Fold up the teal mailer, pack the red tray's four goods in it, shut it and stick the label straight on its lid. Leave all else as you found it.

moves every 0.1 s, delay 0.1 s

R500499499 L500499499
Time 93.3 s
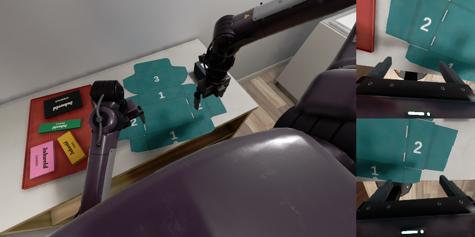C561 R531638347500600500586500552110e583520324 L452642319500600500586500551110e447619234 E469561

B501499494
B503495480
B505490462
B507486448
B508485441
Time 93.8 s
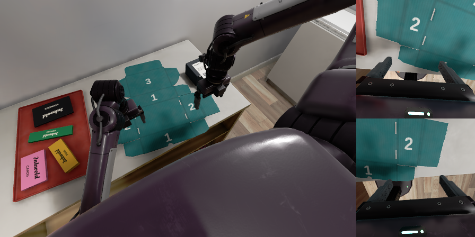C561 R531638348500600500586500552110e582520326 L453642319500600500586500551110e448619233 E469561

B507485442
B506487450
B505491464
B502496483
R497498497
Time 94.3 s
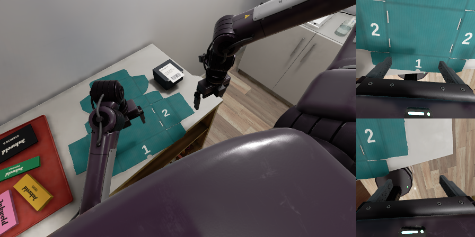C561 R530638347499600500586501551110e582520323 L452642318500600500586501551110e445619232 E469561

hold
hold
hold
hold
hold
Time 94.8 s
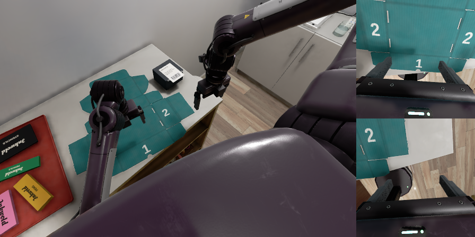C561 R531638347500600500586500552110e584520324 L452642319500600500586500551110e447619234 E469561

hold
hold
hold
hold
R501499499
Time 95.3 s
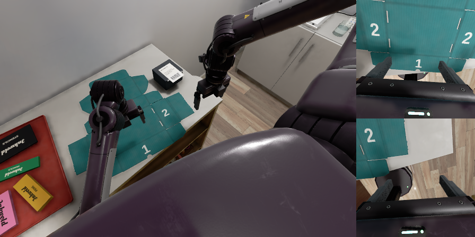C561 R531638347500600500586500552110e584520324 L452642319500600500586500552110e447619234 E469561

R502499500500501500500
R504498502501503500500
R507497504501504500500
R510497506501505501500
R512497507501506501500e509501494
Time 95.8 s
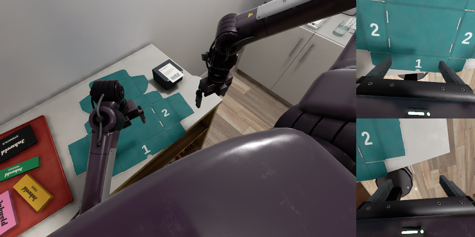C561 R534637349499600501589500547110e587521322 L452642319500600500586500551110e447619234 E469561

R514497507502507501500e510501493
R515497507502509501500e512503492
R517498507501510502500e515506490
R518499506500510503500e516508489
R517501504500511503500e516510489
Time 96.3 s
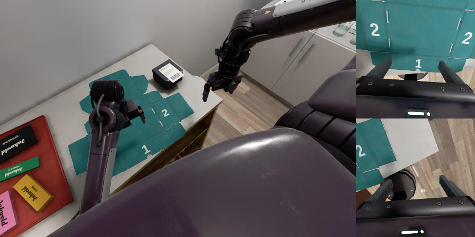C561 R542637354496600503595503531110e595524316 L452642319500600500586500552110e447619234 E469561

R515503503500512503500e516513489
R513505501499511504500e516516489
R510507499498511505500e515519490
R506509496497511505500e513523492
R501512494497510506500e512527492
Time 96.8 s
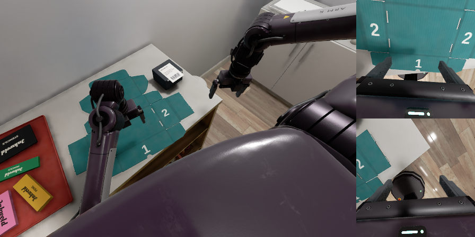C561 R548640355488599501599512510110e603533310 L452642319500600500586500551110e447619234 E469561

R495515492496509507500e511530493
R489516490495507507500e508532496
R482517489495506507500e505536499
R475517488495505507500
R469516487494502507500e496537504
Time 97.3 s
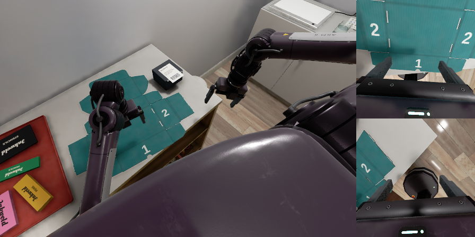C561 R540650351474596495597525495110e607550308 L452643319500600500586500551110e447619234 E469561

R465515486494500507500e491535508
R459512487494499507500e487532511
R457510486495497506500e482529515
R455508486496495504500e478525518
R455505487496493503500e474520521
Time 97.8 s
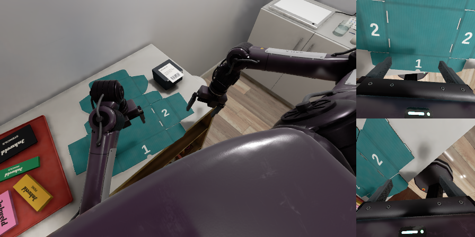C561 R519657344464592483593535495110e599566315 L452642319500600500586500552110e447619234 E469561

R456502488497492503500e473515521
R458500489499491501500e470512522
R462499489500490500500e468508522
R465497492501489499500e467503522
R469496494503489497500e466498522
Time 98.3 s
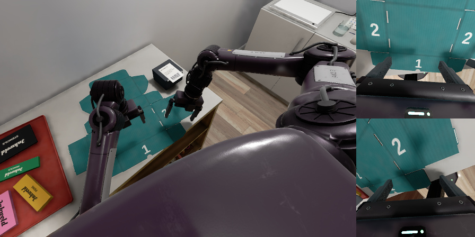C561 R499658339466591475592537509110e587571324 L452642319500600500586500552110e447619234 E469561

R473495497504489496500e466492521
R478494500505489496500e468489518
R482493503506490495500e468488516
R486492505507491494500e468485515
R488491508507492494500e470482513
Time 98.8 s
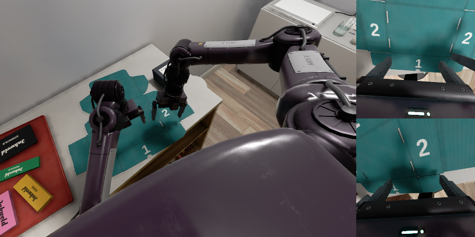C561 R485655340480596478591526533110e566565336 L453642319500600500586500551110e447619234 E469561

R491491510508492494500e474482510
R494491511508493494500e476482508
R496490512507494494500e478482506
R497490513507495495500e479484505
R498491512507496495500e483486503
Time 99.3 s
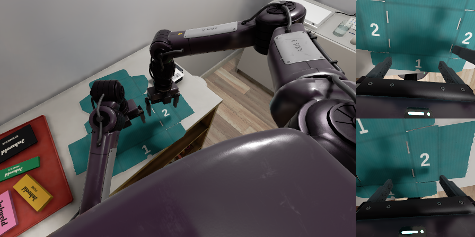C561 R482650347493599490588511546110e555555340 L453642319500600500586500552110e447619234 E469561

R499491511507497496500e484486503
R500492510506498496500e486487502
R500493508504498497500e489490501
R500495505503498498500e492494501
R500496503502499499500
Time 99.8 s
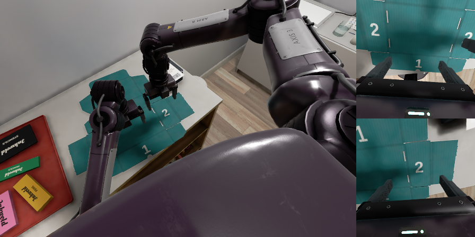C561 R482646352499600499586501551110e549548341 L453642319500600500586500552110e447619234 E469561

hold
hold
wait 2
R499499498
R499498497
hold
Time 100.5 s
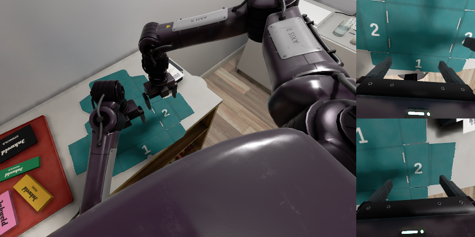C561 R482646352500600500586500551110e549548341 L453642319500600500586500552110e447619234 E469561

R500499498
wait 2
R500499498
L500498500501501501500
L500496503503503502500
L500493506506506504500
L501490509508509506500
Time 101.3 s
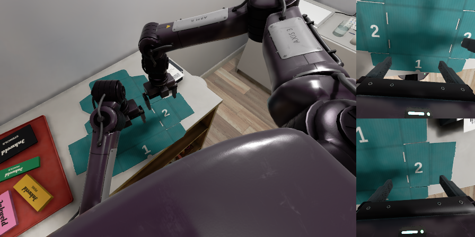C561 R482646352500600500586500551110e549548341 L453642320498600502587501550110e447619234 E469561

L502487511510512508500
L505485513512515510500e481498502
L509484513514518511500e477498501
L513482512515521512500e477497500
L519482510515524513500e476495499
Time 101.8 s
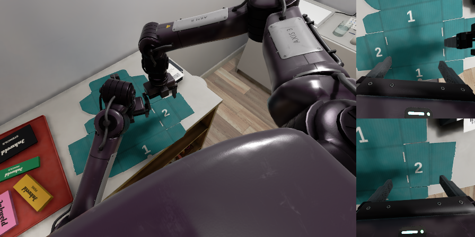C561 R482646352500600500586500551110e549548340 L456634327484595527597509524110e436617234 E469561

L526483506516527513500e474494498
L532486500515530514500e472493497
L537490492514532514500e470491496
L542495485513534513500
L546499477512536511500
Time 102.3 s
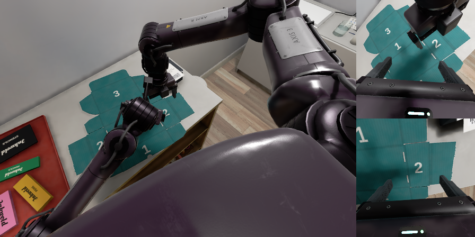C561 R482646352500600500586500551110e549548341 L473627328486578561591535476110e418612233 E469561

L552501471512538509500
L557502469513538504500
L556502473510535499500e475475514
L549503478505530495500e482474520
L538507481500525494500e486471525
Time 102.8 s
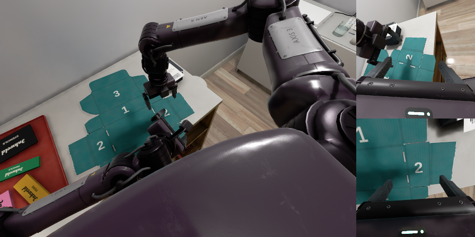C561 R482646352500600500586500551110e549548341 L499628315522564574558552438110e405601238 E469561

L527512482494521495500e489467529
L514517481489517497500e492463529
L501522480485513501500e494460528
L488524481482509505500e496460526
L476524481480505508500e497459523
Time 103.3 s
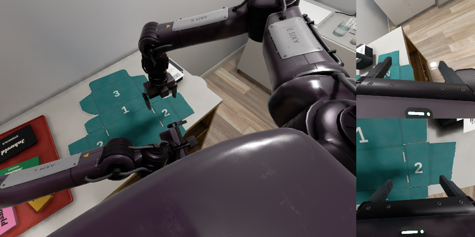C561 R482646352500600500586500551110e549548341 L510637303550572549532537413110e399578255 E469561

L465523482479501510500e499457520
L457519485480497513500e501460517
L453513487481494515500e503464514
L452508489483492515500e503466511
L452503491486490515500e505468509
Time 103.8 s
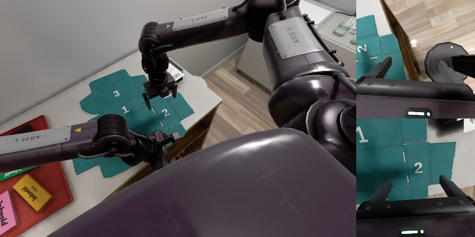C561 R482646352500600500586500551110e550548340 L488648295530594518530509405110e399558263 E469561

L456499493488489514500e504472507
L460496494490489513500e505476506
L466495495492491511500e505481504
L474494496494492509500e504485503
L481495497496494506500e502490501
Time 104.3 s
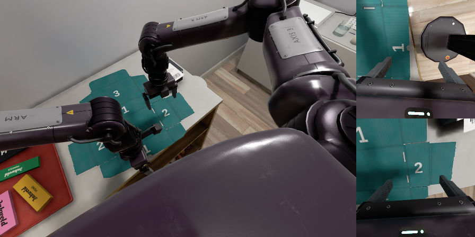C561 R482645352500600500586500551110e550548340 L466647292505600502547500412110e401545265 E469561

L489497498498497504500e501493501
L495498498
hold
hold
hold
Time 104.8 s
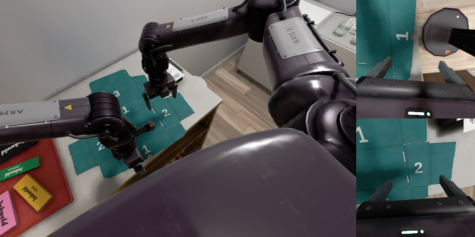C561 R482646352500600500586500551110e550548340 L462646291500600500551500414110e402543266 E469561

hold
hold
L501499498
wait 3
R490507495 L501508499500499500478
R481515491 L503516499500499500460
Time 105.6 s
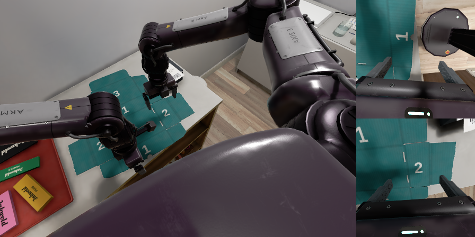C561 R482646352500600500586500551110e549548341 L462646291500600500551500414110e402543266 E469561

R477519489 L503519499500500500460
R477518489 L503519499501500500460
R477518489 L503519500501500500460
R477518489 L504518500500500500460
R478518488e472511494 L504518499500500500460
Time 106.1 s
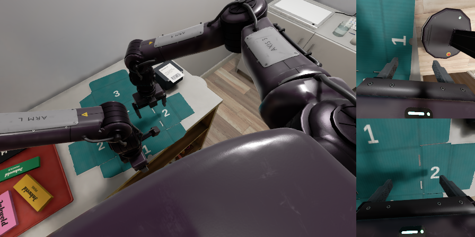C561 R469657347500600500586500551110e537555340 L464657292500600500551500414072e405550268 E469561

R478517489e472510493 L504518500500499500460
R477518490 L504519500501499500460
R479517490 L503518499501500500462
R488509493 L502510500
R496502497
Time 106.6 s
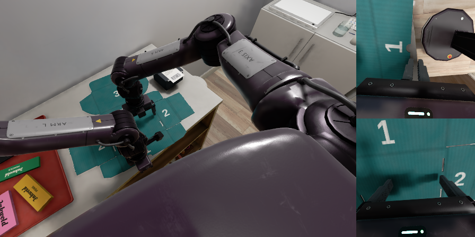C561 R458667342500600500586500551110e523561336 L466667292500600500552500415002e408557270 E469561

hold
hold
R501499499
hold
R501499499
R501499500
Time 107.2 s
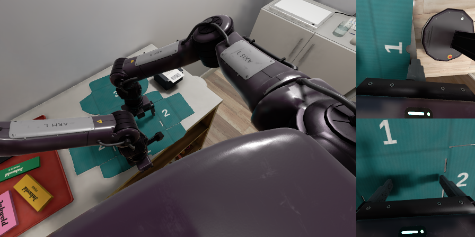C561 R458667342500600500586500551110e522562336 L466667292500600501552500414000e408558270 E469561

R501499500
hold
hold
R500504499 L500503499
R500510499 L500507499
R500512498500499499500 L499509500
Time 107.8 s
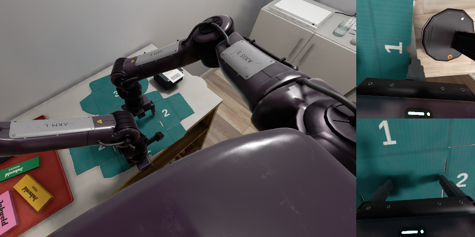C561 R457668342500600500586500551110e522563335 L466668292500600500552500414000e408559270 E469561

R501511499 L499508501
R501510498 L498505504e503500502
R502512497 L496502507
L495501508
L495500507
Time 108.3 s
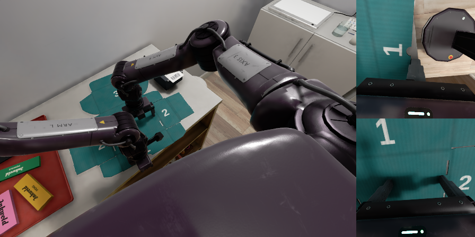C561 R457670343500600500586500552110e520564336 L465671295500600500552500414000e409560272 E469561

L496497505
L496494505501499501500
L496491506504499503500
L495488507508499505500
L495487507513500507500
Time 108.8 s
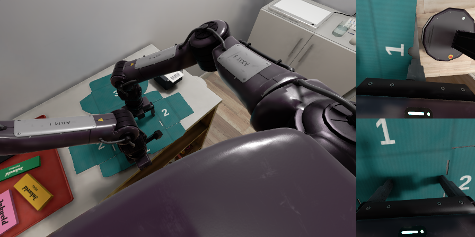C561 R456670343500600500586500551110e520564336 L464669295499600501552501415000e408558272 E469561

L495486508516500510500
L495485509517499511500
L495483511517500510500
L492483515513500507500e509488506
L489485520
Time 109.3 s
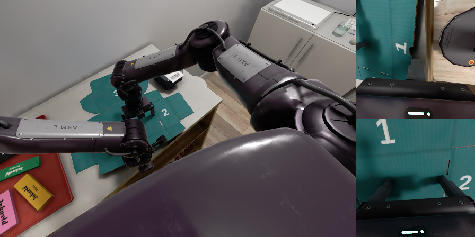C561 R456670344500600500586500551110e520564336 L463662298483594528549533419000e414554275 E469561

L484487528499500499500
L479490535493500495500
R499501501500500500500 L505504490502500501500e506505503
L514508475
hold
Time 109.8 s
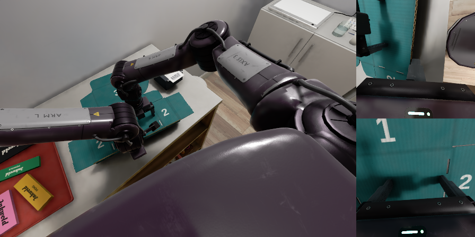C561 R457670343500600500586500551110e521564335 L460658303483595527549532419000e412551273 E469561

hold
L500499498
hold
R501502498 L500501495
R502504497 L501504488
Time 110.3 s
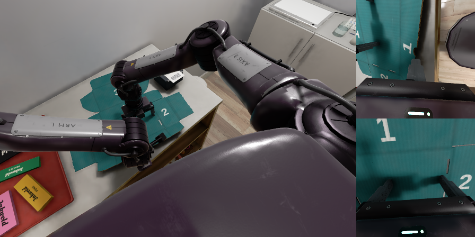C561 R457670343500600501586500551110e521564335 L462659300482594530548535420000e414552274 E469561

R502506497499501499500 L499509487501501501500
R502508496 L494516494502502501500
R502509496 L492516500503502501500
hold
L499502500
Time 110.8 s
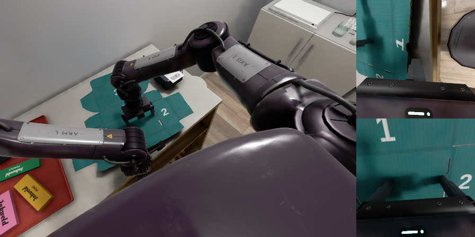C561 R456671344500600500586500551110e520564335 L459665297481593533546538420000e413556273 E469561

hold
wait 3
L499499500
hold
L500500500
hold
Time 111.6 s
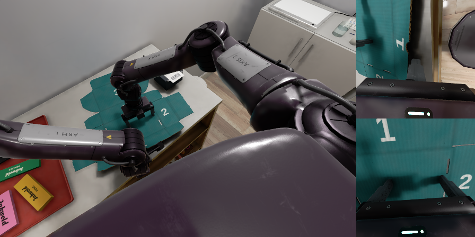C561 R456670344500600500586500551110e520564335 L459665297481593533546538420000e412556273 E469561

hold
R502511496 L496497502
R503513495 L492493506
R503514495 L489486511e492483497
L487480517499500500500e490480496
R503514495499501499500 L484482524495500498500e485483491
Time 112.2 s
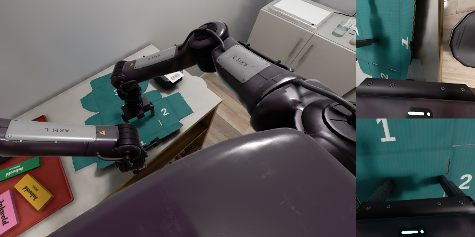C561 R456671344500600501586500551110e519565335 L455660302481593532546537419000e409550273 E469561

L482488529490500495500e484487489
L480495533488500493500e489490492
L480501533489500493500
L482508529490499493500
L486512523490499494500
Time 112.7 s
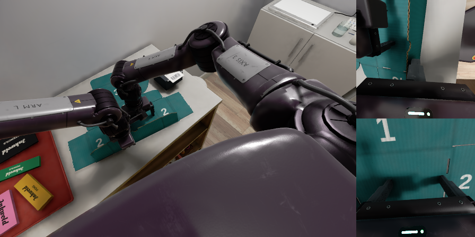C561 R456670344500600501586500551110e520565335 L447657316491598515549517414000e404546270 E469561

L491510515494500497500
L494504505498500499500
L492491486497498498500
L486482468495496497500
R503513495 L482487457496492497500e471487475
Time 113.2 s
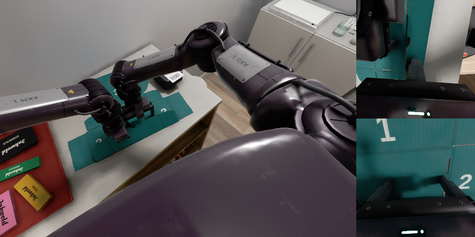C561 R456670344500600501586500551110e519565335 L442656314498600503552503414000e400547266 E469561

L481496453497488499500e472495473
L482502453498486500500e473501471
L482505455500485500500e475503470
R502512496 L477509463500484500500
L473512474499483500500
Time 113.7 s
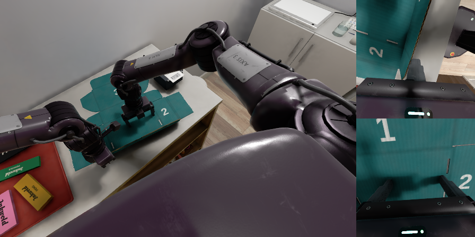C561 R456671344500600500586500551110e520565335 L431658290499600501572501431000e386547250 E469561

L473510498499482500500
L476504521500482500500
L484501532500482500500
R503511496 L493500533500482500500e510505517
L502501530500482500500e513506520
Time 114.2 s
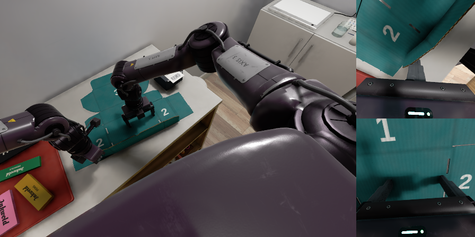C561 R456670344500600500586500551110e520564336 L421660299499600500591500460000e386549249 E469561

L509501528500482500500e514508520
L515501525500482500500e516508521
R502510496 L520500522500482499500
L525499519501482499500
L527500512500482500500
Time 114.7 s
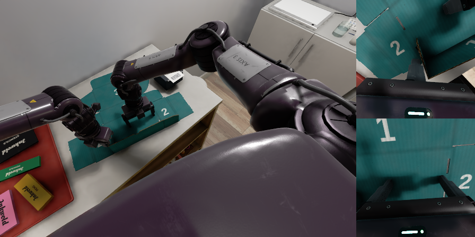C561 R456670344500600500586500551110e520564335 L428660311500600499600500493000e393554258 E469561

L527500505500482500500
L527500499500482500500
R502509496 L527499491501482500500
L526500485500483500500e503506502
L515500488500489500500
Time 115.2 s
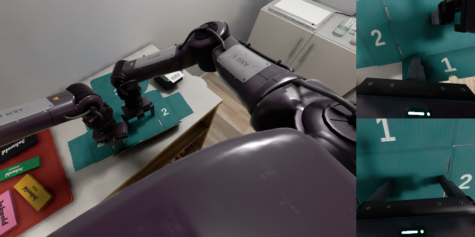C561 R456670343500600500586500551110e520564335 L441660310500600500597500524000e397558261 E469561

hold
hold
hold
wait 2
L500501499
hold
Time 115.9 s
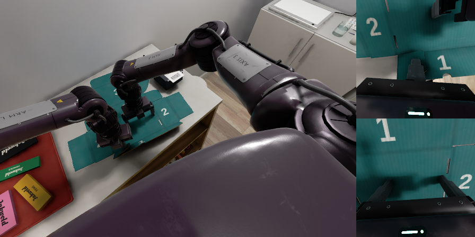C561 R456670343500600500586500551110e520564335 L444660308500600500595500530000e397558261 E469561

hold
hold
R501509495 L484501513500499500500
R500509494 L468502527500497500500
R499509493 L462501533500496500500
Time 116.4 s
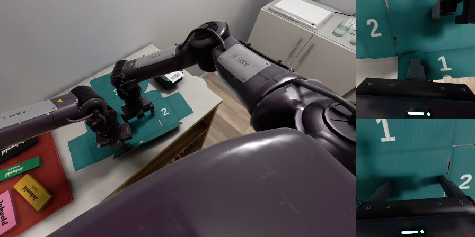C561 R456670344500600501586500551110e520564335 L439660312500600500595500531000e397558262 E469561

R498509492 L462501532500496500500e508498508
R497509492 L460502526500495500500e506499505
R497509492 L456503519501495500500e502502502
R497509491 L452504510501494500500e498502498
R496509491 L450504505500493500500e499502498
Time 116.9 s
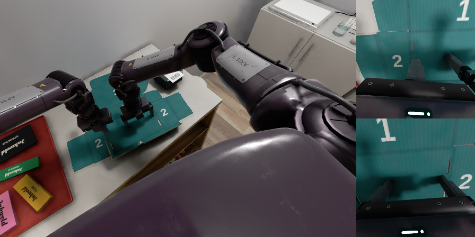C561 R455670342500600500586500550110e519564334 L419661325500600499592500539000e398558263 E469561

R496509492 L450506504500493500500
R497509492 L452507505500494501500
R497509492 L458510508500496501500
R497509492 L464512512500498500500
L474509511e529513518
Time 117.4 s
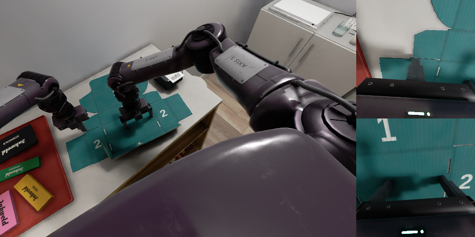C561 R454670341500600500587500550110e518565334 L392666330500600499587500549000e404564266 E469561

L488502506e516505510
L497499501501500501500e506503503
hold
hold
hold
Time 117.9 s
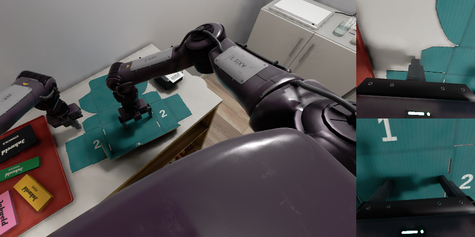C561 R454670341500600500587500550110e518565334 L387668333500600500587500549000e407564268 E469561

hold
hold
L501499497
hold
L500499497
hold
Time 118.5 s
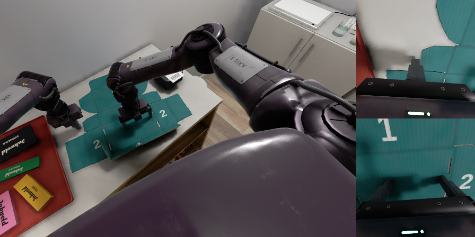C561 R454670341500600500587500550110e518565334 L387667332500600500587501549000e406564268 E469561

hold
L500503499
L499507499
L500510499
L500508500500501500500
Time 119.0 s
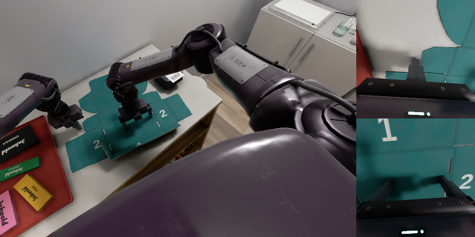C561 R454670341500600500587500550110e518565334 L387670332500600499587500549000e409567269 E469561

L503504500
L505501501
L506501501
L506500501
L505498500
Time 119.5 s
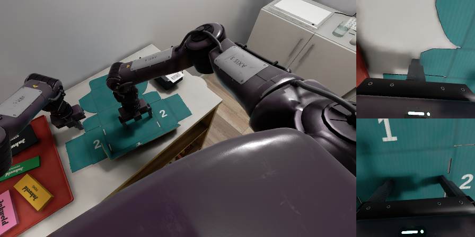C561 R454670341500600500587500550110e518565334 L388671334499600499587501549000e412568270 E469561

L505494500501500498500
L505491500502500495500
L506489500504500492500
L507488501507500488500
L508487502509501484500
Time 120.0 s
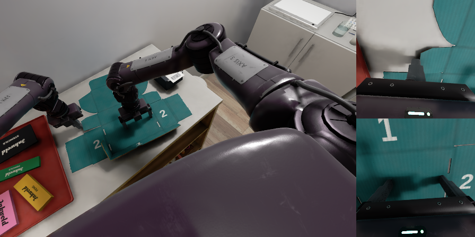C561 R454670341500600500587500550110e518565334 L388667334509599505586490549000e404564266 E469561

L511487503510501483500
L513487505509500484500
L517486507506500488500
L522485510504501493500
L530487514501501497500
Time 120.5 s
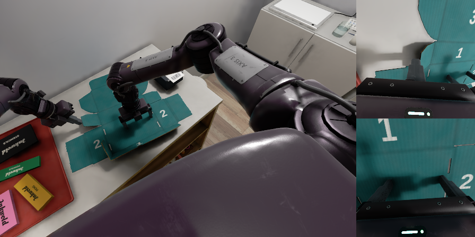C561 R454670341500600500587500550110e519565334 L394659337531593517582464546000e396563259 E469561

L531491515498500502500
L532496516497500506500
L531502516496500508500
L531511516497500506500
L528520515e537512523
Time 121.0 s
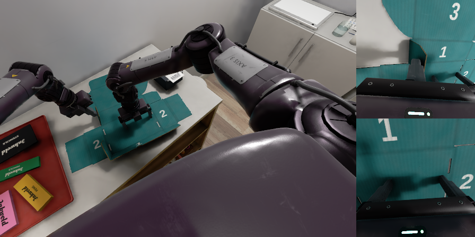C561 R453670341500600500587500550110e518565334 L410659346523597512584474547000e406563268 E469561

L521525510
L513523506
L506514502
L501503499
L495487495
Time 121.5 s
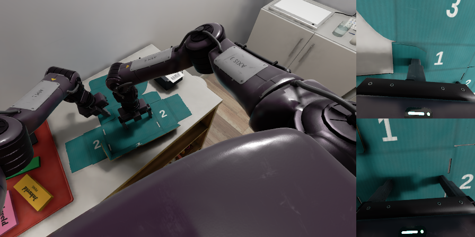C561 R453670341500600500587500550110e518565334 L417668350522597512584475547000e419569274 E469561

L492472493500500500500
L496461494497500504500
L506460495495500508515
L520473487494500510500
R503507497500500500469 L528490475494500510532
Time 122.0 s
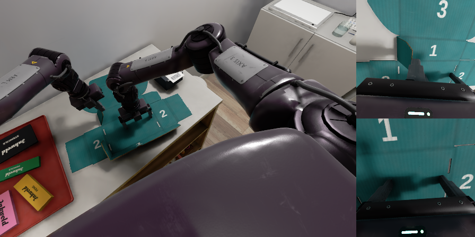C561 R453670341500600500587500550110e518565334 L417652348514599508586483548000e410559272 E469561

R515497504 L522501477496500507500e496495499
R530486512499501499460 L514505485498500504540
R541482517499501500460 L511506489498500503527
R546485515500500501460e540485512 L513506489498500503530
R548490512500500500460 L512507489498500503500
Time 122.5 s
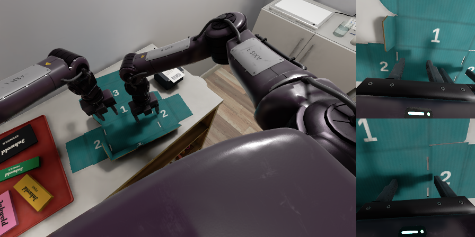C561 R468665345500600500587500549078e530561337 L427653338504600502587496549056e408556269 E469561

R547492509500501500460 L510509490498500503516
R548494503500500500460 L508511491
R548495497500500500460 L508512492500500501510
R548496491500500499460 L507513493
R546496485500500499465e539494493 L506513494500500500510
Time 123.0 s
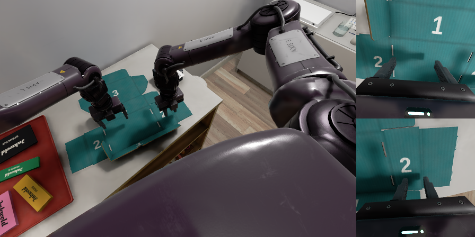C561 R493662348500600500587500549028e555556339 L432659334500600500587501549089e409559270 E469561

R541497477e536495491 L505513495
R534498468e531498490 L505514495500500500511
R524499460e523499492 L505514494
R515500457 L505512495
R506499472 L503508497
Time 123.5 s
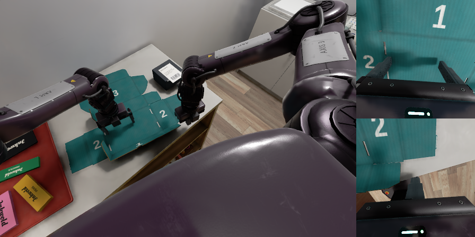C561 R512661332500600500587500549000e574554334 L435667332499600499587501549110e411563270 E469561

hold
R500500499 L500499499
hold
hold
hold
hold
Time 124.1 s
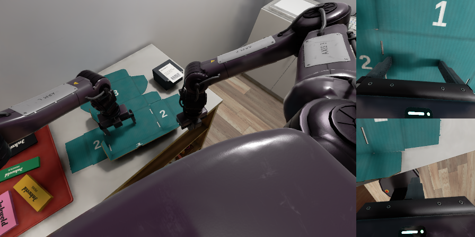C561 R513661328500600500587500549000e576554333 L436668332499600499587501549110e411565270 E469561

L499499499
R499500499
L499499498
hold
hold
hold
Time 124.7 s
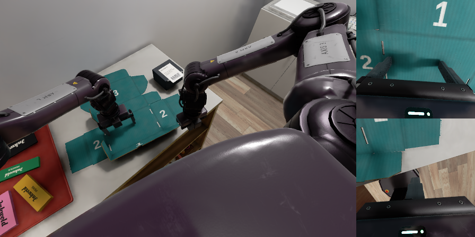C561 R513661328500600500587500549000e576554334 L435668332500600499587501549110e411565270 E469561

R490499493 L500504498
R479500488 L500508498
R474500487 L500510498
R474499491 L499509498
R476499509 L499508497500500500500
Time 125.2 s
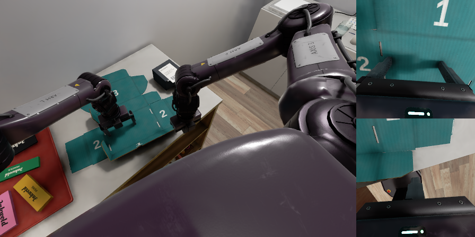C561 R504661324501600500587500549000e566557338 L436670332500600500587500549110e412566271 E469561

R476499529e478496506
R471499535
R465500530 L500508497
R457502517
R453503502
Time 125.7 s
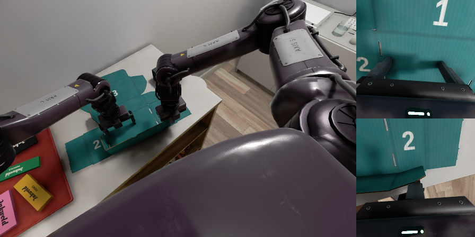C561 R488660339500600500588500548000e550556341 L434670332500600500587500549110e411567271 E469561

R457503484
R464503471e465505498
R479500463
R493499460
R499499474
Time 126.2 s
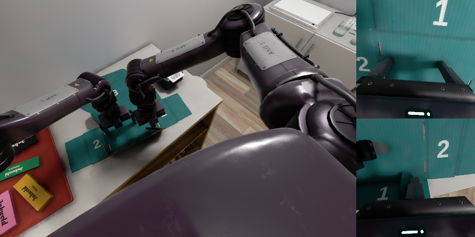C561 R472660329501600500587499549000e537558340 L436670332500600500587500549110e412566271 E469561

R499499494
R495500519
R490501539
R487501547e491495499
R488501548e487495498
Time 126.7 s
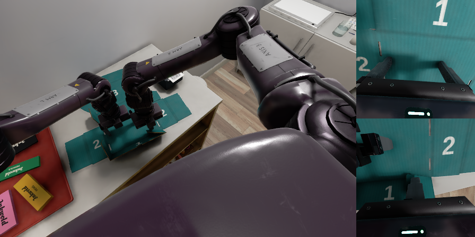C561 R469660331501600500587499549000e535559340 L435670333500600500587500549110e412566271 E469561

R496502548e490498499
R505503547e496500499
R513503545e502500500
R519504544e502501501
R521506544e500504500
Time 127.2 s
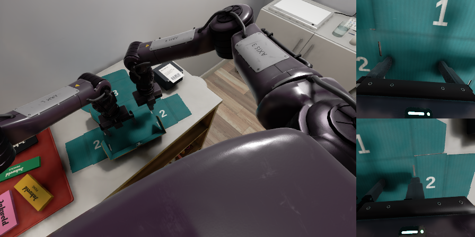C561 R469662357500600500587500549000e532558339 L436671332500600500587500549110e412566271 E469561

R519506545e496505498
R515510544e484509495
R509513541e471515491
R502508525
R500502508
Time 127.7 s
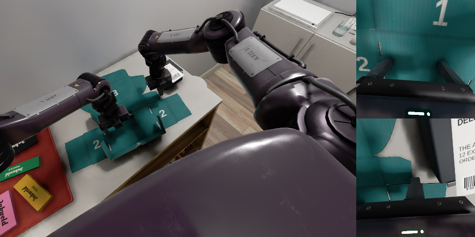C561 R478667382500600499587500549000e525562337 L435670332500600500587500549110e412566271 E469561

hold
hold
R499503498
R498507498
R498509498
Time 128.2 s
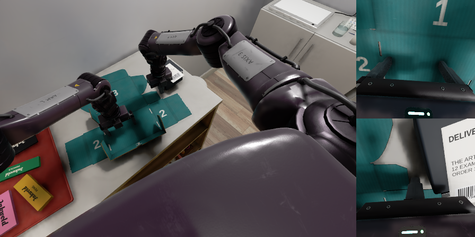C561 R478668383500600500587500549000e524563337 L435670332500600500587500549110e412566271 E469561

R498508497
R497505496
R495502495
R493501494
R493500494
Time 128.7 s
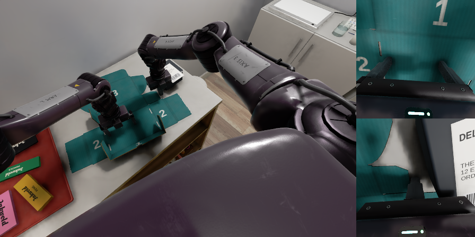C561 R477671383501600500587499549000e522565336 L435670332500600500587500549110e412566271 E469561

R496498496
R496495496499500501500
R496491496497500504500
R495488495495499508500
R494488495493499512500
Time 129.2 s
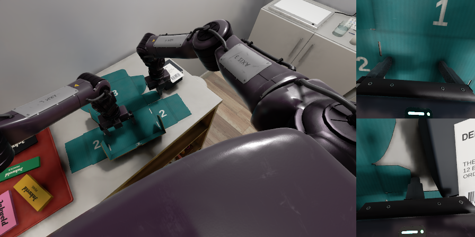C561 R476669382499600499588501548000e523564336 L435670332500600500587500549110e412566271 E469561

R493487494491500516500
R490486493491500517500
R488486491491500516500
R484485489493499512500
R479486487496499507500
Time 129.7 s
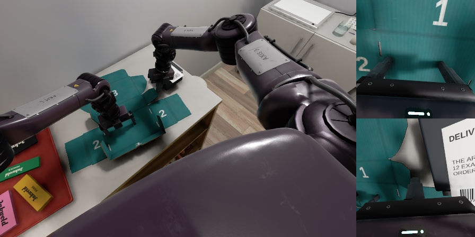C561 R473662381472595484583532546000e537563339 L435670332500600500587500549109e411566271 E469561

R473488484499500502500
R472490483501500498500e485493499
R470495482503500494500
R469502482505500492500
R469512482504500494500
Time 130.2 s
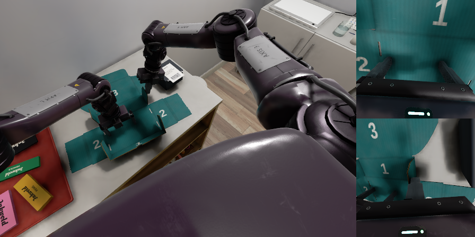C561 R458657372474595485583530547000e528560338 L435670332500600500587500549110e412566271 E469561

R473520483
R480524487
R488523492
R494515496
R498503498500500499513
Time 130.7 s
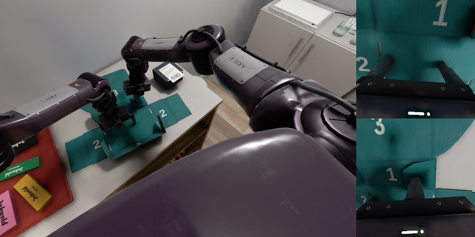C561 R448667366478597488584525547000e517567333 L436670332500600500587500549110e412566271 E469561

R501482500504500496500 L500509496
R505463503508501492531 L501510496
R512457509510501491500e506468509 L501512495
R517463514511500491537 L501513495
R519480521510500492500 L502514494
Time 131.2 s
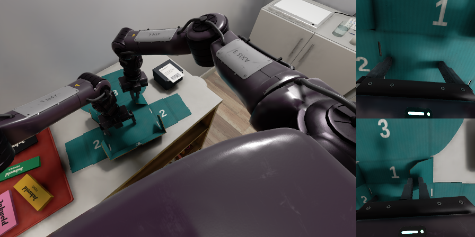C561 R451654369489599500587510549026e519555336 L436670333500600500587500549110e412566271 E469561

R517500523507501495496 L502515494
R509523516504500498500 L502517494
R502536507 L502518493
R499526502
R499509501
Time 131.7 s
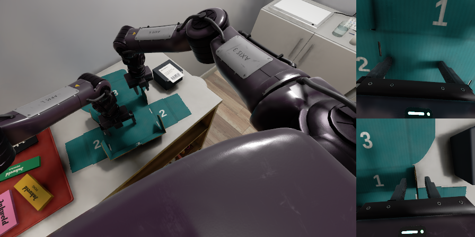C561 R456661377495599509587500549033e516561334 L435670333500600501587500549110e412567271 E469561

hold
R500500499500500500470
hold
hold
hold
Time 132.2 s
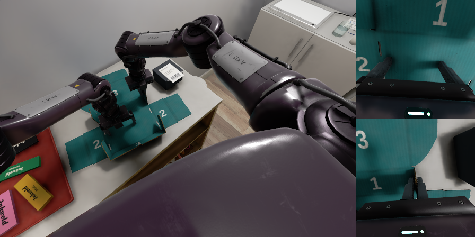C561 R456662377495599509587500549002e516561334 L435670333500600501587500549110e412567272 E469561

hold
hold
R503497499507501502507
R505493496512501505500
R508490492510501506500
R510489487505501503500e524489507
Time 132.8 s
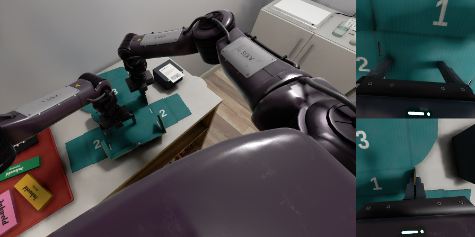C561 R457660376489597521587500549002e528559339 L436670333500600501587500549110e412567272 E469561

R510489482
R511489478499499498507 L500518494
R512492475
R512497475
R512502475
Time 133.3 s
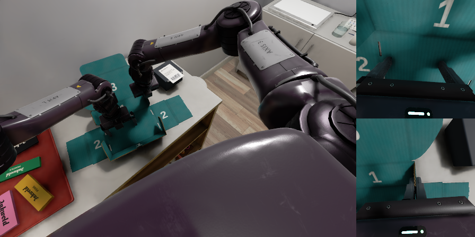C561 R462657368487596525588500547003e536556340 L436671332500600500589500546110e412567271 E469561

R513507474497498498500
R513512474e503504500
R512517476e501504500
R510522480
R508525484
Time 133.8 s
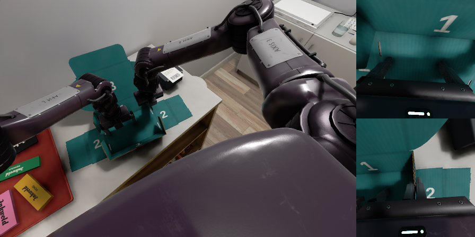C561 R467659358486596526588500547003e541557342 L436670333500600501589500547110e412567272 E469561

R505521490
hold
hold
R499509500
R500509500
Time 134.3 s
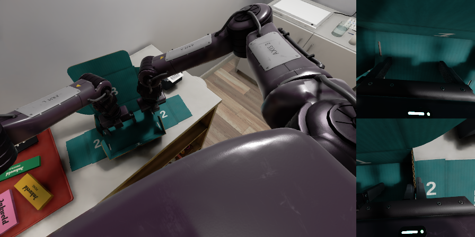C560 R468663355487596524588500548003e541558342 L435671334500600501589500546110e412567273 E469561

R503512497498501499500
R505515495498502499506
R505514495498502498500
hold
hold
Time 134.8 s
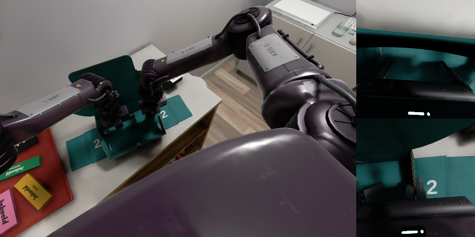C560 R469665354487596525589500547003e542560342 L436671333500600501589500546110e412567273 E469561

hold
hold
hold
R503507500498500498490
hold
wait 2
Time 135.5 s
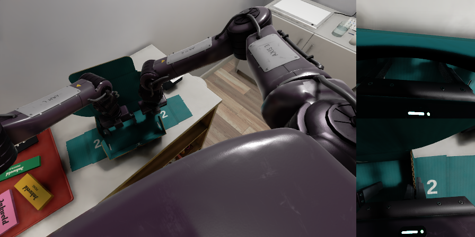C560 R470665353487596524588500547002e542560341 L436671333500600501589500546110e412567273 E469561

R503510499 L499516494
R504513498 L499514494
R504516497 L499512494
R505519496 L500507494
L504488490499498500500e491491498
L507469487499501500500e483480494
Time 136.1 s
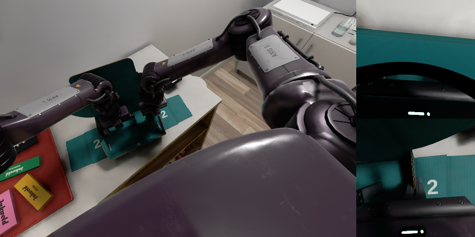C560 R469666353486595528589500546002e542561341 L436670333499600501588500547110e412567272 E469561

L504465489500507501500e484477494
L501475489500512502500
L499484489500516503500
L498487489501517504500
L497489489501517504500
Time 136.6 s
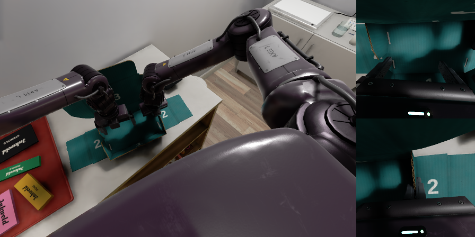C561 R470667353486595527589500546002e543561341 L438656325496600502596503529110e403555269 E469561

L497489489501518503500
L497489489501518503500
L497488490501517504500
Re494506499 L498488490501517504500e495485496
L498489489501517504500e495483495
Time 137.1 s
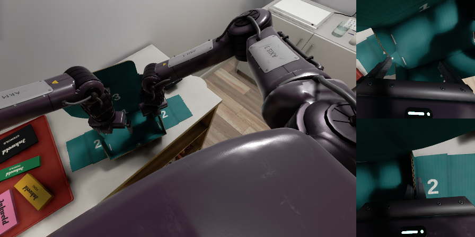C560 R470667353486595527589500546002e543561341 L436650320491599506600509499110e399550266 E469561

Re493505499 L497489489501518504500e493486493
L497489489501518504500
L497492490501517503500
L496497489500517503500
L496499490501517504500
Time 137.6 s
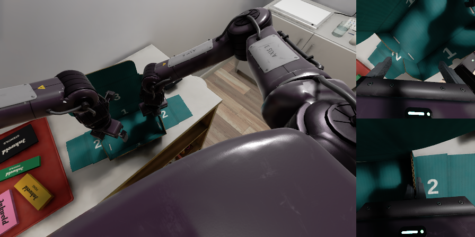C560 R470666353486595527589500546002e543560341 L435644313487598513592517464110e394542261 E469561

L495501490501517504500
L495503489501518504500
L496503489501518503500e493494491
L495502489501517503500e493492490
L495502489501517504500
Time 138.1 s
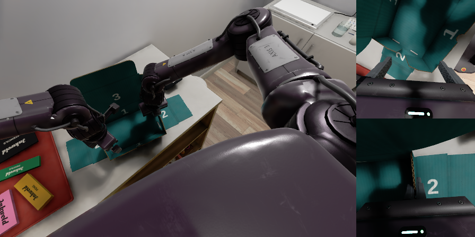C560 R470667353486595527589500546002e543561341 L432644307485597520573524436110e391539256 E469561

L496503490501517504500
L496506491501517503500
L495521493501512502500
L495533496500506501500
L491524509498502499500
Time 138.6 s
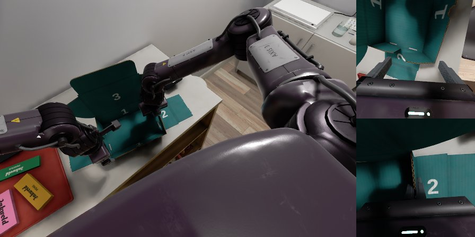C560 R470666353486595527589500546002e543560341 L430648302486596526552529420110e388540252 E469561

L487507521496500498500e504501506
L485498527495499497500e506496508
L485498527495500497500
L491499517
L497500506
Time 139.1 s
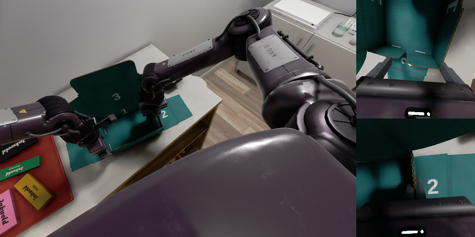C560 R470666353486595527589500546002e543560341 L423654312490598519551521417110e389542255 E469561

hold
hold
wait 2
L500501503
L501502504
hold
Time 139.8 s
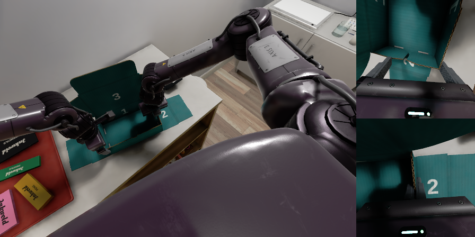C560 R470666353486595527589500546002e543560341 L423654313490598519551521417110e390543256 E469561

hold
hold
L499501502
L499503503
L499507502
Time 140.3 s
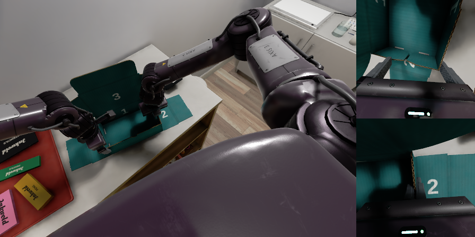C560 R470666353486595527589500546002e543560341 L423655314490598519551521417110e390543256 E469561

L499510501500500500496
L500509501
L500510502
L501514500
L502518499
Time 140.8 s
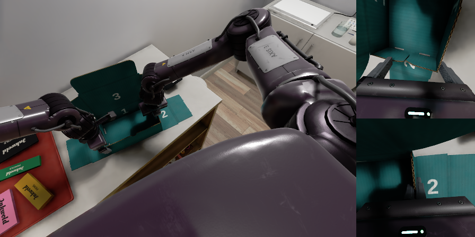C560 R470667354486595527589500546002e542561342 L422656315490597520551523417107e390545257 E469561

L502518499
R504515498
hold
hold
R504509499
R503503500496500497514
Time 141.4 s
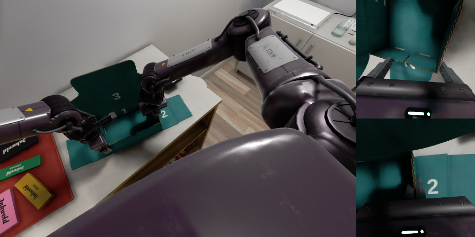C560 R470667354486595527589500546002e542561342 L422657315488597522551525418108e390545257 E469561

R503502501
hold
L501517498495500498500
R500497499
R500477498501500501500
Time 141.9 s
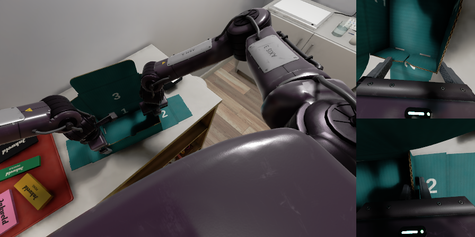C560 R471667353488596524589499546016e542561341 L422657315488597522551525418108e390545256 E469561

R503458499504500502496e516478503
R513456502e522475502
R524466506499501500491e529479499
R537484512494501497500e534486498
R547499517491500495484e536493495
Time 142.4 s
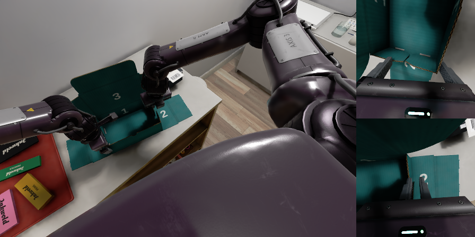C560 R476649354487595527589500545016e552551342 L423657315488597522551526418108e390545257 E469561

R549509521490500495500
R546515523489500495500
R543522524489500494500
R538527524490500494500
R530534520492500495500e493509501
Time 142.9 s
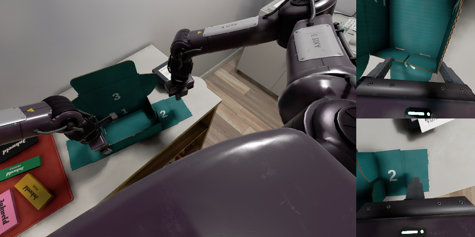C560 R501654364496600509589500545000e566551339 L422657315487597522551526418108e390545257 E469561

R521538514495500497500
R510525508
R503509502
hold
hold
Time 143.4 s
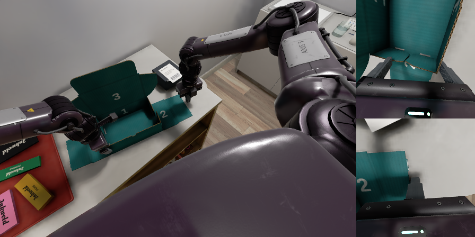C560 R512668370500600500589500545000e563556340 L422657315487597522551526418108e390545257 E469561

hold
hold
R498501502
R498501503
R498501502
hold
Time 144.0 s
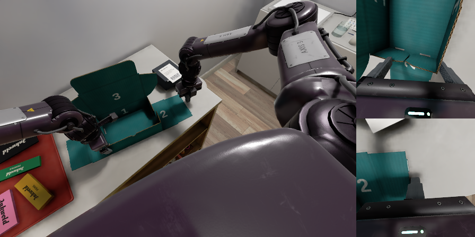C560 R511668371500600501589499545000e563556340 L422657315487597522551526418108e390545257 E469561

hold
hold
R499505501
R498508501
R498510501499499500500
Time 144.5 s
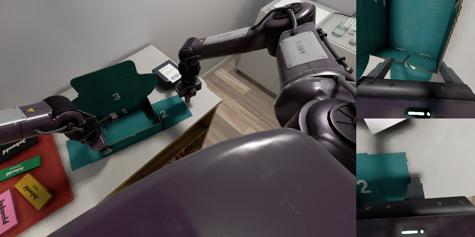C560 R511669371500600501589499545000e562557340 L422657315487597522551526418108e390545257 E469561

R498509501
R496506499
R494502498
R494501497500500500500
R494500498
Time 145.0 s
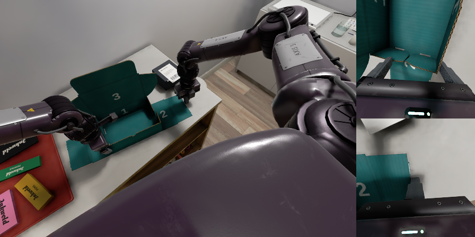C560 R509672371500600500589500546000e560559340 L422657315487597522551526418108e390545257 E469561

R496497499
R496494499
R496491499498500504500
R495489498496500508500
R494488498493500512500
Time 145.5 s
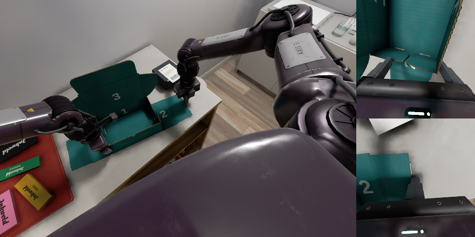C560 R509669371498600499589503546000e561558340 L422657315487597522551526418108e390545257 E469561

R492487497492499515500
R490486496491500517500
R487486494491500517500
R482486492494499512500e509497497
R476487489496499507500e500496501
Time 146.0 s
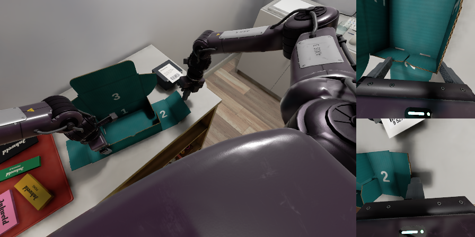C560 R505661369471594485584533543000e572556336 L421657315487597522551526418108e389545256 E469561

R467490484
R465493483
R464499482501500499500
R465507482502500497500
R468515484502500496500
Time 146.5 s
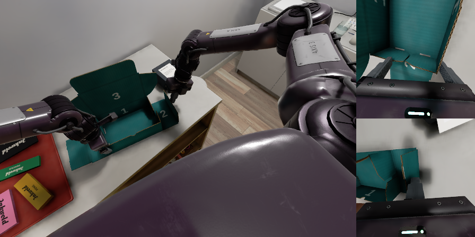C560 R490657361469594484583535543000e568556338 L422657315487597522551526418108e390545257 E469561

R476519488501500496500e476507504
R500503500501500498500e495497502
R524485513
R539489521501500498500
R540505522502500495500
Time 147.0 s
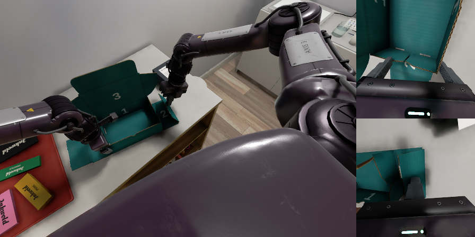C560 R492658362474596487585529544000e566556339 L422657315488597523551526418108e390545257 E469561

R524522514503500493500
R507533505504500492500
R494528498504500492500
R489516496504500493500e478504504
R487507494503500495500
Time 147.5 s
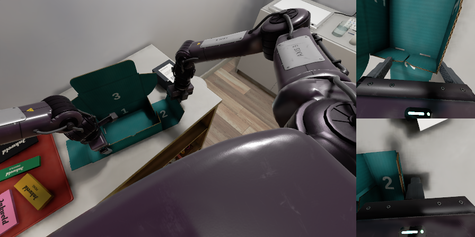C560 R497670364487599493588514546000e559560340 L422657315487597523551526418108e390545256 E469561

R485502492
R487501493
R490500496
R492498497
R493495497499500502500
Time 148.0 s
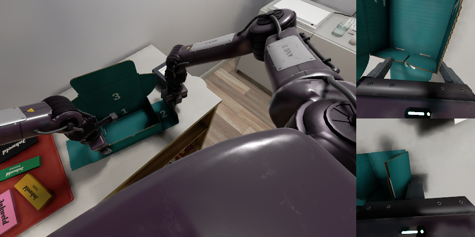C560 R492671362490599495588511545000e555560341 L422657315487597522551526418108e389545256 E469561

R492491497497500506500
R491488496495500509500
R489485495493499512500
R487484494492499515512
R485483493492500516500
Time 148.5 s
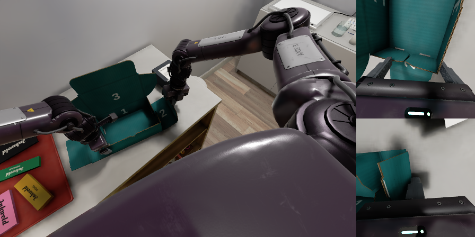C560 R491664361475596487585528544000e563559339 L422657314487597522551526418108e389545256 E469561

R483483492492500516526
R478485490492499516500
R473490487492499516518
R471497486492499515500e502508498 L502516497
R476499489493500513500
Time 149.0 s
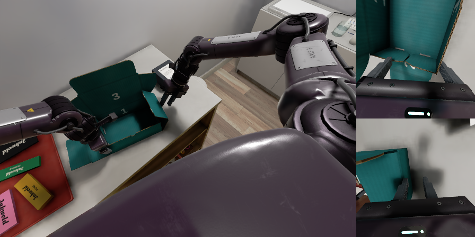C560 R482657357452584475575554539033e569560337 L422657315487597523551526418108e389545257 E469561

R485500493495500509500
hold
hold
hold
R496490500500500502500
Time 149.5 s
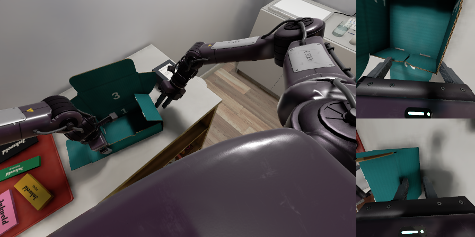C561 R478657354443577470568564535033e570563336 L422657315487597523551526418107e390545256 E469561

R492481498500500503521
R478482491501499499500
R466489484503499494529
R468495485506500489500
R471501483507498487521e467492510
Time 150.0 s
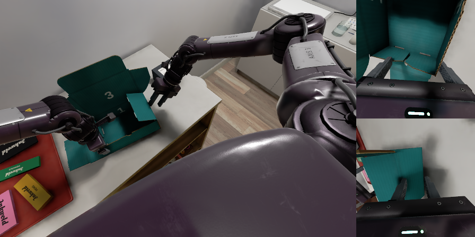C561 R472650352447581473572559536048e567561337 L419657314484596522553527419108e388545256 E469561

R478507487508498484500
R482508486509498484492
R485511487511500489500 L509515496
R490512490513501494497
R492511491513501497500
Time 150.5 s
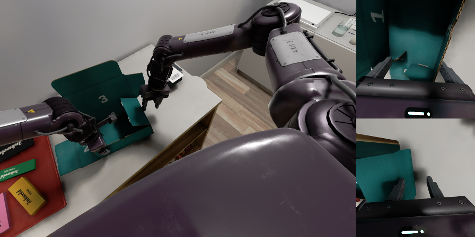C561 R467655348470595492585531544047e554557340 L422659313486597521550525417106e391546256 E469561

R500512497513502497495
R504509500512502497500
R505508500512502497493
R505508500512501497500
R503507501512501496494e486501501
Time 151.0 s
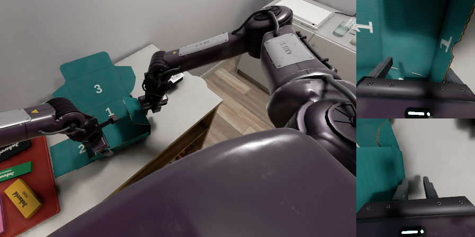C561 R468660348476596515587515546035e552559340 L424661313490598519551521417106e391547256 E469561

R503505502513501496500e485500501
R503503503513501496500
R504502503512500496500
R503502501512500496495
R504502501512500495500
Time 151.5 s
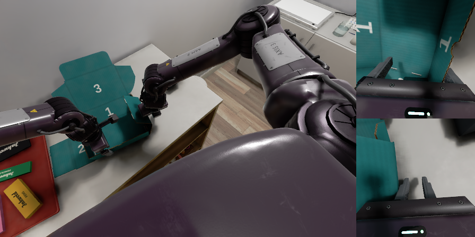C561 R470662350483591537588498547024e545559340 L424660313490598518551521417106e391547255 E469561

R504501502512500495486
R504500503513499493500e482513496
R504500503514499491500e482520495
R504500501509499493500e487516495
R504502499
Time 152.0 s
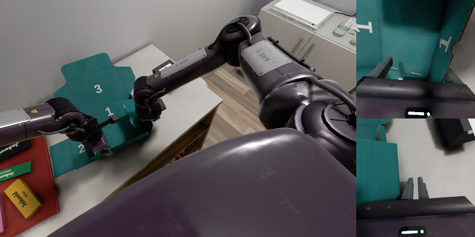C561 R471660352491584554587480545010e539564339 L424661313490598518551521417106e391547256 E469561

R503503499503499498500
R503503499503499498503
R503504499502499498503
R503504498502499498503
R503504499502499499503
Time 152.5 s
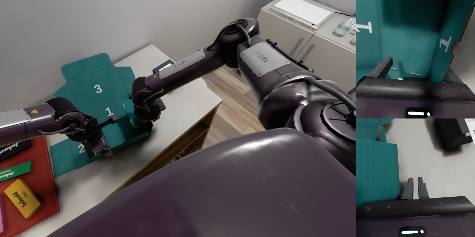C561 R471660352492583554587479545012e538565339 L424661313490598518551521417106e391547256 E469561

R503504498502499499496
hold
hold
hold
R502508498498500503500
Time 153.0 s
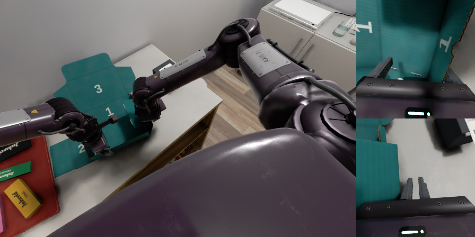C561 R471660352491583555587479545008e539565339 L424661313490598518551521417106e391547256 E469561

R501511497495500508500
R501512498494500510500
R501512498493499510500
R502513499496499506500
R502514499
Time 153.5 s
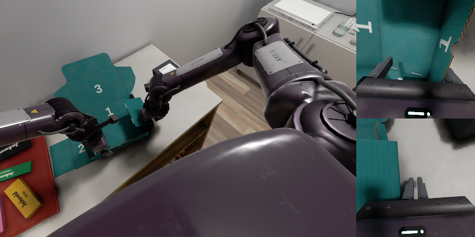C561 R470664351477587544589500546008e549564339 L423661313490598518551521417106e391547256 E469561

R502516498502500499500e493505500
R503518498503500498512
R504519498
R506520498505500495500
R507520499
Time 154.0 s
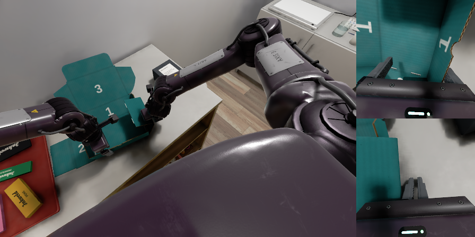C561 R469666351474587541589505546008e550565340 L423661313490598519551521417106e391547257 E469561

R507520499
R509522500507499493500
R507523500
hold
hold
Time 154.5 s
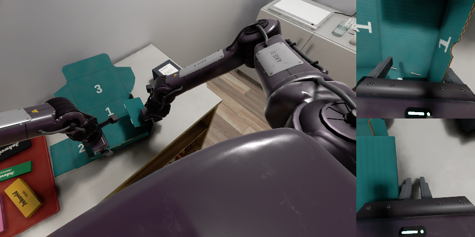C561 R468667351473588539589506546019e550565340 L423661314490598519551521417106e391547257 E469561

R508522500
R508523500
R508524500
hold
R508524500
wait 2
R508521501509499492497
R508517502509499493493
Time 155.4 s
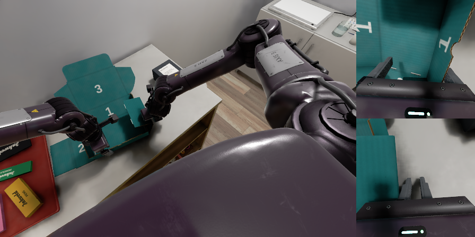C561 R468667351473588539589507546019e550566340 L423661314490598519551521417106e391547257 E469561

R508514502
R508511503509500494490
R507508503
R507507502507499495500
R506510501
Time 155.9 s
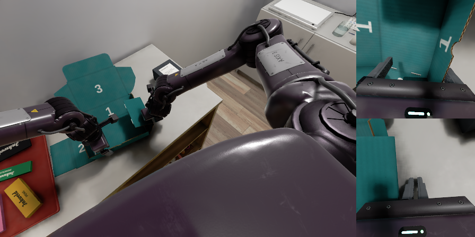C561 R469666350474588540589505546008e551565339 L423661313490598518551521417106e391547256 E469561

R505514500506500496512
R504516499506500495500
R505517499506500494500e482508499
R505518499
R506519500
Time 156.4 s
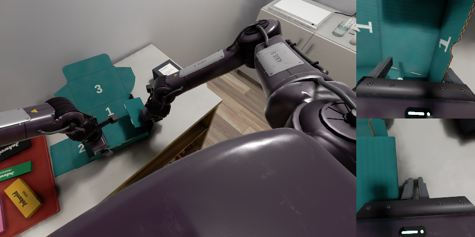C561 R469667351474588540589505546018e550565340 L423661313490598519551521417106e391547257 E469561

R507521500
R508522500
R508523500
R508524500
R508523500508499493500
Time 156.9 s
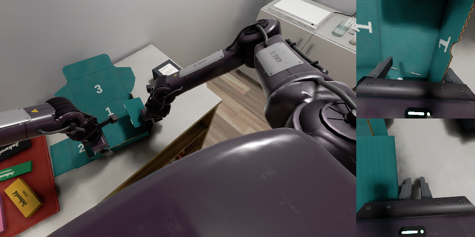C561 R468667351473588539589507546019e550565340 L423661314490598519551521417106e391547257 E469561

hold
hold
R508522500 L506487492
R507520500 L512474486500500500497e497482495
R507519500 L509471497497500498500
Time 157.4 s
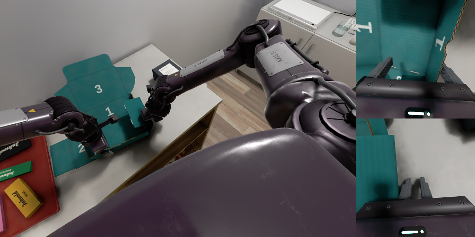C561 R468667350473588538589507546019e550565340 L426655310490598519551521417106e390543255 E469561

R507518500 L504475514493500497500
R507517500 L500487528490499495500
R506516500 L498501533488499494500
R506515500 L499518525490499495497
R506514500 L500532515495500497500
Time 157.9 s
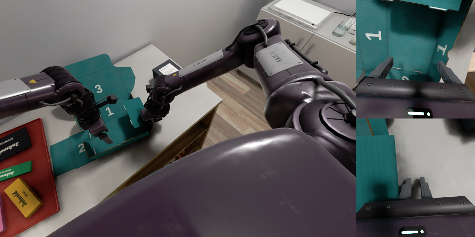C561 R468667350474588539589506546019e550566339 L426650322498600503553504415100e396542262 E469561

R506513499 L500542507e516527514
R505511499508499495497 L500543503e514527510
R505509500 L500532501e510521506
R505505500507499496493 L500518500e506513503
R504501501 L500511500e505507502
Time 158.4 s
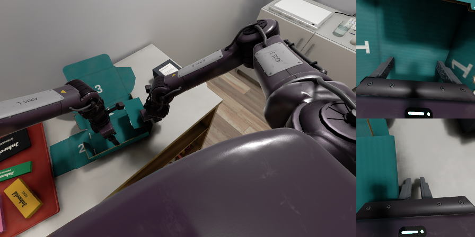C561 R469666349476588541589504546012e550565339 L427670324499600500553500415100e405555269 E469561

R504499501504498498496 L500510498e504509502
R507496503499498500500 L500511498e504509502
R511492506493498502494
R510488509490498504500
R511487509488499504500
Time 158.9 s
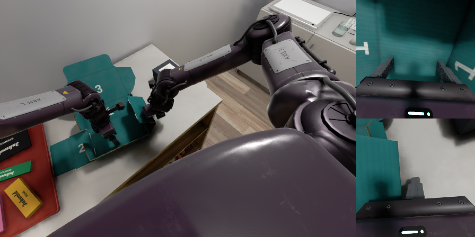C561 R472662352472591532588511547000e557562339 L426670325500600500553500415100e405556270 E469561

R513486510489499502500
R514484511490499501500e517486498
R516483512491498499500
R517482514492498497500 L501511498
R516477522495499496500 L506511501
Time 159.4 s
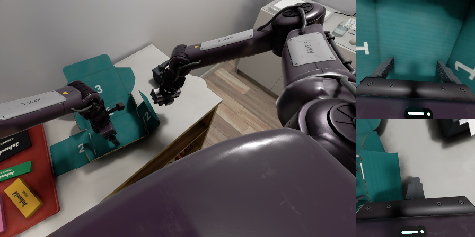C561 R481653359471595514586520546000e567555338 L426670325499600500553500415100e405556270 E469561

R515471531499500494500 L511511504
R513467536501500493500 L516511506
R508469534501500493516 L518511506
R488477522502500493500e469486508 L519511506
R466485509504500492531e450488509 L519511506
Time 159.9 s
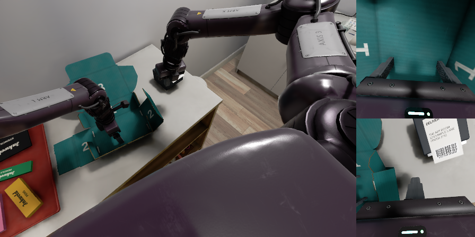C561 R486639374481597514588511546000e566549339 L431670328499600499553500415100e409557272 E469561

R454494499504500493500e440494508 L518511505501500499500
R452501494503500494540 L517511505
R456513489502500497531 L518511505
R466525485 L518511505
R481518491 L516511503
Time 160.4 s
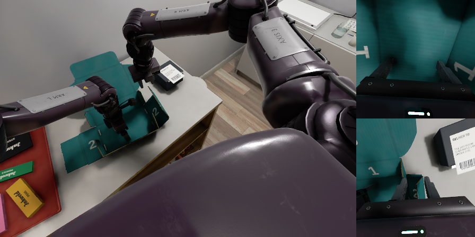C561 R462643371491598519588499547042e536550341 L438672332500600500553500415100e417560275 E469561

R495506497
R501500500
hold
hold
R498502498506498503482 L505512498
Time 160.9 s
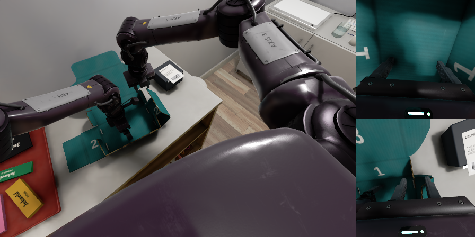C561 R460644370490598519588500547042e534551340 L439672332499600500553500415100e417560275 E469561

R494505497512497506476 L504513498
R494513500510497506500
R494521504506498504500 L503514497
R494528509 L502515497
R494528509 L502516497
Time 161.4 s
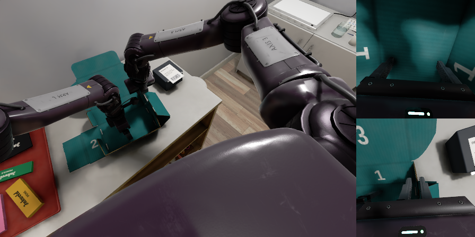C561 R456653372482593532586499551018e535556341 L439672333500600500553500415100e416560276 E469561

R496518506
hold
hold
R499500500500500500482
hold
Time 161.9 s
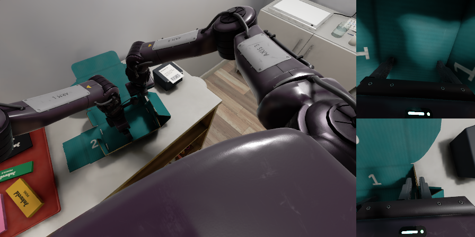C561 R455657373482593532586499551018e533559340 L439672333500600500553500415100e416560276 E469561

hold
hold
hold
hold
hold
hold
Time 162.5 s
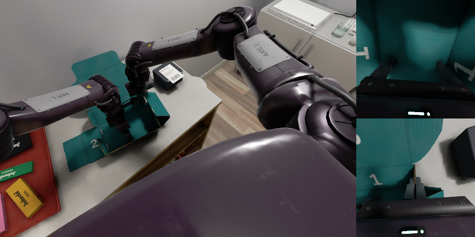C561 R454657373481593532586500551002e533559340 L439672333500600500553500415100e417560276 E469561

R506501493499500499507e502495501
R511501484497500498500
R515502476494500496500
R515504471492499495500 L499517498
R499499500500500500507 L500500499500500500500
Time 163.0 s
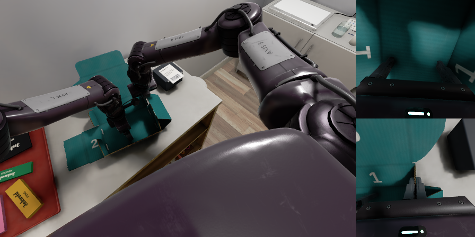C561 R459657369484594529588500548003e535557340 L440671331500600500551500414100e416559275 E469561

hold
hold
L501499496500501500500
hold
R500499500502499500507
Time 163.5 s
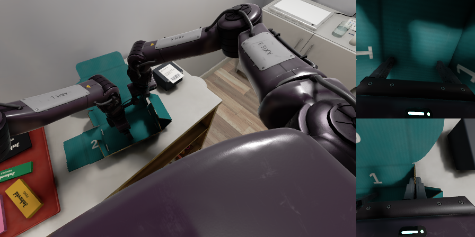C561 R458657370483594529588501548003e536558339 L440671331500600500551499414100e416559274 E469561

hold
hold
L500502498
L500505498
R499499499 L500507498
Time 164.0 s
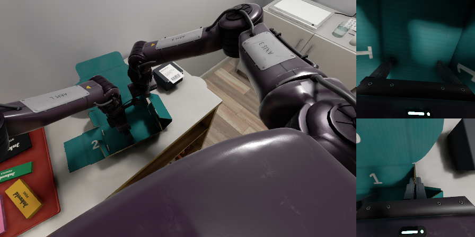C561 R458657369483594530587500548002e536558339 L440671331500600500551500414100e416559274 E469561

L500510497
R501498496502500500500 L500511497
R503498492502501501500
R505498488502501501500
R505498485
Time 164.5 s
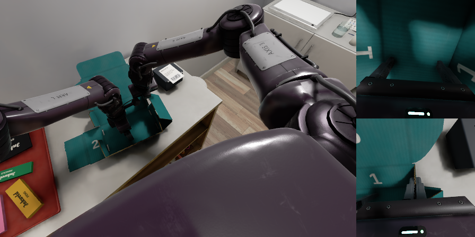C561 R459657369483593532588500547002e537558340 L441672331500600500550500413100e416560274 E469561

R505499483501499500500e504496501
R503499482e504497501
R503500480
R503502480500498501507
R502502484
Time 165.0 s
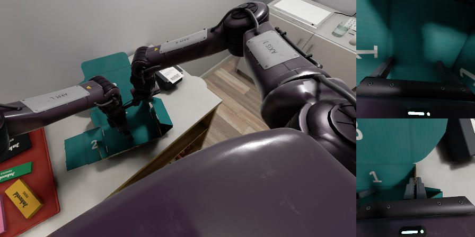C561 R462657364484593533589499545004e539557340 L440671331500600500550500413099e415559274 E469561

R500502488
hold
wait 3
R499501493500498500500 L499506498500499500500
R499500495 L499502497
R500499497501499500500 L500498497500500500500
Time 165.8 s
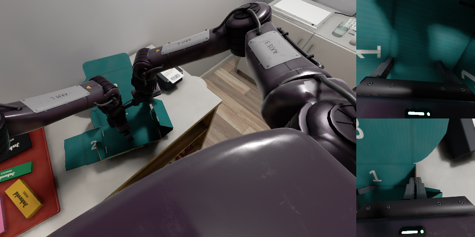C561 R463657363484593533589499545004e540557340 L440671331500600500550500413100e416559274 E469561

R500498500502500501500 L501494497
R498498504 L502494498501499498500
R496499508502498500500 L501496498503498496500
R493500510 L501499498503498495500
R491500511501498500507 L500499499502498495500
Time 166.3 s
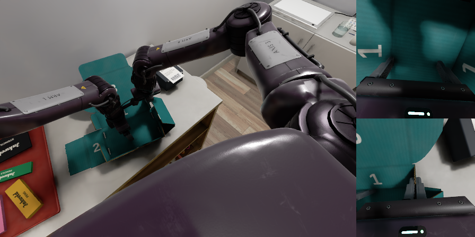C561 R462656366483593533589499546003e540557340 L441670330504600503552500415100e411558272 E469561

R491499510 L501499498502498495500
R493499509500499500500 L501500498503498496500
R496499505 L501505498
L500509498501500499500
R500499499 L500511499
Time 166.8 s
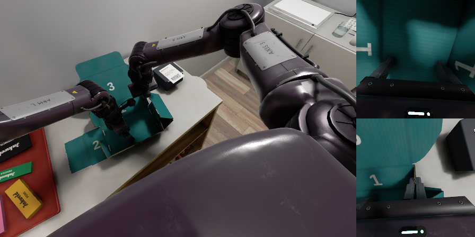C561 R459657370483593532588499548003e537558339 L442671330510599506554500416100e408560269 E469561

L500513498
R497498499503503496500e484498498 L499513498
R495498498505505492500
R494499498506506490500 L499513498
R494499498506506491500
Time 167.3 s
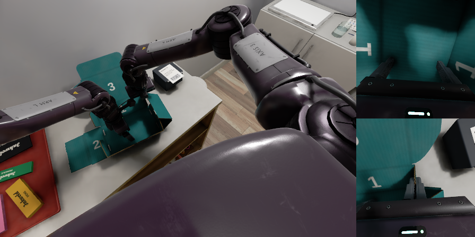C561 R457657370495593538590488541002e526559338 L441671331510599506554500416100e408561271 E469561

R495498499504504495500
hold
R498498500
hold
hold
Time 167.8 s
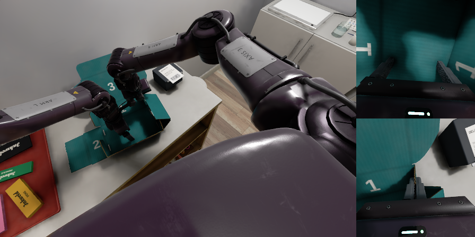C561 R457657370501591540591482538002e521559337 L441671331510599506554500416100e408561271 E469561

R499498500497499500500
R499499501493499499500
R499499501491500498500
R500499499491500497500
R500498498494500498500
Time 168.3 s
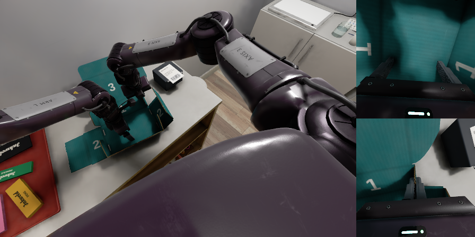C561 R457658371502595532590484540003e520560336 L441671331510599506554500416100e408561270 E469561

hold
hold
R505497492498501502500
R510496485497501504500
R513497482495500505500
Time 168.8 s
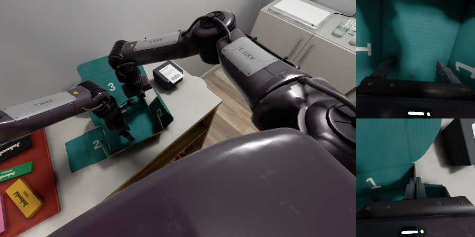C561 R459657368499596529591488540003e525559338 L442671331510599506554500416100e408560270 E469561

R513500481494499505500e526498506
R513503481495497504500e525497505
R513505481495496504500
R513508480495496502500
R513511480496497500500
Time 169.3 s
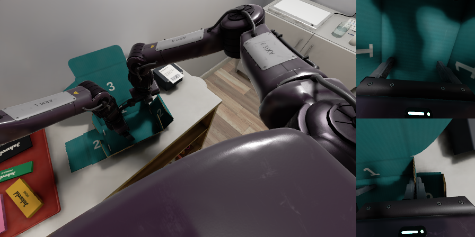C561 R463657361489596524589499546003e537558340 L441671331510599506554500416100e408561271 E469561

R512515481
R510518483497499499500
R509522486
R507524489
R504520494
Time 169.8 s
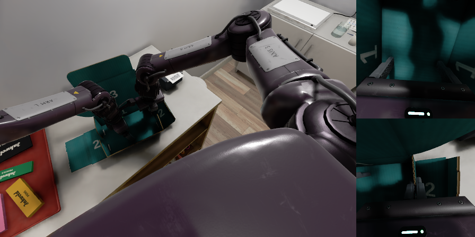C560 R468663354487596523588500548003e542562341 L441672332510599506554500416100e408561272 E469561

hold
hold
hold
R502512499499500499490 L500511499
R502513499 L500509499
R503514498 L500507499
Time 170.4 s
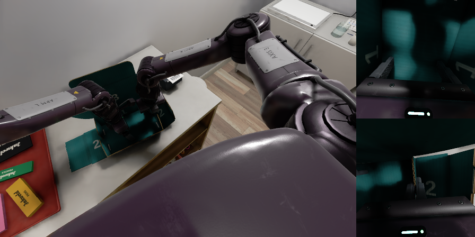C560 R468664354488597522588500548003e542563341 L441671332510599506554500416100e408561272 E469561

R503514498 L500501498500500500503
L500483493502500502500e490485497
L500463488504500505507e482471492
L496453481505499507500e477466486
Re496504499 L491456474505499507503e476467482
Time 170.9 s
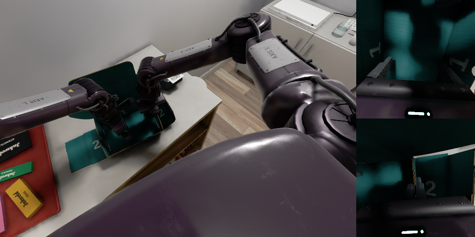C561 R468664353488597522588500548002e543562340 L441661328505599510553506416107e401550267 E469561

L487462471505500507500
L484469467505500508500
L478483462505499508500
L475500460504499506500
L480522470503500504500e486508483
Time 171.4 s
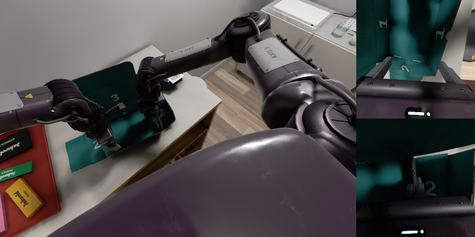C561 R468664354488597522588500548002e542562341 L432645310490597521553523418110e388540253 E469561

L487536485e496515497
L489526503499500500500e501511503
L488509517497500499500e503506505
L487500523497500499500e504500505
L487499522497500499500
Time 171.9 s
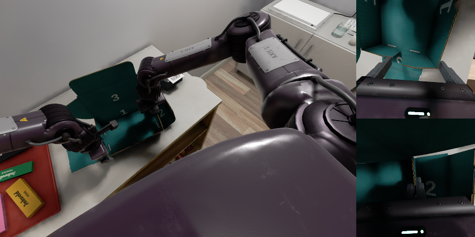C561 R468664353488597522588500548002e542562341 L425655307489597521552524418110e388544253 E469561

L491499514
L497501505
hold
hold
hold
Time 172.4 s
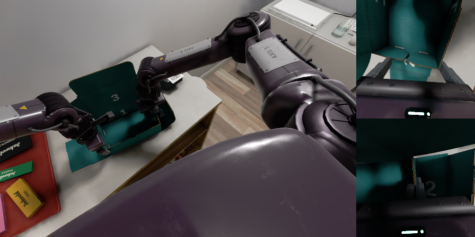C561 R468664354488597522588500548002e542562341 L422655313490598518552521417110e389545255 E469561

hold
L499502502
L498504504
L499507503500501499500
L499510502501501500496
L499509501
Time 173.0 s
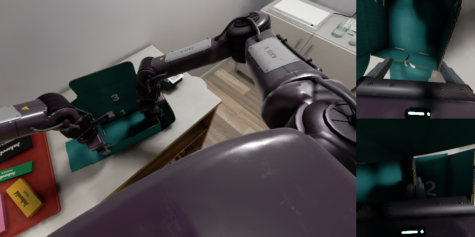C561 R468664354488597522588500548002e542562341 L421657314490598519552521417110e389546255 E469561

L499510501
L500514500
L501517499
L501518500
L501517499497499498500
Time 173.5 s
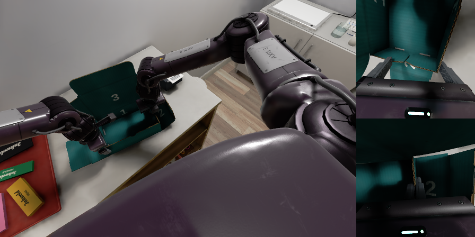C560 R468664355488597523588500547002e541562342 L421658315488597522551525418108e389547256 E469561

hold
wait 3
R502507498
R501501498498500499514
R501500498
hold
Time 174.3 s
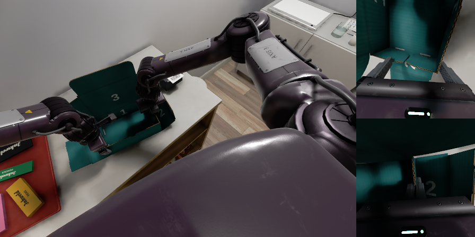C560 R468664354488597523588500547002e542562341 L421658314488597522551525418108e389547255 E469561

hold
R500500499
hold
R500497500
R502478499
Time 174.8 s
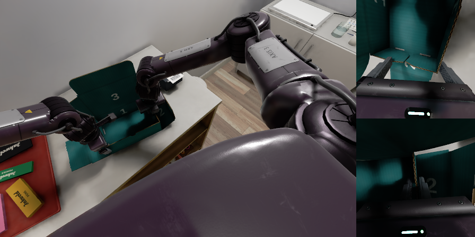C561 R468664353488597521588500547016e542562341 L421658315488597523552526418108e389547255 E469561

R504458498e513478504
R505451498496500502500e518474503
R507454499492500504505
R511460501488499506500
R514468503485499508523
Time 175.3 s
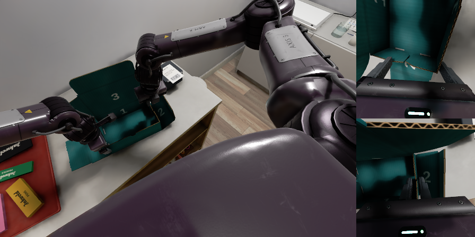C560 R471644352485598516588506547016e550552342 L421658315488597523552526418108e389547255 E469561

R517480507485498510500
R520492511486498512533
R523498513487498513500
R523501513487498514522
R519504511488499514500
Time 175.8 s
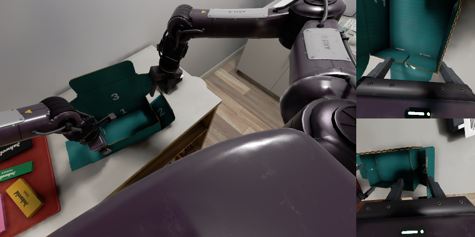C561 R481634356466593489582535545056e571552337 L421658315488597523552526418108e389547255 E469561

R513508508488499513521
R503514502489498514500
R494520497490498515520
R489523495490499515500
R488522495490499514500e490517502
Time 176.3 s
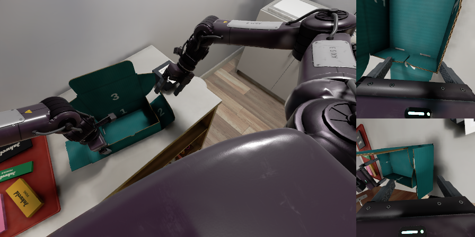C561 R485641358441574467565568535108e578560333 L421658315488597523552526418108e389547255 E469561

R493514496494499509500
hold
hold
R499500500
R498503501
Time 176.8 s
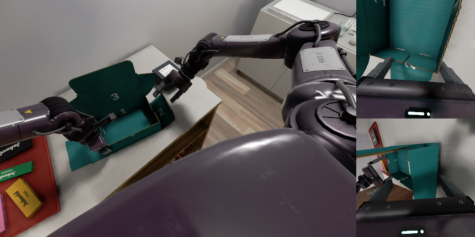C561 R483645357433564462556577531108e576563334 L421658315488597523552526418108e389547255 E469561

R495514503501501500500
R492525503501502500500
R484524498
R478516491
R480500490
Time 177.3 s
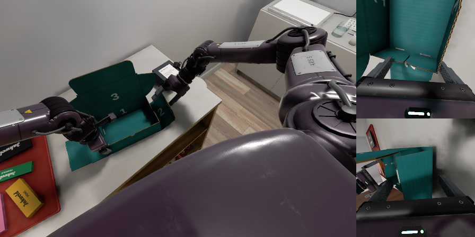C561 R478654357433564463557577530108e570568335 L421658315488597523552526418108e389547255 E469561

R485486492
R487482493
R487486493500500499488
R487491494
R487495494500500500472
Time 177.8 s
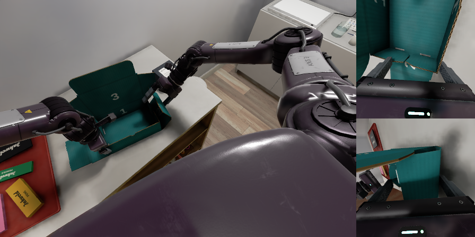C561 R471649353433565464557576530108e570567335 L421658315488597523552526418108e389547255 E469561

R489500494501500499500
R491503495502500497464e494496503
R492504497502500496500e492495504
R492503497502500497500e493498503
R489499495500500500500e495502501 L501516496
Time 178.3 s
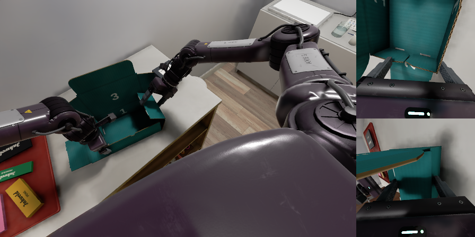C561 R467649351437571467562571533079e567565336 L421658314487597522552526418108e388547255 E469561

hold
hold
R493498497498499504490
hold
hold
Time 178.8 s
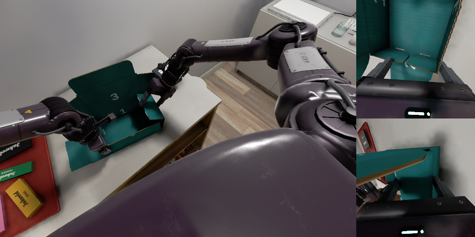C561 R467650351439573468564569534079e566565337 L421658315487597523552526418108e388547255 E469561

R494498497498500504519
R494497497
R494498497
R496499499497500504500
R498495500496500505500 L500516495495500497500
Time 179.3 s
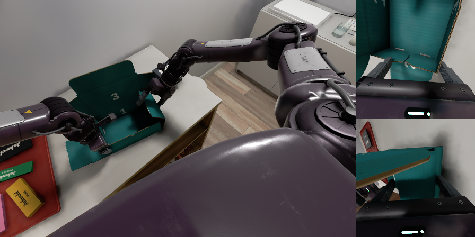C561 R466649350438571467562571534098e567565337 L421658315488597523552526418108e389547255 E469561

R497491500496500507500
R495492499496500508500
R495495498496500507500
R496498498
hold
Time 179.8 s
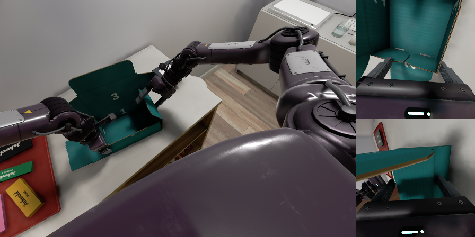C561 R465646350430561462554579529098e569567335 L421658315488597523552526418108e389547255 E469561

hold
R498499500496500507500
R499497500492500514500
R501497501491500516500
R502497502491500516492
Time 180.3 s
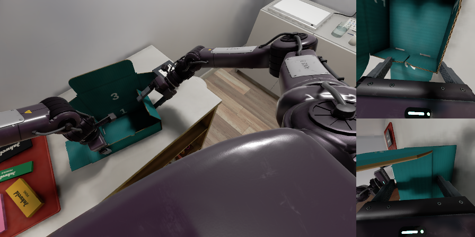C561 R465645350423548458543588523098e570570334 L421658315488597523552526418108e389547255 E469561

R502500502493500512500
R501503501496500508480
R501506501
R500507500499500501475
R499507500500500499500
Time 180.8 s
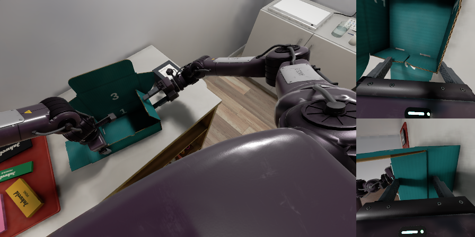C561 R467646351416531455528595515066e569577332 L421658315488597523552526418108e388547255 E469561

R498507499501500498500
hold
R498502500
hold
hold
R497502498504500492500
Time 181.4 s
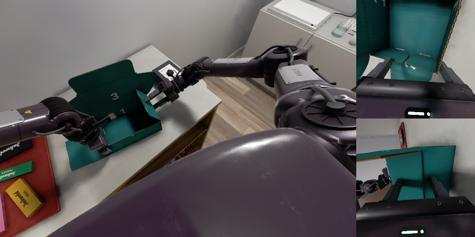C561 R467648351417533455529594515066e569577332 L421658315488597523552526418108e389547255 E469561

R496503497508500485500
R496503496509500483500
R496504496509500483497
R496504497509500483500e493483508
R496505498509500483500
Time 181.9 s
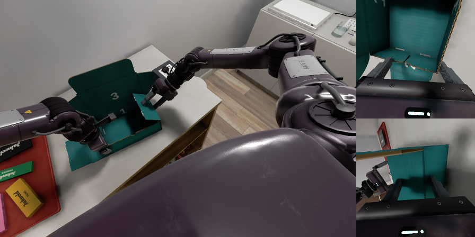C561 R466650350431562463555578529066e568568335 L421658315488597523551526418108e389547255 E469561

R497505498510500483500
R497505498510500482500
R497505499509500482500
R497506499509500483500
R496507499509500484500
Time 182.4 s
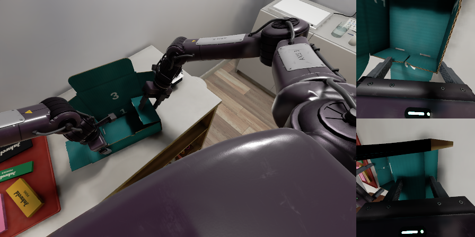C561 R465652349455586476576551541063e560563339 L421658315488597523551526418108e389547255 E469561

R496508499509500485489
R499511500511502489500
R501514501513503493484e493499501
R503514502513503495500e495499501
R502513501512502497488
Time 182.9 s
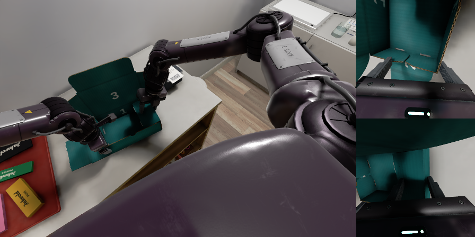C560 R465656349471595495584528546048e553561341 L421658315488597523551526418108e389547255 E469561

R501514501512502497500
R500515500511502497490
R501512501511502497500
R499510500512501497495
R501509502512501497497
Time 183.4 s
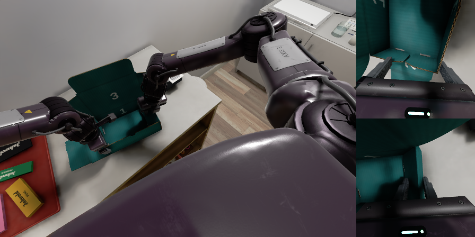C560 R467661351477595520587510548028e549562341 L421658315488597523551526418108e388547255 E469561

R500508502511501497497
R502506503511501497500
R503504503512500496495
R504503503512500496494
R505503504512500495485e485502499
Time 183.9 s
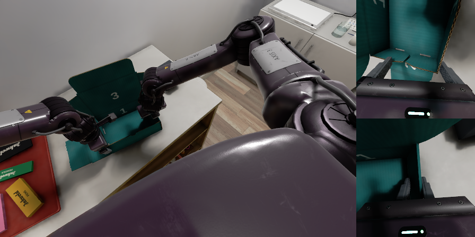C560 R468663352482590539588496548024e545564341 L422658315488596523551526418108e389547255 E469561

R506503505513499492500e477502498
R506502505514499491500
R505500505510500493500
R503499504
hold
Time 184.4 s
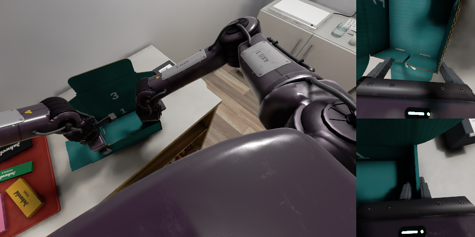C560 R469662353488584554586481548016e538565340 L421658315488597523551526418108e389547255 E469561

hold
hold
R501503502503502496490
hold
hold
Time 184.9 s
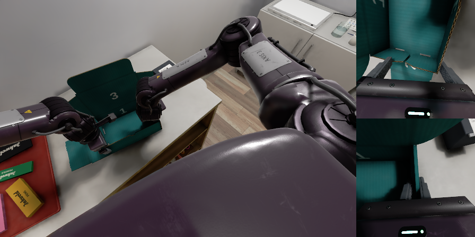C560 R469662353488584553586482548015e538564340 L421658315488597523551526418108e389547255 E469561

hold
R501507501500502500500
R501513501497502503496
R500515501495502505500
R499515500495503504500
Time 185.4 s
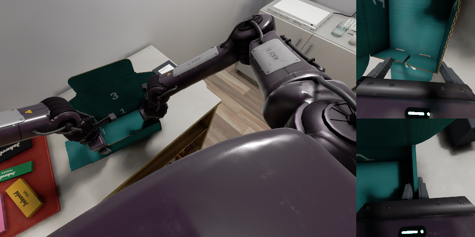C560 R468663353475585546587498549008e547563341 L421658315487596523550526418108e388547256 E469561

R500519500497502500500
R500524499
R501523498e490507499
R501520497498500498511
R500520497498500498500
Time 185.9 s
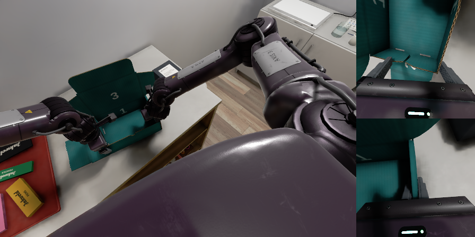C560 R469667353475586545588500548016e547565341 L421658315488596523551526418108e389547256 E469561

R500519497500500498500
R500518498
R500519498503501499500
R500520499
R499521498
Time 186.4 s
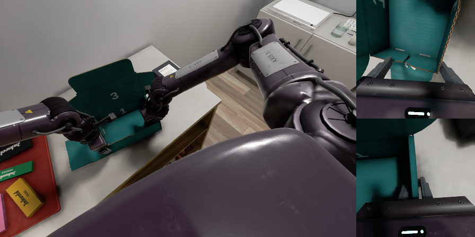C560 R468669353477588542588499548021e546565341 L421658316488596523551526418108e388547256 E469561

hold
hold
R500521499
hold
R500522499
hold
R499522499
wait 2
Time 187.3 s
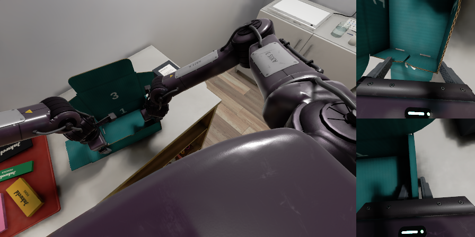C560 R468669353478589541588500548020e546566341 L421658316488596523551526418108e388547256 E469561

R499519500505501501495
R499516500505501501491
R499513501
R499510501505501502488
R499507502
R498505502
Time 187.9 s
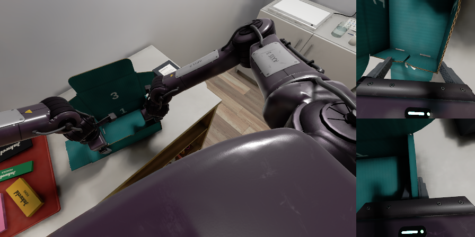C560 R469669352478589541588500548009e547566341 L421658316488596523551526418108e389547256 E469561

R498507501
R498510501505500502511
R498512500
R498514500505500501500
R498516500
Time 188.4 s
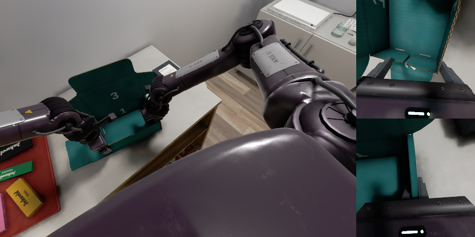C560 R469669352478589541588500548015e546566341 L421658316488596523551526418108e388547256 E469561

R498517500
R499518499e491507498
R499520499
R499521499
R499522499
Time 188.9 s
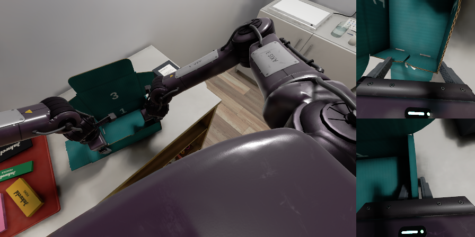C560 R468669353477588541588500548020e546565341 L421658316488596523551526418108e388547256 E469561

hold
hold
R501517501507501498500
R502512502508501496503
R501508503508500496500
R501505503508500496497
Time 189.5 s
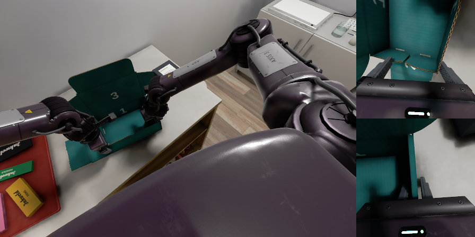C560 R470668353481588543587495548020e545566341 L421658316488596523551526418108e389547256 E469561

R500505503
R499506502505501500497
R499507501504501500500
hold
R501508501503501500497
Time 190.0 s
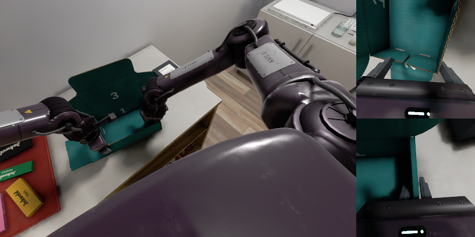C560 R470667353483587546587491549019e543566340 L421658315488596523551526418108e389547255 E469561

hold
R501508501502501500497
hold
R501508501503501499497
hold
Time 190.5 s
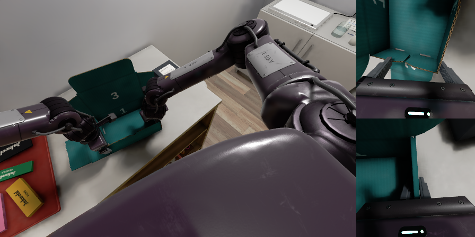C560 R470667353483587547587491549015e543566341 L421658315488596524551526418108e389547256 E469561

R502508501502501500500
hold
hold
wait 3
R502510501
R502513501
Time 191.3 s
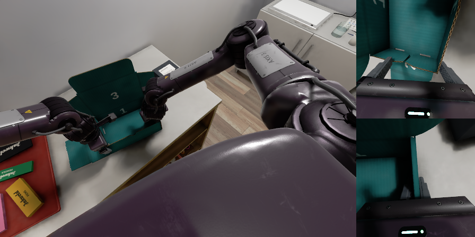C560 R470667353483587547587491548014e543566340 L421658315488596524551526418108e389547255 E469561

R503516501
R503518500
R503521500
R504522500
R504522500
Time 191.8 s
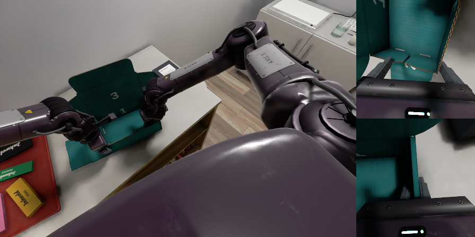C560 R469668353483587546587492548015e543567341 L421658316488596524551526418108e389547256 E469561

hold
hold
R501521500505501500500 L500514495
R499520500506501500500 L500513495
R498519501507501501500e489508497 L500512495
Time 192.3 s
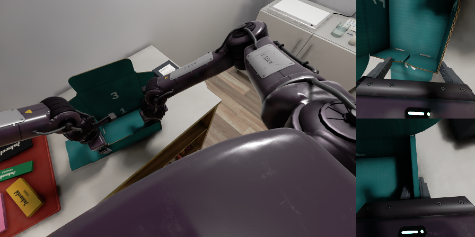C560 R469668353483587546587491548014e543567341 L421658316488596523551526418108e388547256 E469561

R498518502509501502500
R498517503510501502500
R497516503510501502500
R497516504511501503500
R497515504511501503500e494513496
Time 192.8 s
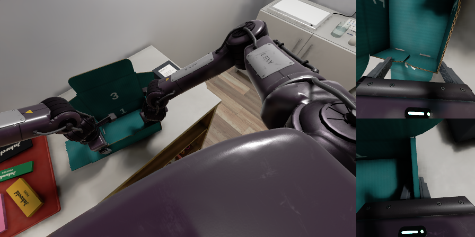C560 R468668354480584550587492548014e543566341 L421658316488596523551526418108e388547256 E469561

R497516503510501502500
hold
hold
R497517502507501501528 L500514495
L500515495
R495518499502501504500
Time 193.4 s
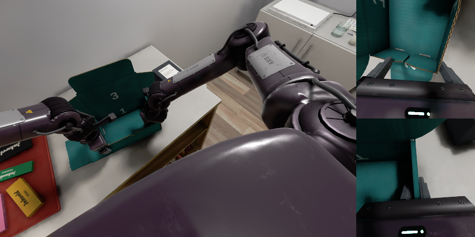C560 R468667354479583552587492548014e544567341 L421658316488596523551526418108e388547256 E469561

R492519495498501508500
R490520493496501509500
R489520491495501509500
R488521490494501509500
R488521490495501509500
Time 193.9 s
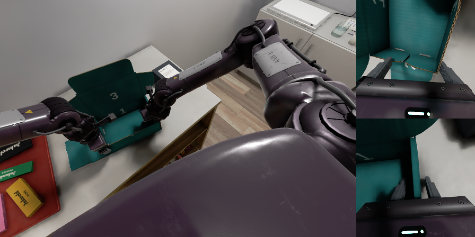C560 R466668352469586540587509548042e550565340 L420658315487596523551526418108e388547256 E469561

R489520492499501506500
R492521494e490511498
Re488509499
hold
hold
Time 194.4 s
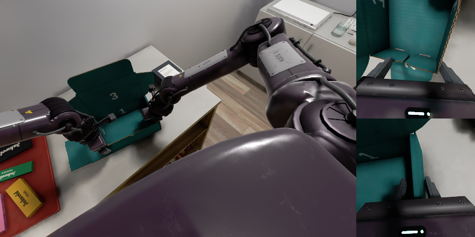C560 R464669350463587533586518548042e551565341 L420658315487596523551526418107e387547256 E469561

hold
hold
hold
R492521496
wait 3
R496518499507502498496
R500514501510502493500
R503511503511502491500
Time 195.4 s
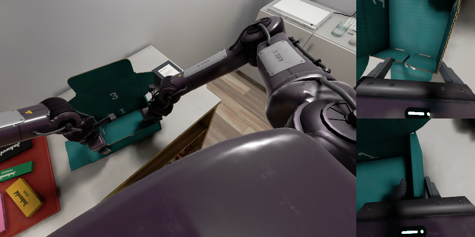C560 R465669351467588534587514548042e549564341 L420658315487596523551527418107e388547255 E469561

R504509504511502492496
R505506506511502492500
R506504506509501492496
R505504505507501495500
R503505503505501498496
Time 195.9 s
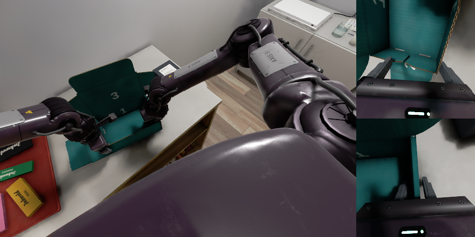C560 R470668353481587545587494549030e544566340 L422658315488596524551527418107e389547255 E469561

hold
R501506502502501500496
hold
R501506502501500501496
hold
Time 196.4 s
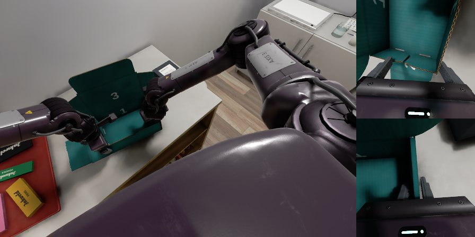C560 R469668353482587546587492548019e544566340 L422658315488596524551527418107e389547255 E469561

R503506502502500500496
hold
R503506502501500500496
hold
R502506502502500500497
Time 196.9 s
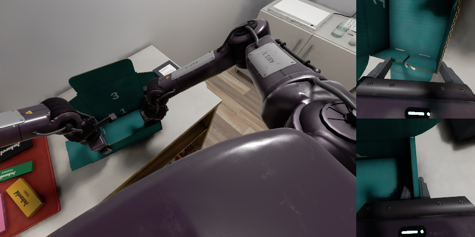C560 R470668353482587546588493548013e544566340 L422658315488596524551527418107e389547255 E469561

hold
R502506502502500499497
R502506502502500499497
R503506502503500498497
hold
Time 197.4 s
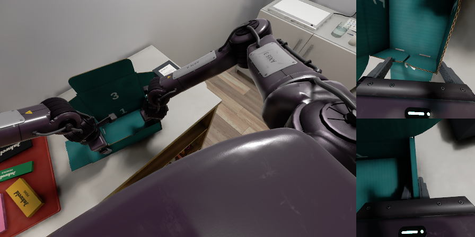C560 R469668353480587545588495548011e545566340 L421658315488596524551527418107e389547255 E469561

hold
R502508503504501498497
R502511503505501499500
R502513503507501499500e490505499
R502515504508501498500
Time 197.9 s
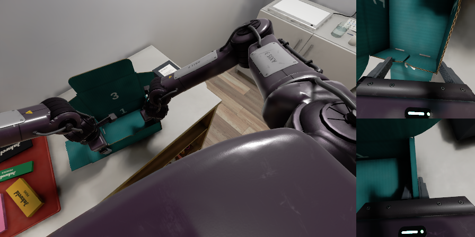C560 R469668353479587545587496548010e546566341 L421658315488596524551527418107e389547256 E469561

R501517504508501498500
R501519504508501499500
hold
R502520503
hold
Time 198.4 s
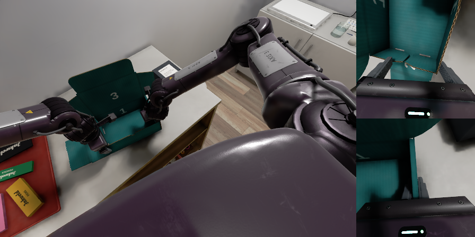C560 R468668354477585547587497548010e545565341 L421658316488596524551527418107e388547256 E469561

R502520503507501498500
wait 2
R502518503506501497500
R503515503505501496503
R503513502504501495500
R503510502503501495509
R504508501501501494500
R504506501501501495500
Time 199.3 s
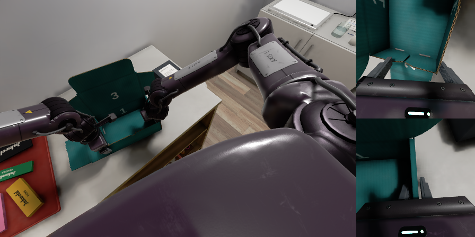C560 R470667353480586546587494548019e545565341 L422658315488596524551527418107e389547255 E469561

L499513495
L499511495
L499509495
L499508495
L499506495
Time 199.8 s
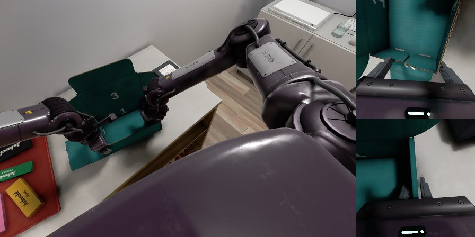C561 R470667353482587547587492548019e544566340 L422658315488597523551526418107e389547255 E469561

R501505501 L500505495
L500505495
L500505496
hold
hold
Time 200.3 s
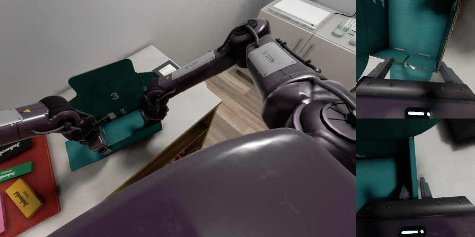C561 R470667352482586547587492548019e545565340 L422658314489597521552524418107e389547254 E469561

R501502502502501499500
R501500502502501498500
R500500502
L500505496
hold
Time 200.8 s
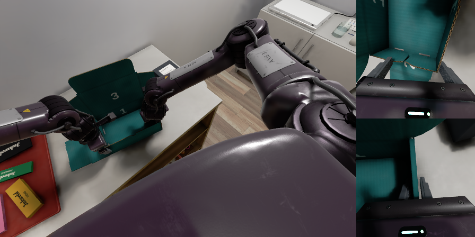C561 R471667352484586548587490548019e544566339 L422658314489597521552524418106e389546254 E469561

R501501501501500500500 L500504496497500499503
hold
R501501501
hold
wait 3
R502502501501500500497
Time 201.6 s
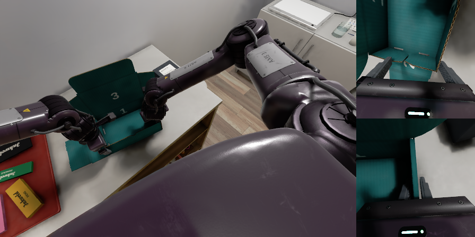C561 R471667352484586548587489548019e544566339 L422658314489597521552523418109e390546254 E469561

R503503500501500500496
R503507500
R504511499500500500500
R505515499
R506518499501501499497
R506521499e492508498
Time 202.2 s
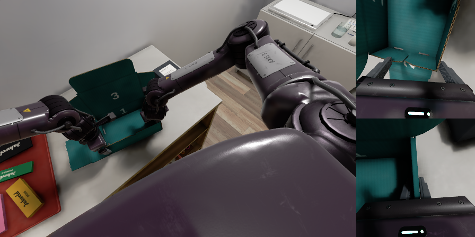C561 R470668353483586547587491548014e544566340 L422658314489597521552523418110e389547255 E469561

R506524498
R506524498
hold
R506523499
hold
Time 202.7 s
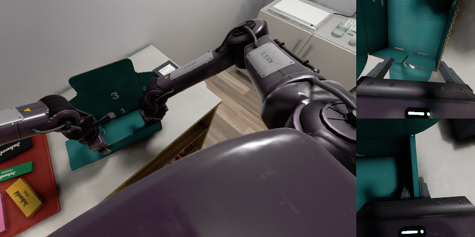C560 R470668353483588545587492548014e543566340 L421658315489597521552523418110e389547255 E469561

hold
R500501501500500500500
hold
hold
hold
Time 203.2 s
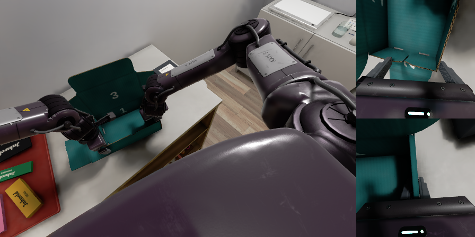C561 R470668352483589542587494548013e545565339 L422657314489597521552524418109e389546254 E469561

hold
R500499499500500500500
hold
R500499500501500500497
R500500500502500500496
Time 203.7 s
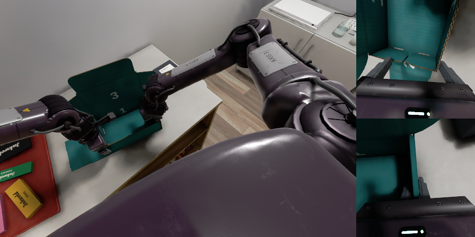C561 R470668351483590541587494549013e545565339 L422657314489597521552523418110e389546254 E469561

R500500500502500500519
hold
hold
hold
hold
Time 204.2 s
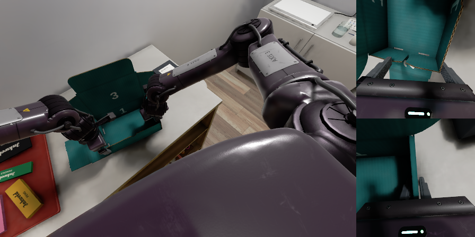C561 R470668352482589542587495549031e546565339 L422657314489597520552523418110e389546254 E469561

R500501499
hold
hold
R505512499504501499500
R510521498507501499497
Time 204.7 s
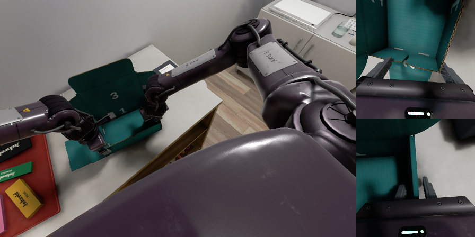C561 R470668352483588544587493548032e545566339 L422657314489597521552523418110e389546254 E469561

R511522497506501498500
hold
hold
hold
R510519497505500500497
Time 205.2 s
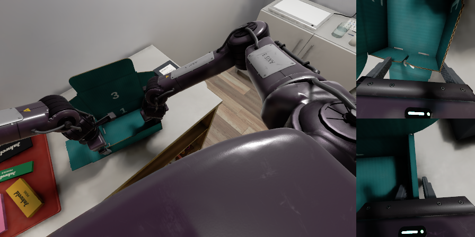C561 R471669353484588545587492548030e545567340 L422658314489597521552523418110e390547255 E469561

hold
R510519497506500499497
hold
hold
hold
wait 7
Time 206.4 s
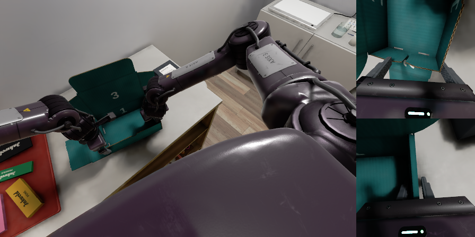C561 R471669353483588544587492548025e546567340 L422658314489597521552523418110e390546255 E469561

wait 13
R511519498506501499497
R511519498506501499496
hold
hold
hold
R511519498
hold
hold
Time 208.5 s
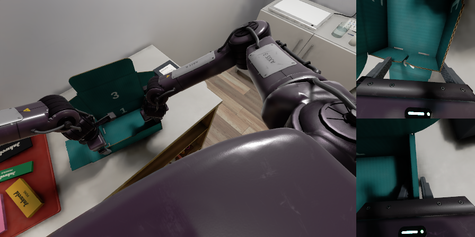C561 R471669353483588544587492548022e546567340 L422658314489597521552523418110e390546255 E469561

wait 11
R511520498
R511524497
R511528497
R511532496506501499497
R500501501500500500500 L500500501500500500500
L500500502
hold
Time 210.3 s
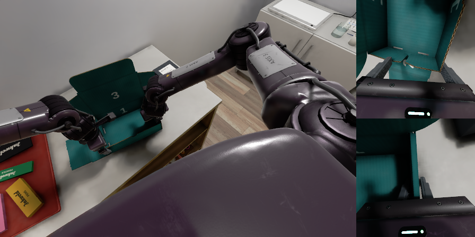C561 R470667352484591539587494549021e546567339 L421657314489597522552524418109e389546254 E469561

hold
R501503499503500501503
hold
R502502499
R501501499
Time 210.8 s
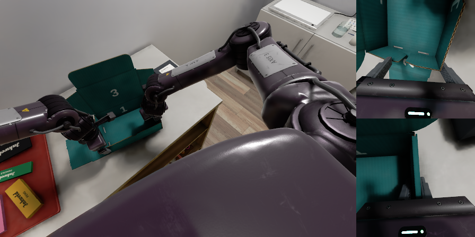C561 R470668352483589542587493549019e546567339 L422657314489597521552524418109e390546253 E469561

R501500499
R501501499502500501497
R501500500503500501500 L501501499
R502499501504500500500 L501500500498499499500
R503498502505500500510e496498500 L501499501497499499500
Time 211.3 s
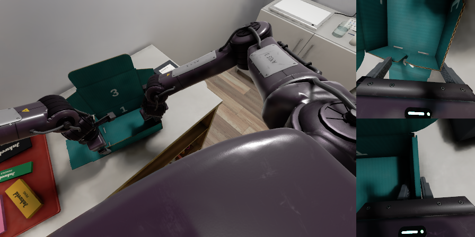C561 R470667353483588544587493548022e546567339 L422657314489597521552524418109e390546253 E469561

R503498503505500500497 L501500501497499499500
R502499503504500500500 L501501501
L501504501
R501500500501500500496 L501506500
R501501500500500500497 L501507500
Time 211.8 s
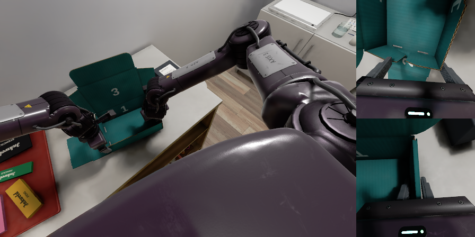C561 R471667354483585549587489548023e545566339 L422657315489598518553521418109e391547255 E469561

R500501499500500500497 L500506500
hold
hold
R500501500500500500497
R500501499500500500497 L500502499
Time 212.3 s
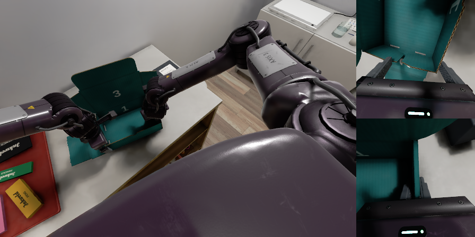C561 R471667354484586549587489548015e546566339 L422659315489598519553521418109e391547255 E469561

hold
hold
R500501499501500500496
R500501499501500500508
hold
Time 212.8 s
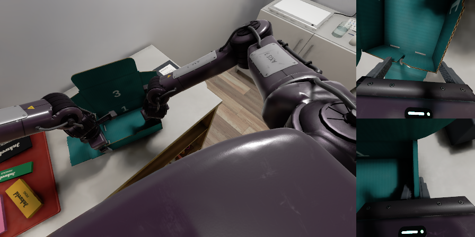C561 R471667354482586548587491548013e546566339 L422659315489598519553522418109e391547255 E469561

R500501500502500498500
hold
hold
R503504499501502499500 L497500498
R505508499501504499500 L496499497
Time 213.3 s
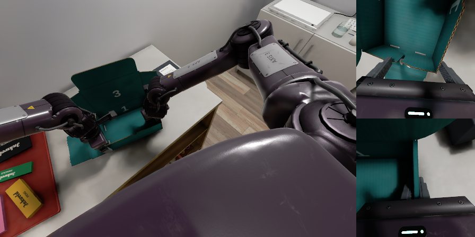C561 R471667354482586548587491548013e546566339 L422659315489598519553522418109e391547255 E469561

R505512498501504499500 L497499498
R505516498
R505520497 L500499500
R505523497
R505522497
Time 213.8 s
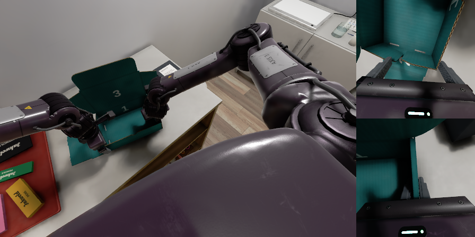C561 R471668355483586547589493544013e546568339 L421658315490598518553520418109e390547255 E469561

hold
R505520498504500499500
L500500501
hold
hold
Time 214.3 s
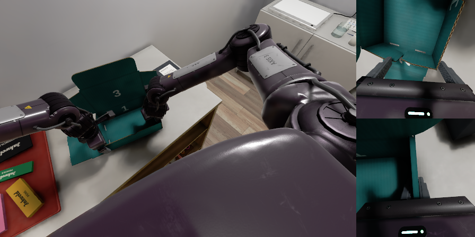C561 R471669355484587546589493544013e546568340 L421658315490598518553520418109e390547256 E469561

hold
hold
L500499501
hold
hold
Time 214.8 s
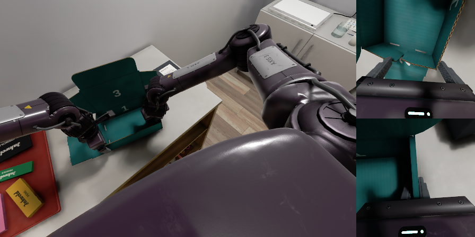C561 R471669355484587546589493544013e546568339 L421658315490598518553520418109e390547256 E469561

hold
R503517498504500502504 L500496502500501500500
R502514498503500504510 L501493503500502500500
R501512498502500506503e503500500 L501492503500503500500
R500509498502500506500e504500500 L501493503500503500500
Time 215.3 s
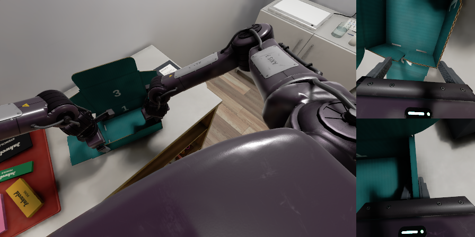C561 R471669354482588544590497544011e548568339 L421656316490598518551521417109e390546255 E469561

Re501503499 L501495506
L499496507500500500496
L492487497499498500500
L486477488499495499483
L483481487499489497500
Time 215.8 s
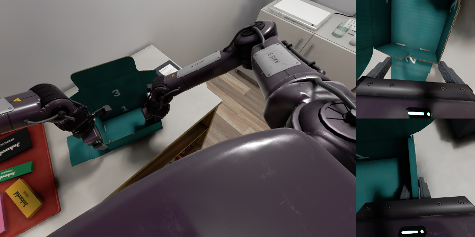C561 R470668354479587544590500544015e549566339 L418649315491598517553519417098e388542251 E469561

L482492492499484496482e493497489
L482498495498482496500
L482499496498482496487
L482499496498482496500
L482500495498482496489
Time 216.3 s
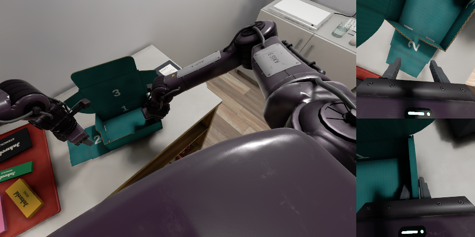C561 R471668354479587544590500544015e549566339 L408647312494599512578512439067e384542245 E469561

L483501496498482496500
L483503496498482497491
L483506497499482498500
L484509497499482499492
L484510496499482499500e500507500
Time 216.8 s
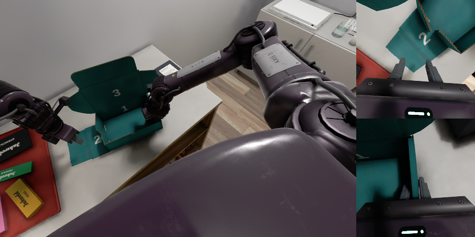C561 R471668354479587544590500544015e549566339 L398649310496600507595506469039e382546242 E469561

L484509497499482498491e500506500
L484510497498482498500e500508502
L484510497498482499491e501510503
L485510497499482499500e500510502
L484510497499482498491e501508499
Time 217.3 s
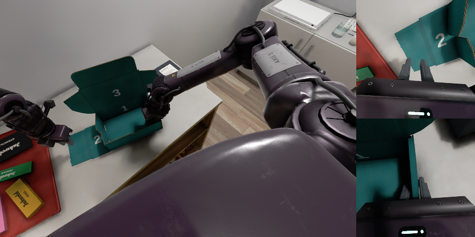C561 R471668354479587544590500544015e549566339 L389655308497600503600503503021e382550242 E469561

L484510497499482498500
L484509497499482499495
L485510497499482499500
L485512497499483499495
L488521497499486499500
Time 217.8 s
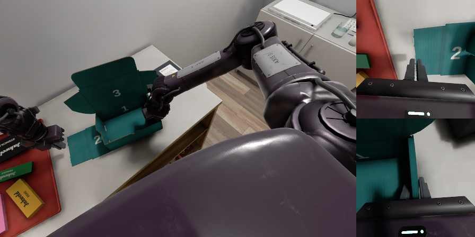C561 R471669354479587544590500544015e549567339 L380661306500600500593500536000e382555241 E469561

L492528499500491499500
L497520499500496500500
hold
L501499500500500500500
hold
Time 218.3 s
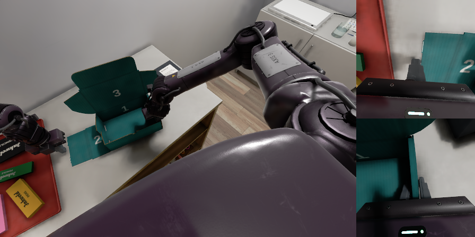C561 R471669354479587544590500544015e549566339 L378669306500600500590500544000e384560243 E469561

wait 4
L502499500
hold
hold
hold
L500504500
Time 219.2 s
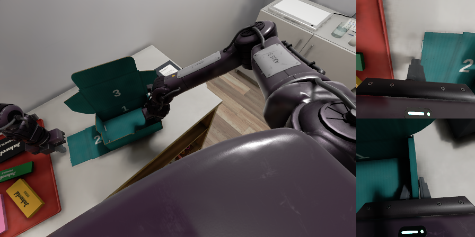C561 R471669354479587544590500544015e549567339 L378669306501600500590499544000e384560243 E469561

L501508501
L501509501500500501500
L501507502
L503505502
L506502503
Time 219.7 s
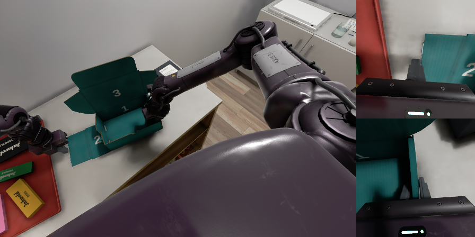C561 R471669354479587544590500544015e549567339 L378673307500600500590500544000e385563245 E469561

L507501503
L507500503
L505497502
L505494502
L505490502502500496500e497494498
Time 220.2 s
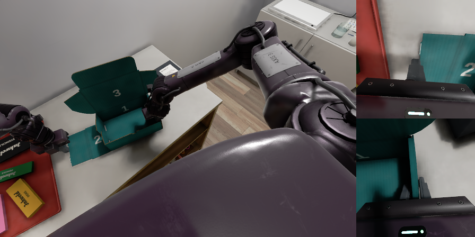C561 R471669354479587544590500544015e550566339 L379672307499600500590501544000e385562245 E469561

L506488503504500492500e495492493
L508487503506500487500e493496487
L509486504508500484500
L511486505509500483500
L514485507508500483500
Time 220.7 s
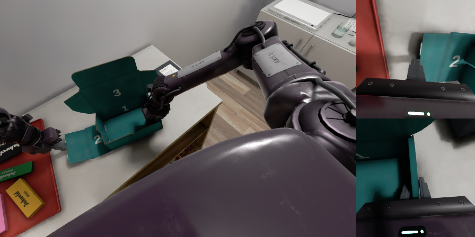C561 R471668354479587544590500544015e550566339 L381665308521597511587476544000e381560237 E469561

L519486509506501487500
L525487512504501492500
L534490516
L536492517
L537498518499500501500
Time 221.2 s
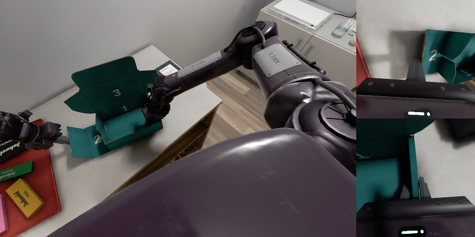C561 R471668354479587544590500544015e550566339 L393659314533593516583463541000e381560236 E469561

L537506517499500503500e509504521
L539515518499501503500
L526517512498500503500
L500501499
L475485487500500501500
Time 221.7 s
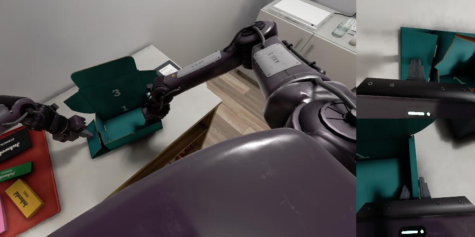C561 R470668353479587544590500544015e549566339 L406664320528595513585469542000e385562244 E469561

L460488480499500503500
L460504479497500505500
L476521488496500507500e504504507
L494533497496500508500e511510518
L507531503496500508500
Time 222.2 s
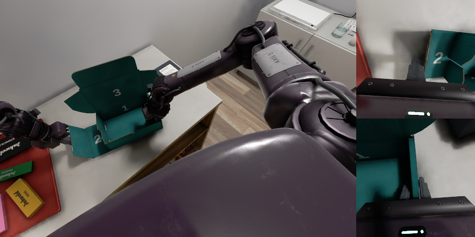C561 R471668354479587544590500544015e550566340 L390665313520598510587478543000e382560240 E469561

L510516505497500507500
L514506507498500505500
L516501507499500503500
L516500507
L510500504
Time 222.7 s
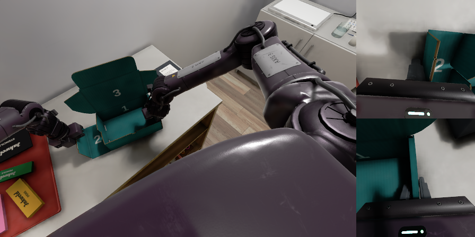C561 R471668354479587544590500544015e549566339 L396672315511599506589488544000e387564248 E469561

L506497503500500499500
L505493502501500497500
L506490502503500495500
L506488503504500492500
L508486504505500488500
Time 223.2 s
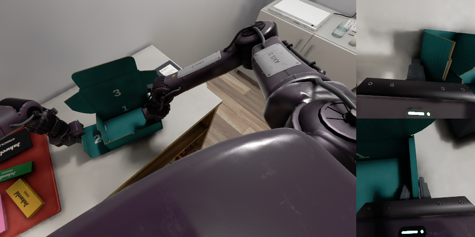C561 R471668354479587544590500544015e550566339 L398669316517598508588481544000e386563246 E469561

L510483505507500486512
L512482505508501485500
L514482506508501485526
L518484508508500484500
L522487510508500484534
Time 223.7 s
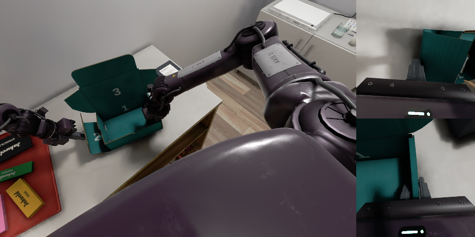C561 R471668354479587544590500544015e550566339 L401661318539590519581457540000e382563239 E469561

L527492512508501485500
L528500513507501486500e504512502
L518504508
L507505502501500498500
hold
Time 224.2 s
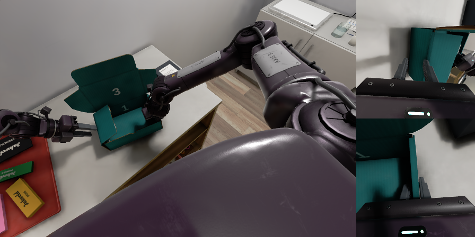C561 R470668354479587544590500544015e549566340 L411656323558576529568435534034e382567236 E469561

hold
L500493499502500495514
L499483499504500490500
L499484500504500493500
hold
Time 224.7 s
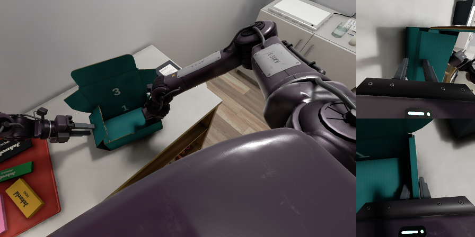C561 R471668354479587544590500544015e550566339 L410652323565568532561427530034e381568233 E469561

hold
hold
hold
hold
L514499506500500498511
L527498513501500498515
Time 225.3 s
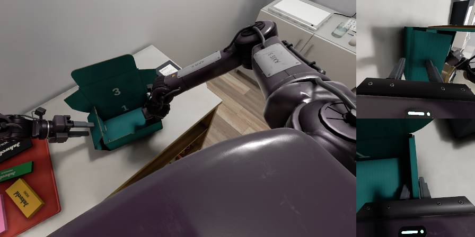C561 R471668354479587544590500544015e549566339 L411652323566568533561427530055e381568233 E469561

L528498513499500503500
L521498510496500509500
L514500506494500512500
L507502503493500513500
L503502501495500509500e504492513
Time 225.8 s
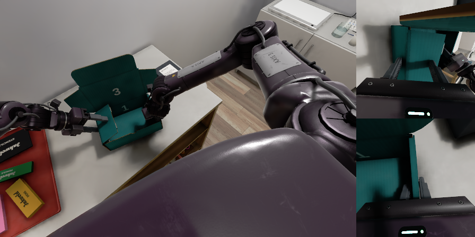C561 R471668354479587544590500544015e549566339 L422651328557577528569437534063e383567238 E469561

hold
L500500500
hold
hold
hold
L502501501497500506500
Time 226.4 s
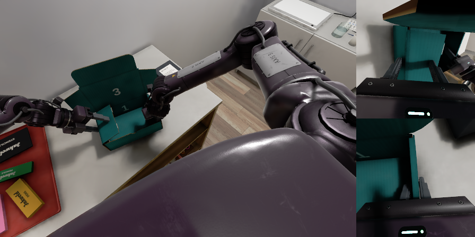C561 R471668354479587544590500544015e549566339 L422652328552581526573442536063e383565241 E469561

L503503501494500512497
L504505502493500514500
L503508501494500515489
L500511500498498515500
L500512499502497514494e502497504
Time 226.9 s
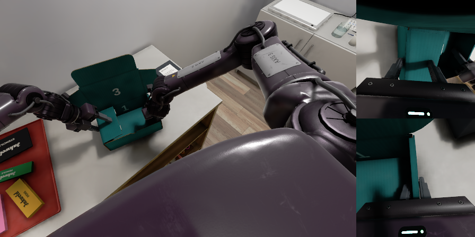C561 R471668354479587544590500544015e549566339 L422654329532593518583463541053e387562248 E469561

L499513498504497513500
L500513499505498512495
L498511499505498511500
L499512499504498510490
L498510498504498511493
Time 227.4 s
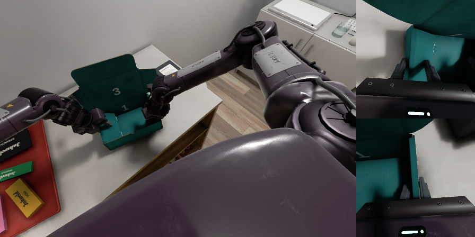C561 R471668354479587544590500544015e549566339 L421659328510596525588479543042e387562249 E469561

L500508499505499511495
L498508499504499512500
L496507499504499512494
L495505498503499512500
L494503497503500512488
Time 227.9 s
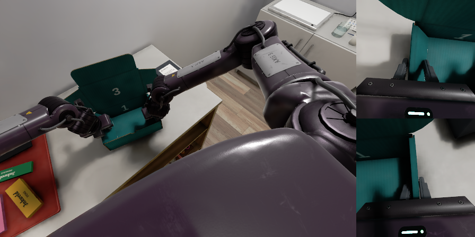C561 R470668354479587544590500544015e549566339 L419663328487593534590497544031e389564251 E469561

L494502498503500512500
L493503498503500513490
L491503498502500516490e513501516
L491503498500499519490
L493502499499499515500
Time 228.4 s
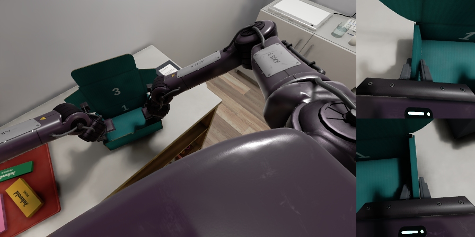C560 R471668354479587544590500544015e549566340 L418662328471587540590510543017e391563254 E469561

L496501500
hold
hold
L497501499
hold
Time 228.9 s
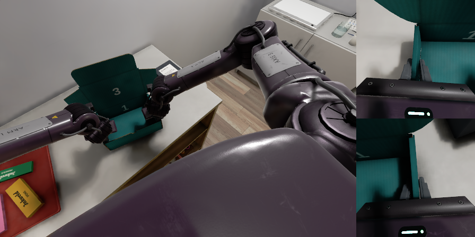C561 R471668354479587544590500544015e549566340 L417662327463584541589518542015e393564257 E469561

hold
L496507499499498501509
L496511499499498498500
L496514498499498496509
L495518497499498496497
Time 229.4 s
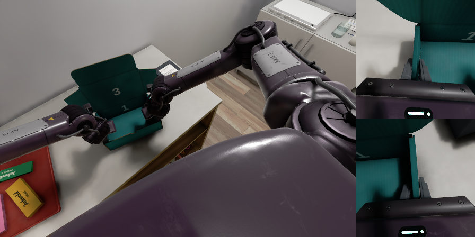C561 R470668354479587544590500544015e549566340 L416662328467584542589514543014e391563255 E469561

L496521497498498498496
R502510499503499501500 L495519497
L496522496497499503500
L496524496497499503500
L497525495
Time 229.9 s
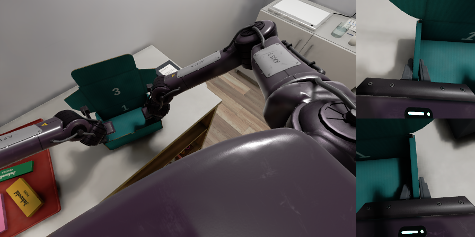C560 R470668355478587544590500544015e548566340 L416666328473586544590506544012e389565252 E469561

L497524494496499503500
L498523494
L497522494497499504496
L497521495497499504509
L497521495
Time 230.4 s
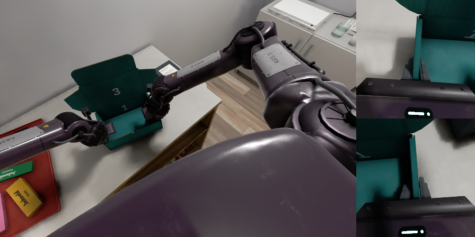C560 R470668355478587544590500544015e548567341 L416668328474586543590505543011e389566253 E469561

hold
hold
hold
hold
R502509499503500501506 L498516497501498503510e505505505
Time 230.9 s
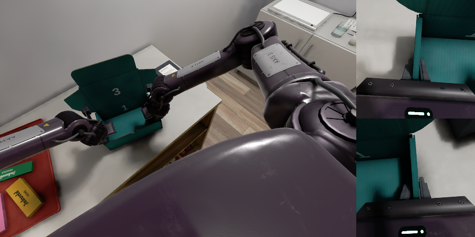C560 R470668355478587544590500544015e548566340 L416668328475587542590505543012e389566253 E469561

R502508499503500501511 L498513498501498501515
R501506499 L499509499503499500500
R501504499503500501517 L499506500504499500505
R501503499 L499503501504499499500
R502498498502500501500 L500497500504499498500
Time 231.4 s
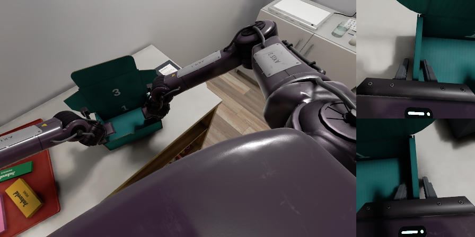C561 R470668354479587544590500544032e549566339 L417668327477588542590503544032e389565251 E469561

R504481492499500500500 L502483496501500498500
R507461486496499498505e509482503 L505468490497500498504e493483495
R512453482495496496500e510476503 L508459485495502499500e493478496
R518458483496492494504e513477502 L509461482495504500504e495479496
R526473490495488493500 L507471484494507500500
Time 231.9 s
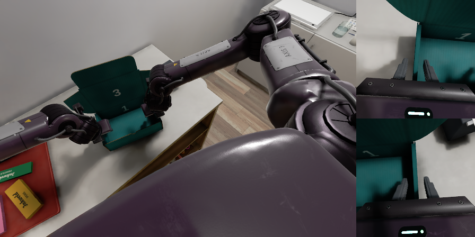C561 R474655348481590539589499546037e554560339 L419656322480590539590501543036e386559246 E469561

R532486498494486492504 L505482487493510501505
R535492502493485491500 L504489489493512502500
R536493502493485491505 L504492489493513502505
R537493501493485491500 L503493489493513503500
R534493500494486492500 L502494489494512503500
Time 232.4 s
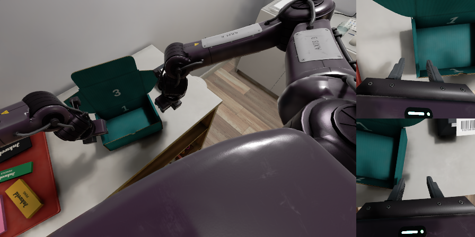C561 R493645347487597522571493570050e572551336 L422646315485594531597508522050e384551245 E469561

R521496500496492495500 L502496493497508501500
hold
L499501499
hold
hold
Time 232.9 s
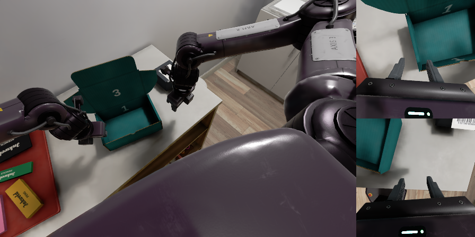C561 R500644347491598516563493577050e576550334 L422645313486595528599510512050e384550245 E469561

hold
R501499497
R502499497 L500500497
R502499498
hold
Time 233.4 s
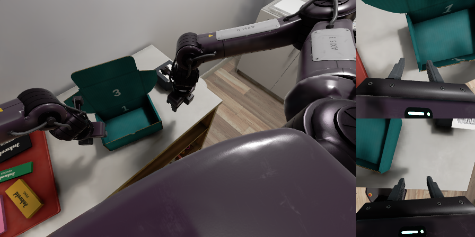C561 R501644347491598517563493577050e576550334 L422645313486595528599511513050e384550245 E469561

hold
hold
E512499
E537496
E571492
E603489
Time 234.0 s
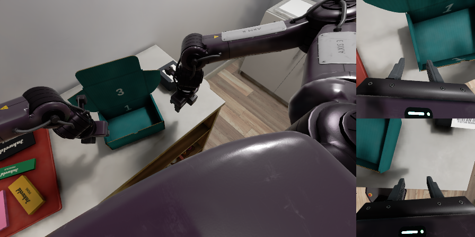C560 R510644346493598517570493571050e584551327 L429645319489595529599510504050e385550254 E474560

E627486
E639485
E639485
E625487
E599490
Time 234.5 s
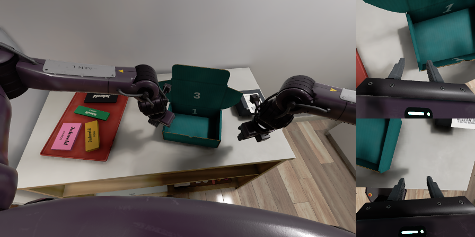C556 R580645312505598518599493511050e625552250 L500646343510595530579510440050e424551321 E513556

E564493
hold
hold
hold
hold
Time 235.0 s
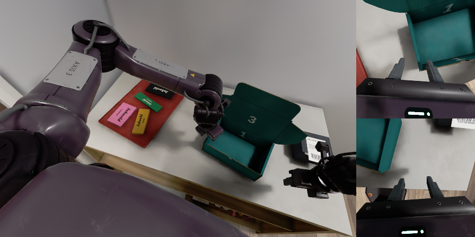C554 R599646286510598516598493482050e625552214 L531647338518595526559510420050e452552338 E530554

hold
hold
L495500504500508502506
L492500509501515503512e491494500
L490500511501518502500e487492501
Re500498503 L490500511501518502518
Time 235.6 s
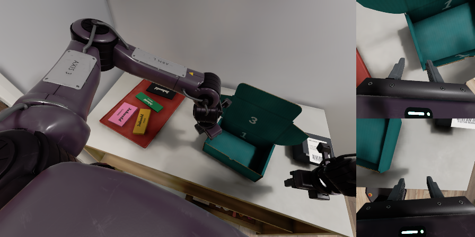C554 R599646285510598516598493482050e624552213 L529647340519595524546513412051e449550338 E530554

L490500511501518503500
L491500511501518503505
L491500510501518502500
L490501510501518502506
L490501510501518503500
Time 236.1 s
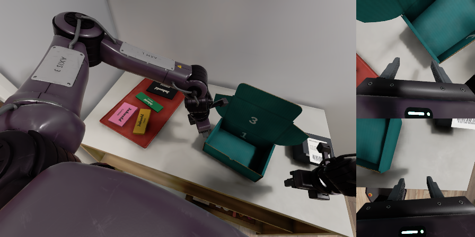C554 R599646285510598516598493482050e624552213 L525647346521596519516515403073e443548338 E530554

L491500510502518503506
R499499499 L491500510502518503500
L491500510501518503505
L491500510501518502500
L490500510501518502506e498494499
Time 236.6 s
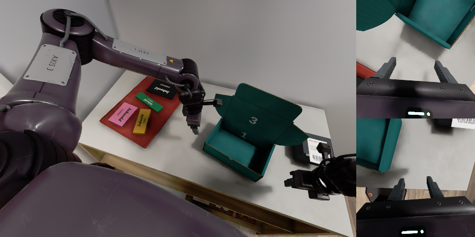C554 R599646285510598516598493482050e625552213 L520648352522597513478518404090e438546337 E530554

L489501509501518503500e502494500
L490500508501518503506e502495500
L490501508501518503500
L488501508501517503503
L483501509501518502500
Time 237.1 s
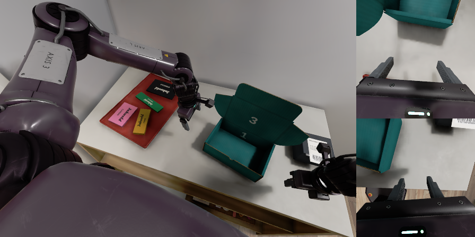C554 R599646285510598516598493482050e625552213 L515649357520598508449517416102e438543337 E530554

L477502512501518502500
L469504512501518503500e485505497
L462505512502518503500e478510495
L458506511502518503500e475509493
L457505510501518503500e479507493
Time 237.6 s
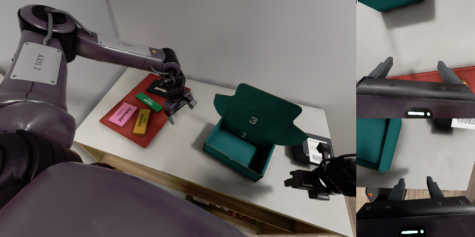C554 R599646285510598516598493482050e625552213 L499651364517599503421516441105e427545334 E530554

L458505509501518503500e479508492
Re499500503 L458505509501518503500
L458506508501518503500e484506493
L459505510501518503500e485508493
L457507509501518503500e486505494
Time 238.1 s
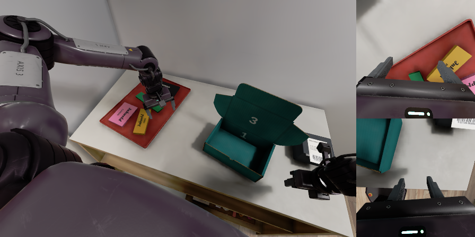C554 R599646285510598516598492482050e625553213 L476655370512599500405512472105e416549329 E530554

L458505510502518502500e488505492
L458505509501518503500e490505495
L458506508501518503500e492504495
L459505509501518503500
L459505509502518503500
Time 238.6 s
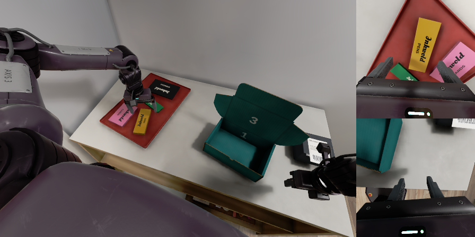C554 R599646285510598516598492482050e625552213 L455657375507600499400508502105e410550325 E530554

L459505509502519503500e495505496
L458505509501518503500e496508496
L458505508501518503500
L462504508501517503500
L476502505501511502500
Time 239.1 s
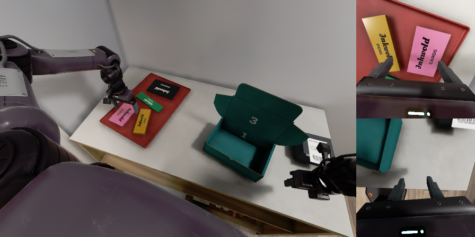C554 R599646285510598516598492482050e625552213 L432661381502600499407502536105e406552322 E530554

L493500501
hold
hold
hold
hold
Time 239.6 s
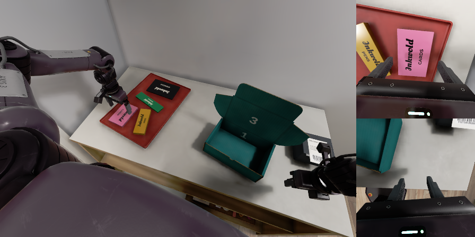C554 R599646285510598516598492482050e625552213 L426662382500600500411500545105e406552322 E530554

L501498499
hold
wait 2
L502508497
L503518496
L502522497
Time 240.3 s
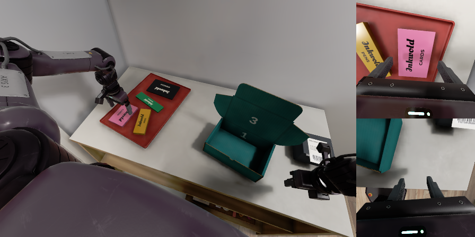C554 R599646285510598516598492482050e625552214 L427666382500600500411500545105e407554323 E530554

L502520498
L501514498
L500507498
hold
L500499499
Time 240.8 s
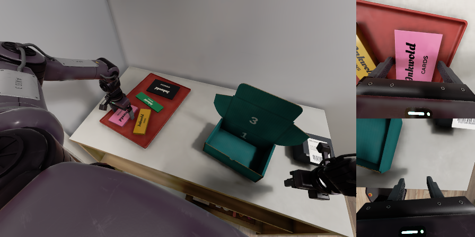C554 R599646285510598516598492482050e625552213 L427673381500600500411500545105e410557324 E530554

L500499499500500500497
hold
hold
hold
hold
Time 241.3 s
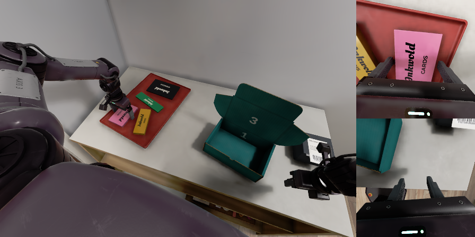C554 R599646285510598516598492482050e625552213 L427673382500600500411500545103e410557325 E530554

L501498498500500500497
hold
L500499499501500500497
hold
L500499499500500500497
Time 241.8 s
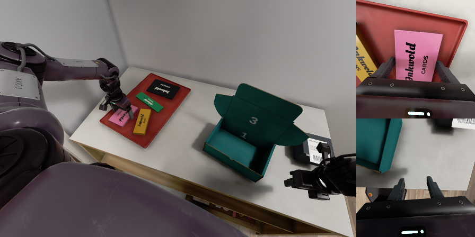C554 R599646285510598516598492482050e625552213 L427673381500600500411500545096e410557324 E530554

hold
L500498499500500500497
hold
L500499498500500500497
L501499498
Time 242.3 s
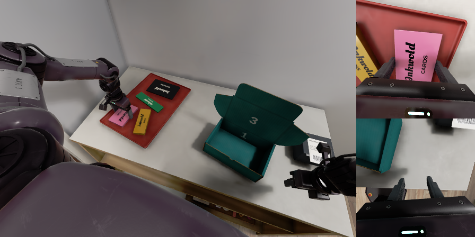C554 R599646285510598516598492482050e625552213 L427673382500600500411500545088e410557325 E530554

L501499498500500500497
hold
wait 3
L505481498500498500500
L511465497500495500500
L520468495501490500500
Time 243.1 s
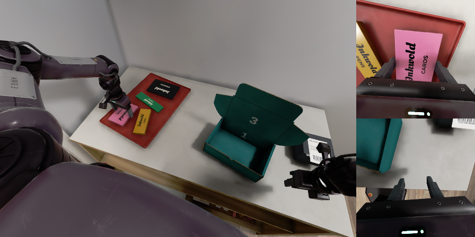C554 R599646285510598515598492482050e625552213 L430666381500600500409501542088e407554322 E530554

L528483492500485500500
L534490492500483500500
L536492493500483500500
L535493493500482500500
L535493492500482500500
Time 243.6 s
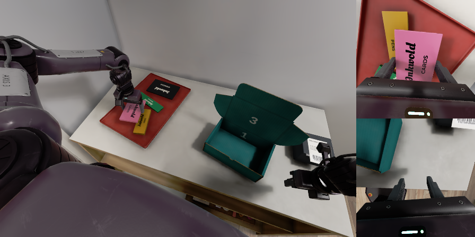C554 R599646285510598515598492482050e625552213 L445660378500600500401500515088e408553324 E530554

L535492491500483500500
L535492491500483500500
L535492492500482500500
L535492492500482500500
L534493492500483500500
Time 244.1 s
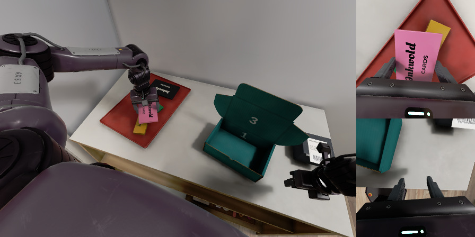C554 R599646285510598516598492482050e625552213 L466656374500600500402500478088e416554329 E530554

L535493491500483500500
L535492491500482500500e522500510
L534492492500482500500e525499511
L534492493500482500500
L534493492500483499500
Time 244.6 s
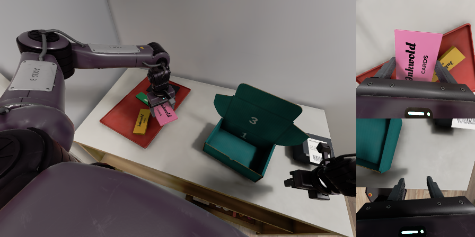C554 R599646285510598516598492482050e625552213 L485653370500600500415500447088e427555334 E530554

L534493492500483500500
L535492492500482500500
L535492492500482500500
L534493490500483500500
L537495485500488500500e533498505
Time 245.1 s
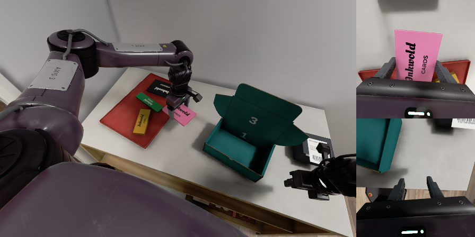C554 R599646285510598516598492482050e625552213 L502649367500600500435500424088e438556337 E530554

L540497480500493500500e537488504
L542497475e540487503
L543498471500499500500e540495500
L543499469e541495497
L543500470e543497495
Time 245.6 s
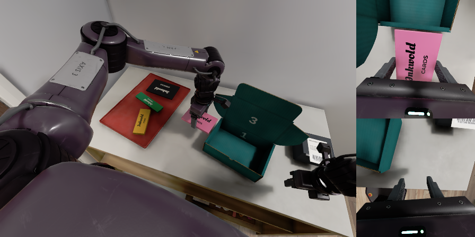C554 R599646285510598516598493482050e624552213 L527649352499600500442499418088e460552338 E530554

L543500471e542503492
L543500470500500499500e541505490
L543499470e541504487
L543499470e546497483
L543499470e547497479
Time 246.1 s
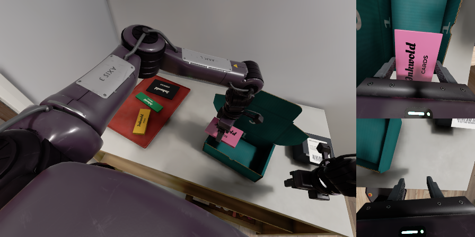C554 R599646285510598516598493482050e624552213 L549649338500600500443500418088e478553334 E530554

L539499473
L523500482
L506499494
hold
hold
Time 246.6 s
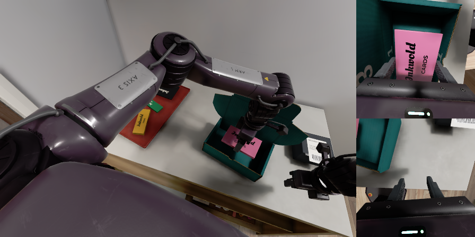C554 R598646286510598516598493482050e624552214 L563649329500600500442500418088e493553326 E530554

hold
hold
hold
L498499500
L497499500
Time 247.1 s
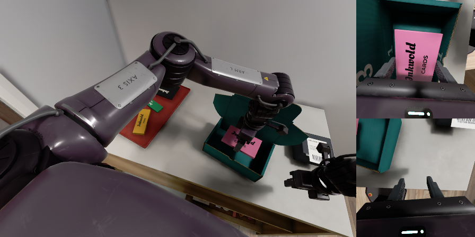C554 R599646285510598516598493482050e624552214 L563649329500600500442500418088e493553326 E530554

hold
hold
hold
L499521500
L499543501
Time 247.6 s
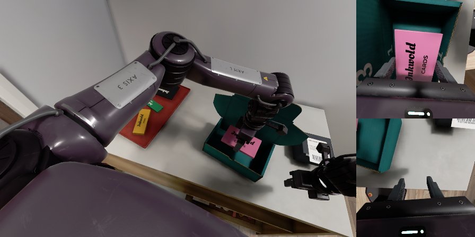C554 R599646285510598516598493482050e624552214 L563652329500600500442500418088e494555325 E530554

L499552500
L499547500
L498532500
R498499499 L498515499501500500514
hold
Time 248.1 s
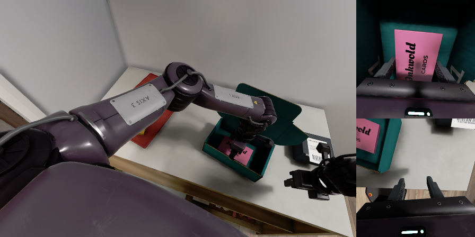C554 R599646285510598516598493482050e624552213 L563673330500600500442500418088e498567320 E530554

hold
hold
hold
hold
L498499500
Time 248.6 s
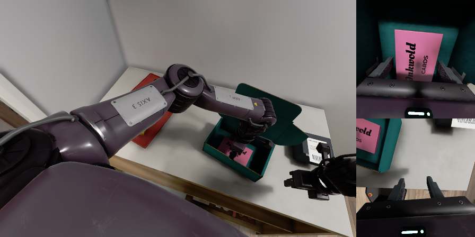C554 R599646285510598516598493482050e624552214 L563673330500600500442500418102e499567320 E530554

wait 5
L497499499
hold
L498499500
hold
hold
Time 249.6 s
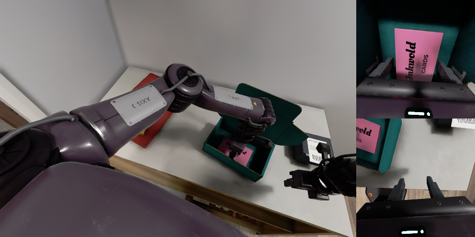C554 R599646285510598516598493482050e624552214 L563673330500600500442500418102e498567320 E530554

L498477499
L498455499e493473512
L495446502e490466513
L490451504499500500493
L476467514499501500500
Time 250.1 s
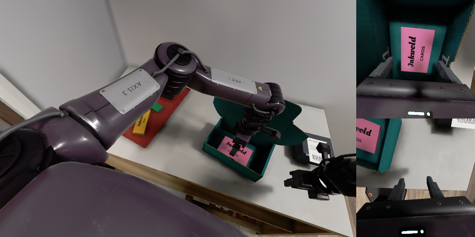C554 R599646285510598516598493482050e624552214 L561653331500600500442500418102e492555327 E530554

L462486522500503500487
L454496527500503500500
L453498528500503500489
Re500501502 L454498528500504500500e464492512
L455498527500504500494
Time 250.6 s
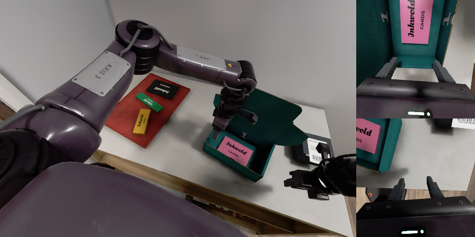C554 R599646285510598516598493482050e624552213 L539649345500600500437501422084e471549336 E530554

L455498526500503500500
L454499527500503501495
L453500527500503501500
L454501524500505500500e468494501
L457503517500510500500
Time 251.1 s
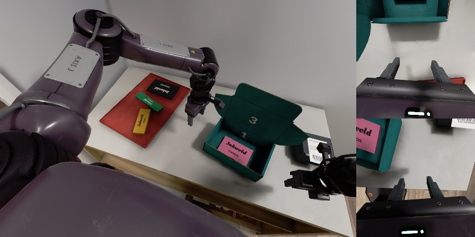C554 R599646285510598516598493482050e624552213 L517649358500600500433500426073e454547338 E530554

L459505510500515500500
L460507506500517500500
L461507505500517500500
L461508505500517500500
L460508505500517500500
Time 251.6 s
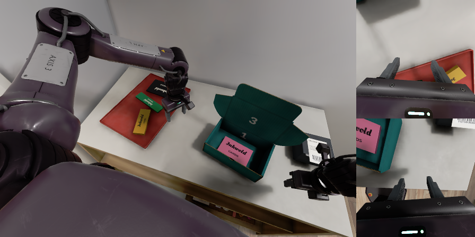C554 R599646285510598516598493482050e625552213 L495653364500600500415500448073e438546337 E530554

L461508505500518500500e475506493
L461507505500518500500e474509492
L460507505500517500500e474511490
L460508505501517500500
L460508505501518500500
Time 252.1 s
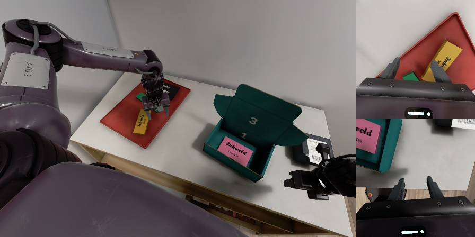C554 R599646285510598515598493482050e625552213 L471658367500600500402500482073e419549330 E530554

L461506506500518500500e482506490
L461508505500517501500
L464507504500516500500
L478503503500510500500
L493500500
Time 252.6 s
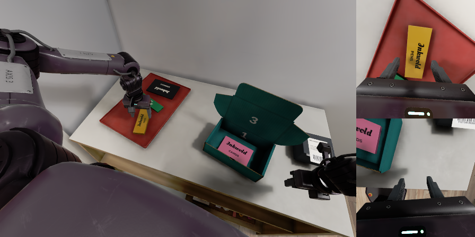C554 R599645285510598516598492482050e625552213 L453661370500600500400501510073e411550325 E530554

hold
hold
hold
hold
L501499498
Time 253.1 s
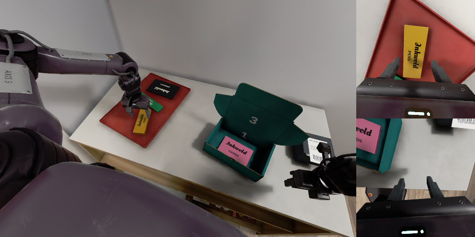C554 R599645285510598516598493482050e625552213 L453661370500600500401500511073e410550325 E530554

L502499498
hold
hold
hold
L501509498
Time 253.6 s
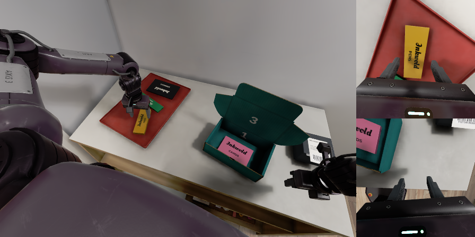C554 R599645285510598516598492482050e625552213 L453661370500600500401500511073e410550325 E530554

L503518497
L502522497
L501520499
L500514499
L500507499
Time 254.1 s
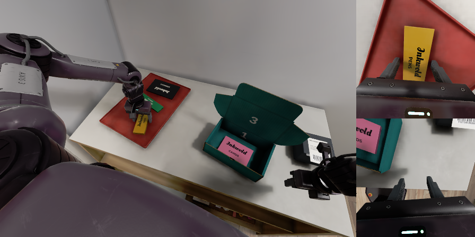C554 R599645285510598516598492482050e625552213 L454671370500600499401500511073e414554327 E530554

hold
L500500499
L500499499501501500497
hold
L500499499500500500500
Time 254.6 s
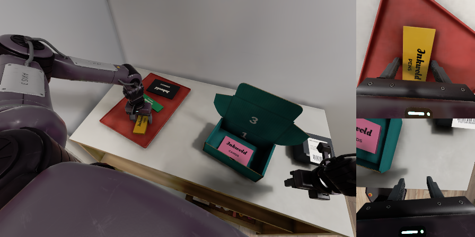C554 R599645285510598516598492482050e625552213 L454672370500600500401500511073e414555328 E530554

hold
hold
L500499499500500500497
hold
L500499498500500500497
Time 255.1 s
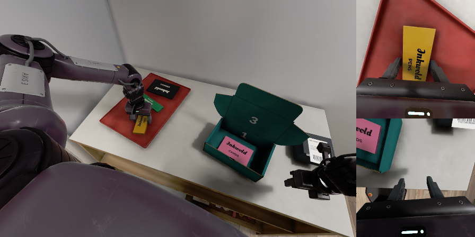C554 R599645285510598516598492482050e625552213 L454672370500600500401500511067e415555328 E530554

hold
L500499499500500500497
hold
L500499499501500500497
hold
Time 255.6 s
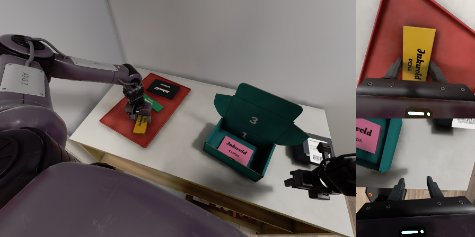C554 R599645285510598516598492482050e625552213 L454672370500600500401500511058e414555328 E530554

L500499499500500500497
hold
L500499499500500500497
hold
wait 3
L504480498500498500500
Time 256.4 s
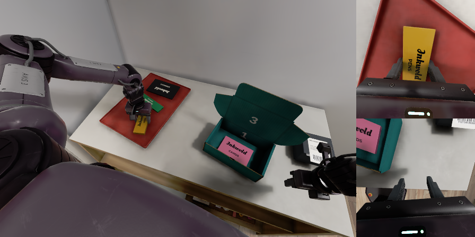C554 R599645285510598516598492482050e625552213 L454672370500600500401500511055e414555328 E530554

L510464498500495500500
L519468497500490500500
L526481496500485500500
L531489497500482500500
L532491497500481500500
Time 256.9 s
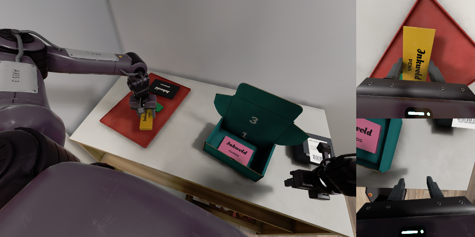C554 R599645286510598516598492482050e625552214 L465660369500600500401500489055e416551329 E530554

L532491496500482500500
L531490496500482500500
L532489496500482500500
L531490496500482500500
L532491497500482500500
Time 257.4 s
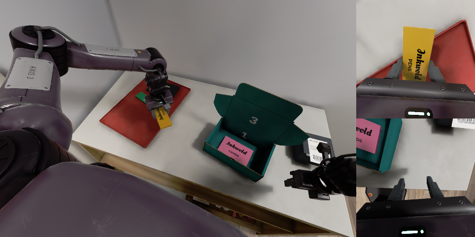C554 R599645285510598516598492482050e625552213 L481655368500600500409500459055e423552332 E530554

L532491497500482500500
L532490496500482500500e527497508
L531490496500482500500e527499507
L531489497500482500500e527502506
L531491495500483500500e528502505
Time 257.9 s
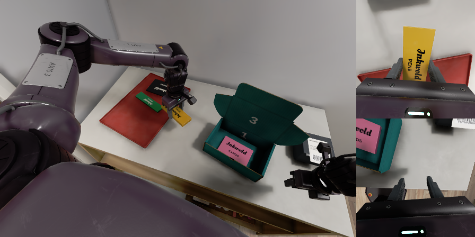C554 R599645285510598516598493482050e625552213 L500650366500600500430500428055e438552337 E530554

L534492490500486499500
L538495484500490500500
L542498477500495500500e538496502
L544499472e539496500
L544499469e541500499
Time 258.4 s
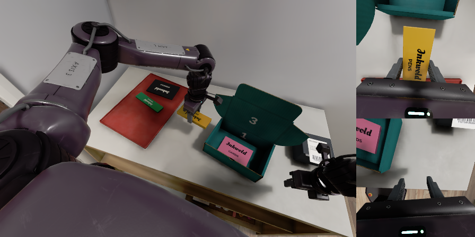C554 R599646285510598516598492482050e625552213 L519649358500600500443500418055e451553338 E530554

L544499468e542502496
L544499469e544498493
L544500470e546498490
L544499470e546501487
L544500469
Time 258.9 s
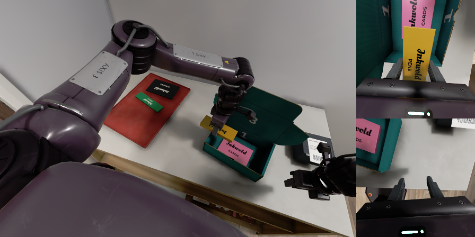C554 R599646285510598516598493482050e624552213 L544648342500600500442500418055e473551335 E530554

L544500469
L541500471e542503476
L524499482e527499484
L507498494
hold
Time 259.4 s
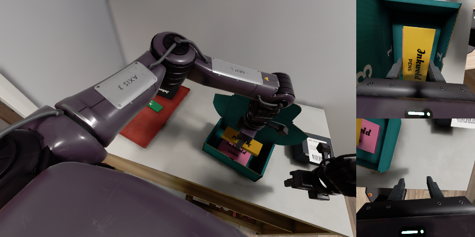C554 R598646285510598516598493482050e623552214 L563649329500600500442500418055e493552326 E530554

hold
hold
hold
L498500499
L497500500
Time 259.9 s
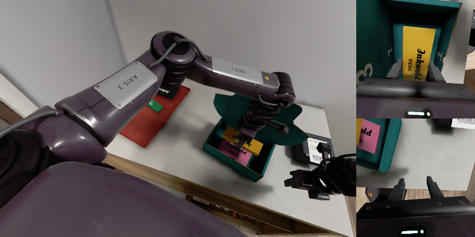C554 R599646285510598516598493482050e624552214 L563649329500600500442500418055e494552326 E530554

hold
hold
hold
hold
L499518500
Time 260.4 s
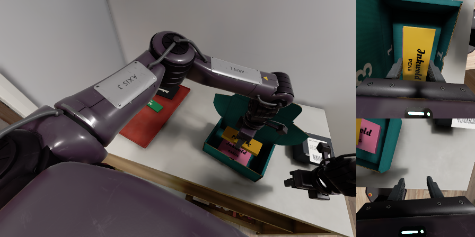C554 R599646285510598516598493482050e624552214 L563649329500600500442500418055e493552326 E530554

L499537501
L499545500
L499542500
L498528499
L498513499501500500514
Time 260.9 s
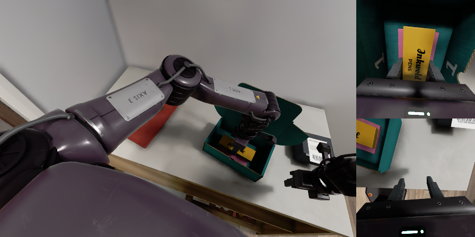C554 R599646285510598516598493482050e624552213 L563668329500600500442499418055e497563322 E530554

hold
hold
hold
hold
hold
hold
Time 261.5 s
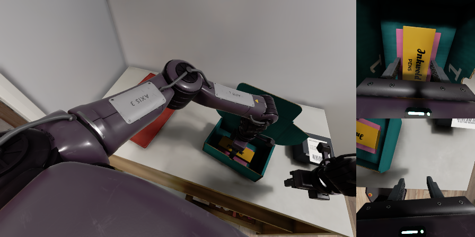C554 R599646285510598516598493482050e624552214 L563670330500600500442500418069e498565321 E530554

hold
hold
L498499500
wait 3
L498477499
L497455500
L491450504e487470514
L482458508499500500497e483473515
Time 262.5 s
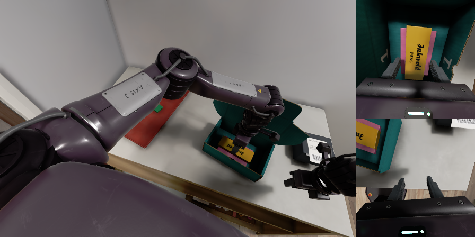C554 R598646285510598516598493482050e624552214 L561656330500600501442500418069e493556326 E530554

L470474517499500500497e473481517
L460490525
L455498527
L454499528
L454499527
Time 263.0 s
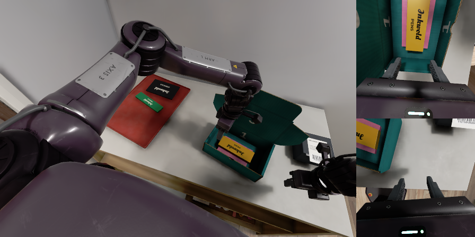C554 R599646285510598516598493482050e624552213 L542649343500600500442500418066e474550335 E530554

L455498526500501500497
L455498527e464494507
L455499527e467493504
L455500528
L456501528
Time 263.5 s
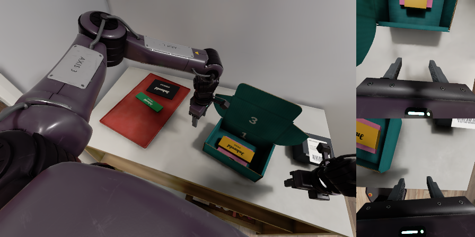C554 R599646285510598516598493482050e624552213 L520649357500600500442500419063e457548338 E530554

L456505529501501500500
L458507530501502500500
L458509530
L459509530500501500500e488502498
L459509530500502500500e491501499
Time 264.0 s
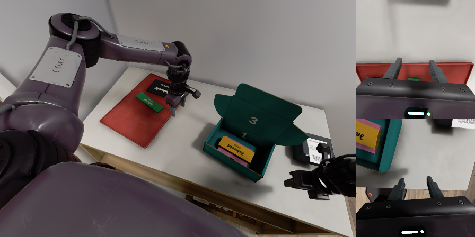C554 R599646285510598516598493482050e625552213 L497653373500600500440500420063e442548337 E530554

L459508531
L459508530500502500500
L459508530e498514501
L459508530501502500500
L459509530
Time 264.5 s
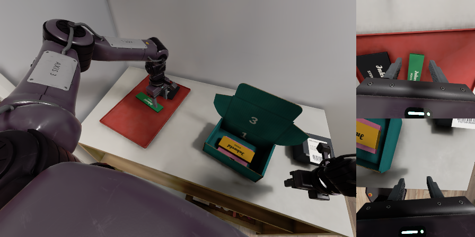C554 R599646285510598516598493482050e625552213 L475657391500600500437500422063e437551337 E530554

L460508530501502500500
L463508527
L477504516
L493500504
L500498499500500501500
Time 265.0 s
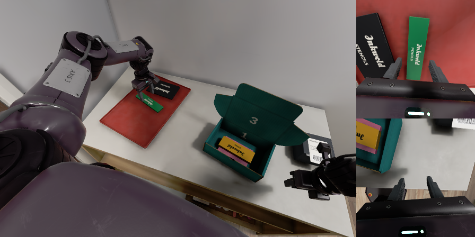C554 R599646285510598516598492482050e625552213 L457662404501600500435501424063e441558337 E530554

hold
hold
hold
hold
L500499497
L501499496
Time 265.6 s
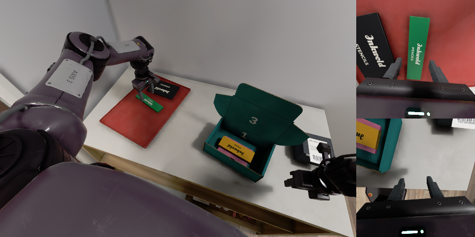C554 R599646285510598516598492482050e625552213 L458662404500600500435500424063e442558337 E530554

hold
hold
hold
L500508497
L500518496
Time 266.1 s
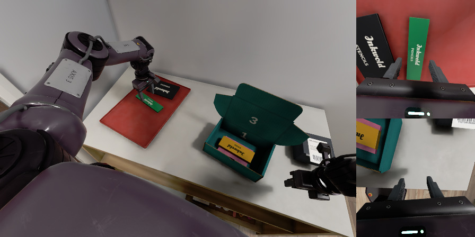C554 R599646285510598516598492482050e625552213 L458662404500600500435500424063e442558337 E530554

L500522497
L501520498
L500514498
L500507498
hold
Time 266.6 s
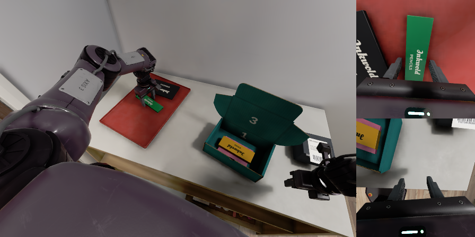C554 R599646285510598516598493482050e625552213 L458673403500600500435500424063e447566336 E530554

hold
L499498497501501500497
hold
L500499498
L500499498500500500497
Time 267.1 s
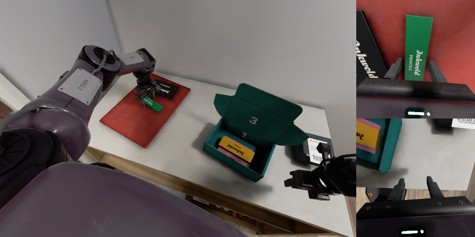C554 R599646285510598516598492482050e625552213 L458673403500600500435500424060e447566336 E530554

hold
L500498497500500500497
hold
L499499498500499500497
L499499498
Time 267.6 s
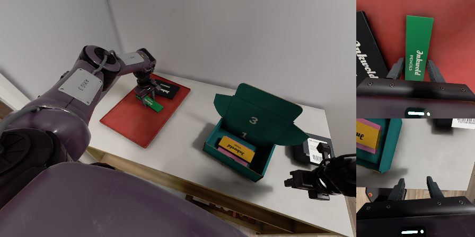C554 R599646285510598516598492482050e625552213 L458673403500600500435500424051e447566336 E530554

L500499497500500500497
hold
L500498498500500500497
hold
L500499497500500500497
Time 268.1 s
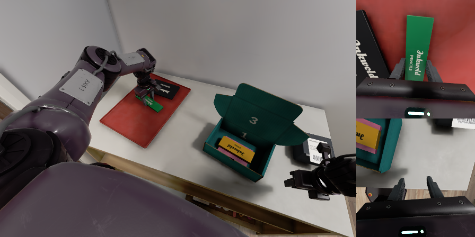C554 R599646285510598516598492482050e625552213 L458673403500600500435500424045e447566336 E530554

hold
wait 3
L504479494
L512462488
L524464479500499500500
L535478470500498500500
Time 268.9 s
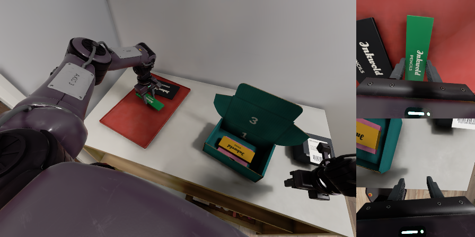C554 R599646285510598516598492482050e625552213 L462663400500600500435500424045e438557336 E530554

L540485468500497500500
L541487468500497500500
L541487468500498500500
L540487468499498500500
L540486468499498500500
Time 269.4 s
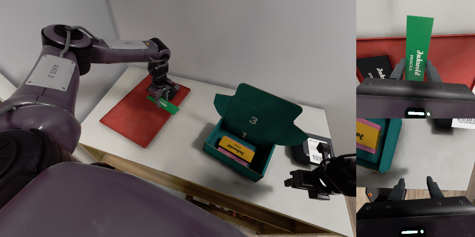C554 R599646285510598516598493482050e625552213 L484655383500600501439500421045e436553336 E530554

L541486468500498500500
L541487468500498500500
L540488468500498499500e521497504
L541492468500498499500e526497504
L542495469
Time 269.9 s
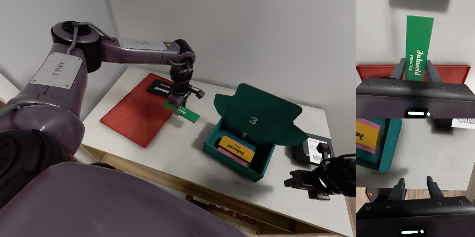C554 R599646285510598516598493482050e625552213 L506649367500600501442501418045e445552338 E530554

L543498470
L543499470499500500500
L543500470e542500498
L543500471e544494495
L543499471
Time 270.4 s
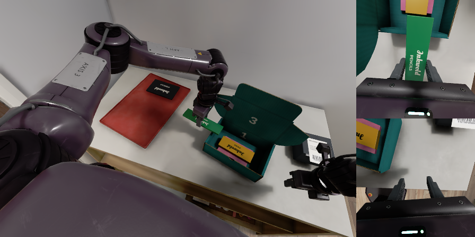C554 R599646285510598516598493482050e624552213 L530649350500600500443500418045e465551337 E530554

L542499470
L542500470
L542500470e545499483
L542500470e546496479
L540499473e542501477
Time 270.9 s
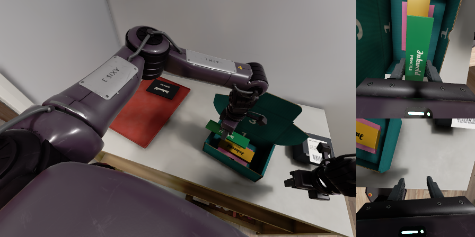C554 R599646285510598516598493482050e624552213 L554649334500600500443500418045e488551329 E530554

L524499483
hold
hold
hold
hold
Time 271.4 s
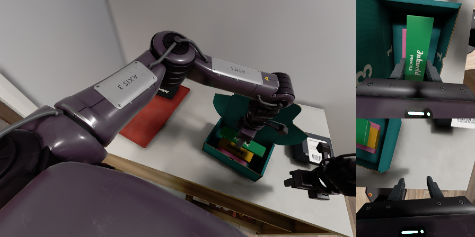C554 R598646285510598516598493482050e624552214 L563649329500600500443500418045e493552326 E530554

hold
hold
L498499500
hold
hold
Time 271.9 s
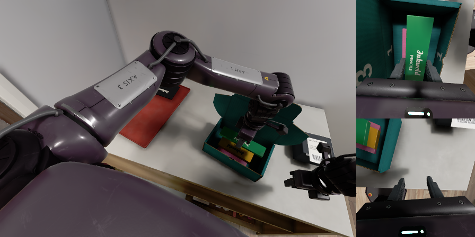C554 R599646285510598516598493482050e624552214 L563649329500600500443500418045e493552326 E530554

hold
hold
L499514500
L500530501
L499536500
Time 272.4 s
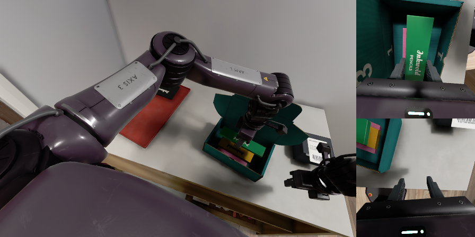C554 R599646285510598516598493482050e624552214 L563653329500600500443500418045e495556325 E530554

L499533500
L498523499
L498511500501500500514
L498503500
hold
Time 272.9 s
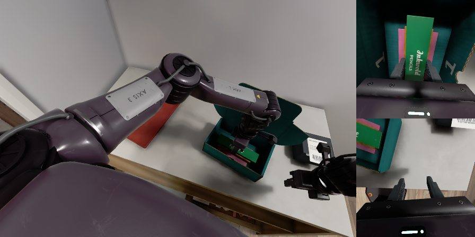C554 R599646285510598516598493482050e624552213 L563666329500600500443500418045e497563322 E530554

hold
hold
hold
hold
hold
L498493499
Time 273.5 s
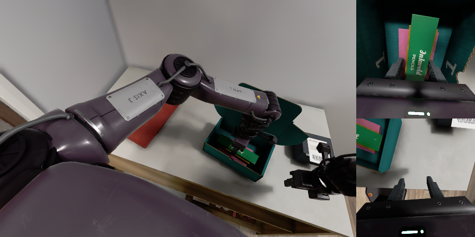C554 R599646285510598516598493482050e624552214 L563666330500600500443500418059e497563322 E530554

L498484499
L499470500
L497460497e495476507
L490460488e489476510
L484469478e485482510
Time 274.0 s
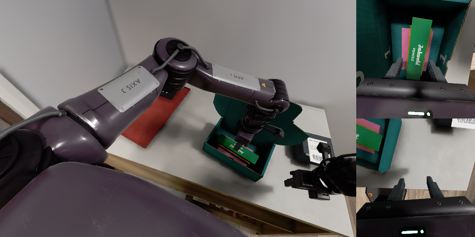C554 R599645285510598516598493482050e624551213 L562652329500600501443501418059e495555325 E530554

L487483484
hold
hold
hold
hold
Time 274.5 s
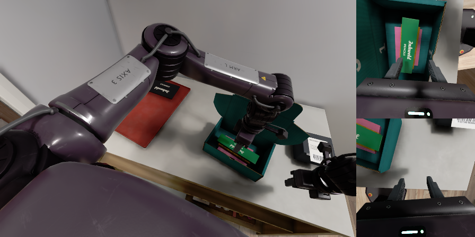C554 R599645285510598516598493482050e624551213 L559646324500600500443500418059e490550328 E530554

L498499499
L497499499
L497499499
hold
hold
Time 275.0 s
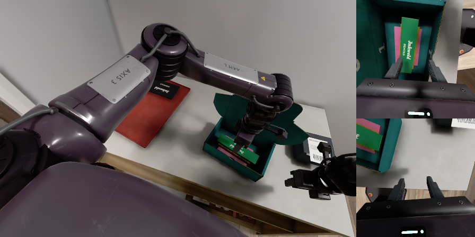C554 R599645285510598516598493482050e624551213 L558646323500600500443500418059e490550328 E530554

B500500499
B498504493
B496511481
B493519467
B490526455
B488532445
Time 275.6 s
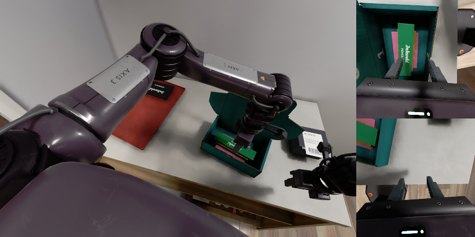C554 R598645285510598516598493482050e625551216 L558646323499600500443500418059e488549328 E530554

B487536436
B486539430
B486542427
L499500500 B486543426
B486541428
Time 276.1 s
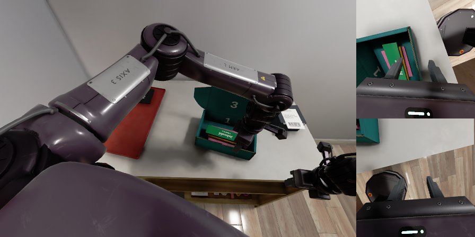C554 R598645286510598516598493482050e626551218 L558646324500600500443500418059e489550328 E530554

B486538432
B488534439
B489529448
B491523459
B494516471
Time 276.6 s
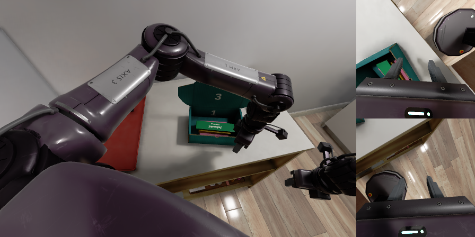C554 R599645286510598516598493482050e625552214 L559646324500600500443500418059e491550328 E530554

B497508485
hold
hold
hold
hold
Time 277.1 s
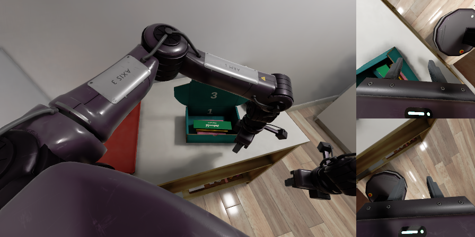C554 R599645285510598516598493482050e624551213 L558646323499600500443500418059e490550328 E530554

hold
hold
hold
hold
hold
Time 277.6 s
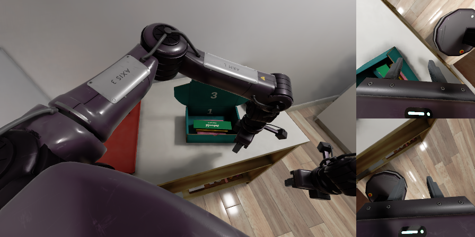C554 R599645285510598516598493482050e624551213 L558645324500600500443500418059e490550328 E530554

hold
L478499509500497500507e485490508
L457500518501494500514e464488518
L448500522501493499500e455493519
L448501521500493500521e456498515
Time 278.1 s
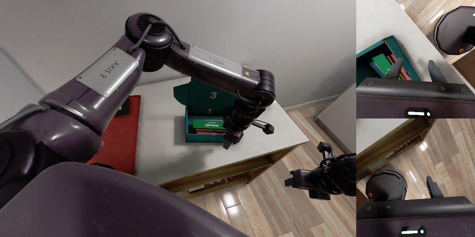C554 R598645285510598516598493482050e624551214 L547646329500600501447501415059e482546332 E530554

L450501521500493500500e457496511
L452501520500493500513
L452500520501493500500
L451501520501493500507
L450501520500493500500
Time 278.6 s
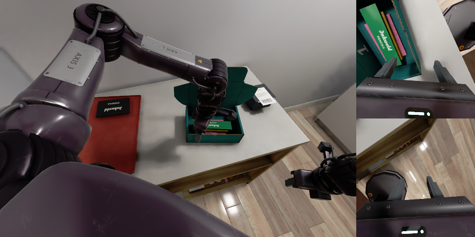C554 R599645285510598516598493482050e624551213 L518646341500600502460502408093e451544338 E530554

L450500521500493500507
L451501521501494500500e461497494
L451501520501494500507
L452501520501493500500
L452502520500493500503
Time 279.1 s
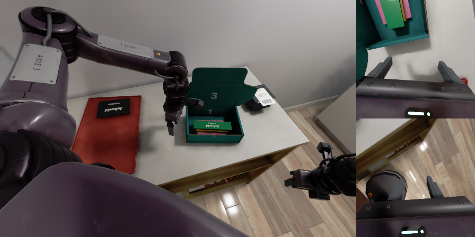C554 R599645285510598516598493482050e625552213 L492648353500600503472503404107e427545334 E530554

L452503521500493500500
L452505521501492501500
L453506521501492501500
L453507522501493500500
L453508522501493500500
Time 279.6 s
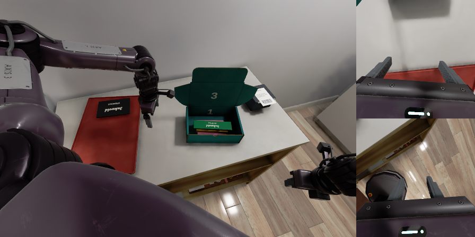C554 R599645285510598516598493482050e625552213 L469650364500600504485504401110e414547327 E530554

L453508521501492500500
L454508521501492500500
L454508521501492500500
L454508522501493500500
L454507522501493500500
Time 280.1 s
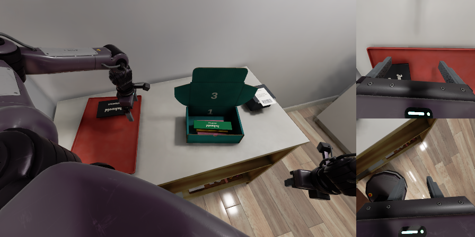C554 R599645285510598516598492482050e625552213 L440656378500600505501505400110e404551320 E530554

L454508521501492500500
L454507522501492500500
L454507521501493500500
L458507520501493500500
L474504511
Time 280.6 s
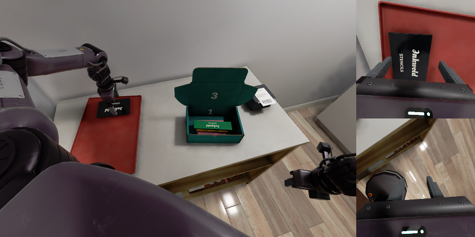C554 R599645285510598516598492482050e625552213 L415661390500600506515506401110e406554321 E530554

L492500503
L501498499501500501500
hold
hold
hold
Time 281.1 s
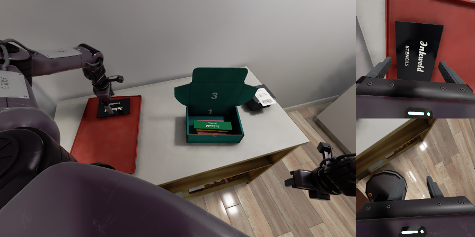C554 R599645285510598516598492482050e625552213 L413661391499600506516506401110e406554322 E530554

hold
L501499498
L502499498
hold
hold
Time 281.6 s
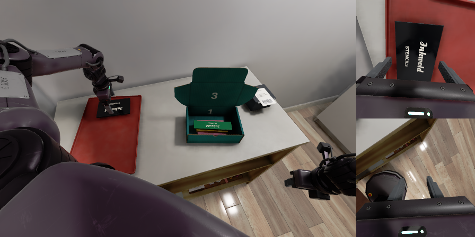C554 R599645285510598516598492482050e625552213 L413661391499600506516506401110e406554322 E530554

hold
L500506498
L500514498
L499517497
L499515498
L499508501
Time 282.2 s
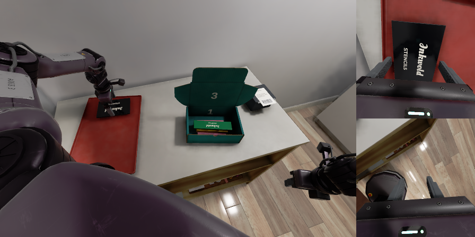C554 R599645285510598516598492482050e625552213 L413668390499600506516506401110e408557323 E530554

L499502503499500500500
L499501502496500499500
L500503501495500499500
L500507500496500500500
L500511500
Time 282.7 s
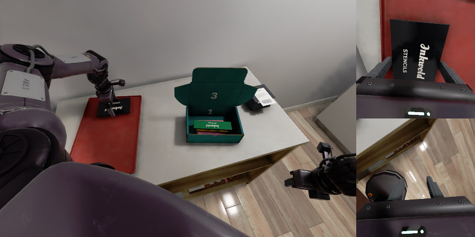C554 R599645286510598516598493482050e625552214 L412669393500600503516503401110e413559327 E530554

hold
L499505499
hold
hold
hold
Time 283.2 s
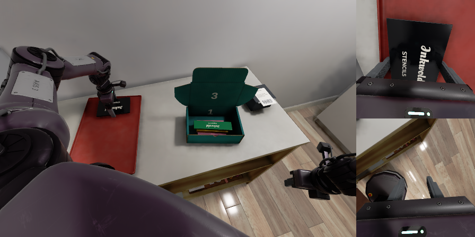C554 R599645285510598515598492482050e625552213 L413672392499600500516500401110e416561327 E530554

hold
L501498499
L500497498
L500497498
hold
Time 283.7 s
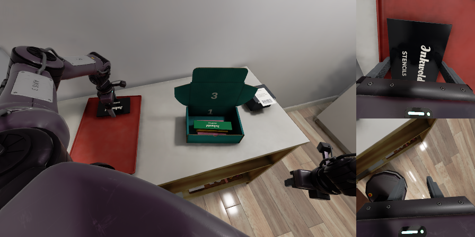C554 R599645285510598515598492482050e625552213 L413672392499600500516500401110e416561327 E530554

hold
L501498498500500500496
hold
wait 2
L500499499500500500506
hold
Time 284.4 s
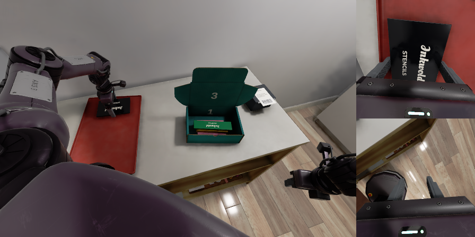C554 R599645285510598516598492482050e625552213 L413672392500600500516500401109e416561328 E530554

hold
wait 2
L507479494
L517462489500501500500
L530465481500502499500
L542479475500503500500
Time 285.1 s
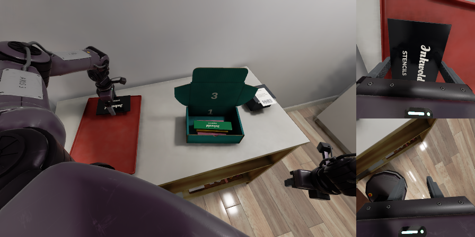C554 R599645285510598515598492482050e625552213 L416664390499600500515500401109e411556325 E530554

L548486473500504500500
L549488473500504500500
L548488473500504500500e500494501
L547488472499504499500e504493504
L548488472499504499500
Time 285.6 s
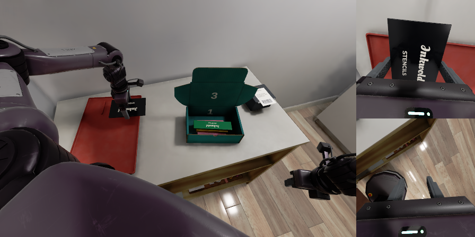C554 R599645285510598515598492482050e625552213 L443655375499600501508501400109e405551321 E530554

L547488472500504500500
L548488472500504500500
L548489473500503500500
L550491478500503500500
L551493483e534495520
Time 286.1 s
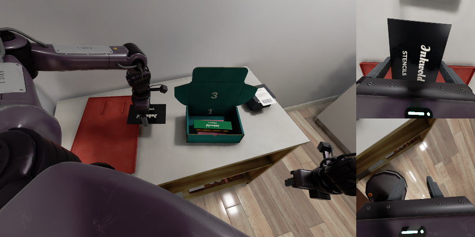C554 R599645285510598516598492482050e625551213 L469649361500600501501501400109e413550327 E530554

L553496491
L555498498500501499500
L555500500
L555500500
L555499500500500500500
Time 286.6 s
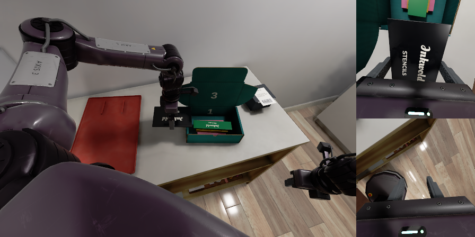C554 R599645285510598516598492482050e625552213 L496648358500600500499500400109e432549335 E530554

L555499500e557501506
L554499501
L554499501
L554499500
L550499500
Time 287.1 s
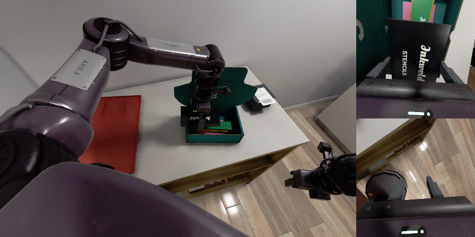C554 R599645285510598516598493482050e624551213 L526648359499600500499500400109e461551338 E530554

L530499500
L509499499
hold
hold
hold
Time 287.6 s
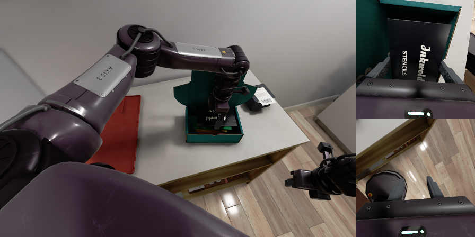C554 R599645285510598516598493482050e624551213 L540648359500600500499500400109e475553335 E530554

hold
L499500500
L498501501
hold
hold
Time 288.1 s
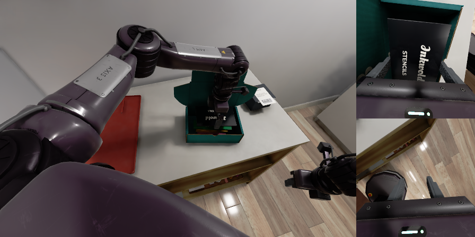C554 R599645285510598516598493482050e624551213 L540649360500600500499500400109e475553335 E530554

hold
hold
L498512501
L497525503
L497531503
L498528503
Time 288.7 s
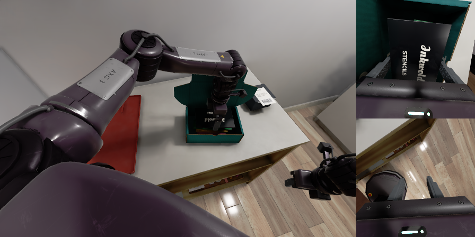C554 R599645285510598516598493482050e624551213 L540656361500600500499500400109e478558333 E530554

L498520501
L499511499501500500510
L499504498
hold
hold
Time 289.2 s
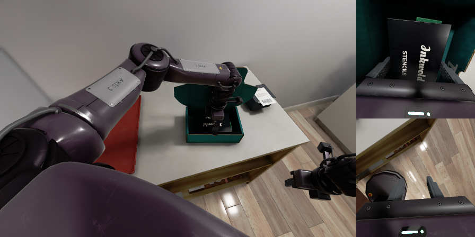C554 R599645285510598516598493482050e624551213 L540664362500600501499501400109e479562332 E530554

hold
hold
hold
hold
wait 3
L497498499
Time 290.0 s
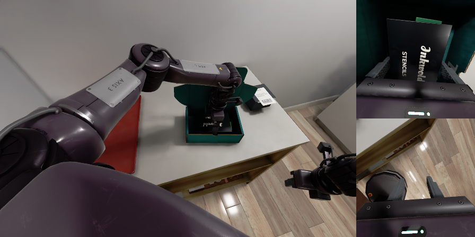C554 R599645285510598516598493482050e624551213 L540664361499600501499501400110e479562332 E530554

hold
hold
L499499499
hold
hold
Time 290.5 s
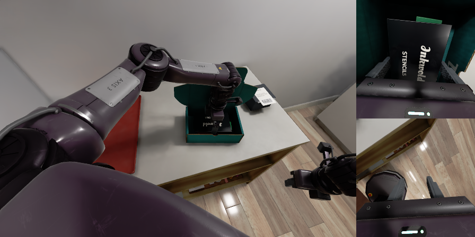C554 R599645285510598516598493482050e624551213 L540664361499600501499501400110e479562332 E530554

L498502500506500500500
L498505501512500499500
L498507502515500499500e498499502
L498508502514500500500
L498500500509500500500
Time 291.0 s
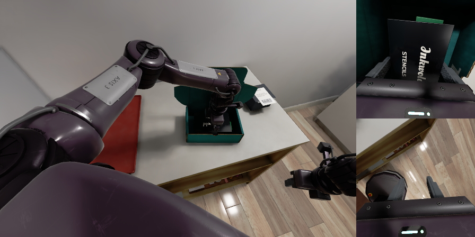C554 R599645285510598516598493482050e625551214 L540666363500598520499520402110e477561334 E530554

L499487497502500500500
L498479497493500500500
L498476496487500500500
L498468492490500500500
L496462485495500500500
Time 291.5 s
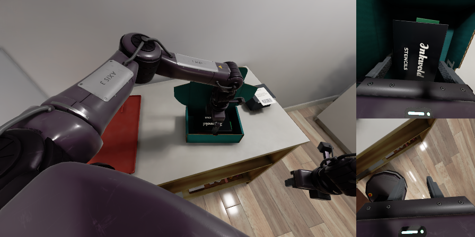C554 R599645285510598516598493482050e624551213 L539655360500600509499509400110e474555335 E530554

L491471471497500500500
L487485459496500500500e484490504
L485492454495500500500e487487503
L486494457494500500500e489490503
L491496473
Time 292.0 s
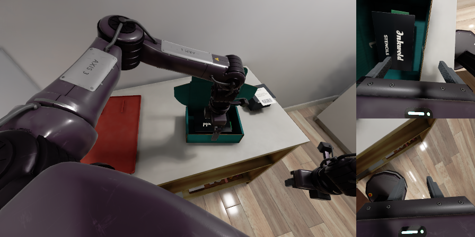C554 R599645285510598516598493482050e624552213 L535646342500600503499503400110e467549337 E530554

L496499490
hold
hold
hold
hold
hold
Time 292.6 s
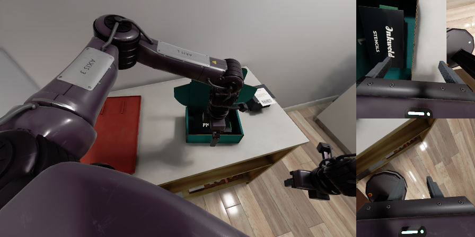C554 R599646285510598516598493482050e624552213 L533646338500600500499500400110e464549337 E530554

L499500499
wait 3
B501499503
B503494512
B505488524
B508482537
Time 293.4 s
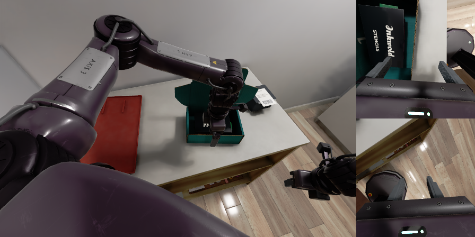C554 R599645285511598516598492482050e626552215 L534646338500600500499500400110e465549337 E530554

B511477548
B514473557
B516470565
B518467571
B518465574
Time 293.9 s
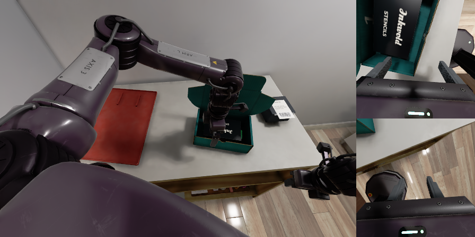C554 R599646286510598516598493482050e627552217 L533646338500600500499500400110e464549337 E530554

B518465575
B518466574
L498499499 B518468570
B516470564
B513474557
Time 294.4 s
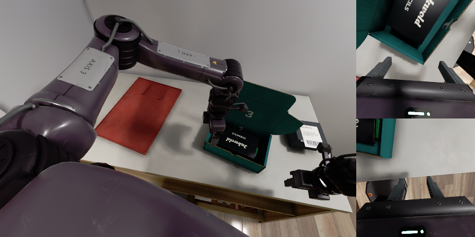C554 R599646286510598516598493482050e626552217 L533646338500600500499500400110e463549337 E530554

B511478548
B509483536
B506488524
B502495512
hold
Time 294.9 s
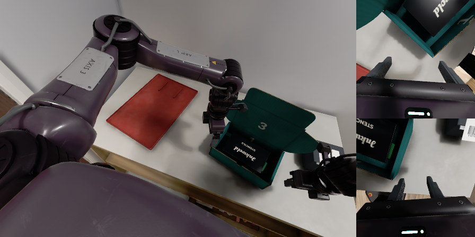C554 R598646285510598516598493482050e624552213 L533646338500600500499500400110e464549337 E530554

hold
hold
hold
hold
R497484505498493501493 L502500499499504497493
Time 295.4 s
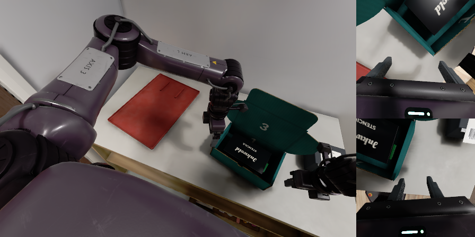C554 R599646285510598516598493482050e625552213 L533646338500600500499500400110e465549337 E530554

R493468511495486501486 L503500498498509494485
R491461513494483501500e497480520 L503499498497510492500
R491461513494483502479e495473521 L503500499497510492478
R492462513495483502500e493466519 L504500499498510492500
R494463513495484502480e490465521 L505500498498510492481
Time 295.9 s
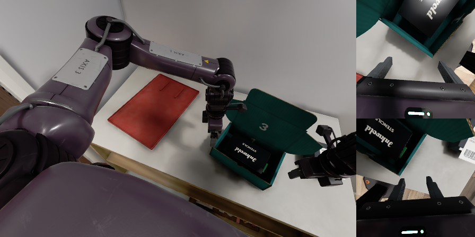C554 R596629291504600509599495509035e623539221 L536647337511599495483497402093e458550338 E530554

R494463513494484501500e487464523 L505499497497510492500
R494464514495483501494e483463523 L505499498497510493493
R494467517496483501500e480464522 L505500498497511493500
R495469521497483501495e478467522 L504500499498510492492
R497471524499483500500e479475523 L504500499498510492500
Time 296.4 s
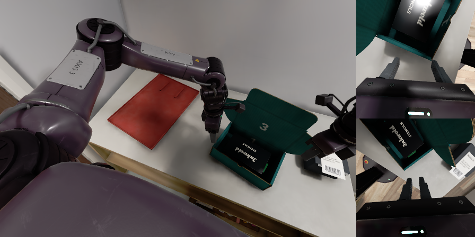C554 R593610300500600501592500540011e613520232 L539647336523596487463496407067e453551338 E530554

R498473526500483500497e480481523 L504500498497510493493
R498475527500483500500e476480523 L504501498497510493500
R499476527500483500494e473481523 L504501498497510492493
R499478527500482500500e475487523 L503500498498510492500
R501484527501483500500e478494525 L504501499498510493500
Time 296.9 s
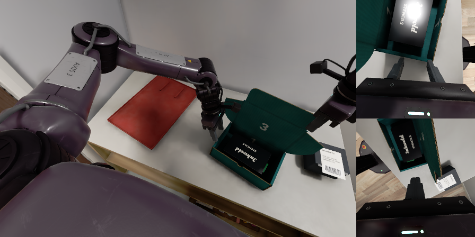C554 R593597313500600500576500565000e603510241 L541647336532592477447498415052e450553338 E530554

R508496533501488500500e476503532 L512506501498507495500
R514506537500494499500 L518511502499504497500
R510507525 L513509502
R503503508501499500500 L504503500500500500497
L500498498500500500497
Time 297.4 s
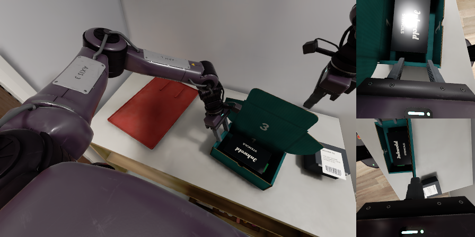C554 R596595330500600499562501578000e592511254 L547651337537588471438500422052e455556337 E530554

L499497497500500500497
hold
hold
hold
R500500499
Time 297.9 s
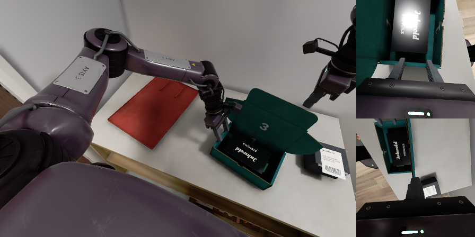C554 R597595331500600500562500579000e593511255 L547651337537588471438500422049e456556338 E530554

hold
R500502496 L500501497
R500505495500501500500 L501504497
R500507495 L502507498
R500506496 L502506499
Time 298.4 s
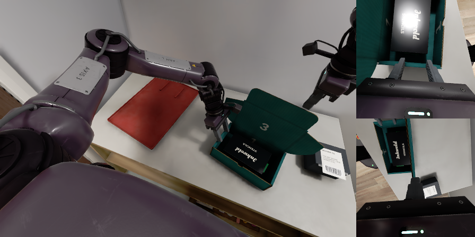C554 R597596330500600500562500578000e593512254 L547652336536588471438500422049e456557338 E530554

R500504496 L500506500
R498503496 L500507499
R496504494 L500508500
R494505491
R492507488
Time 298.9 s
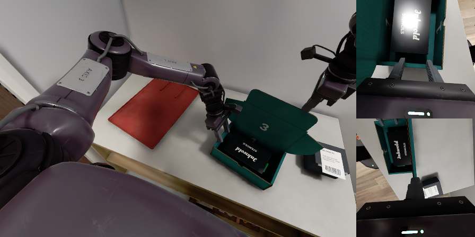C554 R596598328500600500562499578000e596512253 L549653337537588470438500422049e458558339 E530554

R491509486
R490513485
R490518485
R489526484
R489536483
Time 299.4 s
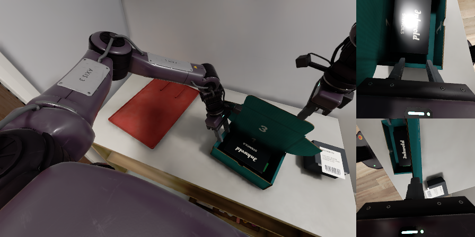C554 R590600322500600501562499578000e602513249 L549653338537588471438500422049e459558339 E530554

R492542487e510515501
R496538492
R500531497
R503525501
R506523505
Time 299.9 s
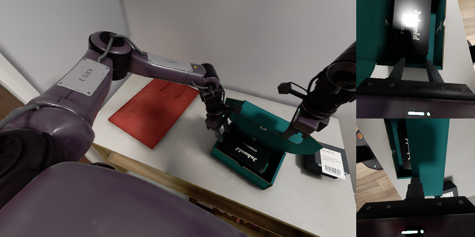C554 R587618317500600500562500578000e605520250 L549653337537588470438500422049e458558339 E530554

R507519506
R502500500e503508501
R497480493
R497471494
R501470499
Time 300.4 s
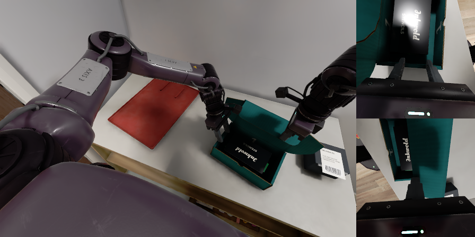C554 R587617317500600500562500578000e606521248 L549653337537588470438500422049e458558338 E530554

R503470502e492483498
R506472502500500501510e493483495 L499505500501500500496
R520484492503499503500e509493480 L495491506501500501500
R535496481505498506519e525504464 L490476514502500503484
R542501474507498508500e528510458 L485470522504500504500
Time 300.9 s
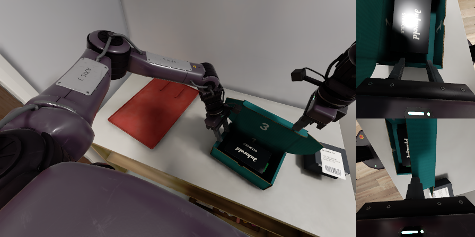C554 R593605314497600503562500579000e609515237 L547650339536589471438500422048e456554337 E530554

R542504474507498509517e526516459 L479474528505500505480
R541512480507499509500e523527468 L476477534504500506500
R539520489507501509500e519532478 L479478537504500505500
R539527495506502509500e514532487 L492480538503500503500
R535531497506502508500e510530494 L506480537501500502500
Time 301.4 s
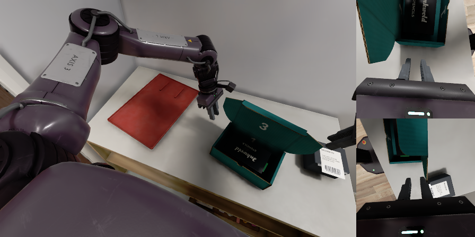C554 R615612305480597516561500579020e621529220 L537637357528594478438500422022e455544338 E530554

R522538502504502505500 L520480530
R509540506502501502500 L525481520
R501525505 L516488509
R498507502501500500500
R496498500
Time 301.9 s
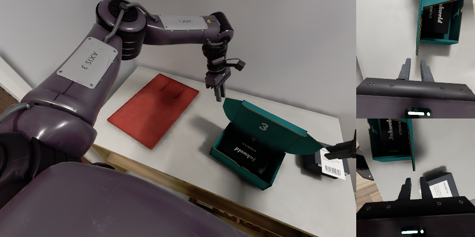C554 R623629307473594521562500578020e621538222 L545628369526594478438499422022e468541335 E530554

hold
L499500499
hold
R500500500
hold
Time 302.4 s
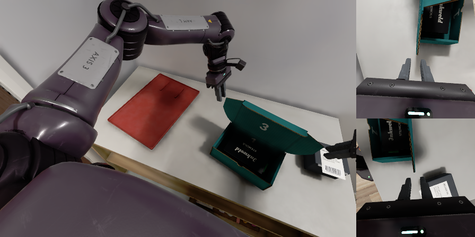C554 R624628307473594521562500578020e622538222 L545628369527594478438500422022e470542336 E530554

hold
R498499499
hold
hold
R490499507500500500480 L508500492500500500478
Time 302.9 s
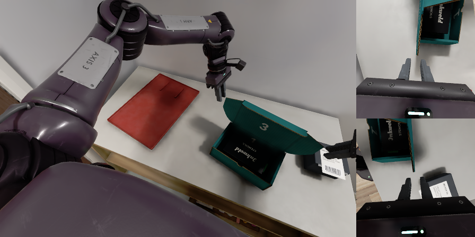C554 R624628307473594521562500578020e622538222 L545628369527594479438500422022e469542336 E530554

R481499513500502500500 L516500485500499500500
R480499510500509500500 L513500484500492500500
R485499504500516500500 L505499487500484500500
R488498497500519500500 L498499488500481499500
R489499494500519499500 L494499489500481499500e479503504
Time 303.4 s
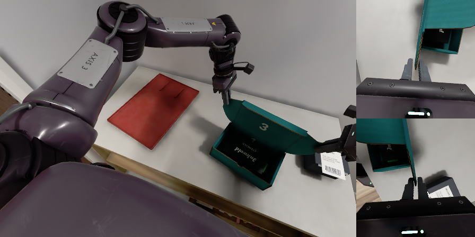C554 R616628311477594525574500567002e622540220 L551629363529594483451500413003e464544337 E530554

R490499494500519500500 L495499489500481500500e483502503
R490499494500519500500e501503493 L496499489500481500500
R491499495500519500500e501501494 L498500490500481500500
R490499496500519500500e500499498 L498499490500481500500
R490499497500519500500e500501500 L498500490500481500500
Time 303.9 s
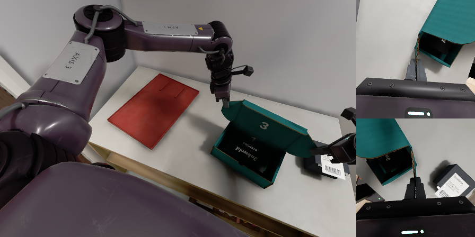C554 R612629308486594532592500540001e624542214 L549629358533594494482501402001e457545338 E530554

R490499497500519500500 L498499490500481500500
R490499498500519500500 L499499490499481500500
R490499498499519500512 L500499490499481500512
R490499498499519500500 L500500490500481500500
R489500499500519500527 L501500490500482500527
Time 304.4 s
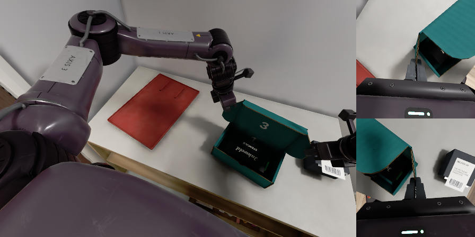C554 R608628307499594534600500504001e624543213 L549628353533594506519500402001e454547338 E530554

R486501501500518500500 L503501487500483500500
R482502502499514500530 L506502483500486499526
R480501504500501500500 L507502482500498499500
R481500504500488500500e498497509 L508501482500511500500
R483499504500483501500e498495507 L507500484500518500500
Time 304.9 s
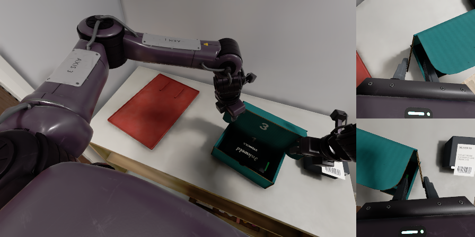C554 R599629308506594534598500483036e623542220 L552629346531594514539501408036e458549338 E530554

R486499504500482500500e499498505 L507499487499520500500
R489499504500481500500 L506499491499519500500
R492499504500481500500 L505499493500519499500
R495499503500481500500 L503499496500519499500
R497499501500481500504 L501499498500518500504e506496499
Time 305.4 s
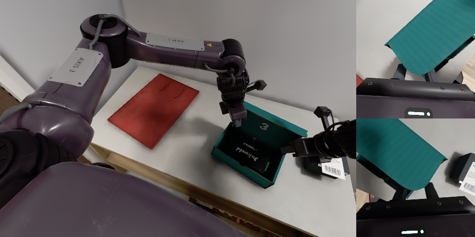C554 R594629311495594533599500517036e623542221 L555629341534594502505500400036e459549338 E530554

R501499497501482501500 L497499500500518500500
R505499492501482501512 L491499503500518500512
R509499488500482500500 L486499507500518500500
R510499487500482500520e500497495 L484499509500518500517
R511500488500482500500e500495496 L484500510500518500500
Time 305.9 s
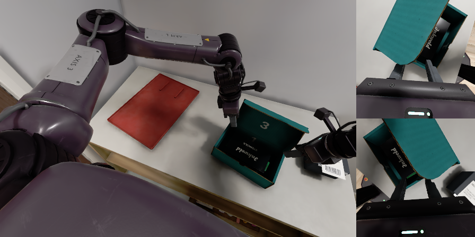C554 R596629308483594530587500550055e623541216 L552629343532594490471500404055e457546338 E530554

R513500489500482500500 L485500510500518499500
R514500490500482500500 L487500511500519500500
R516499492500483499508 L488499514500518500508
R526498495500487499500 L489498524500512500500
R535497499500493500500 L490497535500506500500e517492497
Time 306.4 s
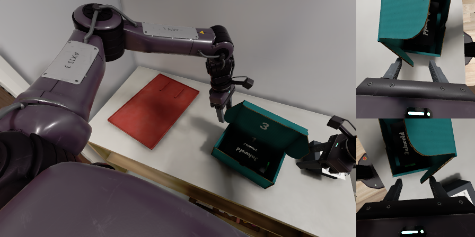C554 R605629303474594523566500575064e623540215 L545629350528594480441500420064e458543338 E530554

R534497512500497500500 L503497537500503500500
R524496524 L517496530
R503497525500497500500e493495532 L523497508500503500500
R482498520500494499500 L523498487500506500500
R469497514500490499500 L520498473501510500500
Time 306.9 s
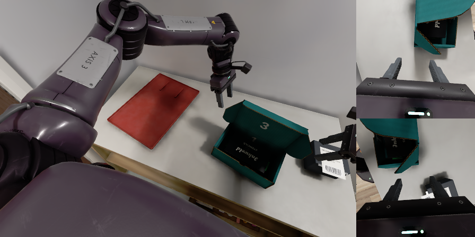C554 R616628311472594520560501580064e620538226 L551628362526594477435500424064e473541334 E530554

R465498510500487500500 L516499470501513500500
R474498509500489500500 L512499477500511500500
R485499507500493500500 L509499488500506500500
R494500504 L504500495500503500500
hold
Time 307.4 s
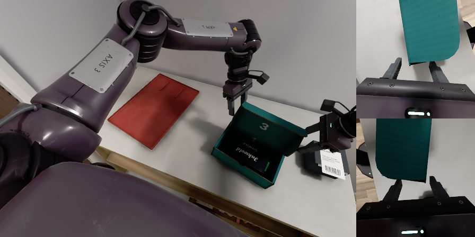C554 R604628317469594515545500589064e618537234 L560628352521594474423500436064e481541332 E530554

R498499499
hold
hold
hold
hold
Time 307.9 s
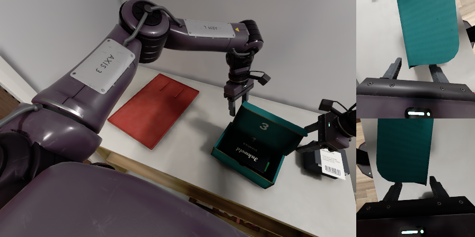C554 R604628317469594515545500589064e618537234 L560628352521594474422500437064e481541332 E530554

R498499499
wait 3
R498498501501498499492 L498499495501498499492
R497498501503497498500 L496499492502496498500
R493500495507498495500 L492501489506497495500
R489502489511499492500 L489503486511499492500
R487504485513500490500 L488504484514500489500
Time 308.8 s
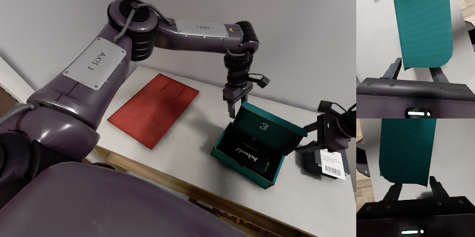C554 R603628316472594519542494591063e619537230 L558628349525594479425505434064e472541334 E530554

R487506484514500490500e508504468 L488506483514500489500
R487509484513500491500 L488509483511500490500
R487511484509500493500 L487511482508501493500
R488511483499497499500 L486511484501504501500
R489510483491493504500 L487511485494507508500
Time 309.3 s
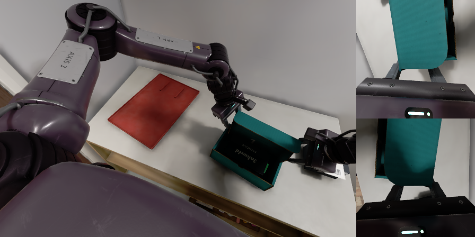C554 R596632308488591540538467587056e624541214 L552633340542591500428533439056e452545339 E530554

R491510486487491507500 L489510488490509510500
R493509487486491508500 L489509489488509511500
R494507489486491509500 L490507492487509511500
R494506491487491509500 L492506493488509510500
R496503495492495505500 L495504495493505506500
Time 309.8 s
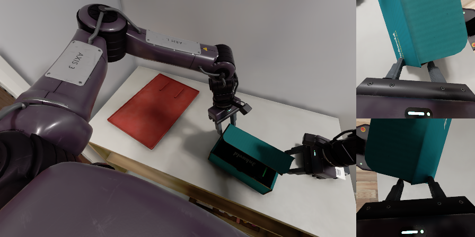C554 R592637301473595517527490596056e623540221 L547637335524595479416510447056e460544338 E530554

hold
R499499498499500500500
hold
hold
hold
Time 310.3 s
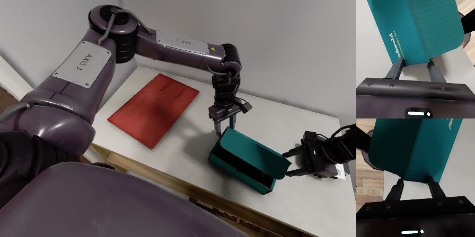C554 R592638300467594509523499597056e622540225 L546638334518594472413502451056e464545337 E530554

hold
R499500500 L499500500
L500500500
R499500499
hold
hold
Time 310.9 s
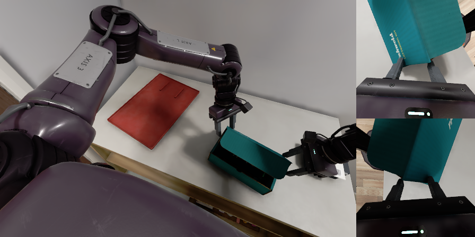C554 R592638300468594509523498597056e622540225 L546638334518594472413502451056e464545337 E530554

R496507495499499500500 L495506495499500501500e502501501
R494510492499498501497 L492511491498499501500e502504499
R497493489499500499500 L494509493
R501472489500504497487
R496467489501508494500e501486483
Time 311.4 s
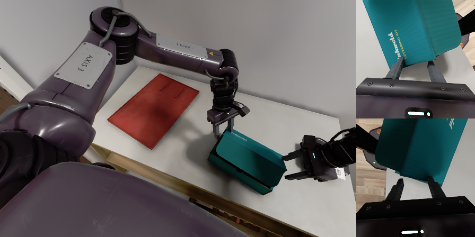C554 R591635296469595509524499597056e622539221 L544641332518594471413501450056e464546337 E530554

R490473489502512490477e500487485 L497501499
R486477490502513489500e499489491
R482479491502513489494
R473485493502513489500
R464490497502511489497
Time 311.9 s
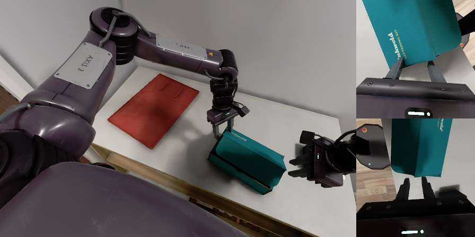C554 R583623292491598518545488589027e622533217 L544642333518594471413501450056e464546338 E530554

R456496500502510489500
R452501502502510490496e477485559
R451506503502509491500
R453509506502508491500
R458519511501505495500 L498501499
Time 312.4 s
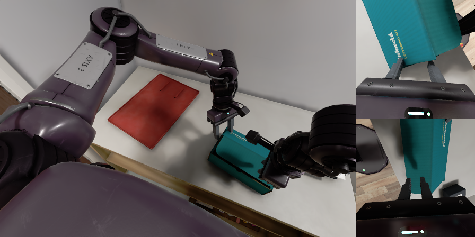C554 R559624293514597521556475579020e608527248 L545642332518594471413501450056e464546337 E530554

R466527514500502498500
R481520509
R494506502
hold
hold
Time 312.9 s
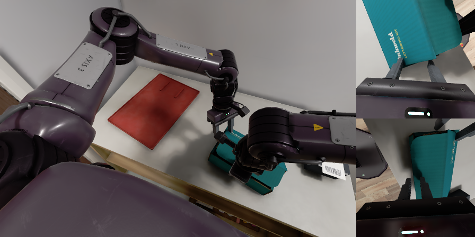C554 R550632297516597521557474578020e599532260 L545642332518594471413501450056e464546337 E530554

hold
hold
hold
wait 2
R502507501e502503500
R505515504e502507501 L499501498
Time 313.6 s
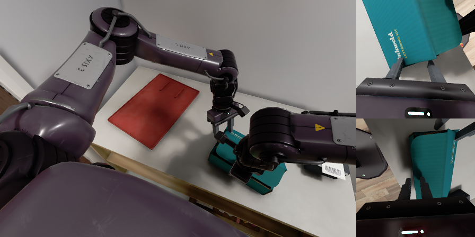C554 R550633298515597521557474578020e600532260 L545642332518594471413501450056e464546337 E530554

R506519505e502511502
R507519507e502511502 L500502498
R509521510 L499504497
R510521513 L498505496499499501500
R506520508 L497507495497499502500
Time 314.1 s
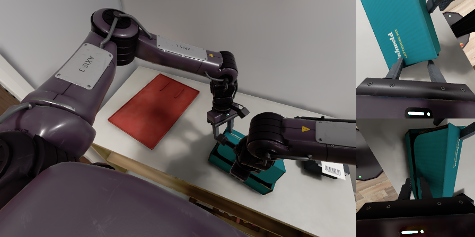C554 R554645303515597521557474578020e600538262 L544643332518594470414500449056e464547337 E530554

R502516502 L496509494496500504500
R498512497 L496510494495500505500
R495507494 L496511494494500505500
R489492485 L496511494494501504500
R484479478e498487500 L496510495495501504500
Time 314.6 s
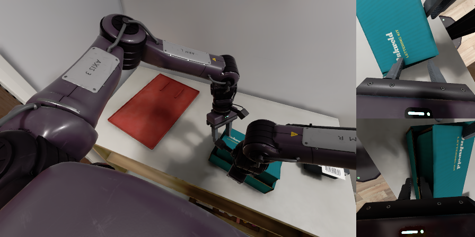C554 R553650301516597520557474578020e599543263 L543646330513592463414492450056e468549337 E530554

R489483483
R495493493500499500500
hold
hold
R519497492503499498500 L499504497498498502500
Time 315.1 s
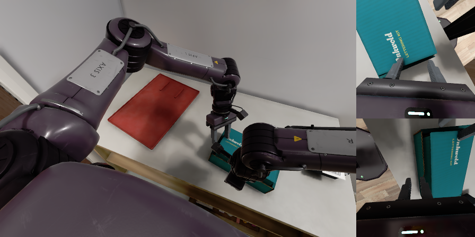C554 R549645296515597521556474579020e598539263 L543648329510591460414488450056e470550336 E530554

R539495484507498496503 L499508496497496503500
R547493481508498496500e534491459 L499510496497497503500
R547493482508498496500 L499510497497499503500
R545493483508498496500e538507439 L499510497
R545494484508497495500e538521425 L498509497499500501500
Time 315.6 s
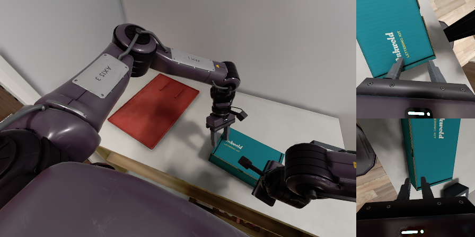C554 R573641287521591535551459576023e616537239 L543652329509589456416482448056e473553335 E530554

R548497487509497495500e530521416 L498509497499500501500
R549500490510497494500 L498507497
R548502495511497494500 L498500497
R546504498511496494500 L498492497499500502486
R545504500512496493500 L504487501502496502500
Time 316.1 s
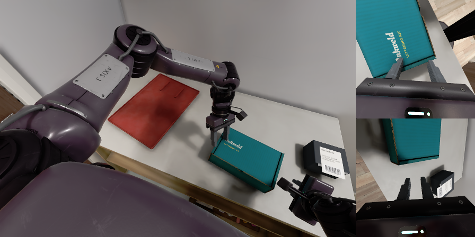C554 R598642283527581552541441569023e623548193 L542651329508589456417482448056e472553336 E530554

R546504500513496493500 L511487507507490501472
R548505500513496492500e486513464 L513490510510487501500
R549505501514496492500 L514491511511487502461
R547507503513495492500 L515491511511487502500
R546509507513495493500 L516491511511487501475
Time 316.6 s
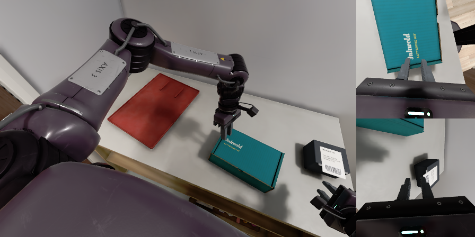C554 R625645284533562571528421555023e618554176 L550645334513596474431490428014e473550336 E530554

R543513512512496493500 L515492511510487501500
R539516515511497494500e511513535 L514492511510487501500e514492496
R524511512508498496500e502522513 L509495507507492501500e513494496
R509506504 L502497502503497500500
hold
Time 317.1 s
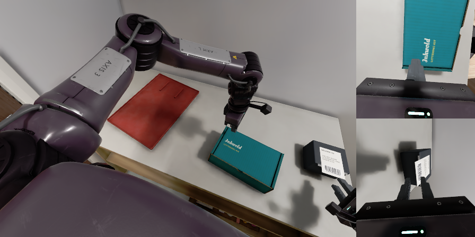C554 R641652289533547582518412544023e620560184 L556643338514599491445500417000e476548334 E530554

hold
hold
hold
hold
hold
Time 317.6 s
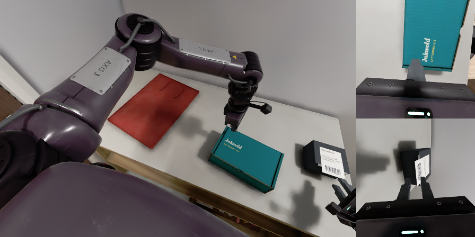C554 R642652289534547582518412543023e620560184 L556642338515598491445500417000e476548334 E530554

hold
L498499499
hold
hold
R503503509
R507507518
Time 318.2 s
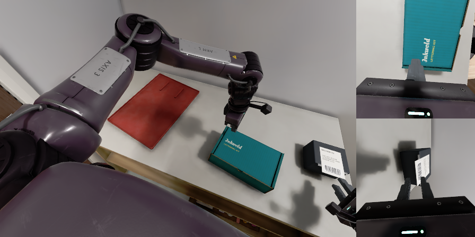C554 R642652291534547582518412543023e621561186 L556642338515598491445500417000e476548335 E530554

R508506522
R508503521500500500489
R505499514
R502497507500500500477
R500496502
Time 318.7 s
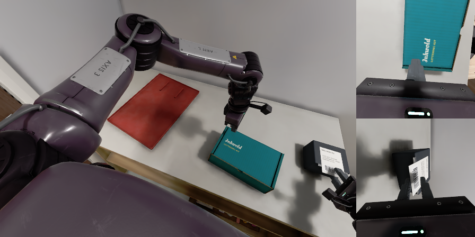C554 R646654299534547582518412543014e622563193 L556642338515598491445500417000e476548334 E530554

R499496501
R498499499
R498497499
hold
hold
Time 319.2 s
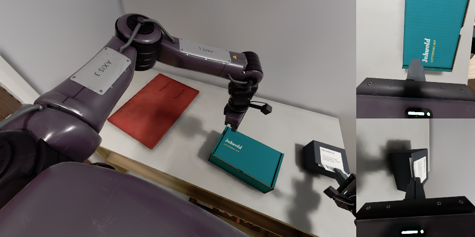C554 R646652300533547582518412543000e622563192 L556642338514598491445500417000e476548334 E530554

hold
hold
R495491494
R493483490499501500500
R493480487
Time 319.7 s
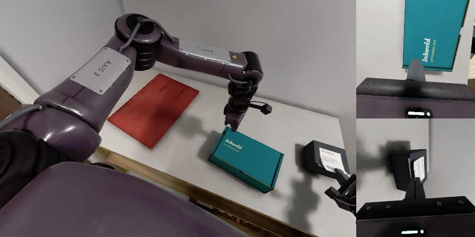C554 R645649298534547581518412544000e621561188 L556642338515598491445500417000e476547334 E530554

R493481487500500499500
R494482487
R492483487
R482482482500501500500
R472481478500502500500
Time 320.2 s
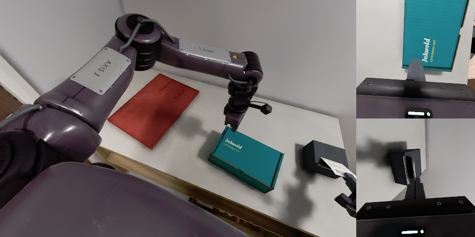C554 R640640290535547581518412544000e618556177 L556642338514598491445500417000e476548334 E530554

R462485483500505500500
R454492492500507500500
R451495499500507500500
R452497501501507500500
R452497503501507499500
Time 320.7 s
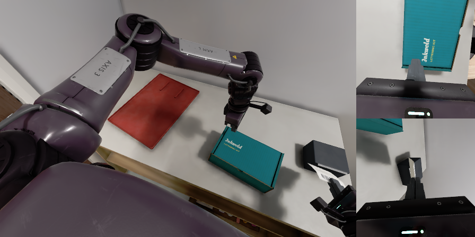C554 R617635286544547577523412541000e618558178 L556642338515598491445500417000e477548335 E530554

R452497505500507499500
R453498511500505500500
R455500518
R457501525e486552548
R460502528e475558534
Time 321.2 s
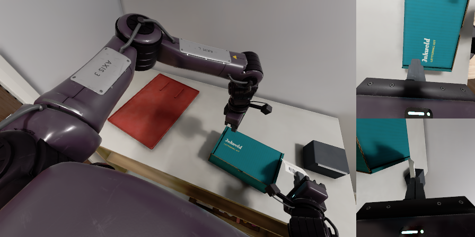C554 R595635292549547573526412540000e620574200 L556642338515598491445500417000e477548334 E530554

R464502524e466560514
R470500520e461555498
R473500518e458548494
R469501521e450547500
R465501524e444543507
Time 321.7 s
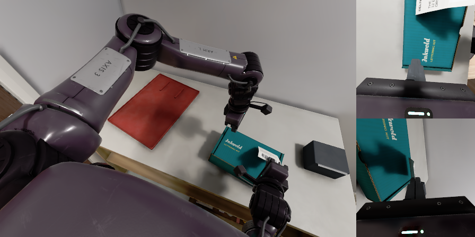C554 R576636307549547573526412539000e596610207 L556642338515598491445500417000e477548335 E530554

R475500517e462525507
R490499507e487507504
R499499500
hold
hold
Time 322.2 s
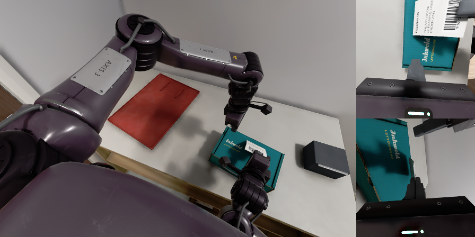C554 R570637311549547573526412539000e586616208 L556643338515598491445500417000e477548334 E530554

hold
hold
R498499500
hold
hold
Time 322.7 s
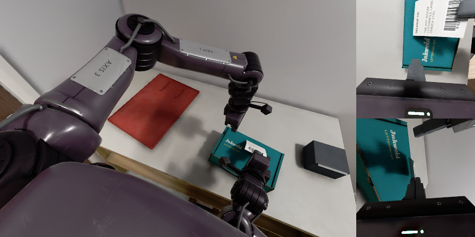C554 R570637311549547573526412539000e586616208 L557643338515598491445500417000e477548334 E530554

R499506496e497502492 L513502490
R499513494e493504484 L527504480
R499516493e491504482 L534505475
R498515493e490504484 L534504476
R497516494e488504485 L532504477
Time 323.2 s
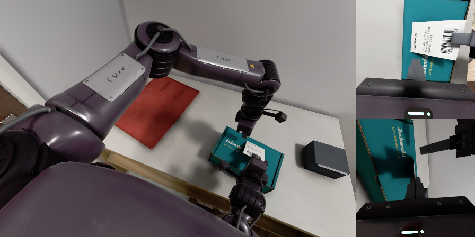C554 R569642309549547573526412539000e583618203 L568645330514598490445500417000e486550330 E530554

R496515495e488504486 L529506480
R496513496e493502491 L517516487
R497510497 L504525495
R497506499 L498522500
R497502500500500500510 L498514501
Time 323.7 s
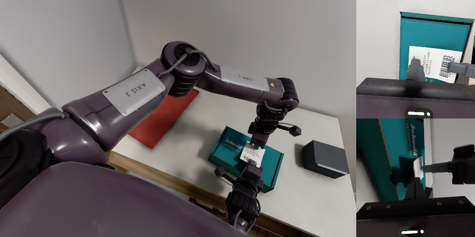C554 R568649307549547573526412539000e578619197 L578653324514599490445500417000e499555322 E530554

R498499500500500500507 L499508500
hold
hold
hold
hold
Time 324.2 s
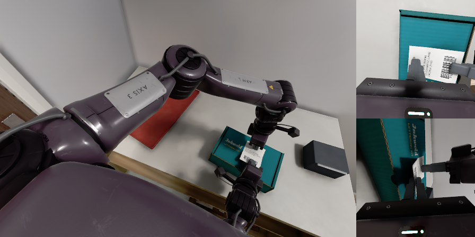C554 R569650308550547573526412539004e579619198 L579654324514599491445500417000e500557322 E530554

R498499500500500500506
hold
L498508500
hold
R500499501500499500504
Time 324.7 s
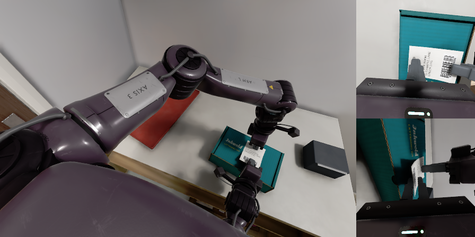C554 R569650308550547573526412539010e578619198 L579654324515598491445500417000e501557322 E530554

hold
R499498498
R491493486e487503487
R485488475500500500507e479503474 L498507500
R493488478499495501500e502493472 L497502498
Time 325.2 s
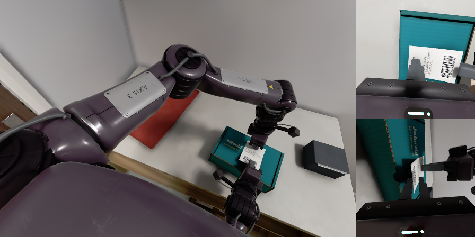C554 R566648304549547574526412539020e577619195 L579654324515598491445500417000e500557322 E530554

R506491487497489501506 L496497496
R512494491497486501500 L494495493
R512494491497485501507 L493494490
R510493490497485501500 L490496487
R509493490497486501506 L490498487
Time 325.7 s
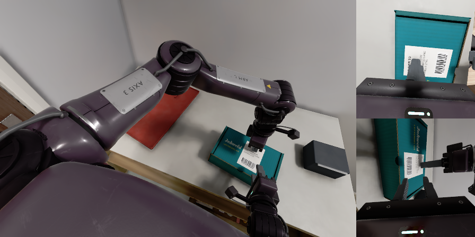C554 R570643296529552580516415550034e595602179 L575652320514599491445500417000e496556324 E530554

R509493491497486501500 L491501489
R510494492497486501500 L492504490
R506497494498491501500 L495508494
L497510498
hold
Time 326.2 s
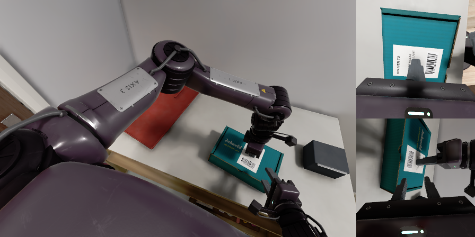C554 R574641293513556582508417555040e609582175 L573654316515598491445501416000e494557326 E530554

L497506498
L494500493
L490494487
L486495482
L485499480e495498504
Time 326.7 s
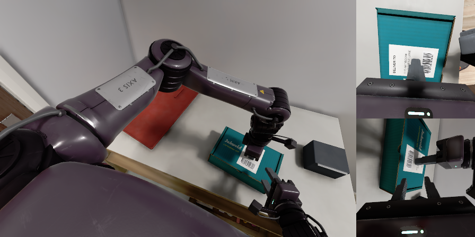C554 R574641293513556582508417555040e609582175 L570653312515598491445500417000e492557327 E530554

L489506486e498502501
L496509495
L499507500
L499506500
hold
hold
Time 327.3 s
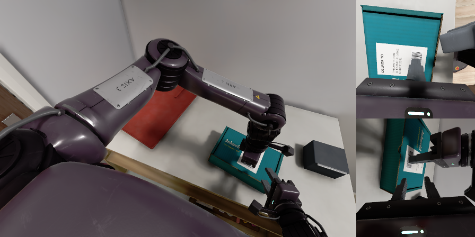C554 R574641293513556582508417555040e610582175 L568654308515598491445500417000e491557328 E530554

hold
hold
R506497496497499500510 L492491504500500500510
R513494493495498500520 L484477509500500500525
R516491491495498501500 L480474512
R515491490495497501529 L475481512500500500540
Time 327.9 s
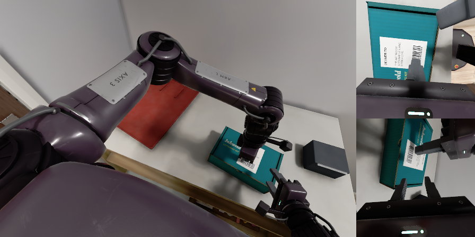C554 R579639290511560579508420560056e613572174 L562647311514599491445500416009e483553332 E530554

R515492489495497500500 L473485512500500500538
R515492490495498500510 L473487514500500500540e475488510
R516493491495498501500 L473488514499500500531
R516493491495498501510 L473487514499500500538
R516493490495498500500 L472487514
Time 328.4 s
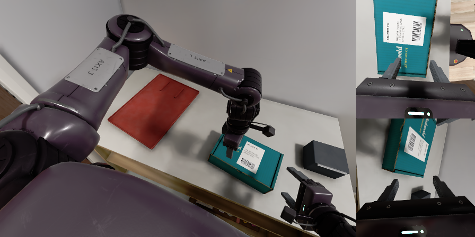C554 R587635286507567574506426567087e616557173 L550641318515598490445500416074e472548336 E530554

R514492490495498500500 L474488513
R508495494497498500500 L484493507
L494498502
R500500499
hold
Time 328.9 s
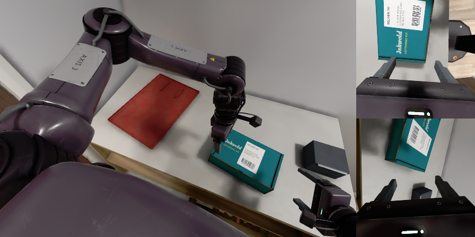C554 R593633283504571570504430571090e616546172 L542637323515598490445500416090e462546338 E530554

hold
hold
hold
hold
hold
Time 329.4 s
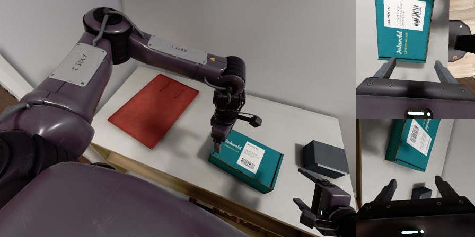C554 R593633283505571570504429571090e616546172 L541637323515598490445500416090e461546338 E530554

hold
hold
hold
hold
hold
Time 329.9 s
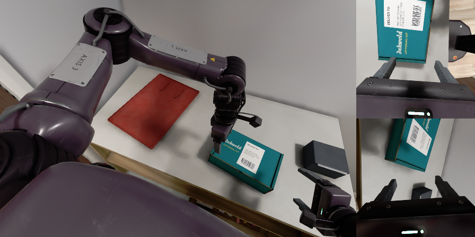C554 R593633283505571570504429571090e616546172 L542637323514598490445500416090e461546338 E530554

hold
hold
hold
hold
hold
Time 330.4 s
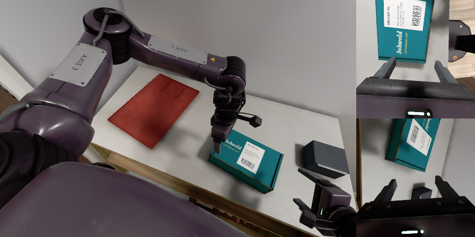C554 R593633283505571570504429571090e616546172 L542637323514598490445500416090e461546338 E530554

done
